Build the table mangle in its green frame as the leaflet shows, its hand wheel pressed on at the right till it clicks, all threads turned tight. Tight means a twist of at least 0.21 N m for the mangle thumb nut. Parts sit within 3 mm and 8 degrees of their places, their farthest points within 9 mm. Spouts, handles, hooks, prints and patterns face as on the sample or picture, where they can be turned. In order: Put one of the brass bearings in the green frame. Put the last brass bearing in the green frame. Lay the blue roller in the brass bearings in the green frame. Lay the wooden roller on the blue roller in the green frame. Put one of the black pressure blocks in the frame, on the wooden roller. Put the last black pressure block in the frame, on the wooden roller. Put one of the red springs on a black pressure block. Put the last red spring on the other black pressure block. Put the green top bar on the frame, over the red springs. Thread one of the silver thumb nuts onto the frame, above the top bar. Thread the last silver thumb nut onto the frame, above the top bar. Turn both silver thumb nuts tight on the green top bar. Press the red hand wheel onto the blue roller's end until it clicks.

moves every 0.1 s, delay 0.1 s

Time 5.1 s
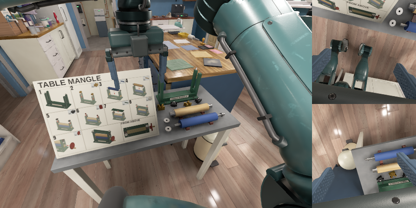C540 R593539333499600500404499473110e524497306 L487543324500600500596500528110e426499281 E484540

hold
B501499500
B503495500
B506490499
B509484499
B511479499
B513474499
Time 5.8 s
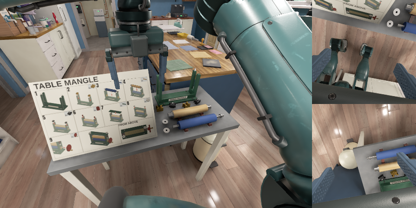C540 R593539333499600500404499473110e526497307 L487543324500600500596500528110e427499282 E484540

B516471498
B518468498
B520465498
B520463498
B521462498
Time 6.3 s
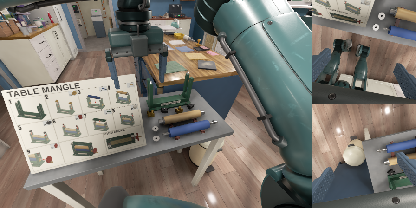C540 R593539333499600500404499473110e526497308 L487543324500600500596500528110e428499283 E484540

B521462498
B521462498
B521463498
B520464498
B518467498
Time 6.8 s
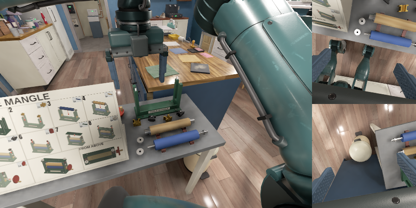C540 R593539333499600500404499473110e526497308 L487543324500600500596500528110e427499282 E484540

B516470498
B514474498
B512478499
B510483499
B507488499
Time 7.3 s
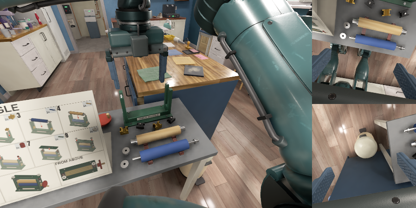C540 R593540333499600500404499473110e525497307 L487543324500600500596500528110e426498281 E484540

B504494499
hold
hold
hold
hold
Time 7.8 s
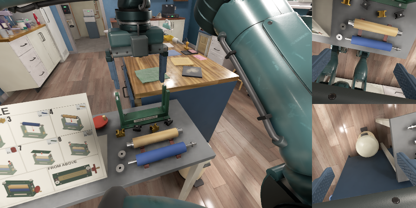C540 R593539333499600500404499473110e524497307 L487543324500600500596500528110e426499281 E484540

hold
E507501
E527505
E551510
E564513
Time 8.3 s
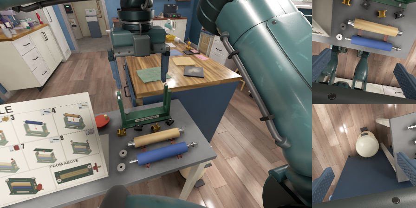C541 R598539328499600500402499478110e529497305 L492543324500600500597500523110e429498285 E487540

E555511
hold
hold
hold
hold
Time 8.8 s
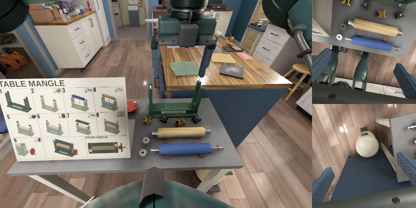C543 R618538305499600500400499500110e545496297 L513542324500600500600500501110e443497299 E500543

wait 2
L499500500
L493500503
L484500507500501500460
L470501512500501500460
L458501517500502500460
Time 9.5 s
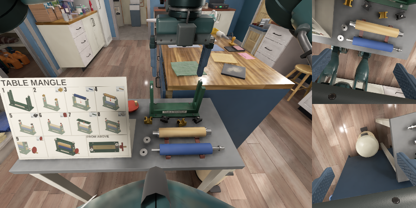C543 R618538304499600500400499500110e545496297 L510542325500600500600500500105e441498299 E500543

L449501522500502500460
L444501523500503500462
L442501524500503500500e460506494
L442501524500503500500e463506492
L442501524500503501500e467508492
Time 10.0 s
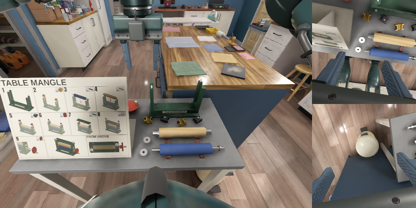C543 R618538304499600500400499500110e545496297 L482543337501600500600499495055e417502297 E500543

L442502524500504501500e470510492
L443501525500504500500e474509492
L443500524500503500500
L446501522500502501500
L452501520500502501500
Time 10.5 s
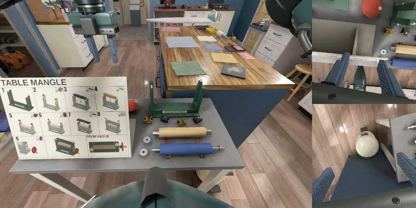C543 R618538304499600500400499500110e545496297 L451543349501600500599499489049e403507294 E500543

L465501515
L478500510
L489500505
hold
hold
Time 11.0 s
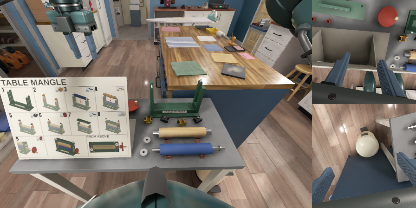C543 R618538304499600500400499501110e545496297 L438543355500600500599500488049e401508293 E500543

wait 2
R501500499
R502501498500502500500
R503502497500503499500
R504502496499504499500
R505502495499505498500
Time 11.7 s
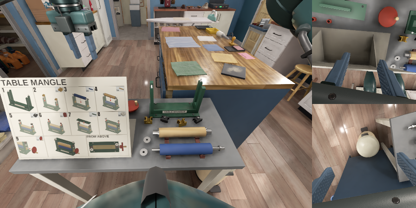C543 R619539303500600500400500503110e546496297 L438543355500600500599500488049e401508293 E500543

R506503494499507498500e503507505
R507504492499508498500e503510507
R508505491499509498500e504510507
R509505489499510497500e504510506
R510504488499512496500e504511506
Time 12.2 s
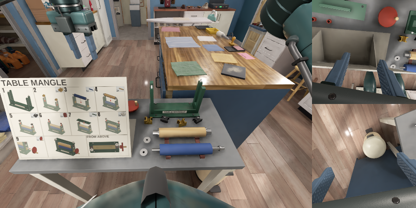C543 R623541299503600498402504517110e547501300 L438544355500600500599500488049e401509293 E500543

R511503487499513495500e505513507
R512503485499514494500e505514507
R512503484498514494500e506515507
R512503482498515493500e507515507
R513502481499516492500e507518508
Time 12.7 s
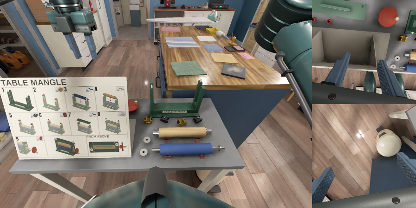C543 R629542292512599493409514540110e550508304 L438543355500600500599500488049e401508293 E500543

R513500480499517491500e508520508
R513498479499518490500e508522508
R513497478499519488500e508522507
R512495478499519487500e508525507
R511493477499519486500e509526506
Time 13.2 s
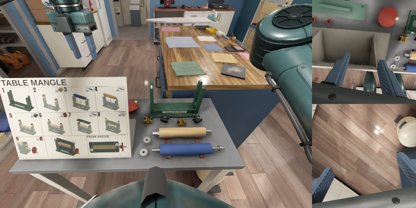C543 R635542281527595485431529566110e554519307 L438543355500600500599500488049e401508293 E500543

R510490477500519485500e510526505
R510487477500519483500e511528504
R508484478500518481500e511531503
R506482479500517479500e509532502
R504478480501516478500e510532500 Le500498500
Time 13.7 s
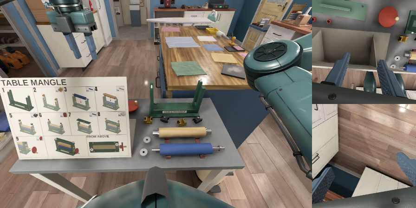C543 R640536270545586474464544582110e559531309 L438543355500600500599500488049e401508293 E500543

R502474482501514477500e512533499
R499470486499509478500e515531497
R496466491497504480500e516526496
R492465496494499482500e515522495
R490464499491496485500e516519495
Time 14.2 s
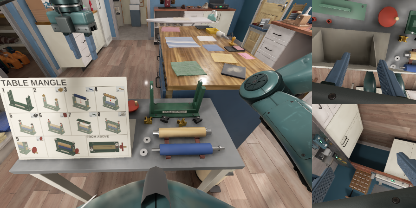C543 R640520261570560462502552585110e567549308 L438544355500600500599500488049e401508293 E500543

R487464503488494487500e518517494
R484464506486492487500e519516493
R481466510484491487500e519517492
R479467514482491487500e520516491
R477470518479492488500e521515490
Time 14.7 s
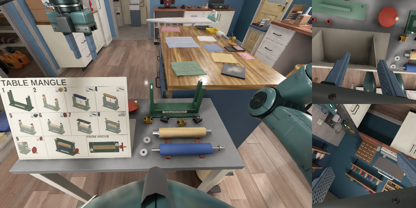C543 R632501265587531462506570571110e576557304 L438543355500600500599500488049e401508293 E500543

R474473521476492488500e522514488
R472476525472492488500e522514487
R473480527466492491500e521513487
R480486524462495495500e520509487
R488490519461499499500e519506488
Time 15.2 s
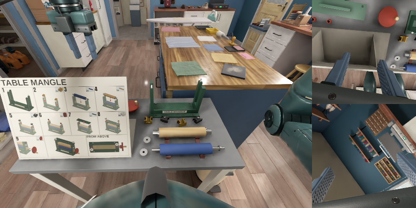C543 R618489277595496469514595529110e587563298 L438543355500600500599500488049e401508293 E500543

R495492514462502501500e516504490
R498493511462504503500e515501491
R500494510462505504500e515500491
R501495510461506505500e514500491
R501495510461507505500e513500492
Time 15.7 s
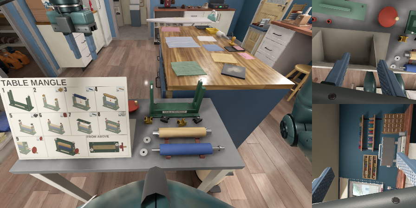C543 R616485284594480474509592461110e595565293 L438544355500600500599500488049e401508293 E500543

R501495510461508504500e513500491
R501496511460509504500e514500490
R501496510460510504500e514499490
R501497510459511504500e513499490
R502497511459512504500e513499490
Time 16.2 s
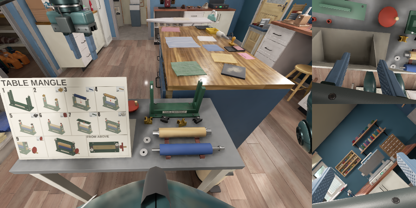C543 R616483289592469477492543410110e602564288 L438544355500600500599500488049e401508293 E500543

R502498512459513503500e513499489
R502498512458513503500e513498489
R502499512458514503500e513497488
R503500511458515503500e512497488
R503501512458517503500e512497488
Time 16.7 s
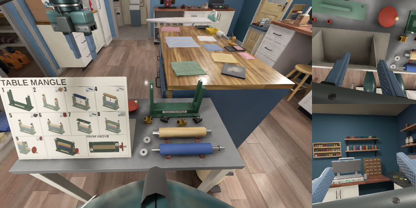C543 R618482295590460482469470410110e609563282 L438543355500600500599500488049e401508293 E500543

R503501512457517503500e512496488
R504502512457518503500e512496488
R505502511457519502500e512496487
R505503512457519502500e512496487
R505504511457520502500
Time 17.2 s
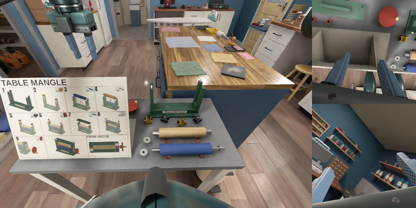C543 R620482301587452488451418469110e615561275 L438544355500600500599500488049e401508293 E500543

R505505511457521502500
R506505511457521501500
R507505511457522501500
R508506510458522500500
R508507509458523500500
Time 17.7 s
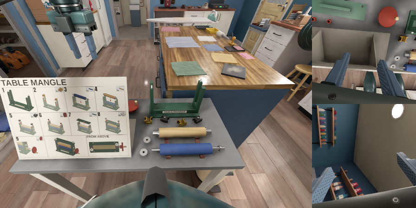C543 R622485307585448494456422544110e619559270 L438543355500600500599500488049e401508293 E500543

R507507509457526498500
R504505511457531493500
R495501515463535483500
R480497516479531472500e505492493
R465495516495518466500e502494499
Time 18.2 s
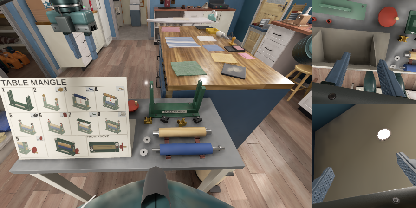C543 R623487313572431492497485599110e624555262 L438543355500600500599500488049e401508293 E500543

R454496515505504463500e499497504
R445499515507495462500
R439504516507489462500
R436510517504486462500
R433517519501485461500
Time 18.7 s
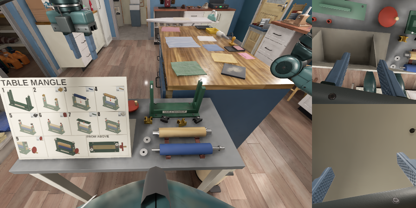C543 R597487322515403483486481597110e622555266 L438543355500600500599500488049e401508293 E500543

R433525520498485460500
R433531520495484460500
R436535516492482459500
R442535510488480460500
R452532503486479462500e501492501
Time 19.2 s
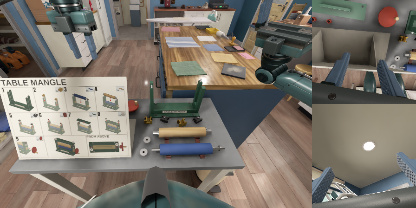C543 R563501331451414485453511588110e620553271 L438543355500600500599500488049e401508293 E500543

R462526497484480465500
R471522493482482468500
R478521492481484470500
R483521493480487472500
R486522495479490473500
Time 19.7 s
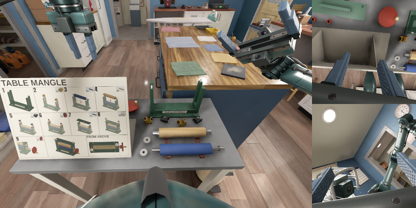C543 R546515329415450483450564558110e622546269 L438544355500600500599500488049e401508293 E500543

R490523497478494474500
R494523499477496475500
R497523500477499476500e505492491
R500524502477502477500
R503524503477504478500
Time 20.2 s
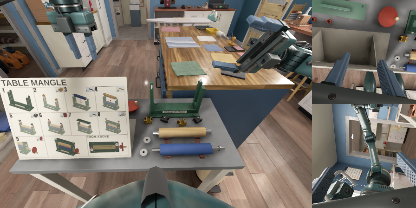C543 R542526328402483488480595525110e624541266 L438544355500600500599500488049e401508293 E500543

R506522505477506480500
R508521506478508482500
R510521506479511483500
R512520507479512484500
R514518508480514486500
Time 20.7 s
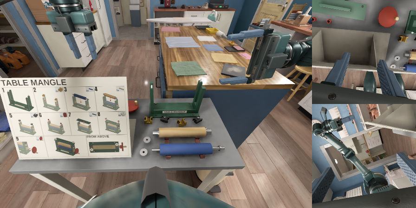C543 R546538331402518502518597481110e627536260 L438543355500600500599500488049e401508293 E500543

R516517509481515488500
R517516508482516489500
R518514509483516490500
R518512509485517491500
R519511509486518493500
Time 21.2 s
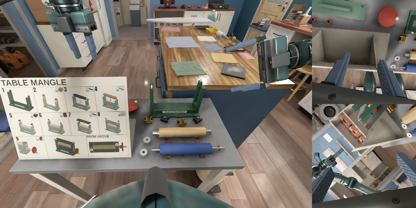C543 R555547336411541518526580446110e629534255 L438543355500600500599500488049e401508293 E500543

R519510509487518494500
R520509508487518495500
R520507508488518496500
R520507508490518497500
R519506507491517497500e501495492
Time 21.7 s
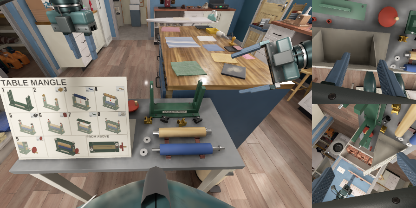C543 R565551340424555534511563423110e630534250 L438543355500600500599500488049e401508293 E500543

R517506505491516497500
R515505503492515496500
R513508499492513493500
R508510493493507489500
R502513486493500483500e499493502
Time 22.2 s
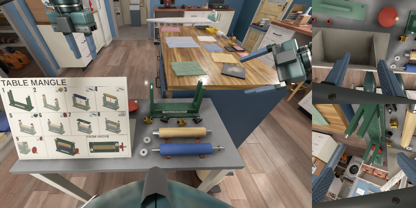C543 R572555342438566543495551414110e630532248 L438543355500600500599500488049e401508293 E500543

R498514481494493480500e497488507
R498512480494489479500
R499510480495488480500
R501508481496488481500
R503506483496488482500
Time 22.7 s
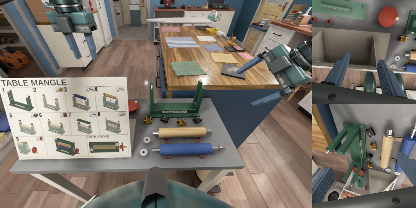C543 R573561332463588529523539411110e629527252 L438544355500600500599500488049e401508293 E500543

R504504484496489483500e496488507
R505503486496490484500e496487506
R507501487496491485500
R507500488496492486500
R507499489497493487500
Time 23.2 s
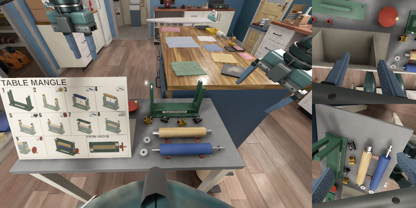C543 R575563325484597518546524415110e627523255 L438543355500600500599500488049e401508293 E500543

R507499491498494488500
R507498492498494489500
R507498493498495491500e497492502
R506498494498496492500
R506498495498497493500
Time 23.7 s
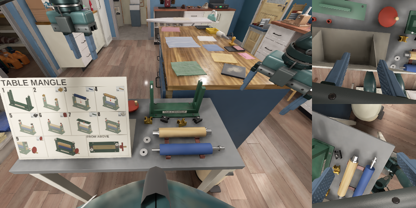C543 R579562320502599513559509420110e626520256 L438543355500600500599500488049e401508293 E500543

R505498496498497494500
R504498497499498495500
R503498497500498496500
R502499498500499497500
hold
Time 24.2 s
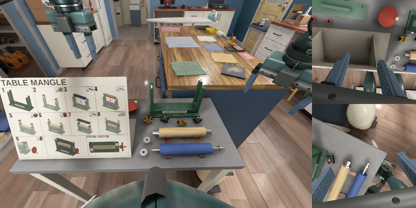C543 R581561318512599512564501423110e625518257 L438543355500600500599500488049e401508293 E500543

R500500500
hold
hold
R494504502500501499500
R486508506501502498460
R474515511503503496460
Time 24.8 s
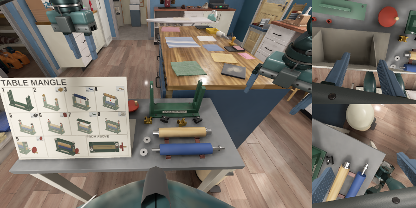C543 R580562318514598512563500422110e624516260 L438543355500600500599500488049e401508293 E500543

R464520515504505494460e478483534
R456526518506507492460e466480545
R453529521507508490460e455482552
R452531521507509489460
R452531521508510488466
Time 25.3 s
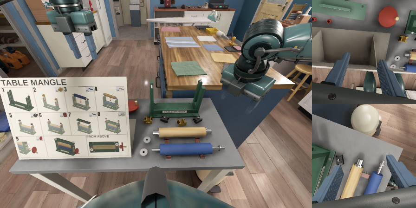C543 R560574327529594518554499416067e605508284 L438543355500600500599500488049e401508293 E500543

R453533520508510488500
R454534520507510488500
R456535520506510488500
R458537519506509488500
R464538517505508490500
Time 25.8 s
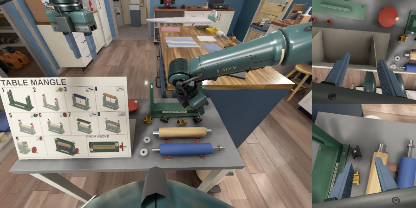C543 R536592338553582521538499407038e568516305 L438543355500600500599500488049e401508293 E500543

R472536514504506492500
R484530510502504494500
R494521506501502497500
R500511503
hold
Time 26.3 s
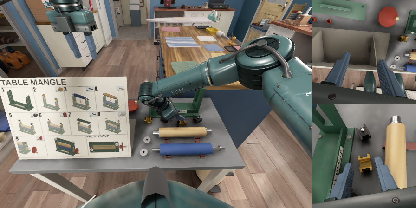C543 R526607343564575519529499404038e552528309 L438543355500600500599500488049e401508293 E500543

R500500500500500500500
hold
R500501501
R502508501501500500500
R505516501
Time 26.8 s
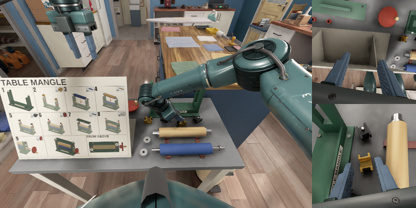C543 R526607343564575519529500404038e551528309 L438543355500600500599500488049e401508293 E500543

R506522502e498510501
R507524502501500500500
R506522502
R505518501e503516501
R503510501
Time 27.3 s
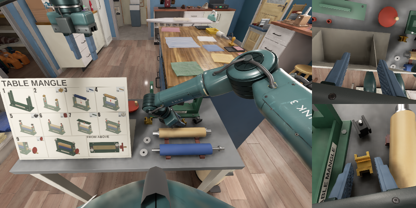C543 R529619344564574521529501404038e551536310 L438544355500600500599500488049e401509293 E500543

hold
hold
R499500500500500501480
hold
hold
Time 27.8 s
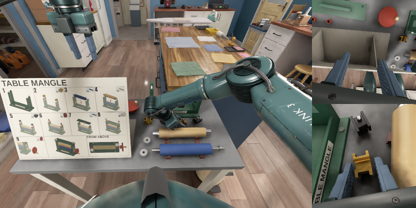C543 R529621344563575521529501404038e552537310 L438544355500600500599500488049e401508293 E500543

hold
hold
hold
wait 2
R500492500
R499482501500497500500
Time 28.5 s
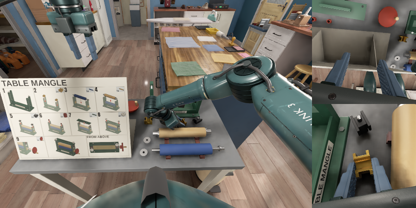C543 R529620344563575521529501404027e552537310 L438544355500600500599500488049e401508293 E500543

R496467504500490500500
R491456507500482499500
R483448514500472499500
R475445519499465499500
R467445522499460499500
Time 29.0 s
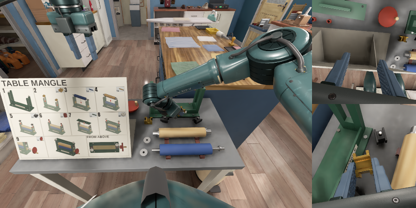C543 R523598350551575543563501423027e557519307 L438544355500600500599500488049e401508293 E500543

R462448524500458499500
R457452526500458499500
R455457527500459499500e508481491
R455467526500465500500e501490495
R460479524501473500500e496499500
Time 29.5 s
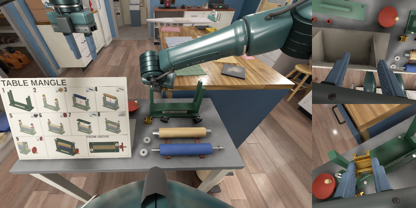C543 R501574363512575566599500483027e561507303 L438543355500600500599500488049e401508293 E500543

R472496517500482500500e494505503
R484509509500489500500
R494510503500495500500
hold
R500501500
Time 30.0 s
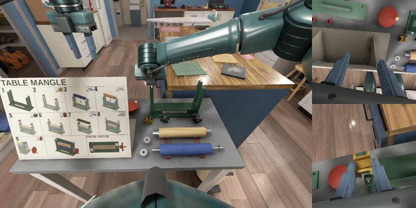C543 R493575368499574567600500502027e559509304 L438544355500600500599500488049e401508293 E500543

hold
hold
hold
R501504500
R501509501499501501500
R501513501
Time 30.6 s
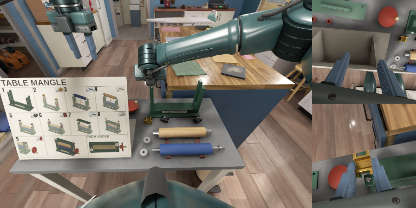C543 R493575368499574567600500502027e559510304 L438543355500600500599500488049e401508293 E500543

R500515500
R500522499
R500529500
R500533500
R499533500
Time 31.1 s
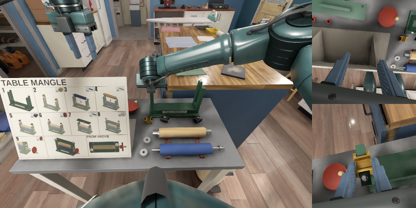C543 R493587368499575566600500501027e558518307 L438543355500600500599500488049e401508293 E500543

R499533500e492516504
R499533500
R499530500
R499526499
R499520499
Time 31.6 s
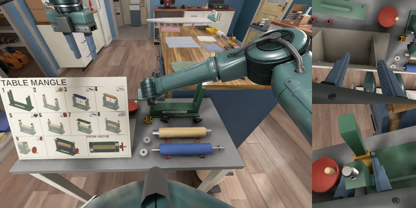C543 R493604368499575566600500501027e554527309 L438543355500600500599500488049e401508293 E500543

R499513500
R499506500
hold
hold
R499501500500500500510
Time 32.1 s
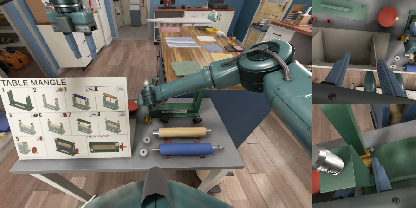C543 R493609368499575566600500501027e554529309 L438543355500600500599500488049e401508293 E500543

hold
hold
hold
R501499499
R501494495
R500488489
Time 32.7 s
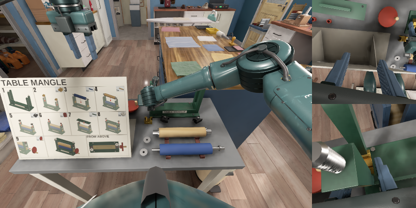C543 R493609368499575566600500501037e554529309 L438543355500600500599500488049e401508293 E500543

R500481481
R501477473e507477496
R501474462
R500475453499499500500
R498478450497492499500
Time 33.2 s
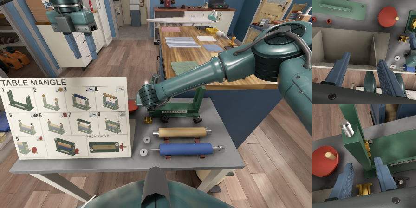C543 R493599356499575567600501501037e557520308 L438543355500600500599500488049e401508293 E500543

R497482454495484499520e517478492
R496489465492473498500e526481491
R495495474489465496500e531485490
R495499479488460494500e529490491
R495499479489458493500e522492492
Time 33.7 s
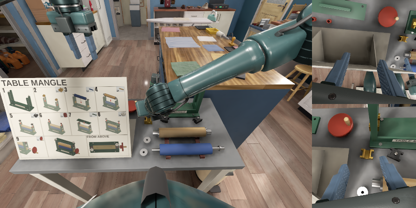C543 R491591335480582554593499536057e568510303 L438544355500600500599500488049e401508293 E500543

R496501479491459492500
R496504480492459491500
R496508486493459490500e505520506
R497513493494459489500e500533511
R499516500496458487500e492532512
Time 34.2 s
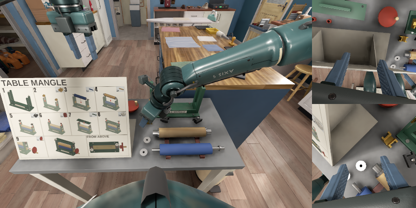C543 R489593325467593515539500592057e575515303 L438543355500600500599500488049e401508293 E500543

R500516505499455486500
R500514510501454486500
R501514513503454486500
R502513516505453487500
R503512518508453488500
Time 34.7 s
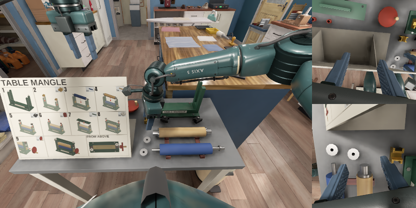C543 R489600329485599495469500595057e565524308 L438543355500600500599500488049e401508293 E500543

R502511521510453489500
R501510524512453490500e479501501
R500510526512454492500e487501500
R499509527512457495500e494501500
R499509523510465497500
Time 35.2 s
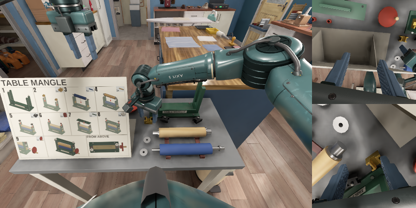C543 R490606341503599511406500533057e554527309 L438544355500600500599500488049e401508293 E500543

R499506517508476498500
R499503510504487499500
R500500504502495500500
hold
hold
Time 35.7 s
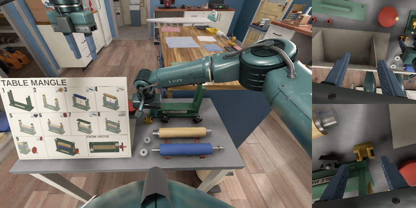C543 R489609347501598521400500503057e554528309 L438544355500600500599500488049e401508293 E500543

R499508500
R498517501499500500500
R498524501499500499500
R499525501
R499523501
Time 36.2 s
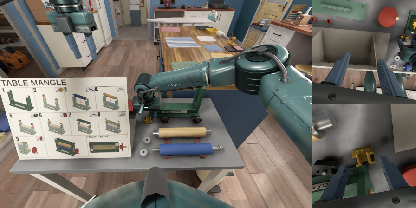C543 R489616348501598520400501503057e551533309 L438544355500600500599500488049e401508293 E500543

R500519502
R500511501
hold
hold
R500500500500500500472
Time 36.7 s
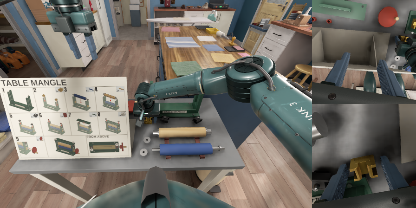C543 R488622348501598520400501503057e550537309 L438544355500600500599500488049e401508293 E500543

hold
hold
hold
hold
hold
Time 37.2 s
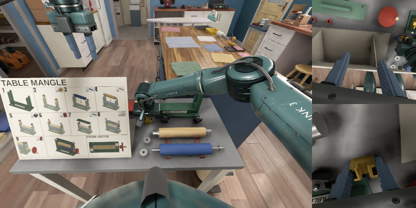C543 R488622348501598520400501503038e550537309 L438544355500600500599500488049e401508293 E500543

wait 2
R500492499
R501482499
R507468500
R516459499500502500500
R529457499500508500500
R538463497499517500500
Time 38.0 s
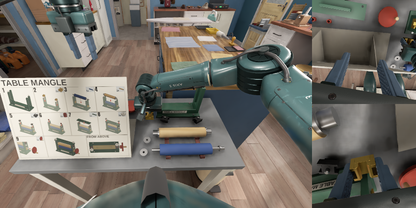C543 R491611348501598521400501504038e555530309 L438544355500600500599500488049e401508293 E500543

R540475497500531500500
R538486497500544501500e518483494
R538496497500550500500
R537502496500551500500
R535514496500551500500
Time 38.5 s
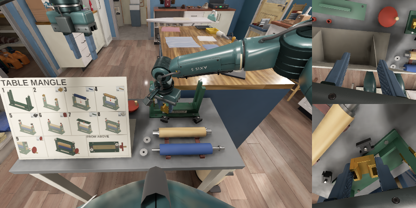C543 R513599346514598515425500566038e569519306 L438543355500600500599500488049e401508293 E500543

R530525496500550500500
R521535497500545500500
R513540497501538500500
R505536498501523500500
R502529499500510500500e493514503
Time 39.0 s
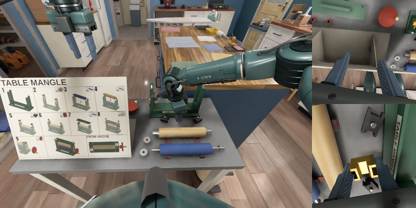C543 R525615344521598501494500600038e570529308 L438543355500600500599500488049e401508293 E500543

R499519500
R500512500
R500506500
hold
hold
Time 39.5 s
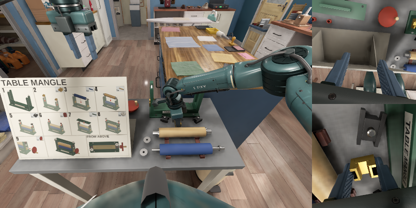C543 R525622344521598500498501600038e568532308 L438543355500600500599500488049e401508293 E500543

hold
R500503500501500500510
hold
hold
hold
R500495500
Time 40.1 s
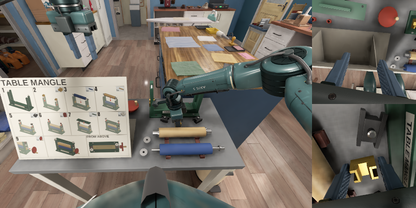C543 R525623344521598501498500600048e568532308 L438543355500600500599500488049e401508293 E500543

R499488500
R498482500500505504500
R496479499501515510500
R496480499502525515500
R495483498504533519500
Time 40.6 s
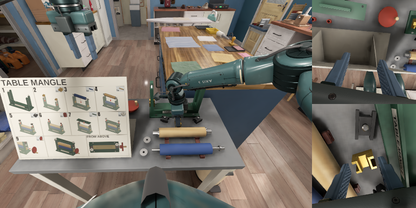C543 R523614344509600499518499598048e575528306 L438543355500600500599500488049e401508293 E500543

R496487499507536521500
R497487499510537521500
R498489498512537519500
R499490497514536517500
R500493496516536514500e528512486
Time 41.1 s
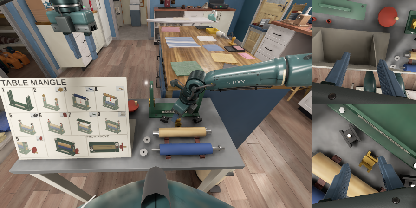C543 R522608343481595523574499567048e593524298 L438543355500600500599500488049e401508293 E500543

R502494496517536512500e524524489
R505497496518535510500
R506499496519534507500
R505501496518529505500
R503503498514521503500
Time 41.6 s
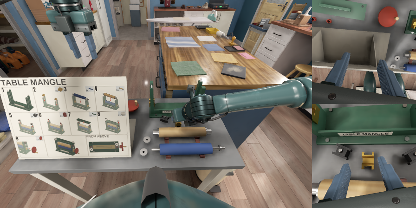C543 R524606341492579561599499514048e598536296 L438543355500600500599500488049e401508293 E500543

R502502500508513502500
hold
R501500501501501500500
hold
hold
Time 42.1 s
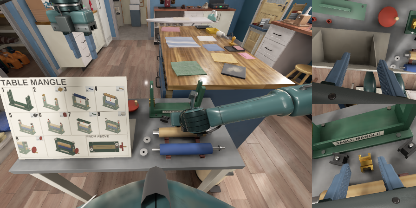C543 R525607341498574567600500502048e596539298 L438543355500600500599500488049e401508293 E500543

R500509502
R500518505e497507502
R500524507499501501500e494510503
R500524508
R500523506
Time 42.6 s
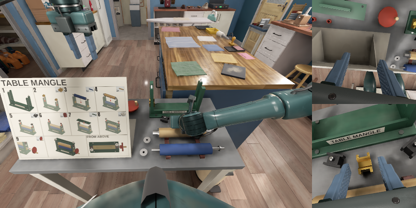C543 R525616343498575566600501501048e594543299 L438543355500600500599500488049e401508293 E500543

R500517505
R500510503
hold
hold
R500500500500499500469
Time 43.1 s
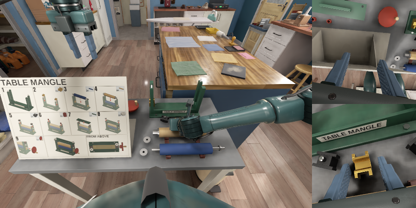C543 R525620345498575566600501501048e593546299 L438543355500600500599500488049e401508293 E500543

R500500500
hold
hold
hold
hold
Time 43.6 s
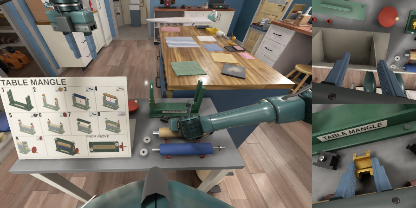C543 R525620345498575566600501502027e593546299 L438543355500600500599500488049e401508293 E500543

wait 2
R500492500
R501483501
R503468503e506478498
R506457506
R511448511
R517446516
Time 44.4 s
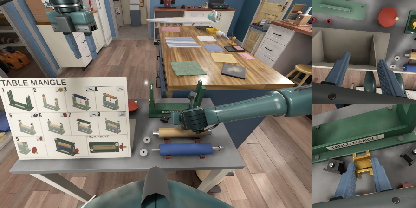C543 R527607346498575566600501502027e598536296 L438544355500600500599500488049e401508293 E500543

R523446522501501499500e519469484
R526449525e517470483
R529452528
R531456529
R533466530
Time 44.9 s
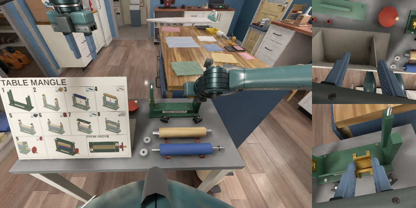C543 R540580358499574567600500502027e607523288 L438543355500600500599500488049e401508293 E500543

R531477529
R522494521
R513506512
R505509504
hold
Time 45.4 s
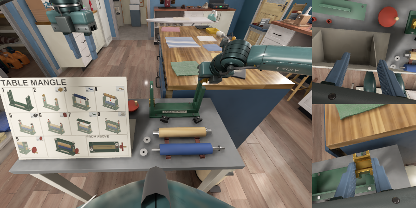C543 R551574369499575567600500502027e609523285 L438543355500600500599500488049e401508293 E500543

hold
hold
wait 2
R500504500
R499509500
R499513500499500500500
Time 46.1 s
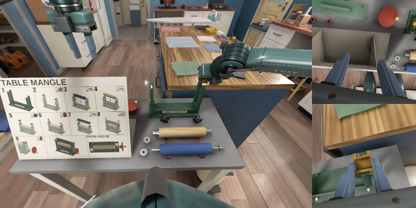C543 R551576369499574567600500502027e609524285 L438543355500600500599500488049e401508293 E500543

R500515499e499503502
R501522499e498506503
R501529500e499510503
R501533500
R501532500
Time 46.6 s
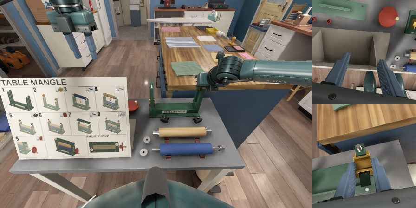C543 R551587369499575566600500502027e609529287 L438543355500600500599500488049e401508293 E500543

R501533500
R501533500
R501530500
R502526500e496510504
R502519500
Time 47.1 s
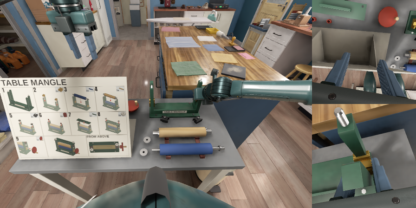C543 R551603369499575566600501502027e608536289 L438543355500600500599500488049e401508293 E500543

R502513500
R502507500
hold
hold
R502501500500500499510
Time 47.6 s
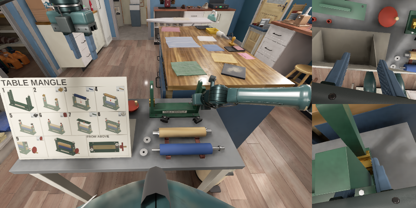C543 R551609369498575566600501502027e607538290 L438543355500600500599500488049e401508293 E500543

hold
R501500500
hold
R499496497
R500491492
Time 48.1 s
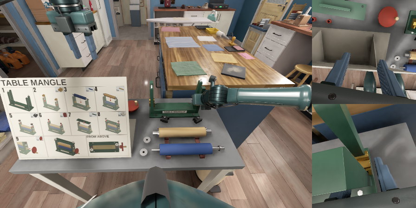C543 R552608369499575566600500502037e607538289 L438543355500600500599500488049e401508293 E500543

R500484483499499500500
R500480474498496500500
R498482462495490500500e520485478
R496486449491481499500e525484470
R493489439488473497500e524484467
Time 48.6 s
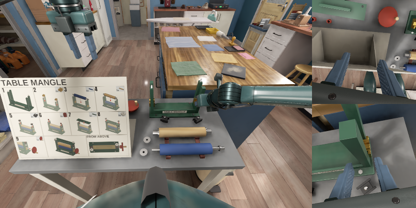C543 R551600353490579560599500516037e616532280 L438544355500600500599500488049e401508293 E500543

R490491434485467495500
R487491431484463492522
R484491431484460490500
R481492432485459488500e497485499
R477493434486458485500
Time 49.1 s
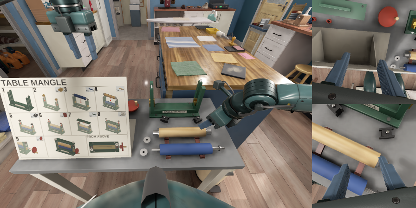C543 R544595318475594525569499573059e622526269 L438543355500600500599500488049e401508293 E500543

R470496441489459484500
R462502452492461483500
R463511477494466484500
R473518508496472487500e448494546
R485519527498480491500e463501530
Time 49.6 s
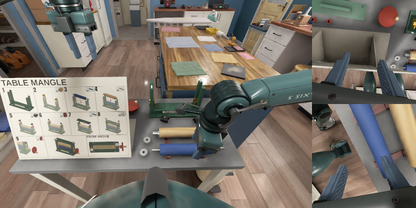C543 R528598301495600501511500599059e601518291 L438544355500600500599500488049e401508293 E500543

R494515526499487495500
R499508516500493497500
R500503507
R500501502
hold
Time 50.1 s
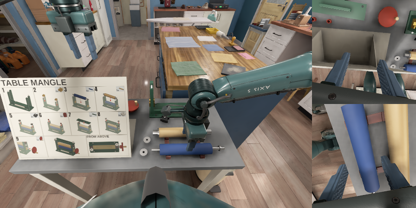C543 R526602309501600500498500600059e595519296 L438543355500600500599500488049e401508293 E500543

hold
R500506500
R500514500
R500523499
R500527499500500501500
R500527499
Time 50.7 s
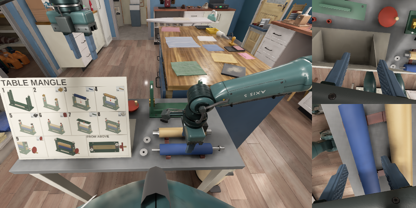C543 R526607309501600500498500600059e594522297 L438543355500600500599500488049e401508293 E500543

R500523500
R500519500
R500515500e496506503
R500509500
hold
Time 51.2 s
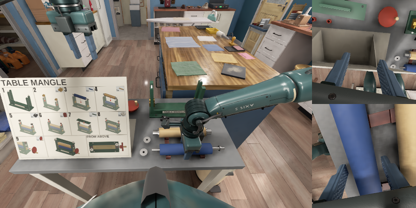C543 R526619308500600500498500600059e592528299 L438543355500600500599500488049e401508293 E500543

hold
R500500500500500500474
hold
hold
hold
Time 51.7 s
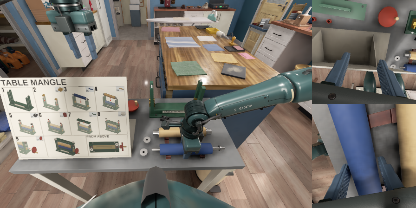C543 R526619308500600500498500600042e592528299 L438543355500600500599500488049e401508293 E500543

hold
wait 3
R500492500
R500482501
R498466509
R497452517
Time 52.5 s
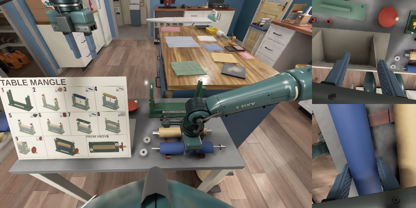C543 R526613309500600499498501600042e593525298 L438543355500600500599500488049e401508293 E500543

R496447531
R496450540
R496455547e490483501
R496458550e484487505
R495461552e480489507
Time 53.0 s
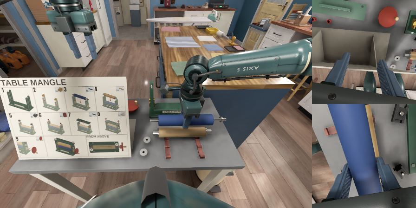C543 R525592327500600499498501600042e592518297 L438543355500600500599500488049e401508293 E500543

R495463554e476493509
R495466556e470495511
R495470556e465498512
R496478554
R496487549
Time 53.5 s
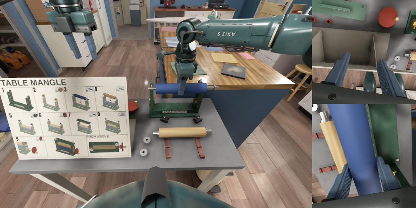C543 R522576355499600499497501600042e578515302 L438543355500600500599500488049e401508293 E500543

R498499535502501499500
R499506520
R500506508501500499500
hold
hold
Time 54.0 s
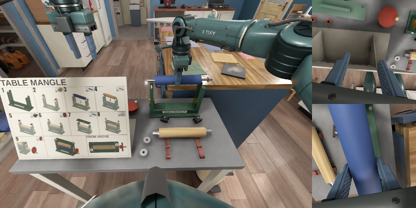C543 R521578368500600500497500600042e564520307 L438543355500600500599500488049e401508293 E500543

hold
R501496500
hold
R500499499
R500503499
R501507499
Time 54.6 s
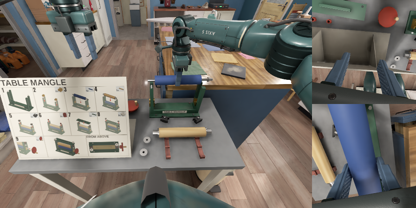C543 R521578368500600500498500600042e564520307 L438544355500600500599500488049e401508293 E500543

R501509499
R500512498
R500517499
R500523499499501500500
R500527500
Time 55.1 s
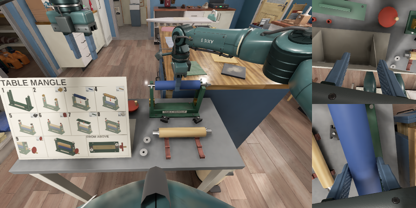C543 R521586368500600500498500600042e565524307 L438543355500600500599500488049e401508293 E500543

R500529500500500500500
R500528500
R500523499
R499516499
R499510500
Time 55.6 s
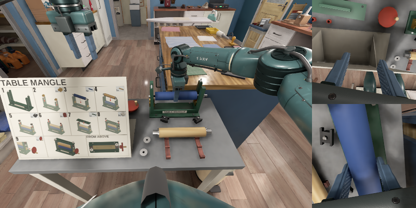C543 R522603368500600499498501600042e564533309 L438544355500600500599500488049e401508293 E500543

R500508500
R500508500
R500508499
R500504499
hold
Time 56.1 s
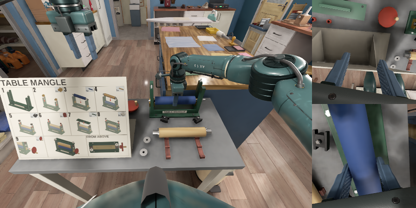C543 R521609368500600499498501600042e564536309 L438544355500600500599500488049e401508293 E500543

hold
R500497500
hold
hold
R500500499500500500511
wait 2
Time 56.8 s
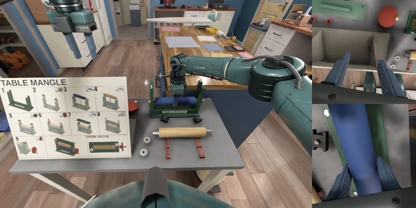C543 R521609368499600499498500600050e564536309 L438543355500600500599500488049e401508293 E500543

hold
R500497500
R500489500
R500478498
R501468493
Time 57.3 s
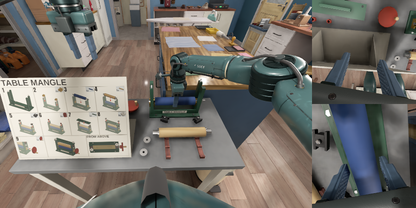C543 R521606368500600499498501600053e565534309 L438544355500600500599500488049e401508293 E500543

R502468480500500500505e521472494
R505476463
R507486449
R508495441
R507504440500500500500
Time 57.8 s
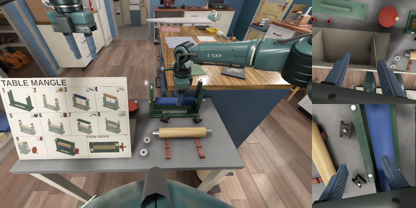C543 R523594352500600500498500600058e581521303 L438544355500600500599500488049e401508293 E500543

R507513444
R506517455
R504518471 L500500500
R502515485e503502499
R500509494
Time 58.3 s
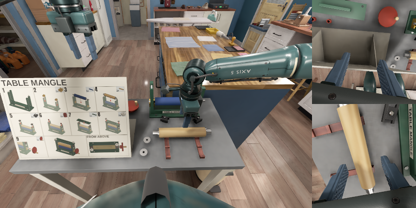C543 R526601329500600501498499600058e591521299 L438544355500600500599500488049e401508293 E500543

hold
hold
hold
R500506500
R500514499
R500523499
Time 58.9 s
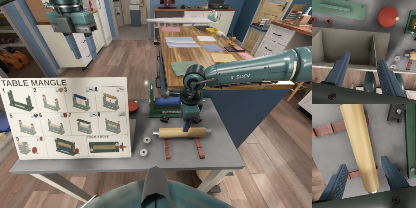C543 R526604328500600500498500600058e590523299 L438544355500600500599500488049e401508293 E500543

R500527499
R500526500
R500523500
R500519500
R500515499
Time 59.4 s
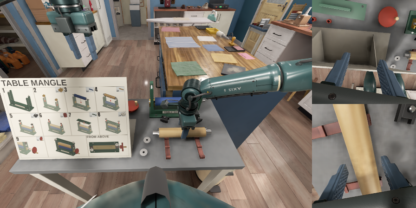C543 R526616328500600500498500600058e589529301 L438544355500600500599500488049e401508293 E500543

R500509500
hold
hold
R500499500500500500475
hold
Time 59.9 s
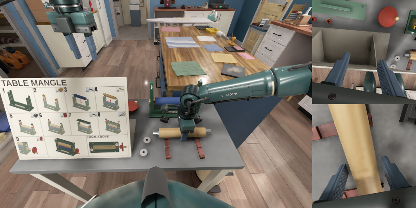C543 R526619328500600500498500600058e588531302 L438544355500600500599500488049e401508293 E500543

hold
hold
hold
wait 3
R500492499
R500482500
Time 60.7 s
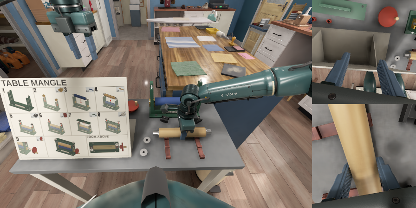C543 R526619328500600500498500600042e588530301 L438544355500600500599500488049e401508293 E500543

R499466505
R498452509e503475494
R497444518e499473495
R497443527e493477498
R496446536e488482501
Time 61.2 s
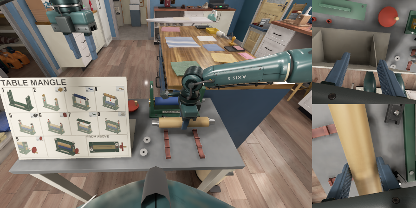C543 R526599333500600500498500600042e588519299 L438543355500600500599500488049e401508293 E500543

R495451541e480485505
R494455546e473489508
R494461549e467494510
R494471550e462500512
R495482547
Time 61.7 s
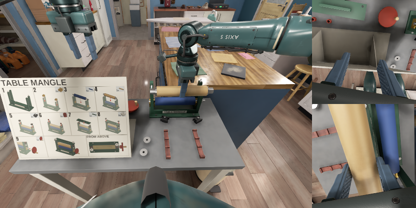C543 R523577353500600499498501600042e578515302 L438544355500600500599500488049e401508293 E500543

R497497533
R499508519
R500509508
hold
hold
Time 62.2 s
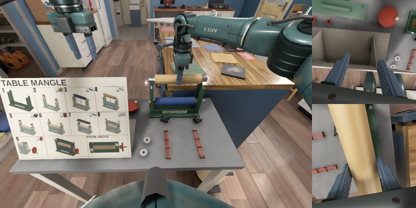C543 R522576368500600499498501600042e565519307 L438544355500600500599500488049e401508293 E500543

hold
R500503499
R500508499
R500514499499500499500
R501518500
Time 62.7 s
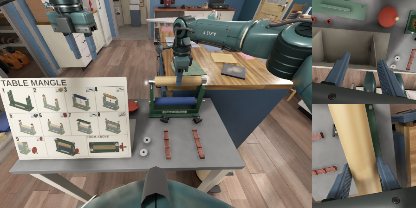C543 R522579368500600500498500600042e565520307 L438544355500600500599500488049e401508293 E500543

R500525500500500500500
R500529500
R500529500
R500526500
R500519500
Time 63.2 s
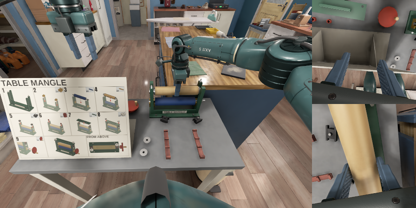C543 R522593368500600499498501600042e565527308 L438544355500600500599500488049e401508293 E500543

R500512500
R500505500
hold
hold
R500501499500500500511
hold
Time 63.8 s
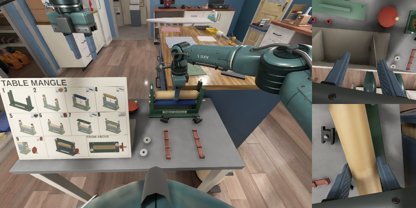C543 R522598368500600499498501600042e565530308 L438544355500600500599500488049e401508293 E500543

hold
hold
R500496500
R500489500
R500479499500503500500
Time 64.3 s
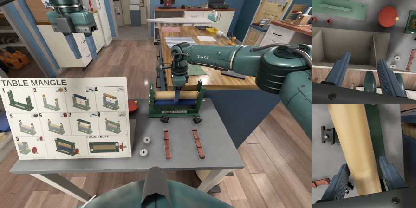C543 R522598368500600500498500600053e565529308 L438544355500600500599500488049e401508293 E500543

R499471498500507500500
R494470492500519500504
R487478482500534500500e504479495
R483489475500546500500e504480495
R483499474500550501500e505484495
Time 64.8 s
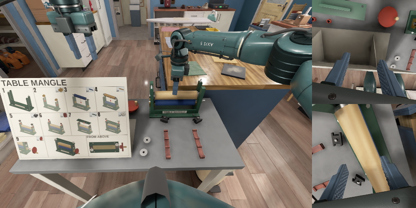C543 R519586365500600500525500597057e567522307 L438544355500600500599500488049e401508293 E500543

R484508476500552501500
R486514479500552500500
R488519483500552500500
R490523486500551501500
R493527489500549501500
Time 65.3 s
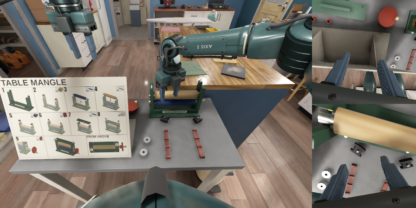C543 R511591352500600500595500531057e567517306 L438543355500600500599500488049e401508293 E500543

R496530492500546500500
R497527496500538500500e492504502
R498521498500527500500
R499512499500516500500
hold
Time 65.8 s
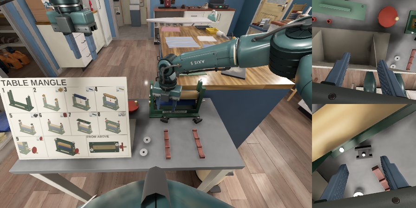C543 R509604349501600500594499466057e563520307 L438544355500600500599500488049e401508293 E500543

R500501500
hold
hold
R500509500
R500518500
R500524499
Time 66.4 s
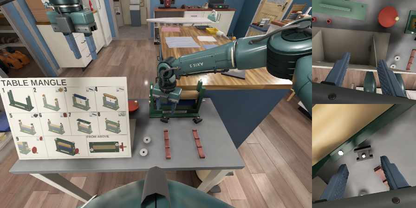C543 R509606349500600500593500463057e563520307 L438544355500600500599500488049e401508293 E500543

R500525500500499501500
R500523500
R500519500500500500500
R500510500
R500503500
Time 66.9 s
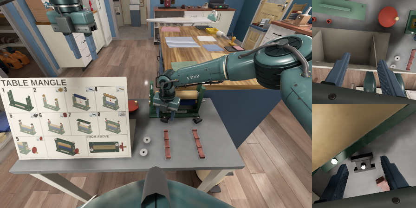C543 R509618349500600500593500464057e561528309 L438544355500600500599500488049e401508293 E500543

R500500500
R500500500500500500472
hold
hold
hold
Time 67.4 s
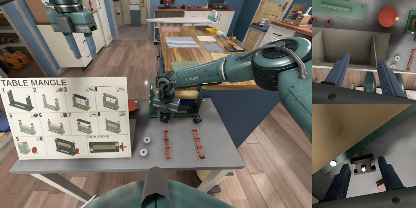C543 R509618349500600500593500464039e561528309 L438544355500600500599500488049e401508293 E500543

hold
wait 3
R500493499
R499484495500503500500
R497476482500510500500
R492474469500519500500
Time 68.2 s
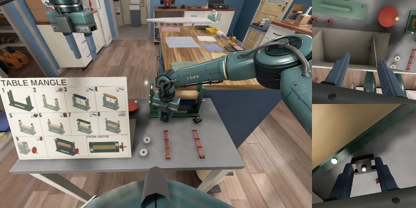C543 R509614348500600500592500461038e563523308 L438544355500600500599500488049e401508293 E500543

R479478461500529501500
R466486464500535501500e477474494
R463502486500533500500
R468517511500527500500
R481526516499517500500
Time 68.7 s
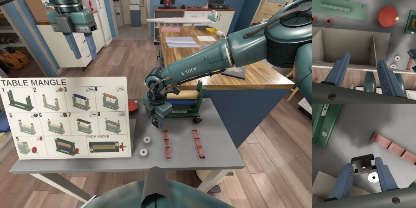C543 R496608335500600501561500421038e552516307 L438543355500600500599500488049e401508293 E500543

R493526509500507500500
R500520503
R500514501e503512502
R500507501
hold
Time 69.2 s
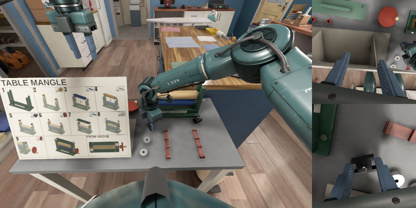C543 R492618338500600500552500415038e549524308 L438543355500600500599500488049e401508293 E500543

hold
R501502500500500500511
hold
hold
hold
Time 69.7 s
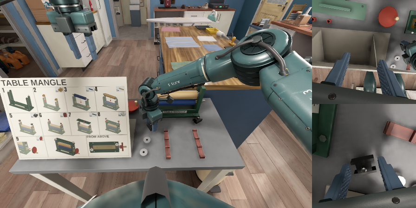C543 R492619338500600500552500415049e549524308 L438544355500600500599500488049e401508293 E500543

R500499500 L501499500
R500492501 L506498500500496500500
R501484500 L514496500499491500500
R507473498 L526495498499482500500
R517467495 L536495496498473500500
R533468491 L546497494497463499500
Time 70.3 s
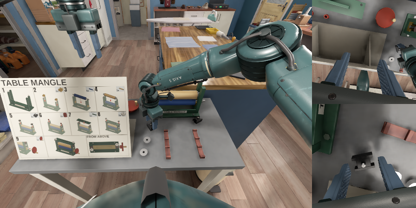C543 R494611338501600500552500415049e554517307 L446542355500600499600500506049e407506295 E500543

R547475486 L551501492497455499500e527491508
R556483484 L551506490497450499500e524492506
R557488483e558489484 L548510489497449498500e519494504
R558492483e562500481 L544514489498449497500
R558495483e562508478 L541517490498449497500
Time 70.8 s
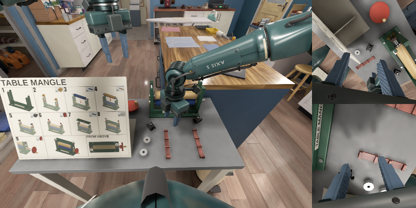C543 R519600330500600501552501415049e581509299 L471544350505600495563500577049e418503299 E500543

R554497484e557513476 L538520490498449496500
R547498487e550514475 L535522490499450496500
R535500490 L531526490500450496500
R523500493e522508486 L528528490500449497500
R511500497e511506493 L524531491501449497500
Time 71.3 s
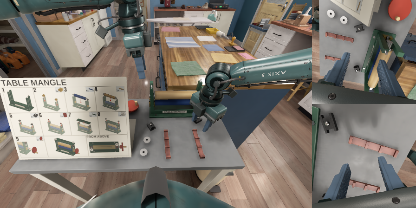C543 R543599323500600501552501415049e603514288 L489556345513599503479500598049e422501299 E500543

L521534492502450497500
L517538492502450497500
L512539493502450497500
L507542494503450498500e528490499
L502545495503450499500
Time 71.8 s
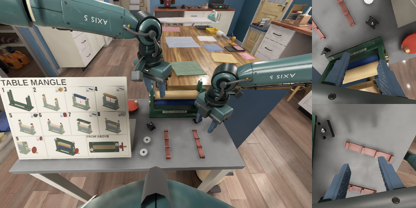C543 R545599323500600500552500415049e604515287 L498573341510598516415500552049e429498298 E500543

L496548495503450500500e533501503
L491550496503452500500e523517510
L487546497503458501500e513526514
L486539499502466501500e503530515
L489528500502476501500e497527513
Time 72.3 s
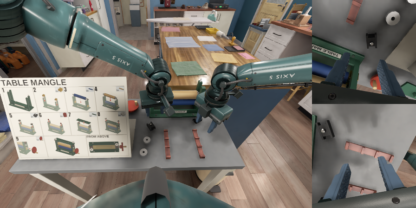C543 R545599323500600500552500415049e604515287 L495599339491597523406500466049e442505303 E500543

L492519500501485500500e494521509
L496509500501493500500e496511504
hold
hold
hold
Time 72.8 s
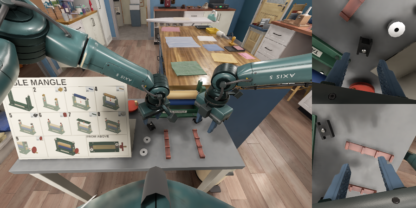C543 R545599323500600500552500415049e604515287 L492606339487597523414500449049e441511305 E500543

L500508501
L499517502
L499523503e501520507
L499524504e498523507
L499523502500499500500e499522506
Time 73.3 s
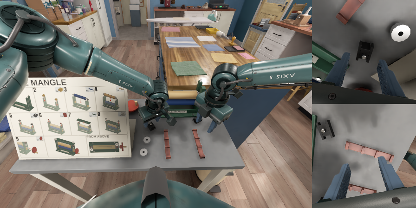C543 R545599323500600500552500415049e604515287 L492614340487597522414500449049e441518308 E500543

L499518502
L500510501
hold
hold
L500499500500500500468
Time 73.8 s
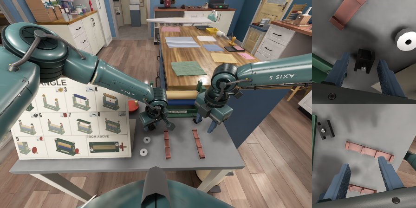C543 R545599323500600500552500415049e604515287 L492620340486597522415500448049e442522309 E500543

hold
L500500500
hold
hold
hold
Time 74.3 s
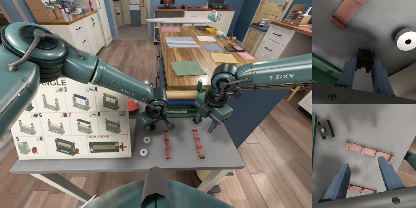C543 R545599323500600500552500415049e604515287 L492619340486597522415500448026e442522309 E500543

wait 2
L500492500500501500500
L500482501
L500466503500504500500
L500454505500508500500
L500444510500512500500
R500500501500501500488 L500440516500514500500
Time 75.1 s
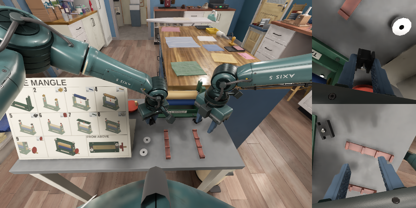C543 R545599323500600500552500415049e604515287 L492607341488597523412500453026e438515307 E500543

R501501507502501497500 L501440522500516500500
R502502516504500494500 L501442528500517500500
R503504529508500487500 L501447535500517500500
R505506539512500480500e465498524 L501453540500516500500
R505508543514500476500e459505527 L501472543500514500500
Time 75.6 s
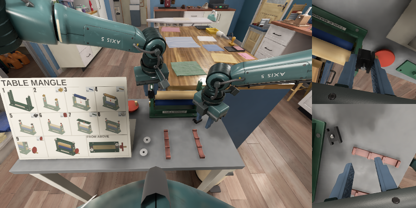C543 R546600329510599506552500414037e599514291 L492576354495597525402500479026e432506303 E500543

R506510541514501477500e461513525 L501492541500512500500
R505511531511501483500e472518519 L501509527500508500500
R504511519507500489500e485515511 L501515512501505500500
R502507508e493508505 L500512503
hold
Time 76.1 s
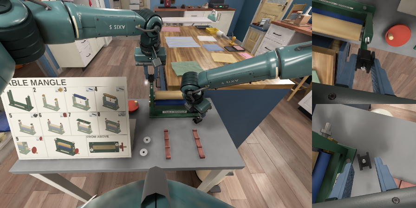C543 R548605347542587525551500414037e582520302 L492573370500597525400500498026e437512306 E500543

L500501500
hold
R500501500
R501509500 L500504500
R503517501 L500508499
R504524501e500519504 L500512499
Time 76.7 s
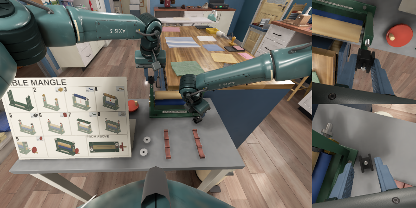C543 R549608347543587525551500414037e582522303 L492574370500597526400500498026e437513306 E500543

R504525502e503523503 L500513500
R503523502e501522503 L499518500
R503518502 L499522500
R502510501500500500500 L499521500
L499517500
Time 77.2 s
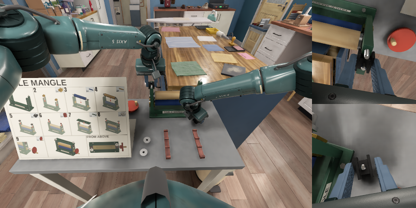C543 R550619348543587525551500414037e583531304 L492584369500597525400500498026e437517307 E500543

L499512500
L499510500
hold
L499502500
R500500500500500500480
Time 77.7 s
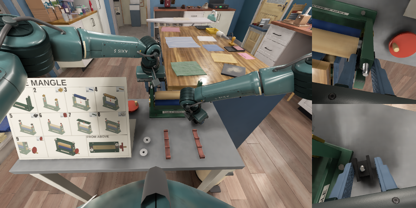C543 R550619348543587525551500414037e583531304 L492589370500597526400500498026e436519308 E500543

hold
hold
hold
hold
hold
L499501500500500500511
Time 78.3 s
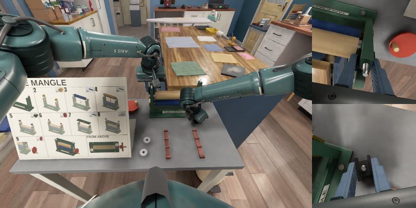C543 R550619348543587525551500414026e583531304 L492589370500597526400500498026e436519308 E500543

hold
hold
hold
R500496500 L501495500
R499489500 L501486500
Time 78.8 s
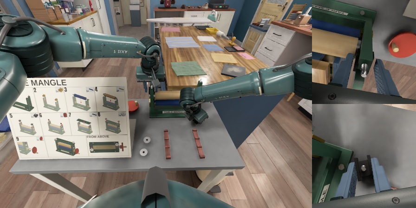C543 R550619348543587525551500414026e583531304 L492589369500597526400500498037e436519308 E500543

R499478495500496500500 L495473500
R500467488500489500500 L486461500
R501456486500481500500 L473460500e480478491
R501447491500474499500 L459471501e470482489
R501442502500469499500 L456485501
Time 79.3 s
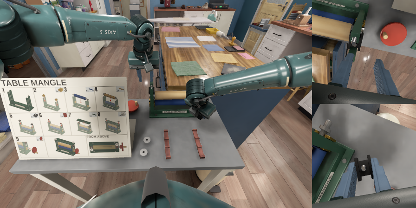C543 R550600344535587535571500430026e592519297 L481572370500597526400500498037e428509304 E500543

R501441514500466500500e529472470 L465495501
R501444525500465500500e526479472 L480500501
R502450535500465500500e519488479 L492501501
R502463541500469499500
R501478544501475499500
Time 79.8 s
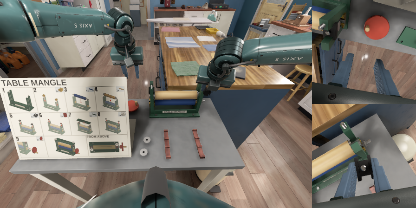C543 R551574358509587549598500482026e604510285 L471571370500597526400500498037e420509302 E500543

R500493538501481500500
R500503527501488500500 L500500500
R500506515501494500500
hold
R499501501500499500500
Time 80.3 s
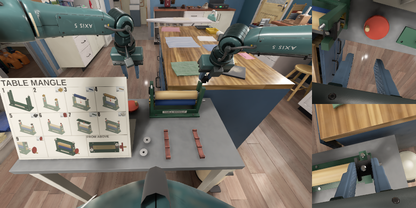C543 R551573370499586551600500501026e603513288 L471571370500597526400500498037e420509302 E500543

hold
hold
R500505500499500500500
R500509500498500500500
R499512500
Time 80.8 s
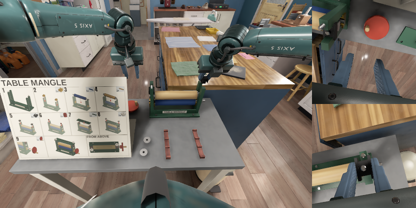C543 R551574370499587550600500502026e602514288 L471571370500597526400500498037e420509302 E500543

R500513500
R501518500
R502523500e499506503
R501522500
R501517500
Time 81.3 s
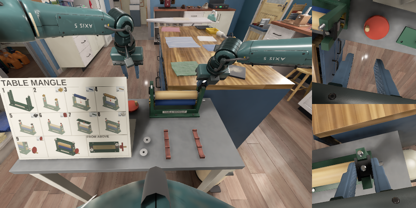C543 R551583370498587549600501502026e602517290 L471571370500597526400500498037e420509302 E500543

R501513500
R501510500
R501506500
hold
R501501500
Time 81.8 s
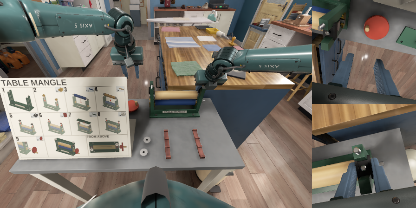C543 R551588370499587549600501502026e602519291 L471571370500597526400500498037e420509302 E500543

hold
R501501500500500499511
hold
hold
hold
R500498500
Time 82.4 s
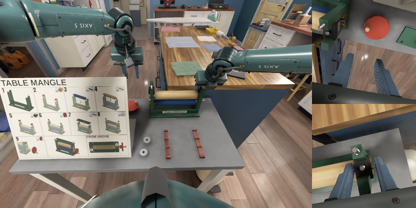C543 R551589370499587549600500502037e602519291 L471571370500597526400500498037e420509302 E500543

R500492500
R499484500499502500500
R497476498495512501500
R494472495491525502500
R486480491487535503500e466482516
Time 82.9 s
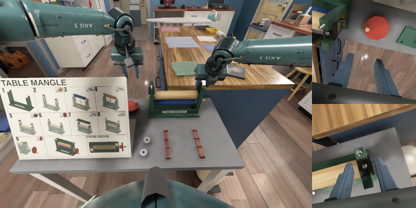C543 R550580369506590543599501485037e598514292 L471571370500597526400500498037e420509302 E500543

R478490488486540505500
R474502487486540506500
R474508487488537507500
R479510489492528506500
R485508493495517505500
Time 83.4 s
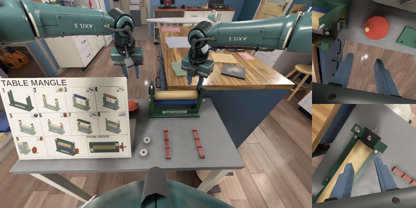C543 R539580363515598514569500428037e581513301 L471571370500597526400500498037e420509302 E500543

R493505497498508503500
R498502499
hold
hold
R500499501
R500496501e498494500 L500496500e500497500
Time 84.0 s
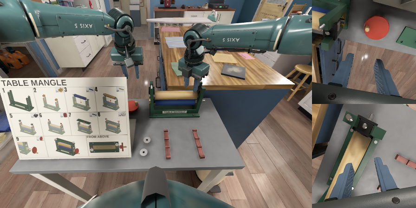C543 R537581362513598511564500423037e580514302 L471571370500597526400500498037e420509302 E500543

R500489500e498487500 L500489500e500490500
R500481500e499481500 L500481500e500482500
R500475500e500478500 L500475500e501477500
R500473500e500477500 L500473500e501476500
R500475500e500477500 L500475500e500477500
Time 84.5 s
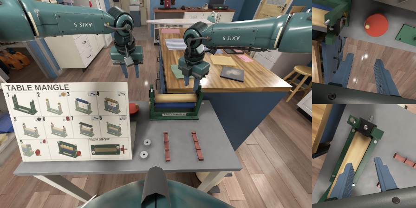C543 R537580362513598511564500423037e579512301 L471569370500597526400500498037e420507302 E500543

R500477500e500477500 L500477500e500478500
R500479500e500478500 L500479500e500479500
R500479500e499479500 L500479500e500479500
R500480500e500480500 L500479500e501479500
R500481500e500481500 L500481500e500480500
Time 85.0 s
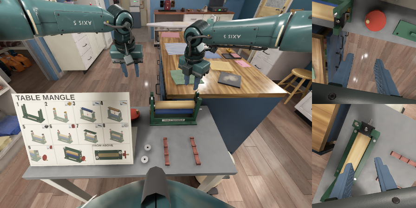C543 R537579362513598511564500423037e579511301 L471569370500597526400500498037e420507302 E500543

R500482500e500481501 L500482500e500481501
R500485500e500481501 L500486500e500482501
R500492500e500488501 L500492500e500488501
hold
R500500500
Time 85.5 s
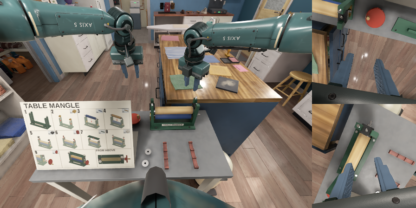C543 R537581362513598511564500423037e579513302 L471570370500597526400500498037e420509302 E500543

hold
hold
hold
L500499500 B500503502
B502508508
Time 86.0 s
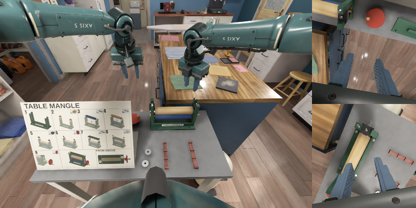C543 R537581362513598511564500423037e579513302 L471571370500597526400500498037e420509302 E500543

B503514515
B505521522
B506527528
B506531532
B506534535
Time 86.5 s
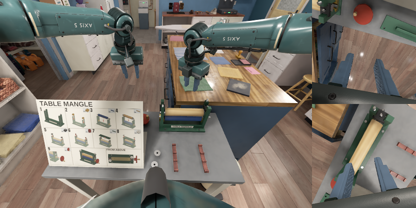C543 R537581362513598511564500423037e577513303 L471570370500597526400500498037e417509301 E500543

B507536537
B508536538
B507535537
B506532534
B506528530
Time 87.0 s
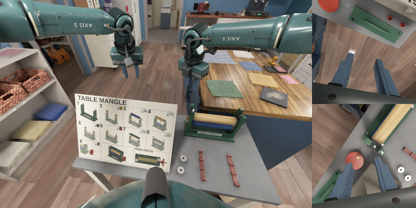C543 R537581362514598511564500423037e577513302 L471571370500597526400500498037e418509301 E500543

B505523524
B504517518
B502510511
B501505505
B503505506
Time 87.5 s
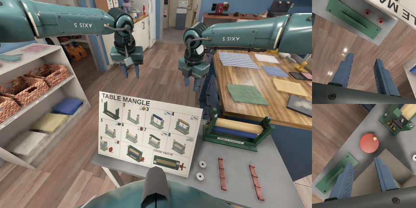C543 R537581362514598511564500423037e580513301 L472571370500597526400501498037e420509302 E500543

B506511513
B510519522
B514526529
B516531535
B518534539
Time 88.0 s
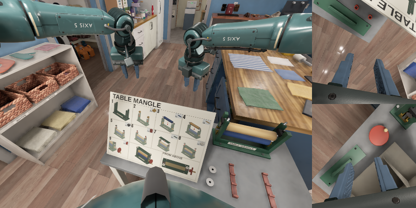C543 R537581362513598511564500423037e577513304 L471570370500597526400500498037e417509302 E500543

B518536541
B518535540
B517534538
B515530534
B513525529
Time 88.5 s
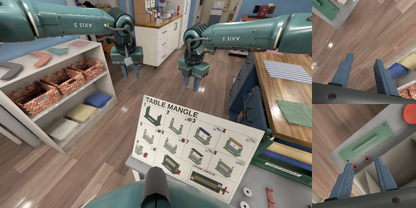C543 R537581362514598511564500423037e577513303 L471570370500597526400500498037e418509302 E500543

B510518522
B506511513
hold
hold
hold
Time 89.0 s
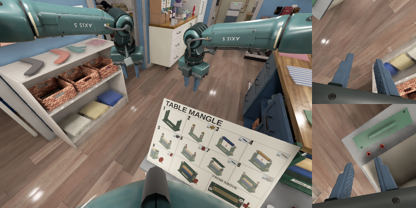C543 R537581362514598511564500423037e580513301 L471571370500597526400501498037e421509302 E500543

hold
hold
hold
hold
hold
E489502
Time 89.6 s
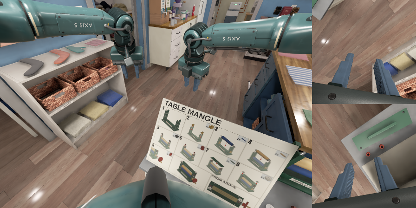C543 R537581362513598511564500423037e579513301 L471570370500597526400500498037e420509302 E500543

E465506
E431512
E397517
E372521
E361523
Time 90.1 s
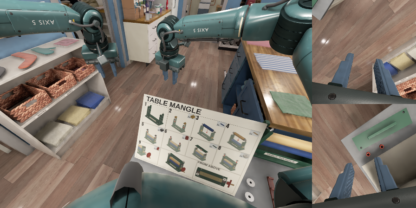C546 R497580368510598515583500445037e555512322 L432569357492597525405500470037e402508277 E483546

E366523
E386519
E419514
hold
hold
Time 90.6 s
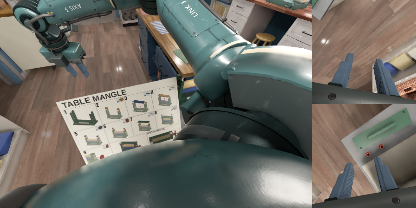C552 R416577344500598517600500502037e490510340 L369567298480597516439500421037e391505216 E449552

hold
hold
hold
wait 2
Re499496498
Re498489494
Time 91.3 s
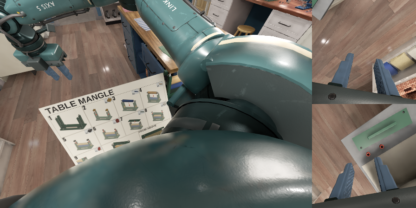C552 R412577341499598517600500507037e486509339 L367567293479597515443500418037e391505211 E446552

Re497483490
Re497481488
Re496481487
Re496484488
hold
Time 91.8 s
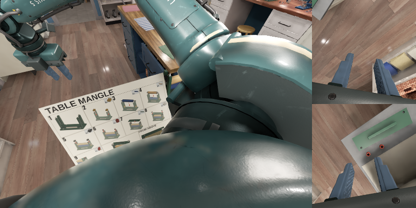C552 R412577341499598517600500506037e484500333 L366567293479597515443500418037e391505211 E446552

hold
R506496502499501500500e507501506
R514491506497503500500e517503514
R528486511494506500500e531506524
R539488513491509500493e541505527
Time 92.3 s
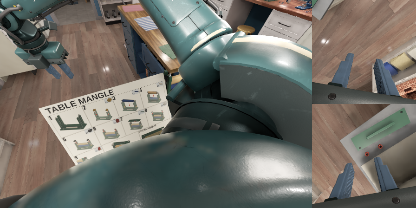C552 R415575342499599515600500504037e491501338 L367567293479597515443500418037e392505211 E446552

R541509511488513500500
R535534505485515501500e533525526
R519554497483516502500e520539523
R503561491483517503500
R491563487483518504500
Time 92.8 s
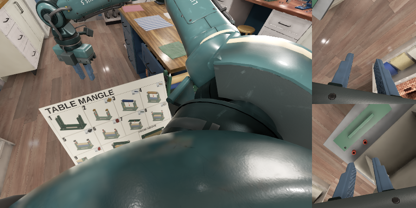C552 R431588344497599490598501479030e504515350 L366567293479597515443500418037e391505211 E446552

R484561484484518505500
R479560483485517507500
R475557483486516507500
R474552484488513507500
R475545485491511506500
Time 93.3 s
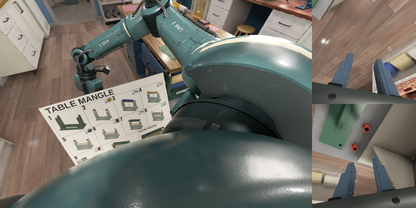C552 R421619336482592466587499450030e498537350 L367567293479597515443500418037e391505211 E446552

R480533488495508505500
R485520492497504503500
R492509497
R497503499500501501500
hold
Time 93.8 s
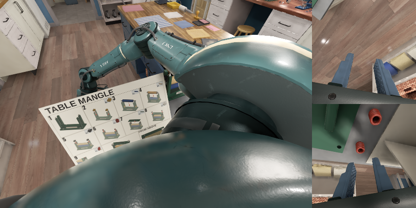C552 R414632332473588461582499442030e494546348 L367567293479597515443500418037e392505211 E446552

hold
hold
hold
R498508499
R496516498
R495523497
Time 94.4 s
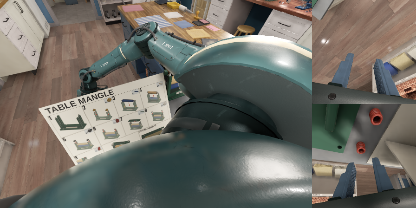C552 R413634332472588462581500441030e493548347 L366567293479597515443500418037e391505211 E446552

R496524497
R497523497500499500500
R498518498
R499510498
hold
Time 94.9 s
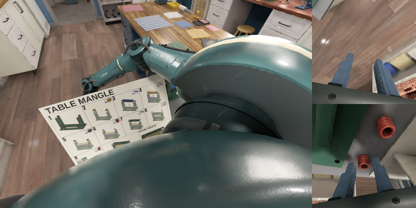C552 R412644330473588462582500442030e489555343 L367567293479597515443500418037e392505211 E446552

hold
R500500500500500500480
hold
hold
hold
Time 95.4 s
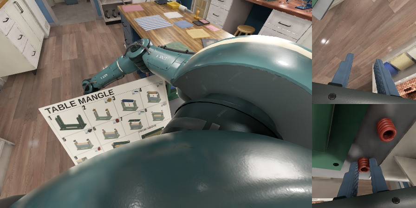C552 R412645330473588462582500442018e489555343 L367567293479597515443500418037e392505211 E446552

hold
hold
R500491501
R503481502
R512469506
R525462511
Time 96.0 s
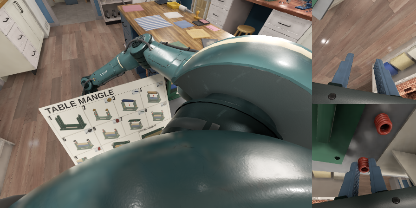C552 R414638331473588462582500442018e493550346 L367567293479597515443500418037e392505211 E446552

R538460518
R547463521
R553467523
R554470523499500499500e555477512
R552475523
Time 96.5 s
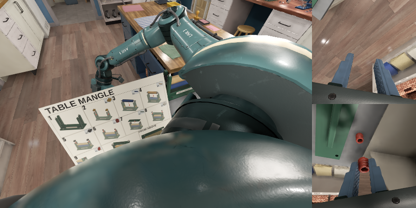C552 R437619342472588462581500442018e518535356 L366567293479597515443500418037e391505211 E446552

R547479521
R537485516
R524491510
R512496505
hold
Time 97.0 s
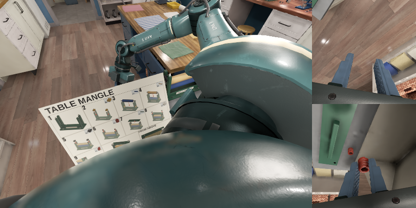C552 R453612348473588462581500442018e534532356 L366567293479597515443500418037e391505211 E446552

hold
hold
B499497500
B495491502
B491483503
B487476505
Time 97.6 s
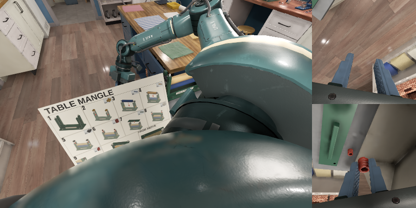C552 R454612349473588462582500442018e537532356 L367567293479597515443500418037e393505212 E446552

B486473505
B488476505
B492483503
hold
hold
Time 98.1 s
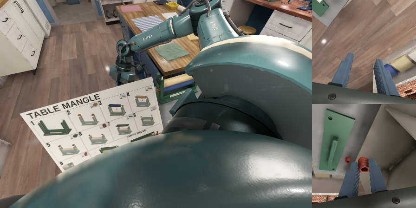C552 R453612349473588461582500442018e535532356 L366567293479597515443500418037e391505211 E446552

hold
hold
hold
hold
hold
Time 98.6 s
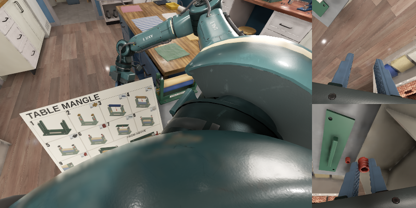C552 R453612349473588462582500442018e535532356 L366567293479597515443500418037e391505211 E446552

hold
R505494502500499500500
R511488505500497500500
R523482511500494500500
R535480517500492500500
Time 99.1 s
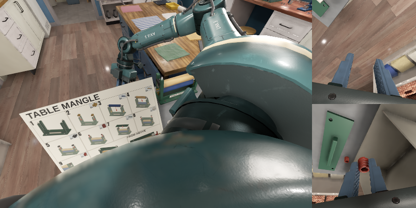C552 R458608351475588461584500446018e540531355 L367567293479597515443500418037e392505211 E446552

R546479523500489500500
R552480525500486500500
R555482526500484499500
R556484526500484499500
R557486527500483499500
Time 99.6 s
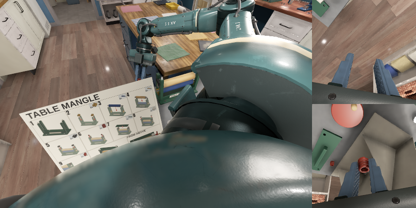C552 R482598362483588456594500465018e553531352 L366567293479597515443500418037e391505211 E446552

R558487528500482499500
R558488528500481499500
R558489528500481500500
R558490528500481500500
R558492529500482499500
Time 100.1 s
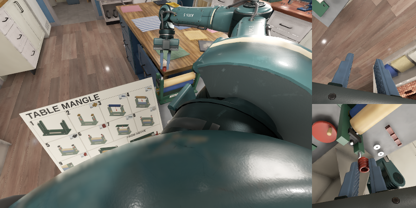C552 R515591378499588453600501499018e564533347 L367567293479597515443500418037e391505211 E446552

R558494529500482499500
R559496529500482499500
R559500529500483499500
R557504529501485499500
R551511526501487499500e489497506 Le500500501
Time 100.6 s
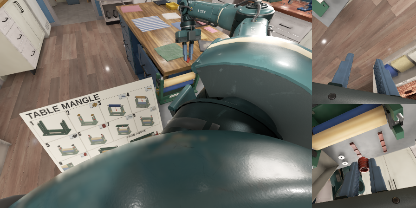C552 R541590391511588454597501526018e564533347 L366567293479597515443500418037e391505211 E446552

R543517522501489499500
R528518516501492499500
R515518509501495499500
R505511504
hold
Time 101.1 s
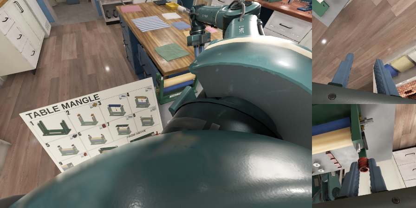C552 R557598399518588457592500540018e558534350 L367567293479597515443500418037e392505211 E446552

hold
R499504498
R498509497499500500500
R498512497
R499512499
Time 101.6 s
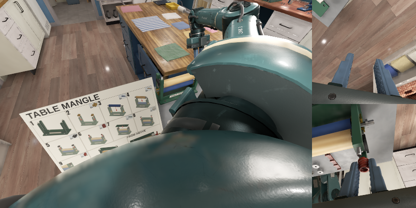C552 R557601398518588456592500540018e558534350 L366567293479597515443500418037e391505211 E446552

R500512499
R501512500
R500511500
R500509501
R500506501
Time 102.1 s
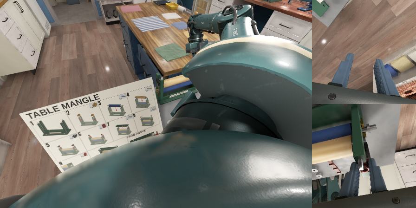C552 R557607398518588456592501540018e556536350 L367567293479597515443500418037e392505211 E446552

R500502500
hold
hold
R500500500500500500512
hold
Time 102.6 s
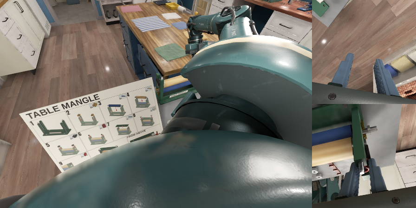C552 R557608398518588456592501540021e556536351 L367567293479597515443500418037e392505211 E446552

hold
hold
R500499500
R500493500
R500484500500501500500
R497469498
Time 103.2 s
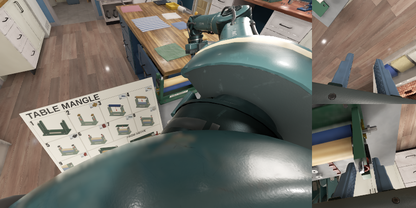C552 R557606398518588456592500539030e557535350 L367567293479597515443500418037e392505211 E446552

R491458496501502501500
R478454490501503501500
R466458484501504500500
R455467479501505500500
R448478476501505501512
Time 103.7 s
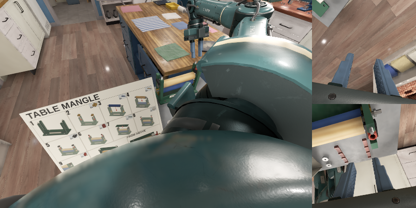C552 R546585393516589458594500535030e565533346 L366567293479597515443500418037e391505211 E446552

R444488474501505501500
R443495473502505501500e495493502 Le500500501
R442501473502506501500
R441505473502507501500
R441510472501507501500
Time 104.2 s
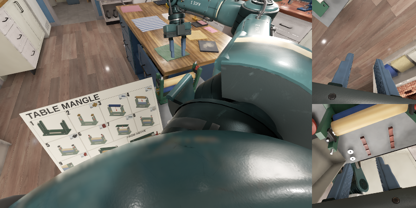C552 R521581381512591460596500527042e564531347 L367567293479597515443500418037e392505211 E446552

R442512474502506501500
R443514474502506501500
R443516474502506502500
R443518474502507502500e469490509
R444519474502507501500
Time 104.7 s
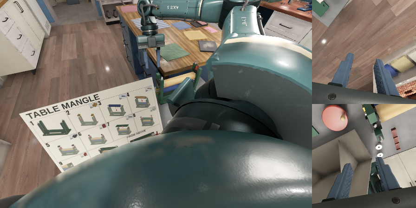C552 R489587367506593463599500516042e549526352 L367567293479597515443500418037e392505211 E446552

R445520474502507501500
R445522474502506501500
R445524475503506501500
R446525475503506501500
R447527476502506501500
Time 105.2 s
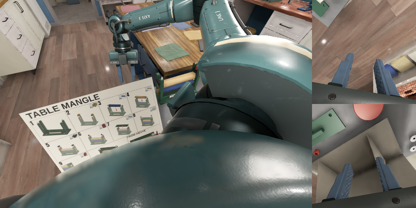C552 R461598353502594467600500505042e527524356 L367567293479597515443500418037e392505211 E446552

R447528476502506501500
R448530476502506500500e447510493
R449531476502506500500e449512489
R451533476502505501500e449517486
R454536478502505501500e452522483
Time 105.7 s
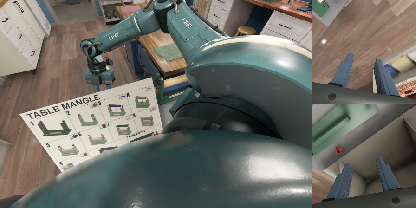C552 R434613341499595470600499494042e501531352 L367567293479597515443500418037e392505211 E446552

R459537481502504501500
R467537484502503500500
R478529489
R489521494501502501500
R496511498
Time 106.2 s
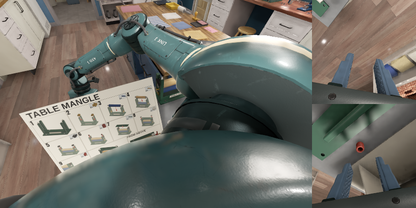C552 R418630333498596472599499489042e485541343 L367567293479597515443500418037e392505211 E446552

hold
R500501500
hold
R500501500
R500508500
R500517500500500499500
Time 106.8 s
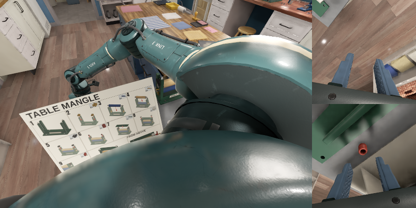C552 R417632332496596473599500488042e485542343 L367567293479597515443500418037e392505211 E446552

R501523499
R500525499
R500523499
R500518498
R500510499
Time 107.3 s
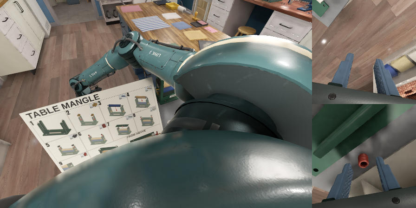C552 R417643332497596472599499488042e482551339 L367567293479597515443500418037e392505211 E446552

hold
hold
R500500500500500500468
hold
hold
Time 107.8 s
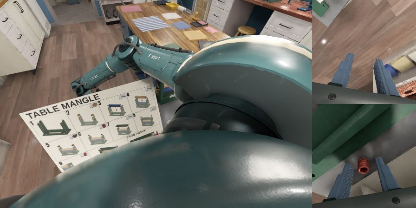C552 R417645332497596473599499488031e482552339 L367567293479597515443500418037e392505211 E446552

hold
hold
hold
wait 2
R500493500
R501484501
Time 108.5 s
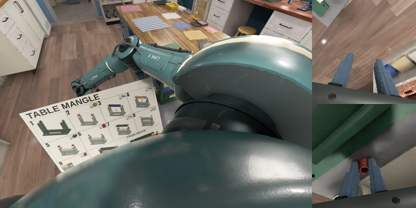C552 R417644332497596472599499488017e482551339 L367567293479597515443500418037e392505211 E446552

R509473506500498500500
R520467510500496500500
R531464516500494500500
R540464519500493500500
R545466522499492499500
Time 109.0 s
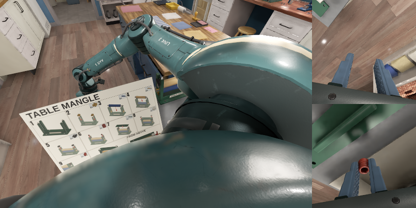C552 R427630337498596473600500494017e491541347 L367567293479597515443500418037e392505211 E446552

R546468523499492499500
R547470524499491499500e545479513
R548472524500490500500e545479509
R548474525500490500500e546483506
R549475525500490499500e547492504
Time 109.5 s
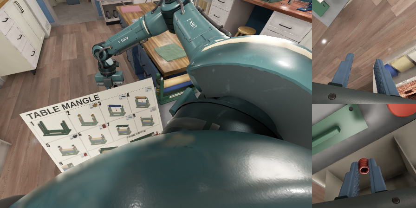C552 R454612350503596473599500512017e519527355 L367567293479597515443500418037e392505211 E446552

R549474526500490499500e547499502
R550477525500490499500e547503499
R550479526500491499500e544503496
R551479526500491500500e543500493
R552481526499492500500
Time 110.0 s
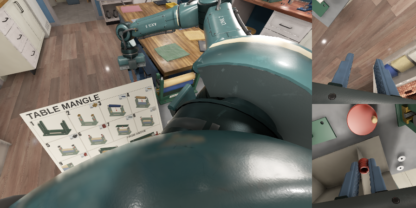C552 R480600363508596474596500529017e544527354 L367567293479597515443500418037e392505211 E446552

R551484526500492499500
R547490525500493499500
R541497521500495499500
R529504515500497499500
R517509509500498500500
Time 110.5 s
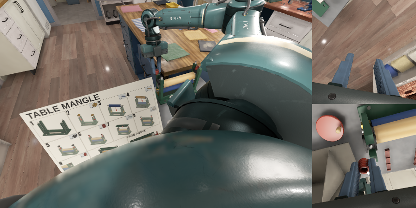C552 R501596374511596474592500538017e557530350 L366567293479597515443500418037e391505211 E446552

R507507504
R502503501
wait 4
R499500500
hold
hold
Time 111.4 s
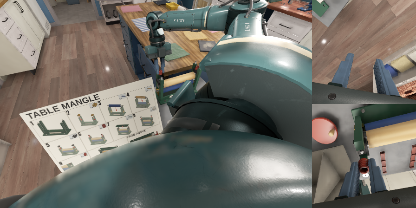C552 R503598375511596474592500539017e559531349 L367567293479597515443500418037e392505211 E446552

hold
R500505499
R499510498500500499500
R499512498
R499512499
R500513500
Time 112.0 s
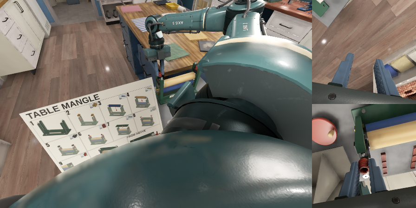C552 R503602375512596474592499539017e558531350 L367567293479597515443500418037e392505211 E446552

R500513500
R500512500
R500510500
R500506500
hold
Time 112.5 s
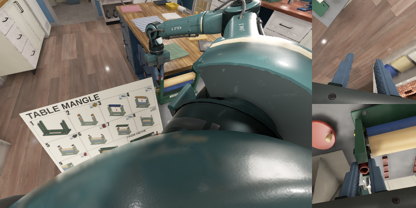C552 R503608375512596474592499539017e557532350 L367567293479597515443500418037e392505211 E446552

hold
hold
R501502500500500500512
hold
hold
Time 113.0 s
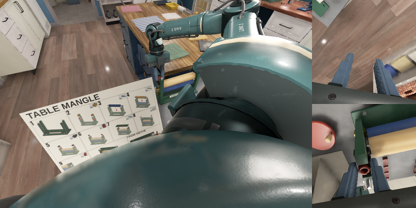C552 R503608375511596474592500539029e557532350 L367567293479597515443500418037e392505211 E446552

hold
R500496500
R500489500
R493481498500497500500
R481477495501492501500
R466481490502486501507
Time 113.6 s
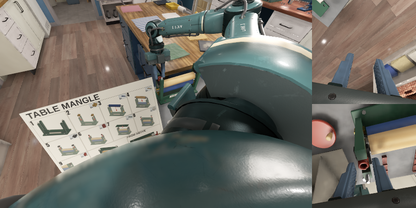C552 R501603374512596475591500542029e556531350 L366567293479597515443500418037e391505211 E446552

R453492486503480502500
R445502483504476503500
R443509483504473503500
R443512483504471504500
R443515483503470505500
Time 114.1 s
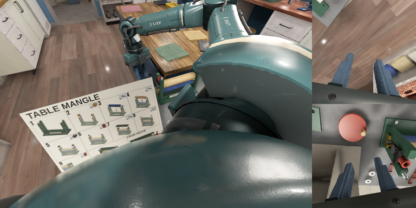C552 R476602367516598487567499574036e535528356 L367567293479597515443500418037e392505211 E446552

R444517483503469505500
R444519484503468506500
R444520483502469506500
R444522483501470506500e451509491
R445524483501471506500
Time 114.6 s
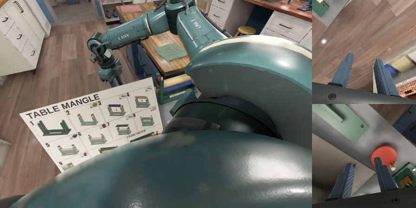C552 R447611358511599498517500598036e509532354 L367567293479597515443500418037e392505211 E446552

R447527484500472506500
R452529485500475505500
R459529488500480505500
R471526492500486504500
R483521496499491502500
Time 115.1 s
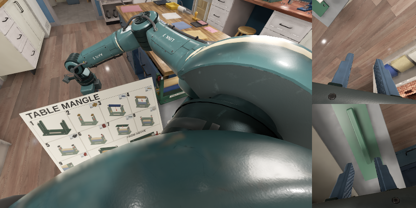C552 R424624350503600501476500597036e491540347 L367567293479597515443500418037e392505211 E446552

R493514499500495501500
R498507500
hold
hold
hold
hold
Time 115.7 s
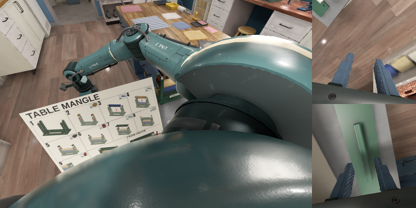C552 R419631349501600500467500595036e487545344 L367567293479597515443500418037e392505211 E446552

hold
R501499501
hold
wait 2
R500509500499500500500
R499518500499501500500
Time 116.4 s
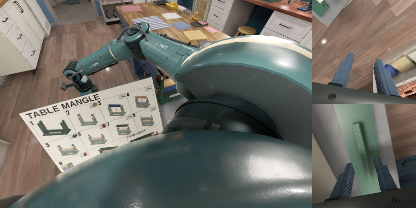C552 R419631349500600500467500595036e487545344 L367567293479597515443500418037e392505211 E446552

R499525500
R499525500
R500523500
R500518500
R500510500
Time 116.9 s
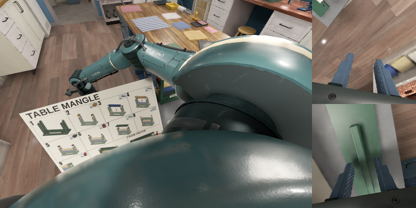C552 R419642349501600499468501595036e485552341 L367567293479597515443500418037e392505211 E446552

hold
R500500500
R500500500500500500471
hold
hold
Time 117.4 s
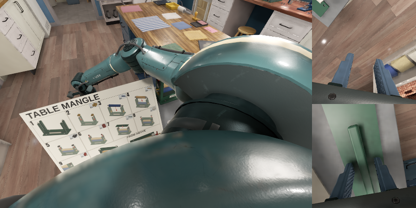C552 R419644349500600500468501595027e484554340 L367567293479597515443500418037e392505211 E446552

hold
hold
hold
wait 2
R500493500
R501484500
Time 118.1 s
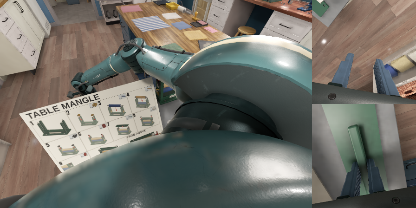C552 R419644349501600499468501595013e484554340 L367567293479597515443500418037e392505211 E446552

R503467500
R506452499
R513440497
R518437496e527458519
R521437495
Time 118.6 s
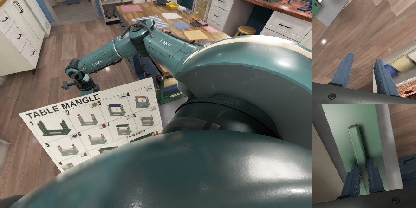C552 R424623348501600500468500595013e494539348 L367567293479597515443500418037e392505211 E446552

R524440494
R526441494499500500500
R526442494
R524446494
R522452494
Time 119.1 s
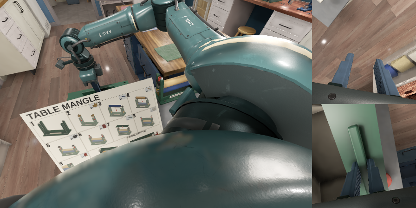C552 R437595345501600499468501595013e510525353 L367568293479597515443500418037e391505211 E446552

R516464495
R510475497
R505486498
hold
hold
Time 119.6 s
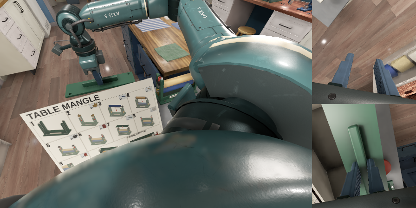C552 R442586344501600499468501595013e516521354 L367568293479597515443500418037e392505211 E446552

hold
hold
hold
R500495499
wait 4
B499497497
B497491492
B494483486
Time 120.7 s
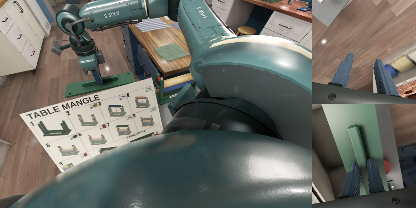C552 R442585344501600499468501595013e517521355 L367568293479597515443500418037e393505212 E446552

B491476481
B489471476
B488468473
R501496499 B488466472
B488465471
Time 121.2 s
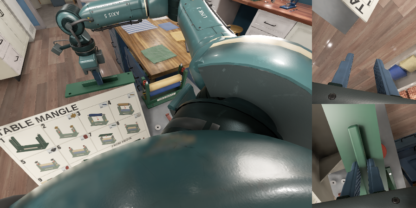C552 R442585344501600499468501595013e519521355 L367568293479597515443500418037e393505213 E446552

B488465472
B488468473
B489472476
B491477480
B494482486
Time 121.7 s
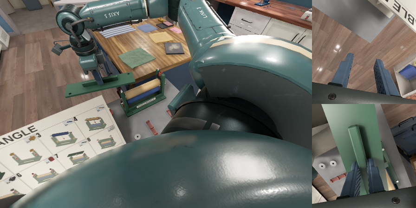C552 R442585344501600499468501595013e517521354 L366567293479597515443500418037e392505212 E446552

B497489492
B499495496
B499496496
B498491492
B497483487
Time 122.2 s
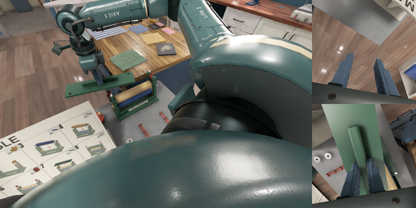C552 R442585344501600499468501595013e516521354 L367568293479597515443500418037e392505211 E446552

B497476482
B496470478
B495467475
B494465473
B494464472
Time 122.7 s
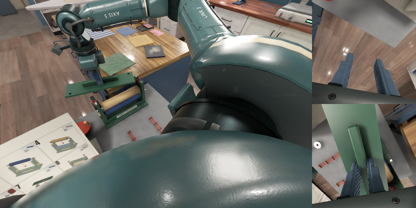C552 R442585344501600499468501595013e516521354 L367568293479597515443500418037e392505211 E446552

B495464472
B495466474
B495470476
B496474479
B497479483
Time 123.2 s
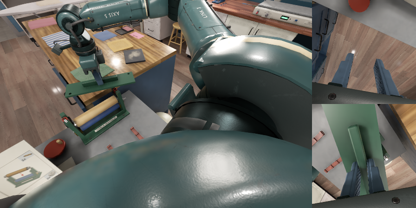C552 R442585344501600499468501595013e518521355 L367568293479597515443500418037e392505213 E446552

B498485489
B499492494
hold
hold
hold
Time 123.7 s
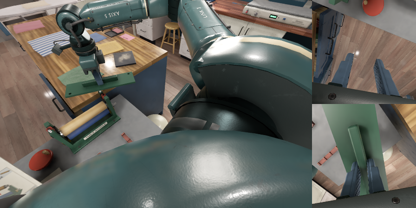C552 R442585344501600499468501595013e516521354 L367567293479597515443500418037e391505211 E446552

hold
hold
hold
hold
R496497495500498500500
R490498491500496500500
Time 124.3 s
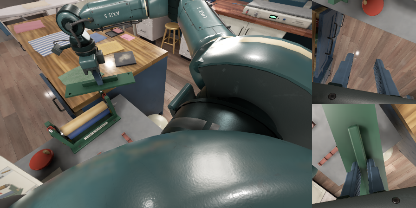C552 R442585344501600499468501595013e515521354 L367568293479597515443500418037e392505211 E446552

R481499483500491500500
R473500478501486500500
R466504472501481501500
R462507469501478501500
R466511470500479500500
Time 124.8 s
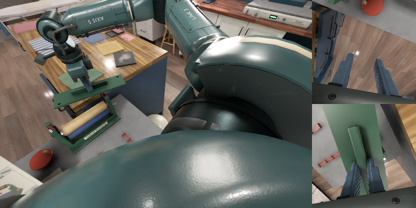C552 R429588334500600500446500584013e499523350 L367568293479597515443500418037e392505211 E446552

R472512476500483500500
R483512485500489501500
R491509492501493501500
R497504498
R500499499500499500500
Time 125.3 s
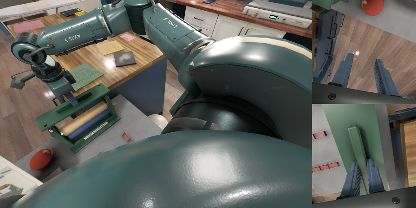C552 R419596324500600500428500569013e489527346 L367568293479597515443500418037e392505211 E446552

R500496500
hold
hold
R500499499
R499503498499500499500
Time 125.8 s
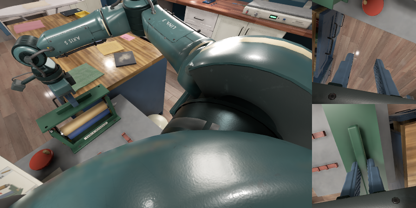C552 R418596325500600500428500569013e489527346 L367568293479597515443500418037e392505211 E446552

R500507498
R500507499
R501507499e498500499
R500505499
hold
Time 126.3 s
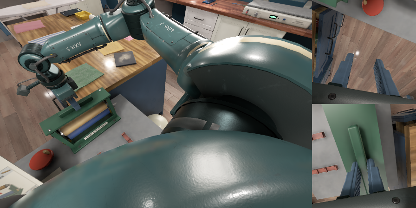C552 R418602324501600499428501569013e488529345 L367568293479597515443500418037e392505211 E446552

hold
R501497500
hold
R501500500500500500510
hold
hold
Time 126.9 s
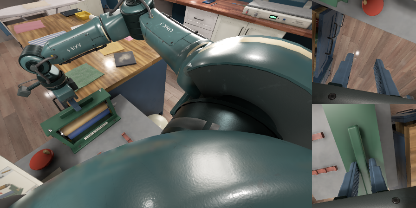C552 R418602324500600500428501569023e488529345 L366567293479597515443500418037e391505211 E446552

hold
R500501500
R500493500
R501485497500499500529
R503479485500497500500
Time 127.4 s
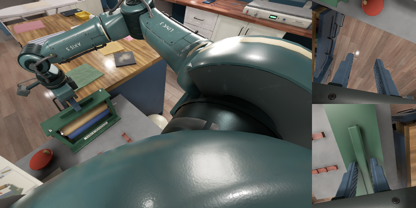C552 R418599324501600499427501569029e488528345 L367568293479597515443500418037e391505211 E446552

R505480470500495500500
R507492454500491500500
R510508445500489500500
R511521442500487500500
R510526444500486500500
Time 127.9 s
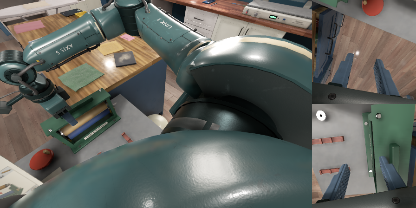C552 R422598301500600500417500556052e483526342 L366568293479597515443500418037e391505211 E446552

R510531445500486500500
R509535448500486500500e475515480
R509540451500486500500
R508542455500487500500
R506544464500489500500
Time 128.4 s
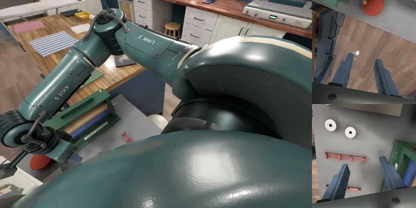C552 R426615277501600501407500536052e472533333 L367568293479597515443500418037e391506211 E446552

R505542474500491500500
R503534485499493501500
R501523493499496501500
R500511498
hold
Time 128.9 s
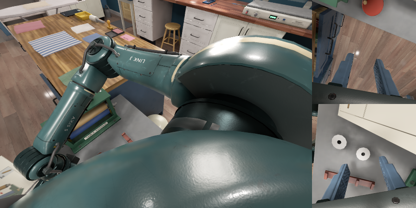C552 R428632267500600500403500524052e465545324 L367568293479597515443500418037e391506211 E446552

R500500500500500500500
hold
R500501500
R500508500
R500517499500501499500
R501523499
R501524500
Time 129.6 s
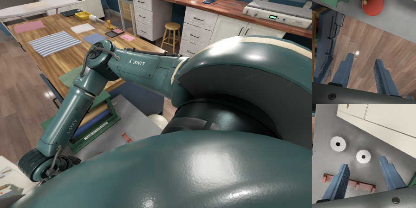C552 R428637267501600500403501525052e465550322 L367568293479597515443500418037e391506211 E446552

R500521500
R500518500
R500510500
hold
hold
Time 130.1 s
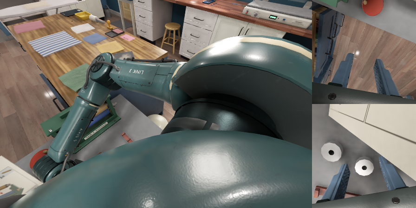C552 R428646267501600500403501525052e465554321 L366568293479597515443500418037e391506211 E446552

R500500500500500500471
hold
hold
hold
hold
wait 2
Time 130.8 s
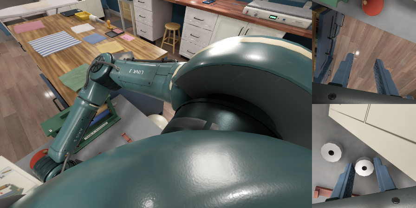C552 R428646267501600500403501525029e465555321 L367568293479597515443500418037e391506211 E446552

hold
hold
R500500500500500500492
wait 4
R500493501
R502484503500499500500
R507474510500494500500
R514468519500488500500
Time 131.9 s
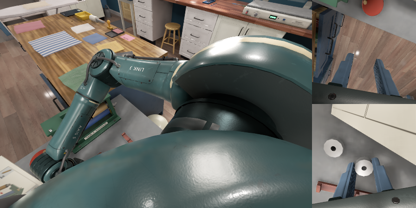C552 R430640268501600500402501522029e466550324 L367568293479597515443500418037e391506211 E446552

R518463530500483500500e517465529
R520460537500479499500e524463532 L501500501
R519460541500475499500e531464534 L506501504500499500500
R517461544500472499500 L513502509500497499500
R514463547501471499500 L525506513499495499500
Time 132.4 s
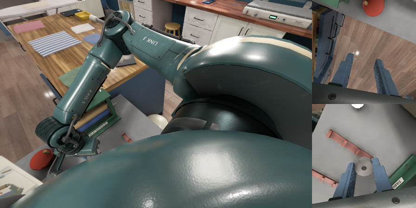C552 R438622285500600500401500487029e476536337 L368568294479597515444500417037e392505212 E446552

R512465549501470499500 L536511513498493498515
R510467551500469500500 L546519507498490498500
R508469552500468500500 L551525500498487497500
R506471553500468500500 L552529493498485496500
R504473554501468499500 L550531488499484496500
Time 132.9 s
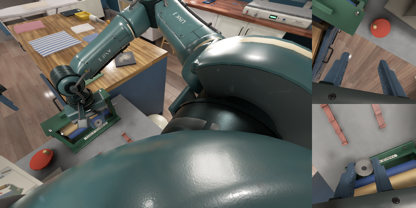C552 R444603313500600500426500433029e503522351 L392578297481598508461500408052e396505220 E446552

R502475555501469499500 L548534483499484496500
R499477556500470499500 L546535479499483495500
R496480557500472500500e518496503 L544536477498483495500e504503508
R491484556501474500500 L542536475499483495500
R484494545501478500500 L540536473499482495500
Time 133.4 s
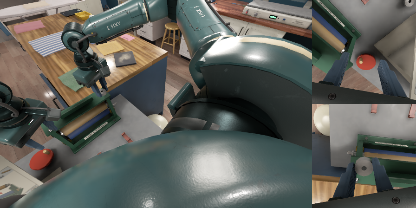C552 R443591342500600500468500405029e515520354 L416596286487599502490500401052e398506224 E446552

R477504531501482500500 L538537471499482495500
R478510513501487500500 L535539469500483495500
R484510500501492500500 L532540467501484495500
R492507495 L528540465500485496500
L523540464500486496500e489533499
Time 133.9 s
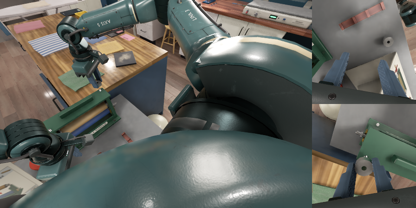C552 R434594350500600501488501401029e507523353 L433617270495600499519500402052e398513229 E446552

L513538466501488496500e478547483
R500500499 L504534470501490497500e475555471
Re501501500 L497525478501493498500e481544471
Re501500500 L495515486e488529476
L495506494500499500500e494514486
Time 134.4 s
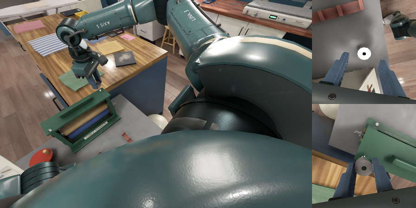C552 R434595349500600501487501401029e507523353 L436632256500600500534500406052e388534217 E446552

hold
L499500500
hold
hold
hold
L499508500e499512496
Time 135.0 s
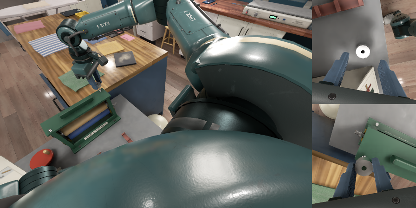C552 R434595349500600501487501401029e507523353 L435633256500600500534500406052e387536216 E446552

L498517501e499525493
L498523500e500532491
L499524501501500500500e501530491
L500522500e502529490
L500518500e503526491
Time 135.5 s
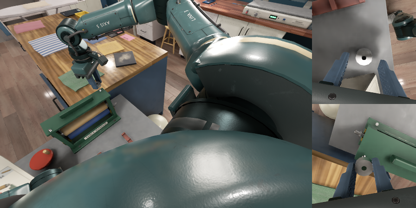C552 R434595349500600501487501401029e507523353 L435643256500600500534500406052e387550212 E446552

L500511500e502516494
Le501506498
hold
L500500500500500500472
hold
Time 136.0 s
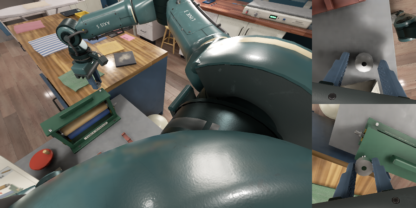C552 R434595349500600501487501401029e507523353 L435646256500600500534500406049e388554210 E446552

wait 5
L500500500500500500492
hold
hold
hold
hold
R500504500499500500500 L500492500e499502494
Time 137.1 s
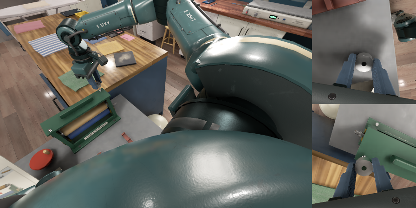C552 R434595349500600501487501401029e507523353 L435646256500600500534500406029e388554210 E446552

R500507500 L498482502500499500500e497501489
R500509500499499500500 L494469507500495500500
R499509501 L489459514500491500500
R499510501 L483453522500486501500
R500509500 L478452528499482500500
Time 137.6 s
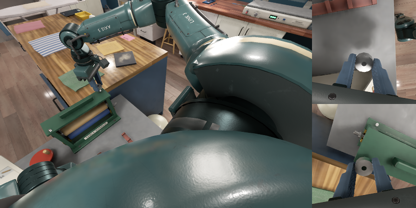C552 R434599350500600499488499401029e506525353 L430630261499600501545501411029e386548207 E446552

L475453533499480500500
R500502500 L474454536500479500500
L472457537500479500500e502477513
L470458538500478500500e504478516
L470460540500479500500e506480520
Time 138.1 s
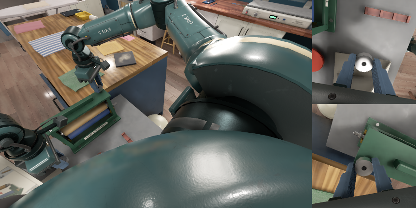C552 R434600350500600499488499401029e506525353 L416606280500600500575500434029e386537213 E446552

L470464541500480500500e509479522
L469471540500483500500e511483524
L471480537501486501500e512490524
L479494527501491501500
L488505516500494501500
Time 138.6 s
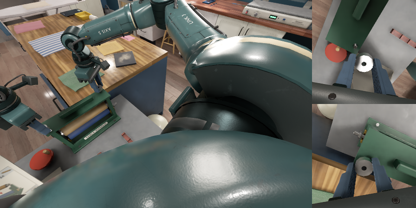C552 R434600350500600499488499401029e506525353 L403593297500600500590500457029e390530223 E446552

L495508507500497500500
hold
hold
hold
L499504500
L499508500
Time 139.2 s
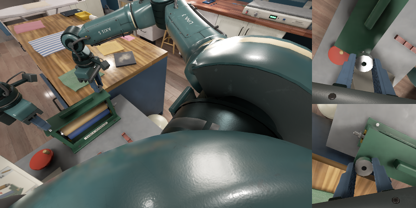C552 R434600350500600499488499401029e506525353 L401595300500600500592500460029e392531226 E446552

L499511500
L499511500501500500500
L499510500
L500508500
L500505500
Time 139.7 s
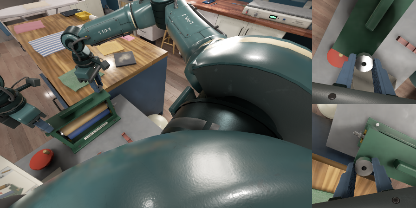C552 R434600350500600499488499401029e506525353 L400599300500600501592501460029e392534226 E446552

hold
hold
R500502500499523500500 L499503500500523500500
R500502500499547500500e498496499 L499503500500546501500
R500502500500558500500 L499503500500558501500
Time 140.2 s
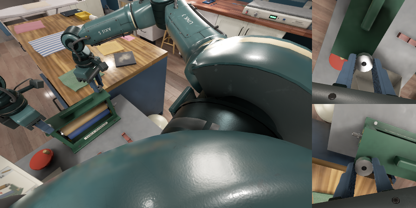C552 R434600350500600499459499409029e506525353 L400600300500600501575500434029e392534226 E446552

R500502500500559499500 L499503500500559501500
R500502500499559500500 L499503500500559501500
R500502500499559500500e499495499 L499503500501559501500
R500502500500559500500 L499503500501559501500
R500502500500559499500 L500502500500559501500
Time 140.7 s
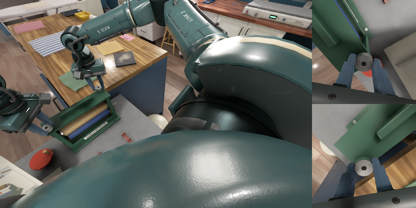C552 R434600349500600499401500490029e505522352 L400600300500600501481501402028e392535226 E446552

R501502500499559499500 L500502500500559501500
R501502500499559500500 L500502500500559501504
R501502500500559500500e497493498 L500502500500559501500
R501502500500559499500 L500502500500559500500
R501502500500559499500 L500502500500559500500
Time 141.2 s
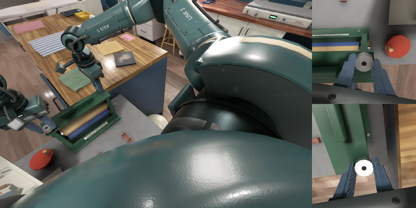C552 R434600349500600499433500574029e505521352 L400600300500600501410500457028e392536226 E446552

R501502500500555499500 L500502500501556501500
R501502500499535499500 L499502500501536500500
R501502500499514500500 L499502500500515500500
R501502500500503500504
hold
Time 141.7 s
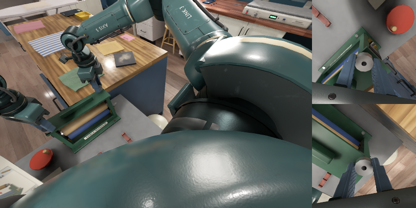C552 R434600350500600499489501599028e504519351 L401600300500600501402500519028e392536226 E446552

hold
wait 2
R500502500499523499500 L499502500500523501500
R500502500499546499500e498495498 L499502500500546501500
R500502500500557500500e500500500 L499502500500558501500
R500502500500558500500 L499502500501559501500
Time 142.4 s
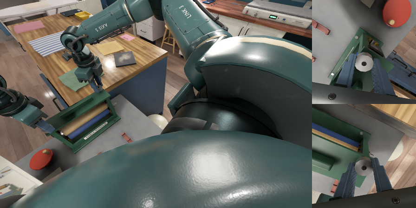C552 R434600350500600499530501595028e504518351 L401600300500600501417500556028e392536226 E446552

R500502500499559500500 L499502500501559501500
R500502500499559500500 L499502500501559501500
R500502500499559500500e500503501 L499502500501559501500
R500502500500558500500 L499502500501559501500
R500502500500558500500 L499502500501559501500
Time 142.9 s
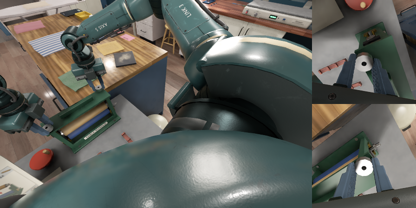C552 R434600350500600499598500522028e504518351 L401601300501600500507500600028e392537226 E446552

R500502500499559500500 L499502500501559501500
R500502500499559500500e501503501 L499502501501559501500
R500502500499559499500 L499502501501559501500
R500502500499559499500 L499502501501559501500
R500502500499555500500 L500502500501556500500
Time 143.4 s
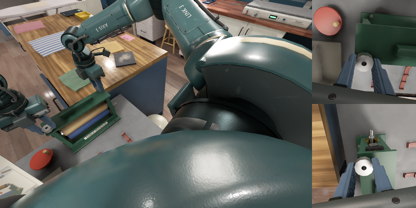C552 R434600350500600499568499426028e504518351 L401601300500600500590500544028e392537226 E446552

R500502500499535500500 L500502500501537500500
R500502500499514499500
hold
hold
R501502500500500500510 L500502501501500500510
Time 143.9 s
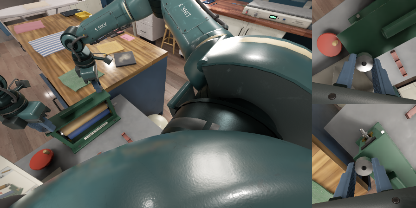C552 R434600350500600499532499405028e503517351 L401601300500600500600500503028e392537226 E446552

R501502500500500500509 L500502501501500500509
hold
hold
R500499500499496500500 L500500499500497500500
R500500500500477500500 L500500500500477499500
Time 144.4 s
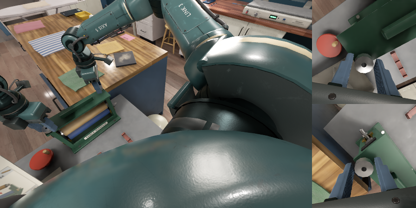C552 R434601349500600499532499405037e504517351 L401601300500600501600500504037e392537225 E446552

R500500500500456500500 L500500500499456499500e501496502
R499500500500444500500 L500500500499444499500
R499500500500441501500 L500500500500442500500
R500501500500441500500 L500501500500441500500
R500500501500442500500 L500500501500442499500
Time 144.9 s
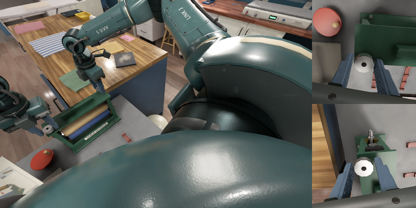C552 R434602349500600499587499451037e504520351 L401602300500600501573500569037e392537226 E446552

R500500501500442500500 L500500501500442499500
R500500500500441501500 L500500500500441499500
R500500499500441501500 L500500500499441500500
R500500500500442500500 L499500500499442500500
R500500500500442500500 L499500500500442499500
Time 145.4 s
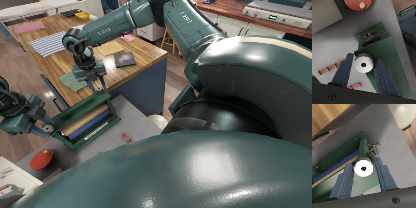C552 R434602349500600499586500551037e505524352 L401602300500600501477499597037e392538226 E446552

R500500500500442500500e501503500 L500500500500442499500
R500501500500441501500 L500500500500441499500e500497501
R499500500500442501500 L500500500499442500500
R500500500500442500500 L499499500500442500500
R501501500500441500500 L500502499500441500500
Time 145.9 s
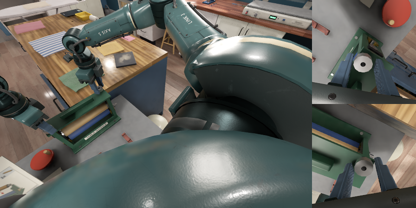C552 R434602349500600499490501599037e506526353 L400602300500600500402500519037e392537226 E446552

R500500500500441500500 L500500499500441499500
R500500500500442500500 L501500500499442499500
R500500500500442501500 L500500500499442499500
R500500500500442501500 L500500500500441500500
R500500499500441500500 L500500500500441500500
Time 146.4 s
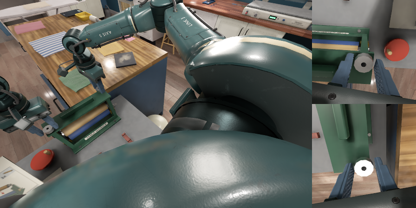C552 R434602350500600499409500541037e507529353 L400603300500600500434501425037e392537226 E446552

R500500499500441500500e498499499 L500500500500442500500
R500500500500441500500 L500500500499442499500e500496500
R500499500500442500500 L501500500499442499500
R500499500500442500500 L500499500500441499500
R500500500500442500500 L501500499500441500500
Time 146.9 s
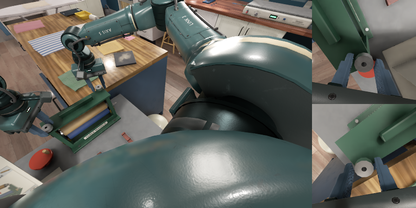C552 R434600349500600499419500442037e507527353 L401600300500600501532501405037e392534226 E446552

R500501500500442500500 L500500499499442500500
R500500500500445500500e500499500 L500500501499446499500
R501501501500464500500 L500500501500464499500
hold
R500501500500498500500 L500501499500498500500
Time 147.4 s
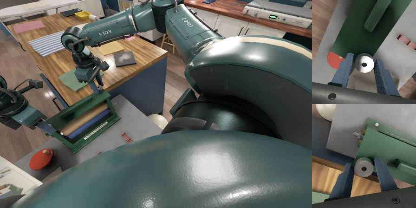C552 R434601349501600499489499401037e507529353 L401601300500600501592500460037e392534226 E446552

R499499500500500500486 L500500500500500500486
L500500500
R500500500
hold
R500500500500504500500 L500500500500504500500
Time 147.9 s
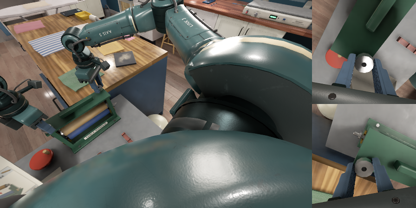C552 R434601349501600499489499401030e507528353 L401601300500600501592500461030e392534226 E446552

R500500500500523500490 L500500500500524500500
R500500500500545500500 L500500500500545500490
R500500500500556500500 L500500500500556501500
R500500500500558500500 L500500500501558501500
R500500500500558500500e498494499 L500500500501558501500
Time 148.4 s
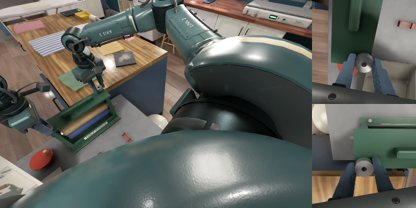C552 R434601349501600499433500426030e507529353 L401601300500600500551500414030e392535226 E446552

R500500500500559500500 L500500500501558501500
R500500500500559500500 L500500500501559501500
R500500500500558500500 L499500500501559501500
R500500500500558499500 L499500500501559501500
R500500500500559499500 L499500500502558500500
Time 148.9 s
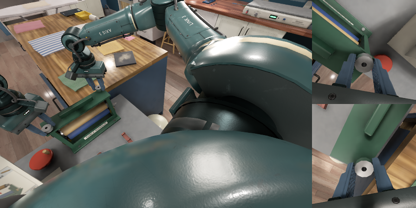C552 R434601349500600499402500520030e506527353 L401601300500600500452500413030e393536226 E446552

R500500500500559499500e499495499 L499500500502558500500
R501500500500559499500 L499500500501558500500
R501500500500558499500 L499500500501559500500
R501500500499558499500 L499500500501559500500
R501500500499559499500e499495499 L499500500501558500500
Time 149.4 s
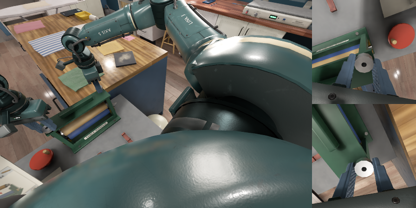C552 R434601349500600499459500591030e506525353 L401601300500600500401500487030e392536226 E446552

R501500500499559499500 L499500500501558500500
R501500500499558499500 L499500500501558500500
R501500500499558500500 L499500500501558500500
R501500500499559500500 L499500500501559501500
R501500500499559500500e499495499 L499500500501559501500
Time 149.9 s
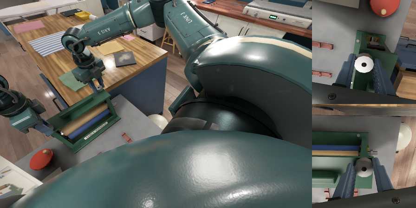C552 R434601350500600500558500582030e506524352 L401601300500600500439500579030e392537226 E446552

R501500500499559500500 L499500500501558501500
R501500500499559500500 L499500500501558501500
R500500500499558500500 L499500500502559501500
R500500500499558500500e498493498 L499500501502559500500
R500500500500558500500 L500500501501558500500
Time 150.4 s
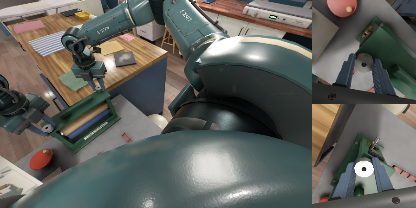C552 R434601350500600499600500490030e505522352 L401601300500600500538500592030e392537226 E446552

R500500500500559500500 L500500500501558500500
R500500500500559500500 L500500500501559500500
R500500500500555500500 L500500500501555500500
R500500500500535500500 L500500500501535500500
R500500500500514500500 L500500500501514500500
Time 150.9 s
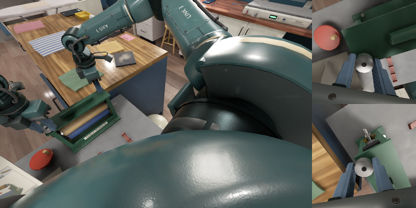C552 R434601349500600499537499407030e504519351 L401601300500600500600500508030e392537226 E446552

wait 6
R500500501
hold
hold
R500500501500500500510 L500500500500500499510
R500500501500500500507 L500500500500500499507
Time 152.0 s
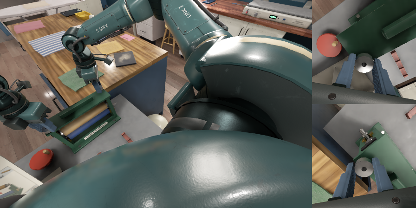C552 R434601350500600499532499405030e504519351 L401601300500600500600500503030e392537226 E446552

hold
L500500500501500500500
R500500499500487500500 L500500500501488500500
R500500499500465500500 L500500500500465500500e500496501
R500500500500449500500e501503501 L500500501499448500500
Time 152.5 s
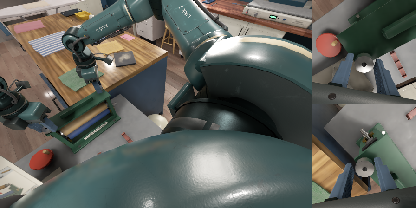C552 R434601350500600499544499410037e504519351 L401601300500600501599500515037e392537225 E446552

R500500501500443500500 L500499501499443500500
R500500501500442500500 L500500500500442499500
R500501500500441500500 L500501500500441499500
R499500500500441500500 L500500500500441499500
R500500500500441500500e502503501 L500499500500442500500
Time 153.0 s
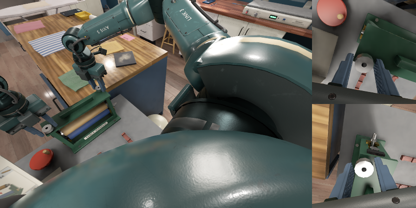C552 R434601350501600499598499480037e505522352 L401601300500600501548499588037e392536226 E446552

R500500500500442501500 L499499500500442500500
R500500499500442501500 L499500500500442499500
R500500500500442500500 L500500500499441499500
R500499500500442500500 L500500500499441499500
R500500500500442500500e500501500 L500500500500442500500
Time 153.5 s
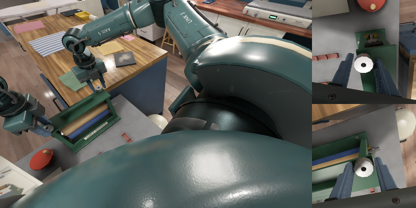C552 R434601350501600499559500581037e506525353 L401601300500600500439500579037e392536226 E446552

R500500500500441500500 L500500500500442500500
R499499500500441501500 L500499500500442500500
R500500500500442501500 L500499500500442499500
R501500500500442500500 L500500500500442499500
R500500500500442500500e500501500 L500500500499441499500
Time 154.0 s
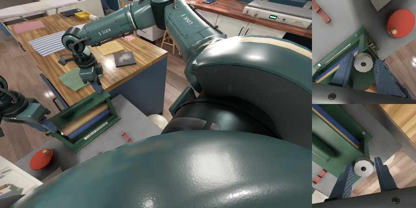C552 R434601350500600499459501591037e506526353 L400601300500600501401500488037e392536225 E446552

R499500500500441500500 L500500499499441499500
R500500500500441500500 L500500500499442500500
R500500499500442500500 L500500500500442500500
R500500500500442500500 L500499500500442500500
R500500500500441500500e500500500 L500499500500441499500
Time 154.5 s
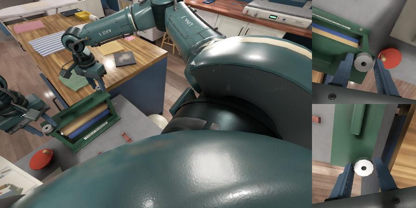C552 R434601349500600499401501511037e506528353 L400601300500600501461501408037e392536225 E446552

R501500500500442500500 L500500500499441499500
R500500500500442500500 L500500500499441499500
R500500500500442500500 L501500500499442500500
R500500500500441500500 L500500500500442500500
R500500500500441501500 L500500500500442500500
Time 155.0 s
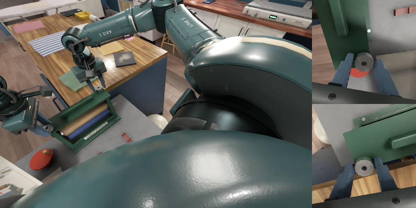C552 R434601350501600499441500420037e507529353 L401601300500600500560500420037e392535226 E446552

R500500500500454500500e501499500 L500500500500454499500e500496500
R500500500500476500500 L501499500500476499500
L500500500500493500500
hold
R500500500500501500487 L500500500500500500486
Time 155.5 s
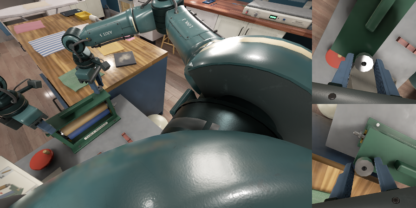C552 R434601350500600499490499401037e507529353 L401601300500600501592500461037e392534226 E446552

hold
hold
hold
R500500501500512500500 L500500500500513500500
R500500500500535500492 L500500500500535501493
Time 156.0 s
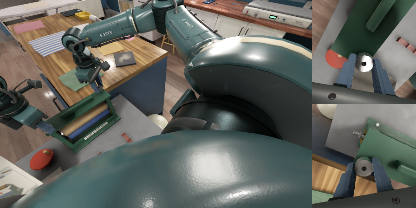C552 R434601349500600499488499401029e507529353 L401601300500600501592500460028e392535226 E446552

R500500500500552500500 L500500500500552501504
R500500500500557500500 L500500500500558501500
R500500500500558500500e498495499 L500500500500558500500
R500500500500559500500 L499500500501558500500
R500500500500559499500 L499500500501559500500
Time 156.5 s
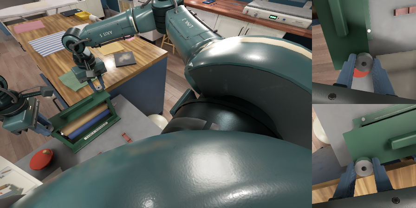C552 R434601349500600499413500450029e507527353 L401600300500600500523500403028e392535226 E446552

R500500500499558499500 L499500500501559501500
R500500501500558500500 L499500500501558501500
R500500501500559500500e498494499 L499500500501558501500
R500500501500559499500 L499500500501558501500
R500500501500558499500 L499500500501559501500
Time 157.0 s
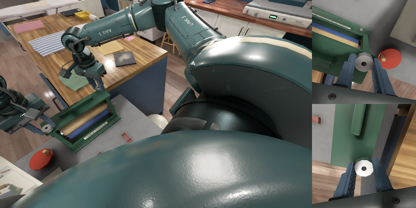C552 R434601349500600499413501550029e506526353 L401600300500600501427500431028e392536226 E446552

R500500501500558499500 L499500500500559501500
R500500501500559500500 L499500500500558501500
R500500501500559500500 L499500500501558501500
R500500501500558500500e499494499 L499500500501559501500
R500500501500558500500 L499500500501559501500
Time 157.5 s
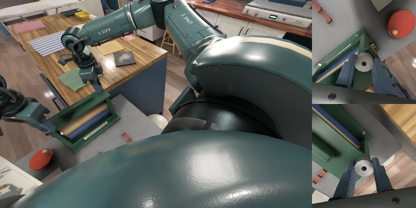C552 R434601349500600499489501599029e506525353 L401601300501600500402501518028e392536226 E446552

R500500501500559500500 L499500500501558501500
R500500501500559500500 L499500500501558501500
R500500501500559499500 L499500500501558502500
R500500501500558499500e499496499 L499500500501559501500
R500500501500558500500 L499500501501559501500
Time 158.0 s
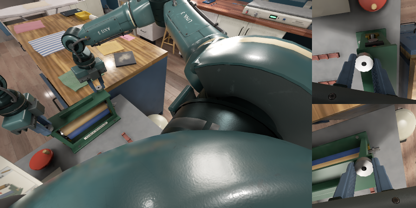C552 R434601349500600499586500550029e505523352 L401601300500600500476500597028e392537226 E446552

R500500501500558500500e497492498 L500500500501558501500
R500500501500559499500 L500500500502558500500
R500500501500559499500 L500500500501559500500
R500500501500559500500 L500500500501559500500
R500500500500558500504 L500500500501558500500
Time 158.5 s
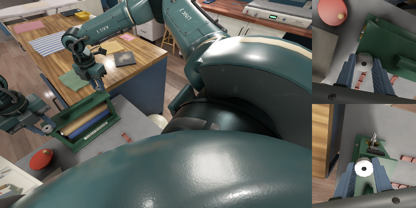C552 R434601350501600499587499451028e504520352 L401601300500600500573500569028e392537226 E446552

R500500500500558500500 L500500500501558500500
R500500500500546499500 L500500500501546500500
R500500501500524499500 L500500500501524500500
R500500501500507500500 L500500500500507500500
hold
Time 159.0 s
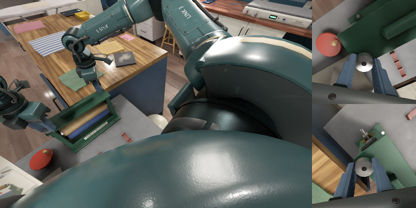C552 R434601350501600499532499405028e504519351 L401601300500600501600500503028e392537226 E446552

hold
hold
hold
R500500501500500500510 L500500500500500500510
R500500501500500500509 L500500500500500500509
hold
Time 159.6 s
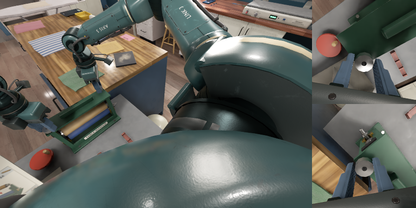C552 R434601350501600499531499405035e504519351 L401601300500600501600500503038e392537226 E446552

hold
R500500499500487500500 L500500500500487500500e500496500
R500500499500465500500 L500500500500465500500
R500500500500448500500 L500500501500449500500
R500500501500442501500e501503501 L500501501499443499500
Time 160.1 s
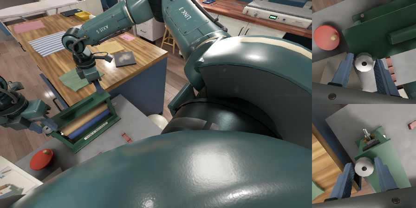C552 R434601350501600499567499426037e504521352 L401601300500600501590500543037e392537226 E446552

R499500500500442501500 L500501500499442499500
R500500500500442500500 L500500500500442500500
R500500500500441500500 L500500500500441500500
R500500500500441500500 L500500500500441499500
R500500500500442501500 L500500500500442499500
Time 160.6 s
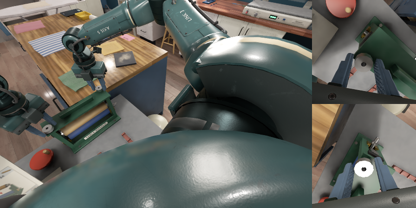C552 R434601350500600499599500511037e505522352 L401601300500600501518499598037e392537226 E446552

R500500500500442501500e502503501 L499500500500442499500
R500500500500442500500 L500500500499442500500
R499500500500441500500 L500500500499441500500
R500500500500441500500 L500499500500441500500
R500500500500442501500e502502501 L499500500500441499500
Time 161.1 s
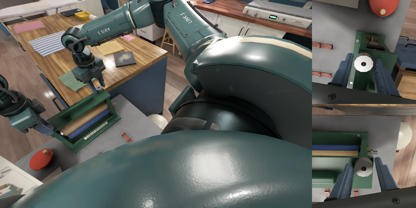C552 R434601350501600499530501595037e506525353 L400601300500600500418499557037e392537226 E446552

R500500499500442501500 L500500500500442499500
R500500500500442500500 L500500499500442499500
R500500500500441500500 L500500500500442500500
R500500500500441500500e501504501 L500500500499441500500e500496501
R500500500500442501500 L500500500499442499500
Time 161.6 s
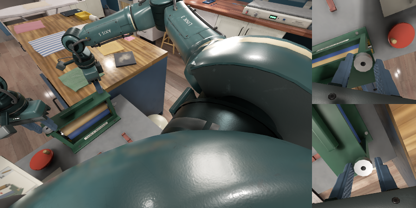C552 R434601350501600499441501581037e506527353 L400601300500600501405500468037e392537225 E446552

R500500500500442501500e501500500 L500500500500442499500
R500500499500442500500 L500501500500441500500
R500499499500441500500 L500500500499441500500
R500499500500441500500 L500499500499442500500
R501500501500442500500 L501500500500442499500
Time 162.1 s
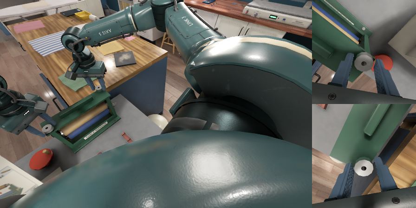C552 R434601349500600499401500490037e507527353 L400601300500600500481500402037e392536226 E446552

R500501500500442500500e500501500 L501500500500442499500e500496499
R500500500500441500500 L500500499500441499500
R500500500500441501500 L500499500499441500500
R500500500500442500500 L500500500499441500500
R500500500500454500500 L500500500500454500500
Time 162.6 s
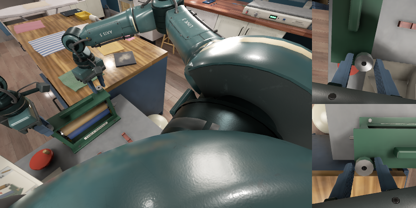C552 R434601350500600499469499405037e507529353 L401601300500600501582501442037e392535226 E446552

R500500500500476500500 L500501500500476500500
hold
hold
R500500500500500500486 L500500500500501499486
hold
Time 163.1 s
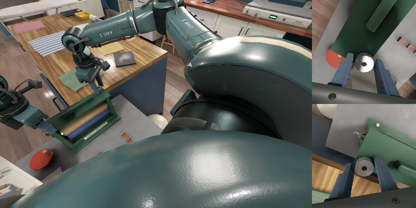C552 R434601350500600499489499401037e507530353 L401601300500600501592500461035e392535226 E446552

L500500500500500500500
hold
R500500501500513500500e498495499 L500500500500513500500
R500500501500535500500 L500500500500535501500
R500500501500552500490 L500500499501551501490
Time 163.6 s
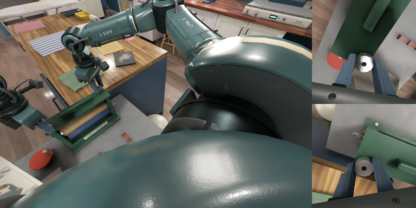C552 R434600350500600499469499405030e507528353 L401600300500600500581500442030e392534226 E446552

R500500501500558500500 L500500499501557501500
R500500501500559499500 L499500500501559501500
R500500501500559499500 L499500500501559501500
R500500501500559500500e500497500 L499500500501559501500
R500500501500559500500 L499500500501558501500
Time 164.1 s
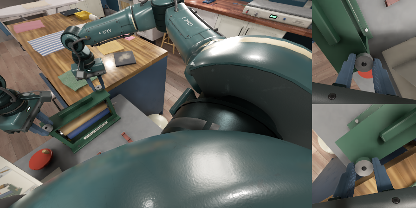C552 R434600349500600499405500469030e507528353 L401600300501600500502500400030e392535226 E446552

R500500501500559499500 L499500500502558501500
R500500501500559499500e498496499 L499500500502558501500
R500500501500559499500 L499500500502559501500
R500500501500559499500 L499500500501559500500
R500500501500559499500 L499500500501558500500
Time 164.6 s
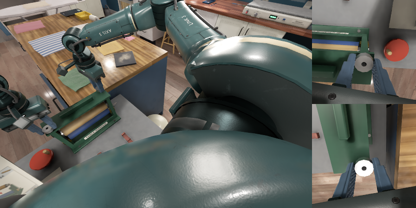C552 R434601349500600499433500574030e506526353 L401601300500600500409500458030e392536226 E446552

R500500501500559499500e499496499 L499500500501558500500
R500500501499559499500 L499500500501558500500
R500500501499559499500 L499500500501559500500
R501500501499559499500e498495499 L499500500501559500500
R500500501499559499500 L499500501501558501500
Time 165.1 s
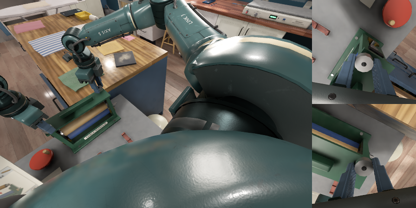C552 R434601350500600499530501595030e506525353 L401601300500600500418500557030e392537226 E446552

R500500501499559499500 L499500501501558501500
R500500501500559500500 L499500501501559501500
R500500500500559500500e500495499 L499500501501559501500
R500500500500559500500 L500500501501558501500
R500500500500558500500 L500500501502558501500
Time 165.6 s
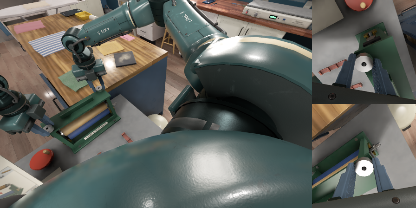C552 R434601350500600499598500521030e505523352 L401601300501600499508501600030e392537226 E446552

R500500500500558500500e497493498 L500500500502559501500
R500500500500558500500 L500500500502559500500
R500500500500559500500 L500500500501559500500
R500500500500559500500 L500500500501558500500
R500500501499559500500 L500500500501558500500
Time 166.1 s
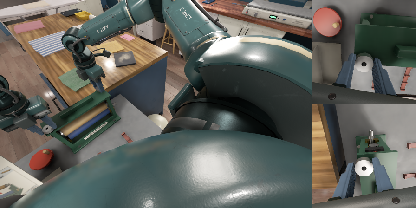C552 R434601350500600499575499434030e504520351 L401601300500600500585500552030e392537226 E446552

R500500501499546500500 L500500500501546500500
R500500501500524500500 L500500500501524500500
hold
hold
hold
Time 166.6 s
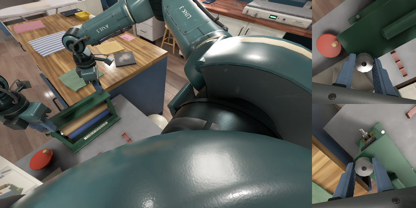C552 R434601349500600499531499405030e504519351 L401601300500600501600500503030e392537226 E446552

R500500501500499499510 L500500500500500500510
R500500501500499499507 L500500500500500499507
hold
hold
R500500499500488500500 L500500500500493500500
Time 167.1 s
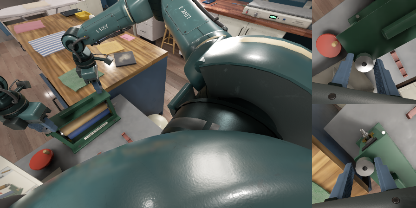C552 R434601350501600499532499405037e504519351 L401601300500600501600500503037e392538226 E446552

R500500500500466500500 L500500500500480500500
R500500500500450500500e502502501 L500500500500470500500e500496501
R500500501500444501500 L500500500500466500500
R500500500500443501500 L500500500500466500500
R500500500500443500500 L500500500500466500500
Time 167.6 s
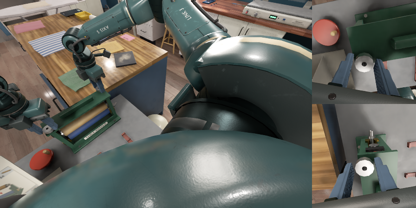C552 R434601350500600499586500449037e504521352 L401602300500600501590500544037e392537226 E446552

R500500500500443500500 L500500500500466499500
R500500500500443500500 L500500500500466499500
R500500500500443500500e500501500 L500500500500466499500
R499500500500443500500 L500500501499467500500
R499500500500443500500 L500500500499467500500
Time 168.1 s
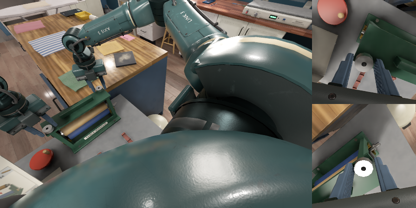C552 R434601350501600499583500555037e505523352 L401601300500600501543499590037e392537226 E446552

R500500500500443500500 L500500500500466500500
R501500500500443501500 L500500500500466500500
R500500499500444501500 L500500500500466500500
R500501500500444500500e500501500 L500500500500466499500
R500500500500443500500 L500500500500466499500
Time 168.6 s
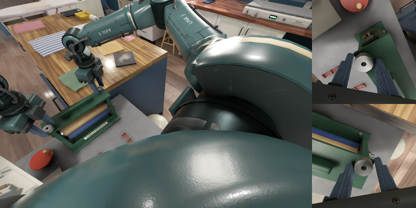C552 R434601350500600499497501600037e506525353 L401601300500600501483499599037e392537226 E446552

R500499500500443500500 L499500500500466500500
R500500500500443500500 L500500500500466500500
R500500500500443500500 L500500500500467500500
R500500500500443500500 L500500500500467499500
R500500500500443500500e501499500 L500500500500466500500
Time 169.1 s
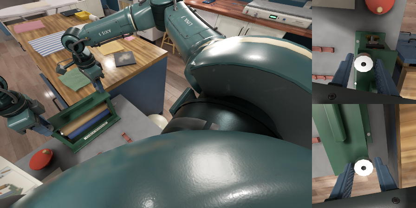C552 R434601350501600499419501558037e506527353 L400601300500600501435499576037e392537226 E446552

R500500500499443500500 L500500500499466500500
R500500500499443500500 L500500500499466500500
R500501500500443501500 L500500500500466499500
R500500500500455501500 L500500500500473500500
R500500499500477500500
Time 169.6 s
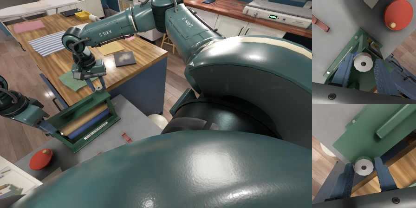C552 R434601350500600499407500463037e507528353 L400601300500600501403500525037e392537226 E446552

R500500500 L500500500500497500500
hold
R500500500500500500487 L500500500500500500487
hold
hold
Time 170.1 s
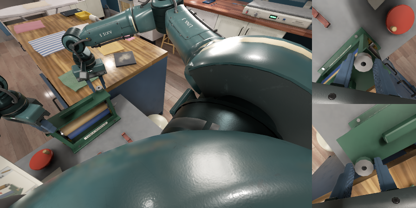C552 R434601349500600499412500452031e507529353 L401601300500600500402500519029e392537226 E446552

hold
R500500500500513500500 L499500500500510500500
R500500500500535500500 L499500500500529500492
R500500500500551500490e498494499 L499500500501543501500
R500500500500557499500 L499500500501549501500e500497501
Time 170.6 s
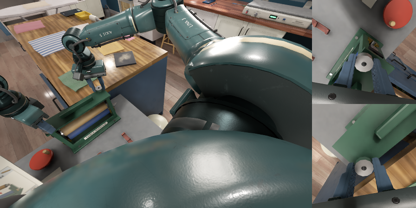C552 R434601349500600499402500482030e507529353 L401601300500600500410500543028e392537226 E446552

R500500500500558499500e498495499 L499500500501549501504
R500500500500559499500 L499500500500549501500
R500500500500559499500 L499500501500549501500
R500500501500560500500 L499500501501549501500
R500500501500559500500 L500500501501550501500
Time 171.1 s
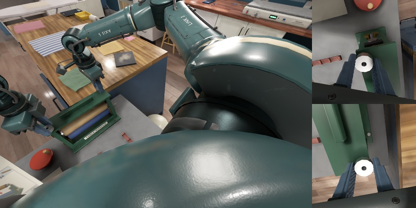C552 R434601350500600499441501581028e506526353 L401602300500600500482500598028e392537226 E446552

R500500501500559500500 L500500501501551501500
R500500500500560500500e498495499 L501500501500541500490
R500500501500561500490 L501500500500522500490
R499500501500560499490 L500500500501507500490
R499500501500560500490 L500500501501502500500
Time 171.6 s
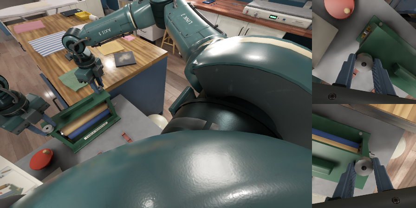C552 R434601350500600499539501592029e506525353 L401601300500600500535500594030e392537226 E446552

R500500501500560500500e499495499
R501500500500560500490
R500500500500560500490
R500500500499560500490e498496499
R500500501499548500490
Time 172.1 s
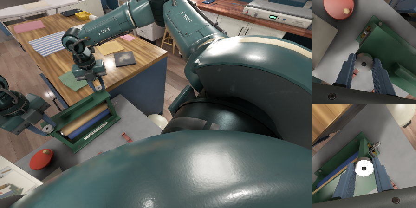C552 R434601350500600499599500513031e505523352 L401602300500600500536500593030e392537226 E446552

R500500501500525500490
R500500500500508500490
R500500499500502500490
hold
hold
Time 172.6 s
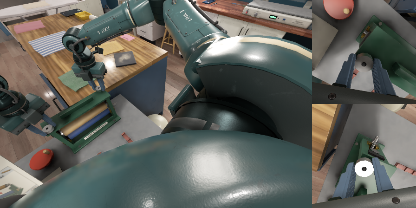C552 R434601350500600499600500491030e505522352 L401602300500600500536500593030e392537226 E446552

hold
R500500500500518500500 L500500501500522500500
R500500500500535500500 L500500500501544500500
R500500500500544500500 L501500500501555500500
R500500500499541500500e497494498 L500501500501556501500
R500500500499528500490 L500501500500558501490
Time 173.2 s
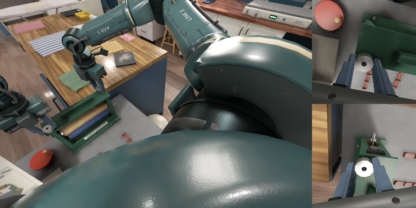C552 R434601349500600499585499448030e504521352 L401601300500600501580500559031e392537226 E446552

R500500501500512500490 L500500500500554500490
R500500501500503500490 L500500500500535500490
L500500500501515500500
hold
hold
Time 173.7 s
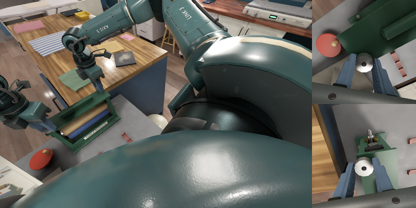C552 R434601350500600499576499435030e504520351 L401601300500600501600500503028e392537226 E446552

hold
hold
R500500501500501500510 L500500500500501500512
hold
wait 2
R500497499 L500497499
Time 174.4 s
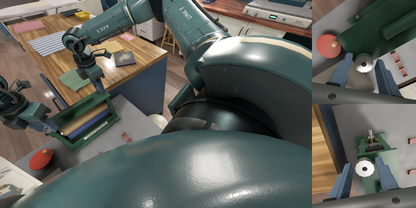C552 R434601350500600499575499434040e504520351 L401601300500600501600500502040e392537225 E446552

R500491499 L500491500
R497485498500496500500 L503481499e499487500
R491480497500487500500 L508470497
R483480493500475500500 L516463494
R475485490501465500500 L527461491
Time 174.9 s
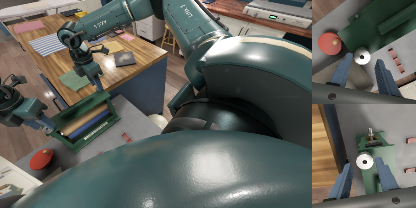C552 R432595349500600499583499444040e502518350 L403592299500600501600500502040e391531224 E446552

R472492488501461500500 L536461489
R473496489500463500500 L540463487
R478497491500471500500 L540468487499500500500
R484498493500481500500 L536473488
R490499496500489500500 L529480491
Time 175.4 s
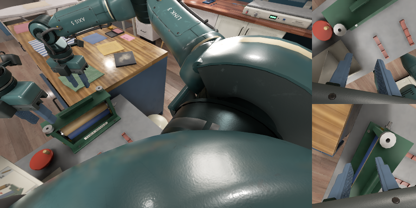C552 R419591344501600499600499500040e491520346 L422574293500600501600500502040e393521224 E446552

L521486494
R499500500 L512492497
hold
hold
hold
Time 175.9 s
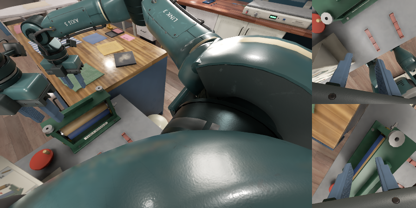C552 R417591343501600499600499506040e490520345 L429568291500600501600500502040e394519225 E446552

hold
B500501501
B499503509
L500500499 B499507524
B497512541
B496517555
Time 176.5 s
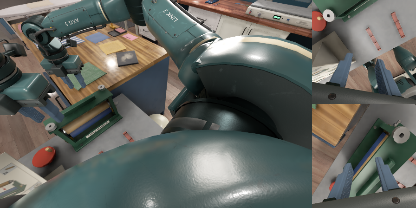C552 R417591343501600499600499506040e487520344 L429568291500600500600500502040e393519222 E446552

B495520565
B495521571
B495520571
B495519566
B496517556
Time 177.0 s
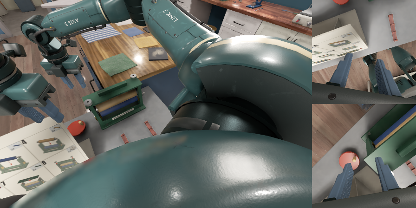C552 R417591343501600499600499506040e490520345 L429568291500600501600500502040e394519225 E446552

B497513543
B498508526
hold
hold
hold
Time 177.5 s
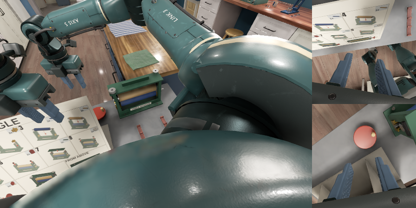C552 R417591343501600499600499506040e490520346 L429568291500600501600500502040e394519225 E446552

hold
hold
L500500500
hold
hold
hold
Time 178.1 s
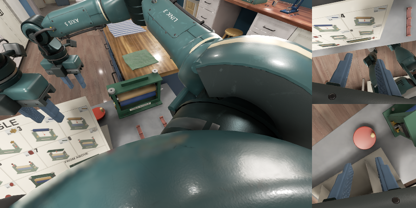C552 R417591343501600499600499506040e490520345 L429568291500600501600500502040e394519225 E446552

R500501500 L500501500
R500505500e500505500 L500505500e500505500
R500512500e500513500 L500512500e500513500
R500520500e500520500 L500520500e500520500
R500526500e500524500 L500526500e500524500
R500529500e499526500 L500529500e499526500
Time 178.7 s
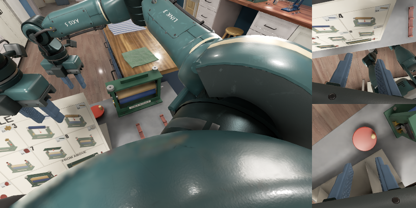C552 R417592343501600499600499506040e490520345 L429569291500600501600500502040e393519225 E446552

R500526500e499524500 L500525500e500524500
R500523500e500522500 L500522500e500522500
R500520500e500521500 L500521500e500521500
R500520500e500521500 L500521500e500521500
R500521500e500522500 L500521500e500522500
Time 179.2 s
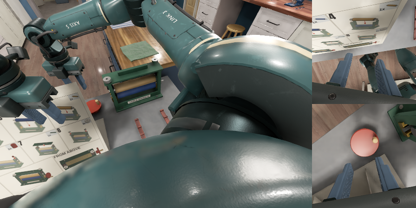C552 R417593343501600499600499506040e490520345 L429570291500600501600500502040e393519225 E446552

R500523500e500523500 L500522500e500522500
R500520500e500521500 L500520500e500521500
R500513500e501517500 L500513500e501517500
R500505500 L500505500
hold
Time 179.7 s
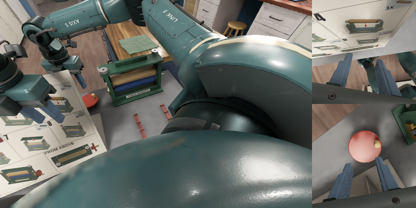C552 R417591343501600499600499506040e490520345 L429568291500600501600500502040e394519225 E446552

hold
hold
hold
R500502500499490500540
R500504500498478499540
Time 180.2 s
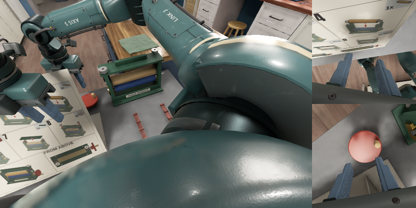C552 R417591343501600499599499511040e490520345 L429568291500600501600500502040e393519225 E446552

R500506500497464498540
R501507499496454498540
R501506499495448497540
R502506500496446496540
R501506500497446495540
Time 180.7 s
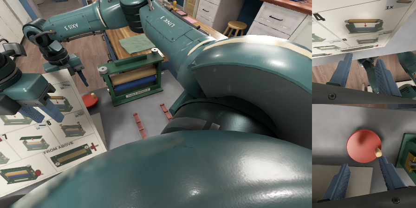C552 R418594343508599495561499579060e487525344 L429568291500600501600500502040e393519225 E446552

R502506501498446495540
R502506502499446494540
R501506502500449494500
R500505502500459495500e492499494
R500504502500471497500
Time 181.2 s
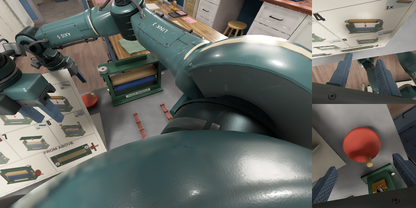C552 R418597344519598505476500597105e481528341 L429568291500600501600500502040e394519225 E446552

R500502502500484498500
hold
R500500500
hold
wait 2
R500507499
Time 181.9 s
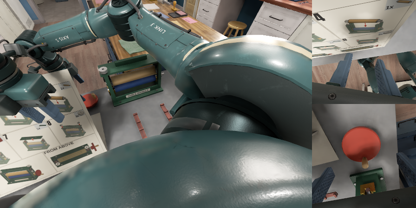C552 R418598344520598508463500593109e481528340 L429568291500600501600500502040e393519225 E446552

R500515499
R500525499500500501500
R500530499
R501529499
R500525499
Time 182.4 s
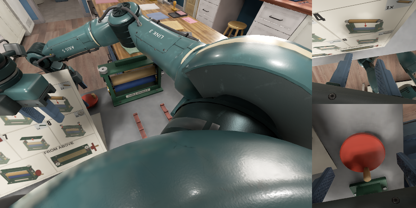C552 R418608343519598507463500593109e480532340 L429568291500600501600500502040e393519225 E446552

R500520500
R500516500
R500509500
hold
hold
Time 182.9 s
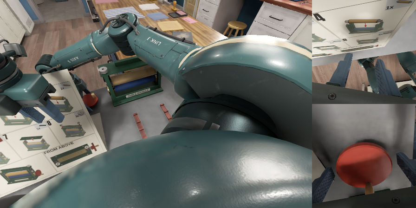C552 R418617343519598507463500593109e479537339 L429568291500600501600500502040e393519225 E446552

R500500500500500500468
hold
hold
hold
hold
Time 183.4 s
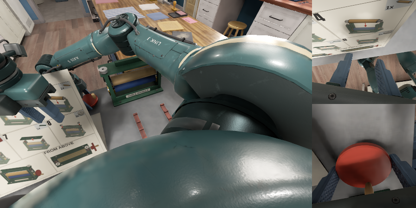C552 R418617343519598508463500593086e479537339 L429568291500600501600500502040e393519225 E446552

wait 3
R500492500
R500481500499500501500
R500465500498500503500
R501453500497500506500
R503442501497500508500
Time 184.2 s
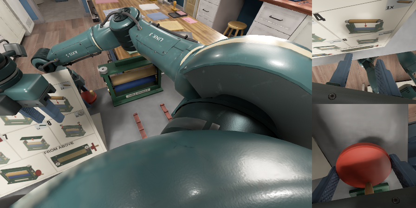C552 R418607343516599506463500593086e483531343 L429568291500600501600500502040e394519225 E446552

R505438502496500510500
R508437503495500511500e534471514
R512437505495500512500e538472513
R518439506495500512500
R522441508494500513500
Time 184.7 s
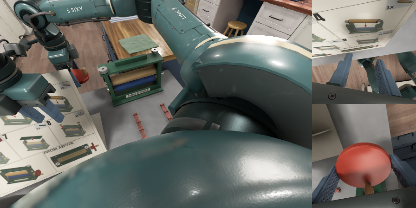C552 R423574345496600499463500593086e502516350 L429568291500600501600500502040e394519225 E446552

R528446511494499514500
R534449514494499514500
R540456516494500514500
R545462518493500515500
R550472521493499515500
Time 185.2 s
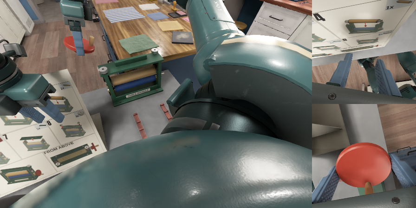C552 R437550351473596490463500593086e525515354 L429568291500600501600500502040e393519225 E446552

R553480522493499515500
R555489523493499515500
R556496523493500516500
R556505523494500516500
R556512522494500515500
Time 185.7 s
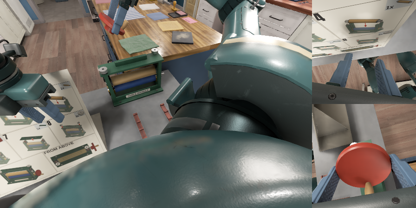C552 R465541362448582478462500592086e558526350 L429568291500600501600500502040e393519225 E446552

R554518522493499515500
R552523522493499515500e537523473 Le500500500
R550529521494500515500
R547534519494500514500
R544540517494499513500
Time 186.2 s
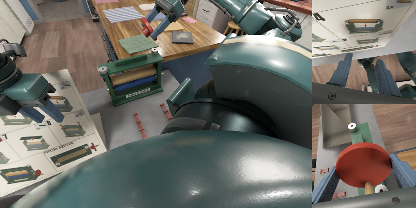C552 R495552374426559469461499592086e582540333 L429568291500600501600500502040e393519225 E446552

R540544516494499513500
R535548514495499513500e504508494
R530551512495500512500e497506503
R522554508495499511500
R515555506496499510500e478489523
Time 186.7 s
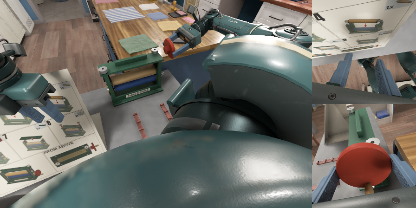C552 R514576381414536463460500592086e583542332 L429568291500600501600500502040e393519225 E446552

R509549503497500508500e471485528
R503540501498500506500
R500533500499500505500
R497528500499500504500
R497523498499500503500
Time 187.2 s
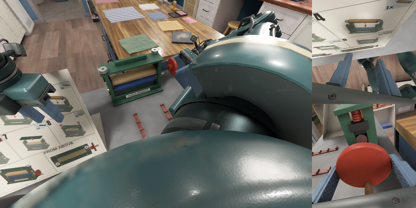C552 R517598382411523461460500592086e565539346 L429568291500600501600500502040e394519225 E446552

R497513499
hold
hold
hold
hold
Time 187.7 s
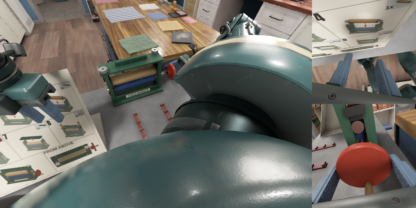C552 R516603382410521461460499592086e561541348 L429568291500600501600500502040e394519225 E446552

R496499499499500501500
R492499498e504501497
R489499497499500501500
R490499497
R490499496
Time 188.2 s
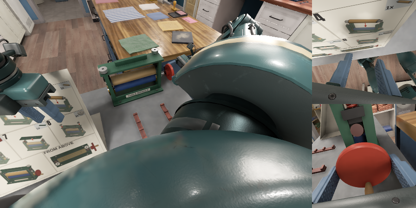C552 R512603381410519461460500592086e562541348 L429568291500600501600500502040e393519225 E446552

R491499496
R491500496
R490500495
R489500495
R488499495
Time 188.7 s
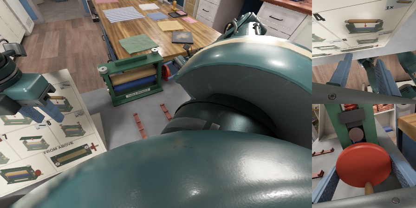C552 R508603379410519461460500592086e563540347 L429568291500600501600500502040e393519225 E446552

R486500494
R483500492e503501497
R483500492
hold
hold
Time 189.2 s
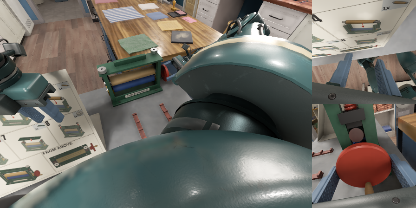C552 R506602379410520461461500592086e565540346 L429568291500600501600500502040e393519225 E446552

hold
R488500495
R493500497
R498500499
R502500501
R503500502
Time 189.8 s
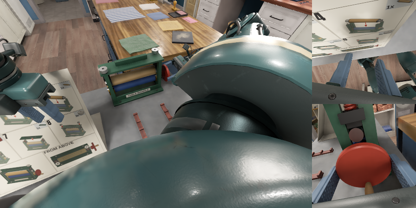C552 R508602379410520461461500592086e565540346 L429568291500600501600500502040e394519225 E446552

hold
hold
hold
R502500501499500501515
hold
R501500500500500500500
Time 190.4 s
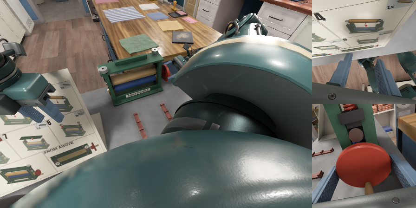C552 R508602380410519461460500592097e564541347 L429568291500600501600500502040e394519225 E446552

hold
R502500500
R507500503
R513498506e500506499
R519490509
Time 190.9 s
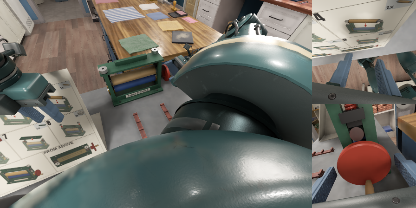C552 R510602380410519461460500592101e564541346 L429568291500600501600500502040e394519225 E446552

R522481510
R512465509
R498452506
R484446502
R474447499
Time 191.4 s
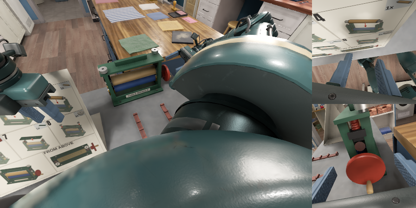C552 R516589384410519461460500592101e571538343 L429568291500600501600500502040e393519225 E446552

R467450497
R463453496
R460455495499501501500
R457457494
R456459494
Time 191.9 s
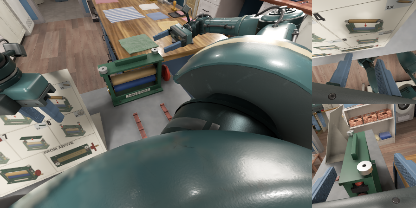C552 R497561382410519461461500592101e577534338 L429568291500600501600500502040e394519225 E446552

R455461494
R454462493
R454463493
R457466493
R462472493
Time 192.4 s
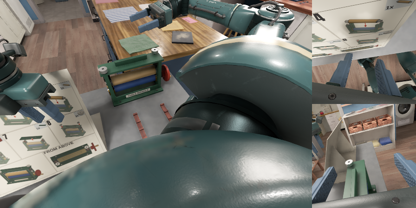C552 R475543379410519461460501592101e572534342 L429568291500600501600500502040e394519225 E446552

R472480495
R482487497
R491493499
hold
hold
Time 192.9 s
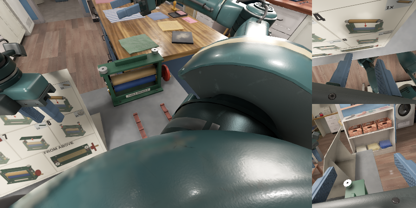C552 R462533377410519461461501592101e565534346 L429568291500600501600500502040e394519225 E446552

hold
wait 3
R501501501
hold
hold
hold
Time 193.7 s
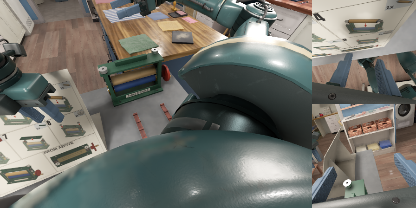C552 R462534377410519461461501592101e565534346 L429568291500600501600500502040e393519225 E446552

hold
hold
hold
hold
hold
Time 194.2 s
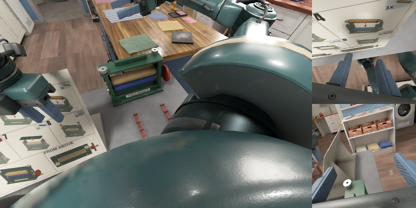C552 R462534377410519461461501592101e565534346 L429568291500600501600500502040e394519225 E446552

hold
hold
hold
hold
hold
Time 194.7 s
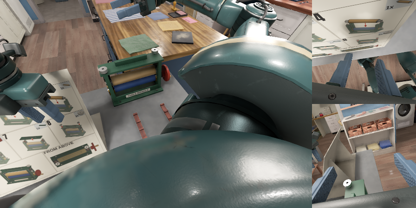C552 R462534377410519461461501592101e565534346 L429568291500600501600500502040e394519225 E446552

done
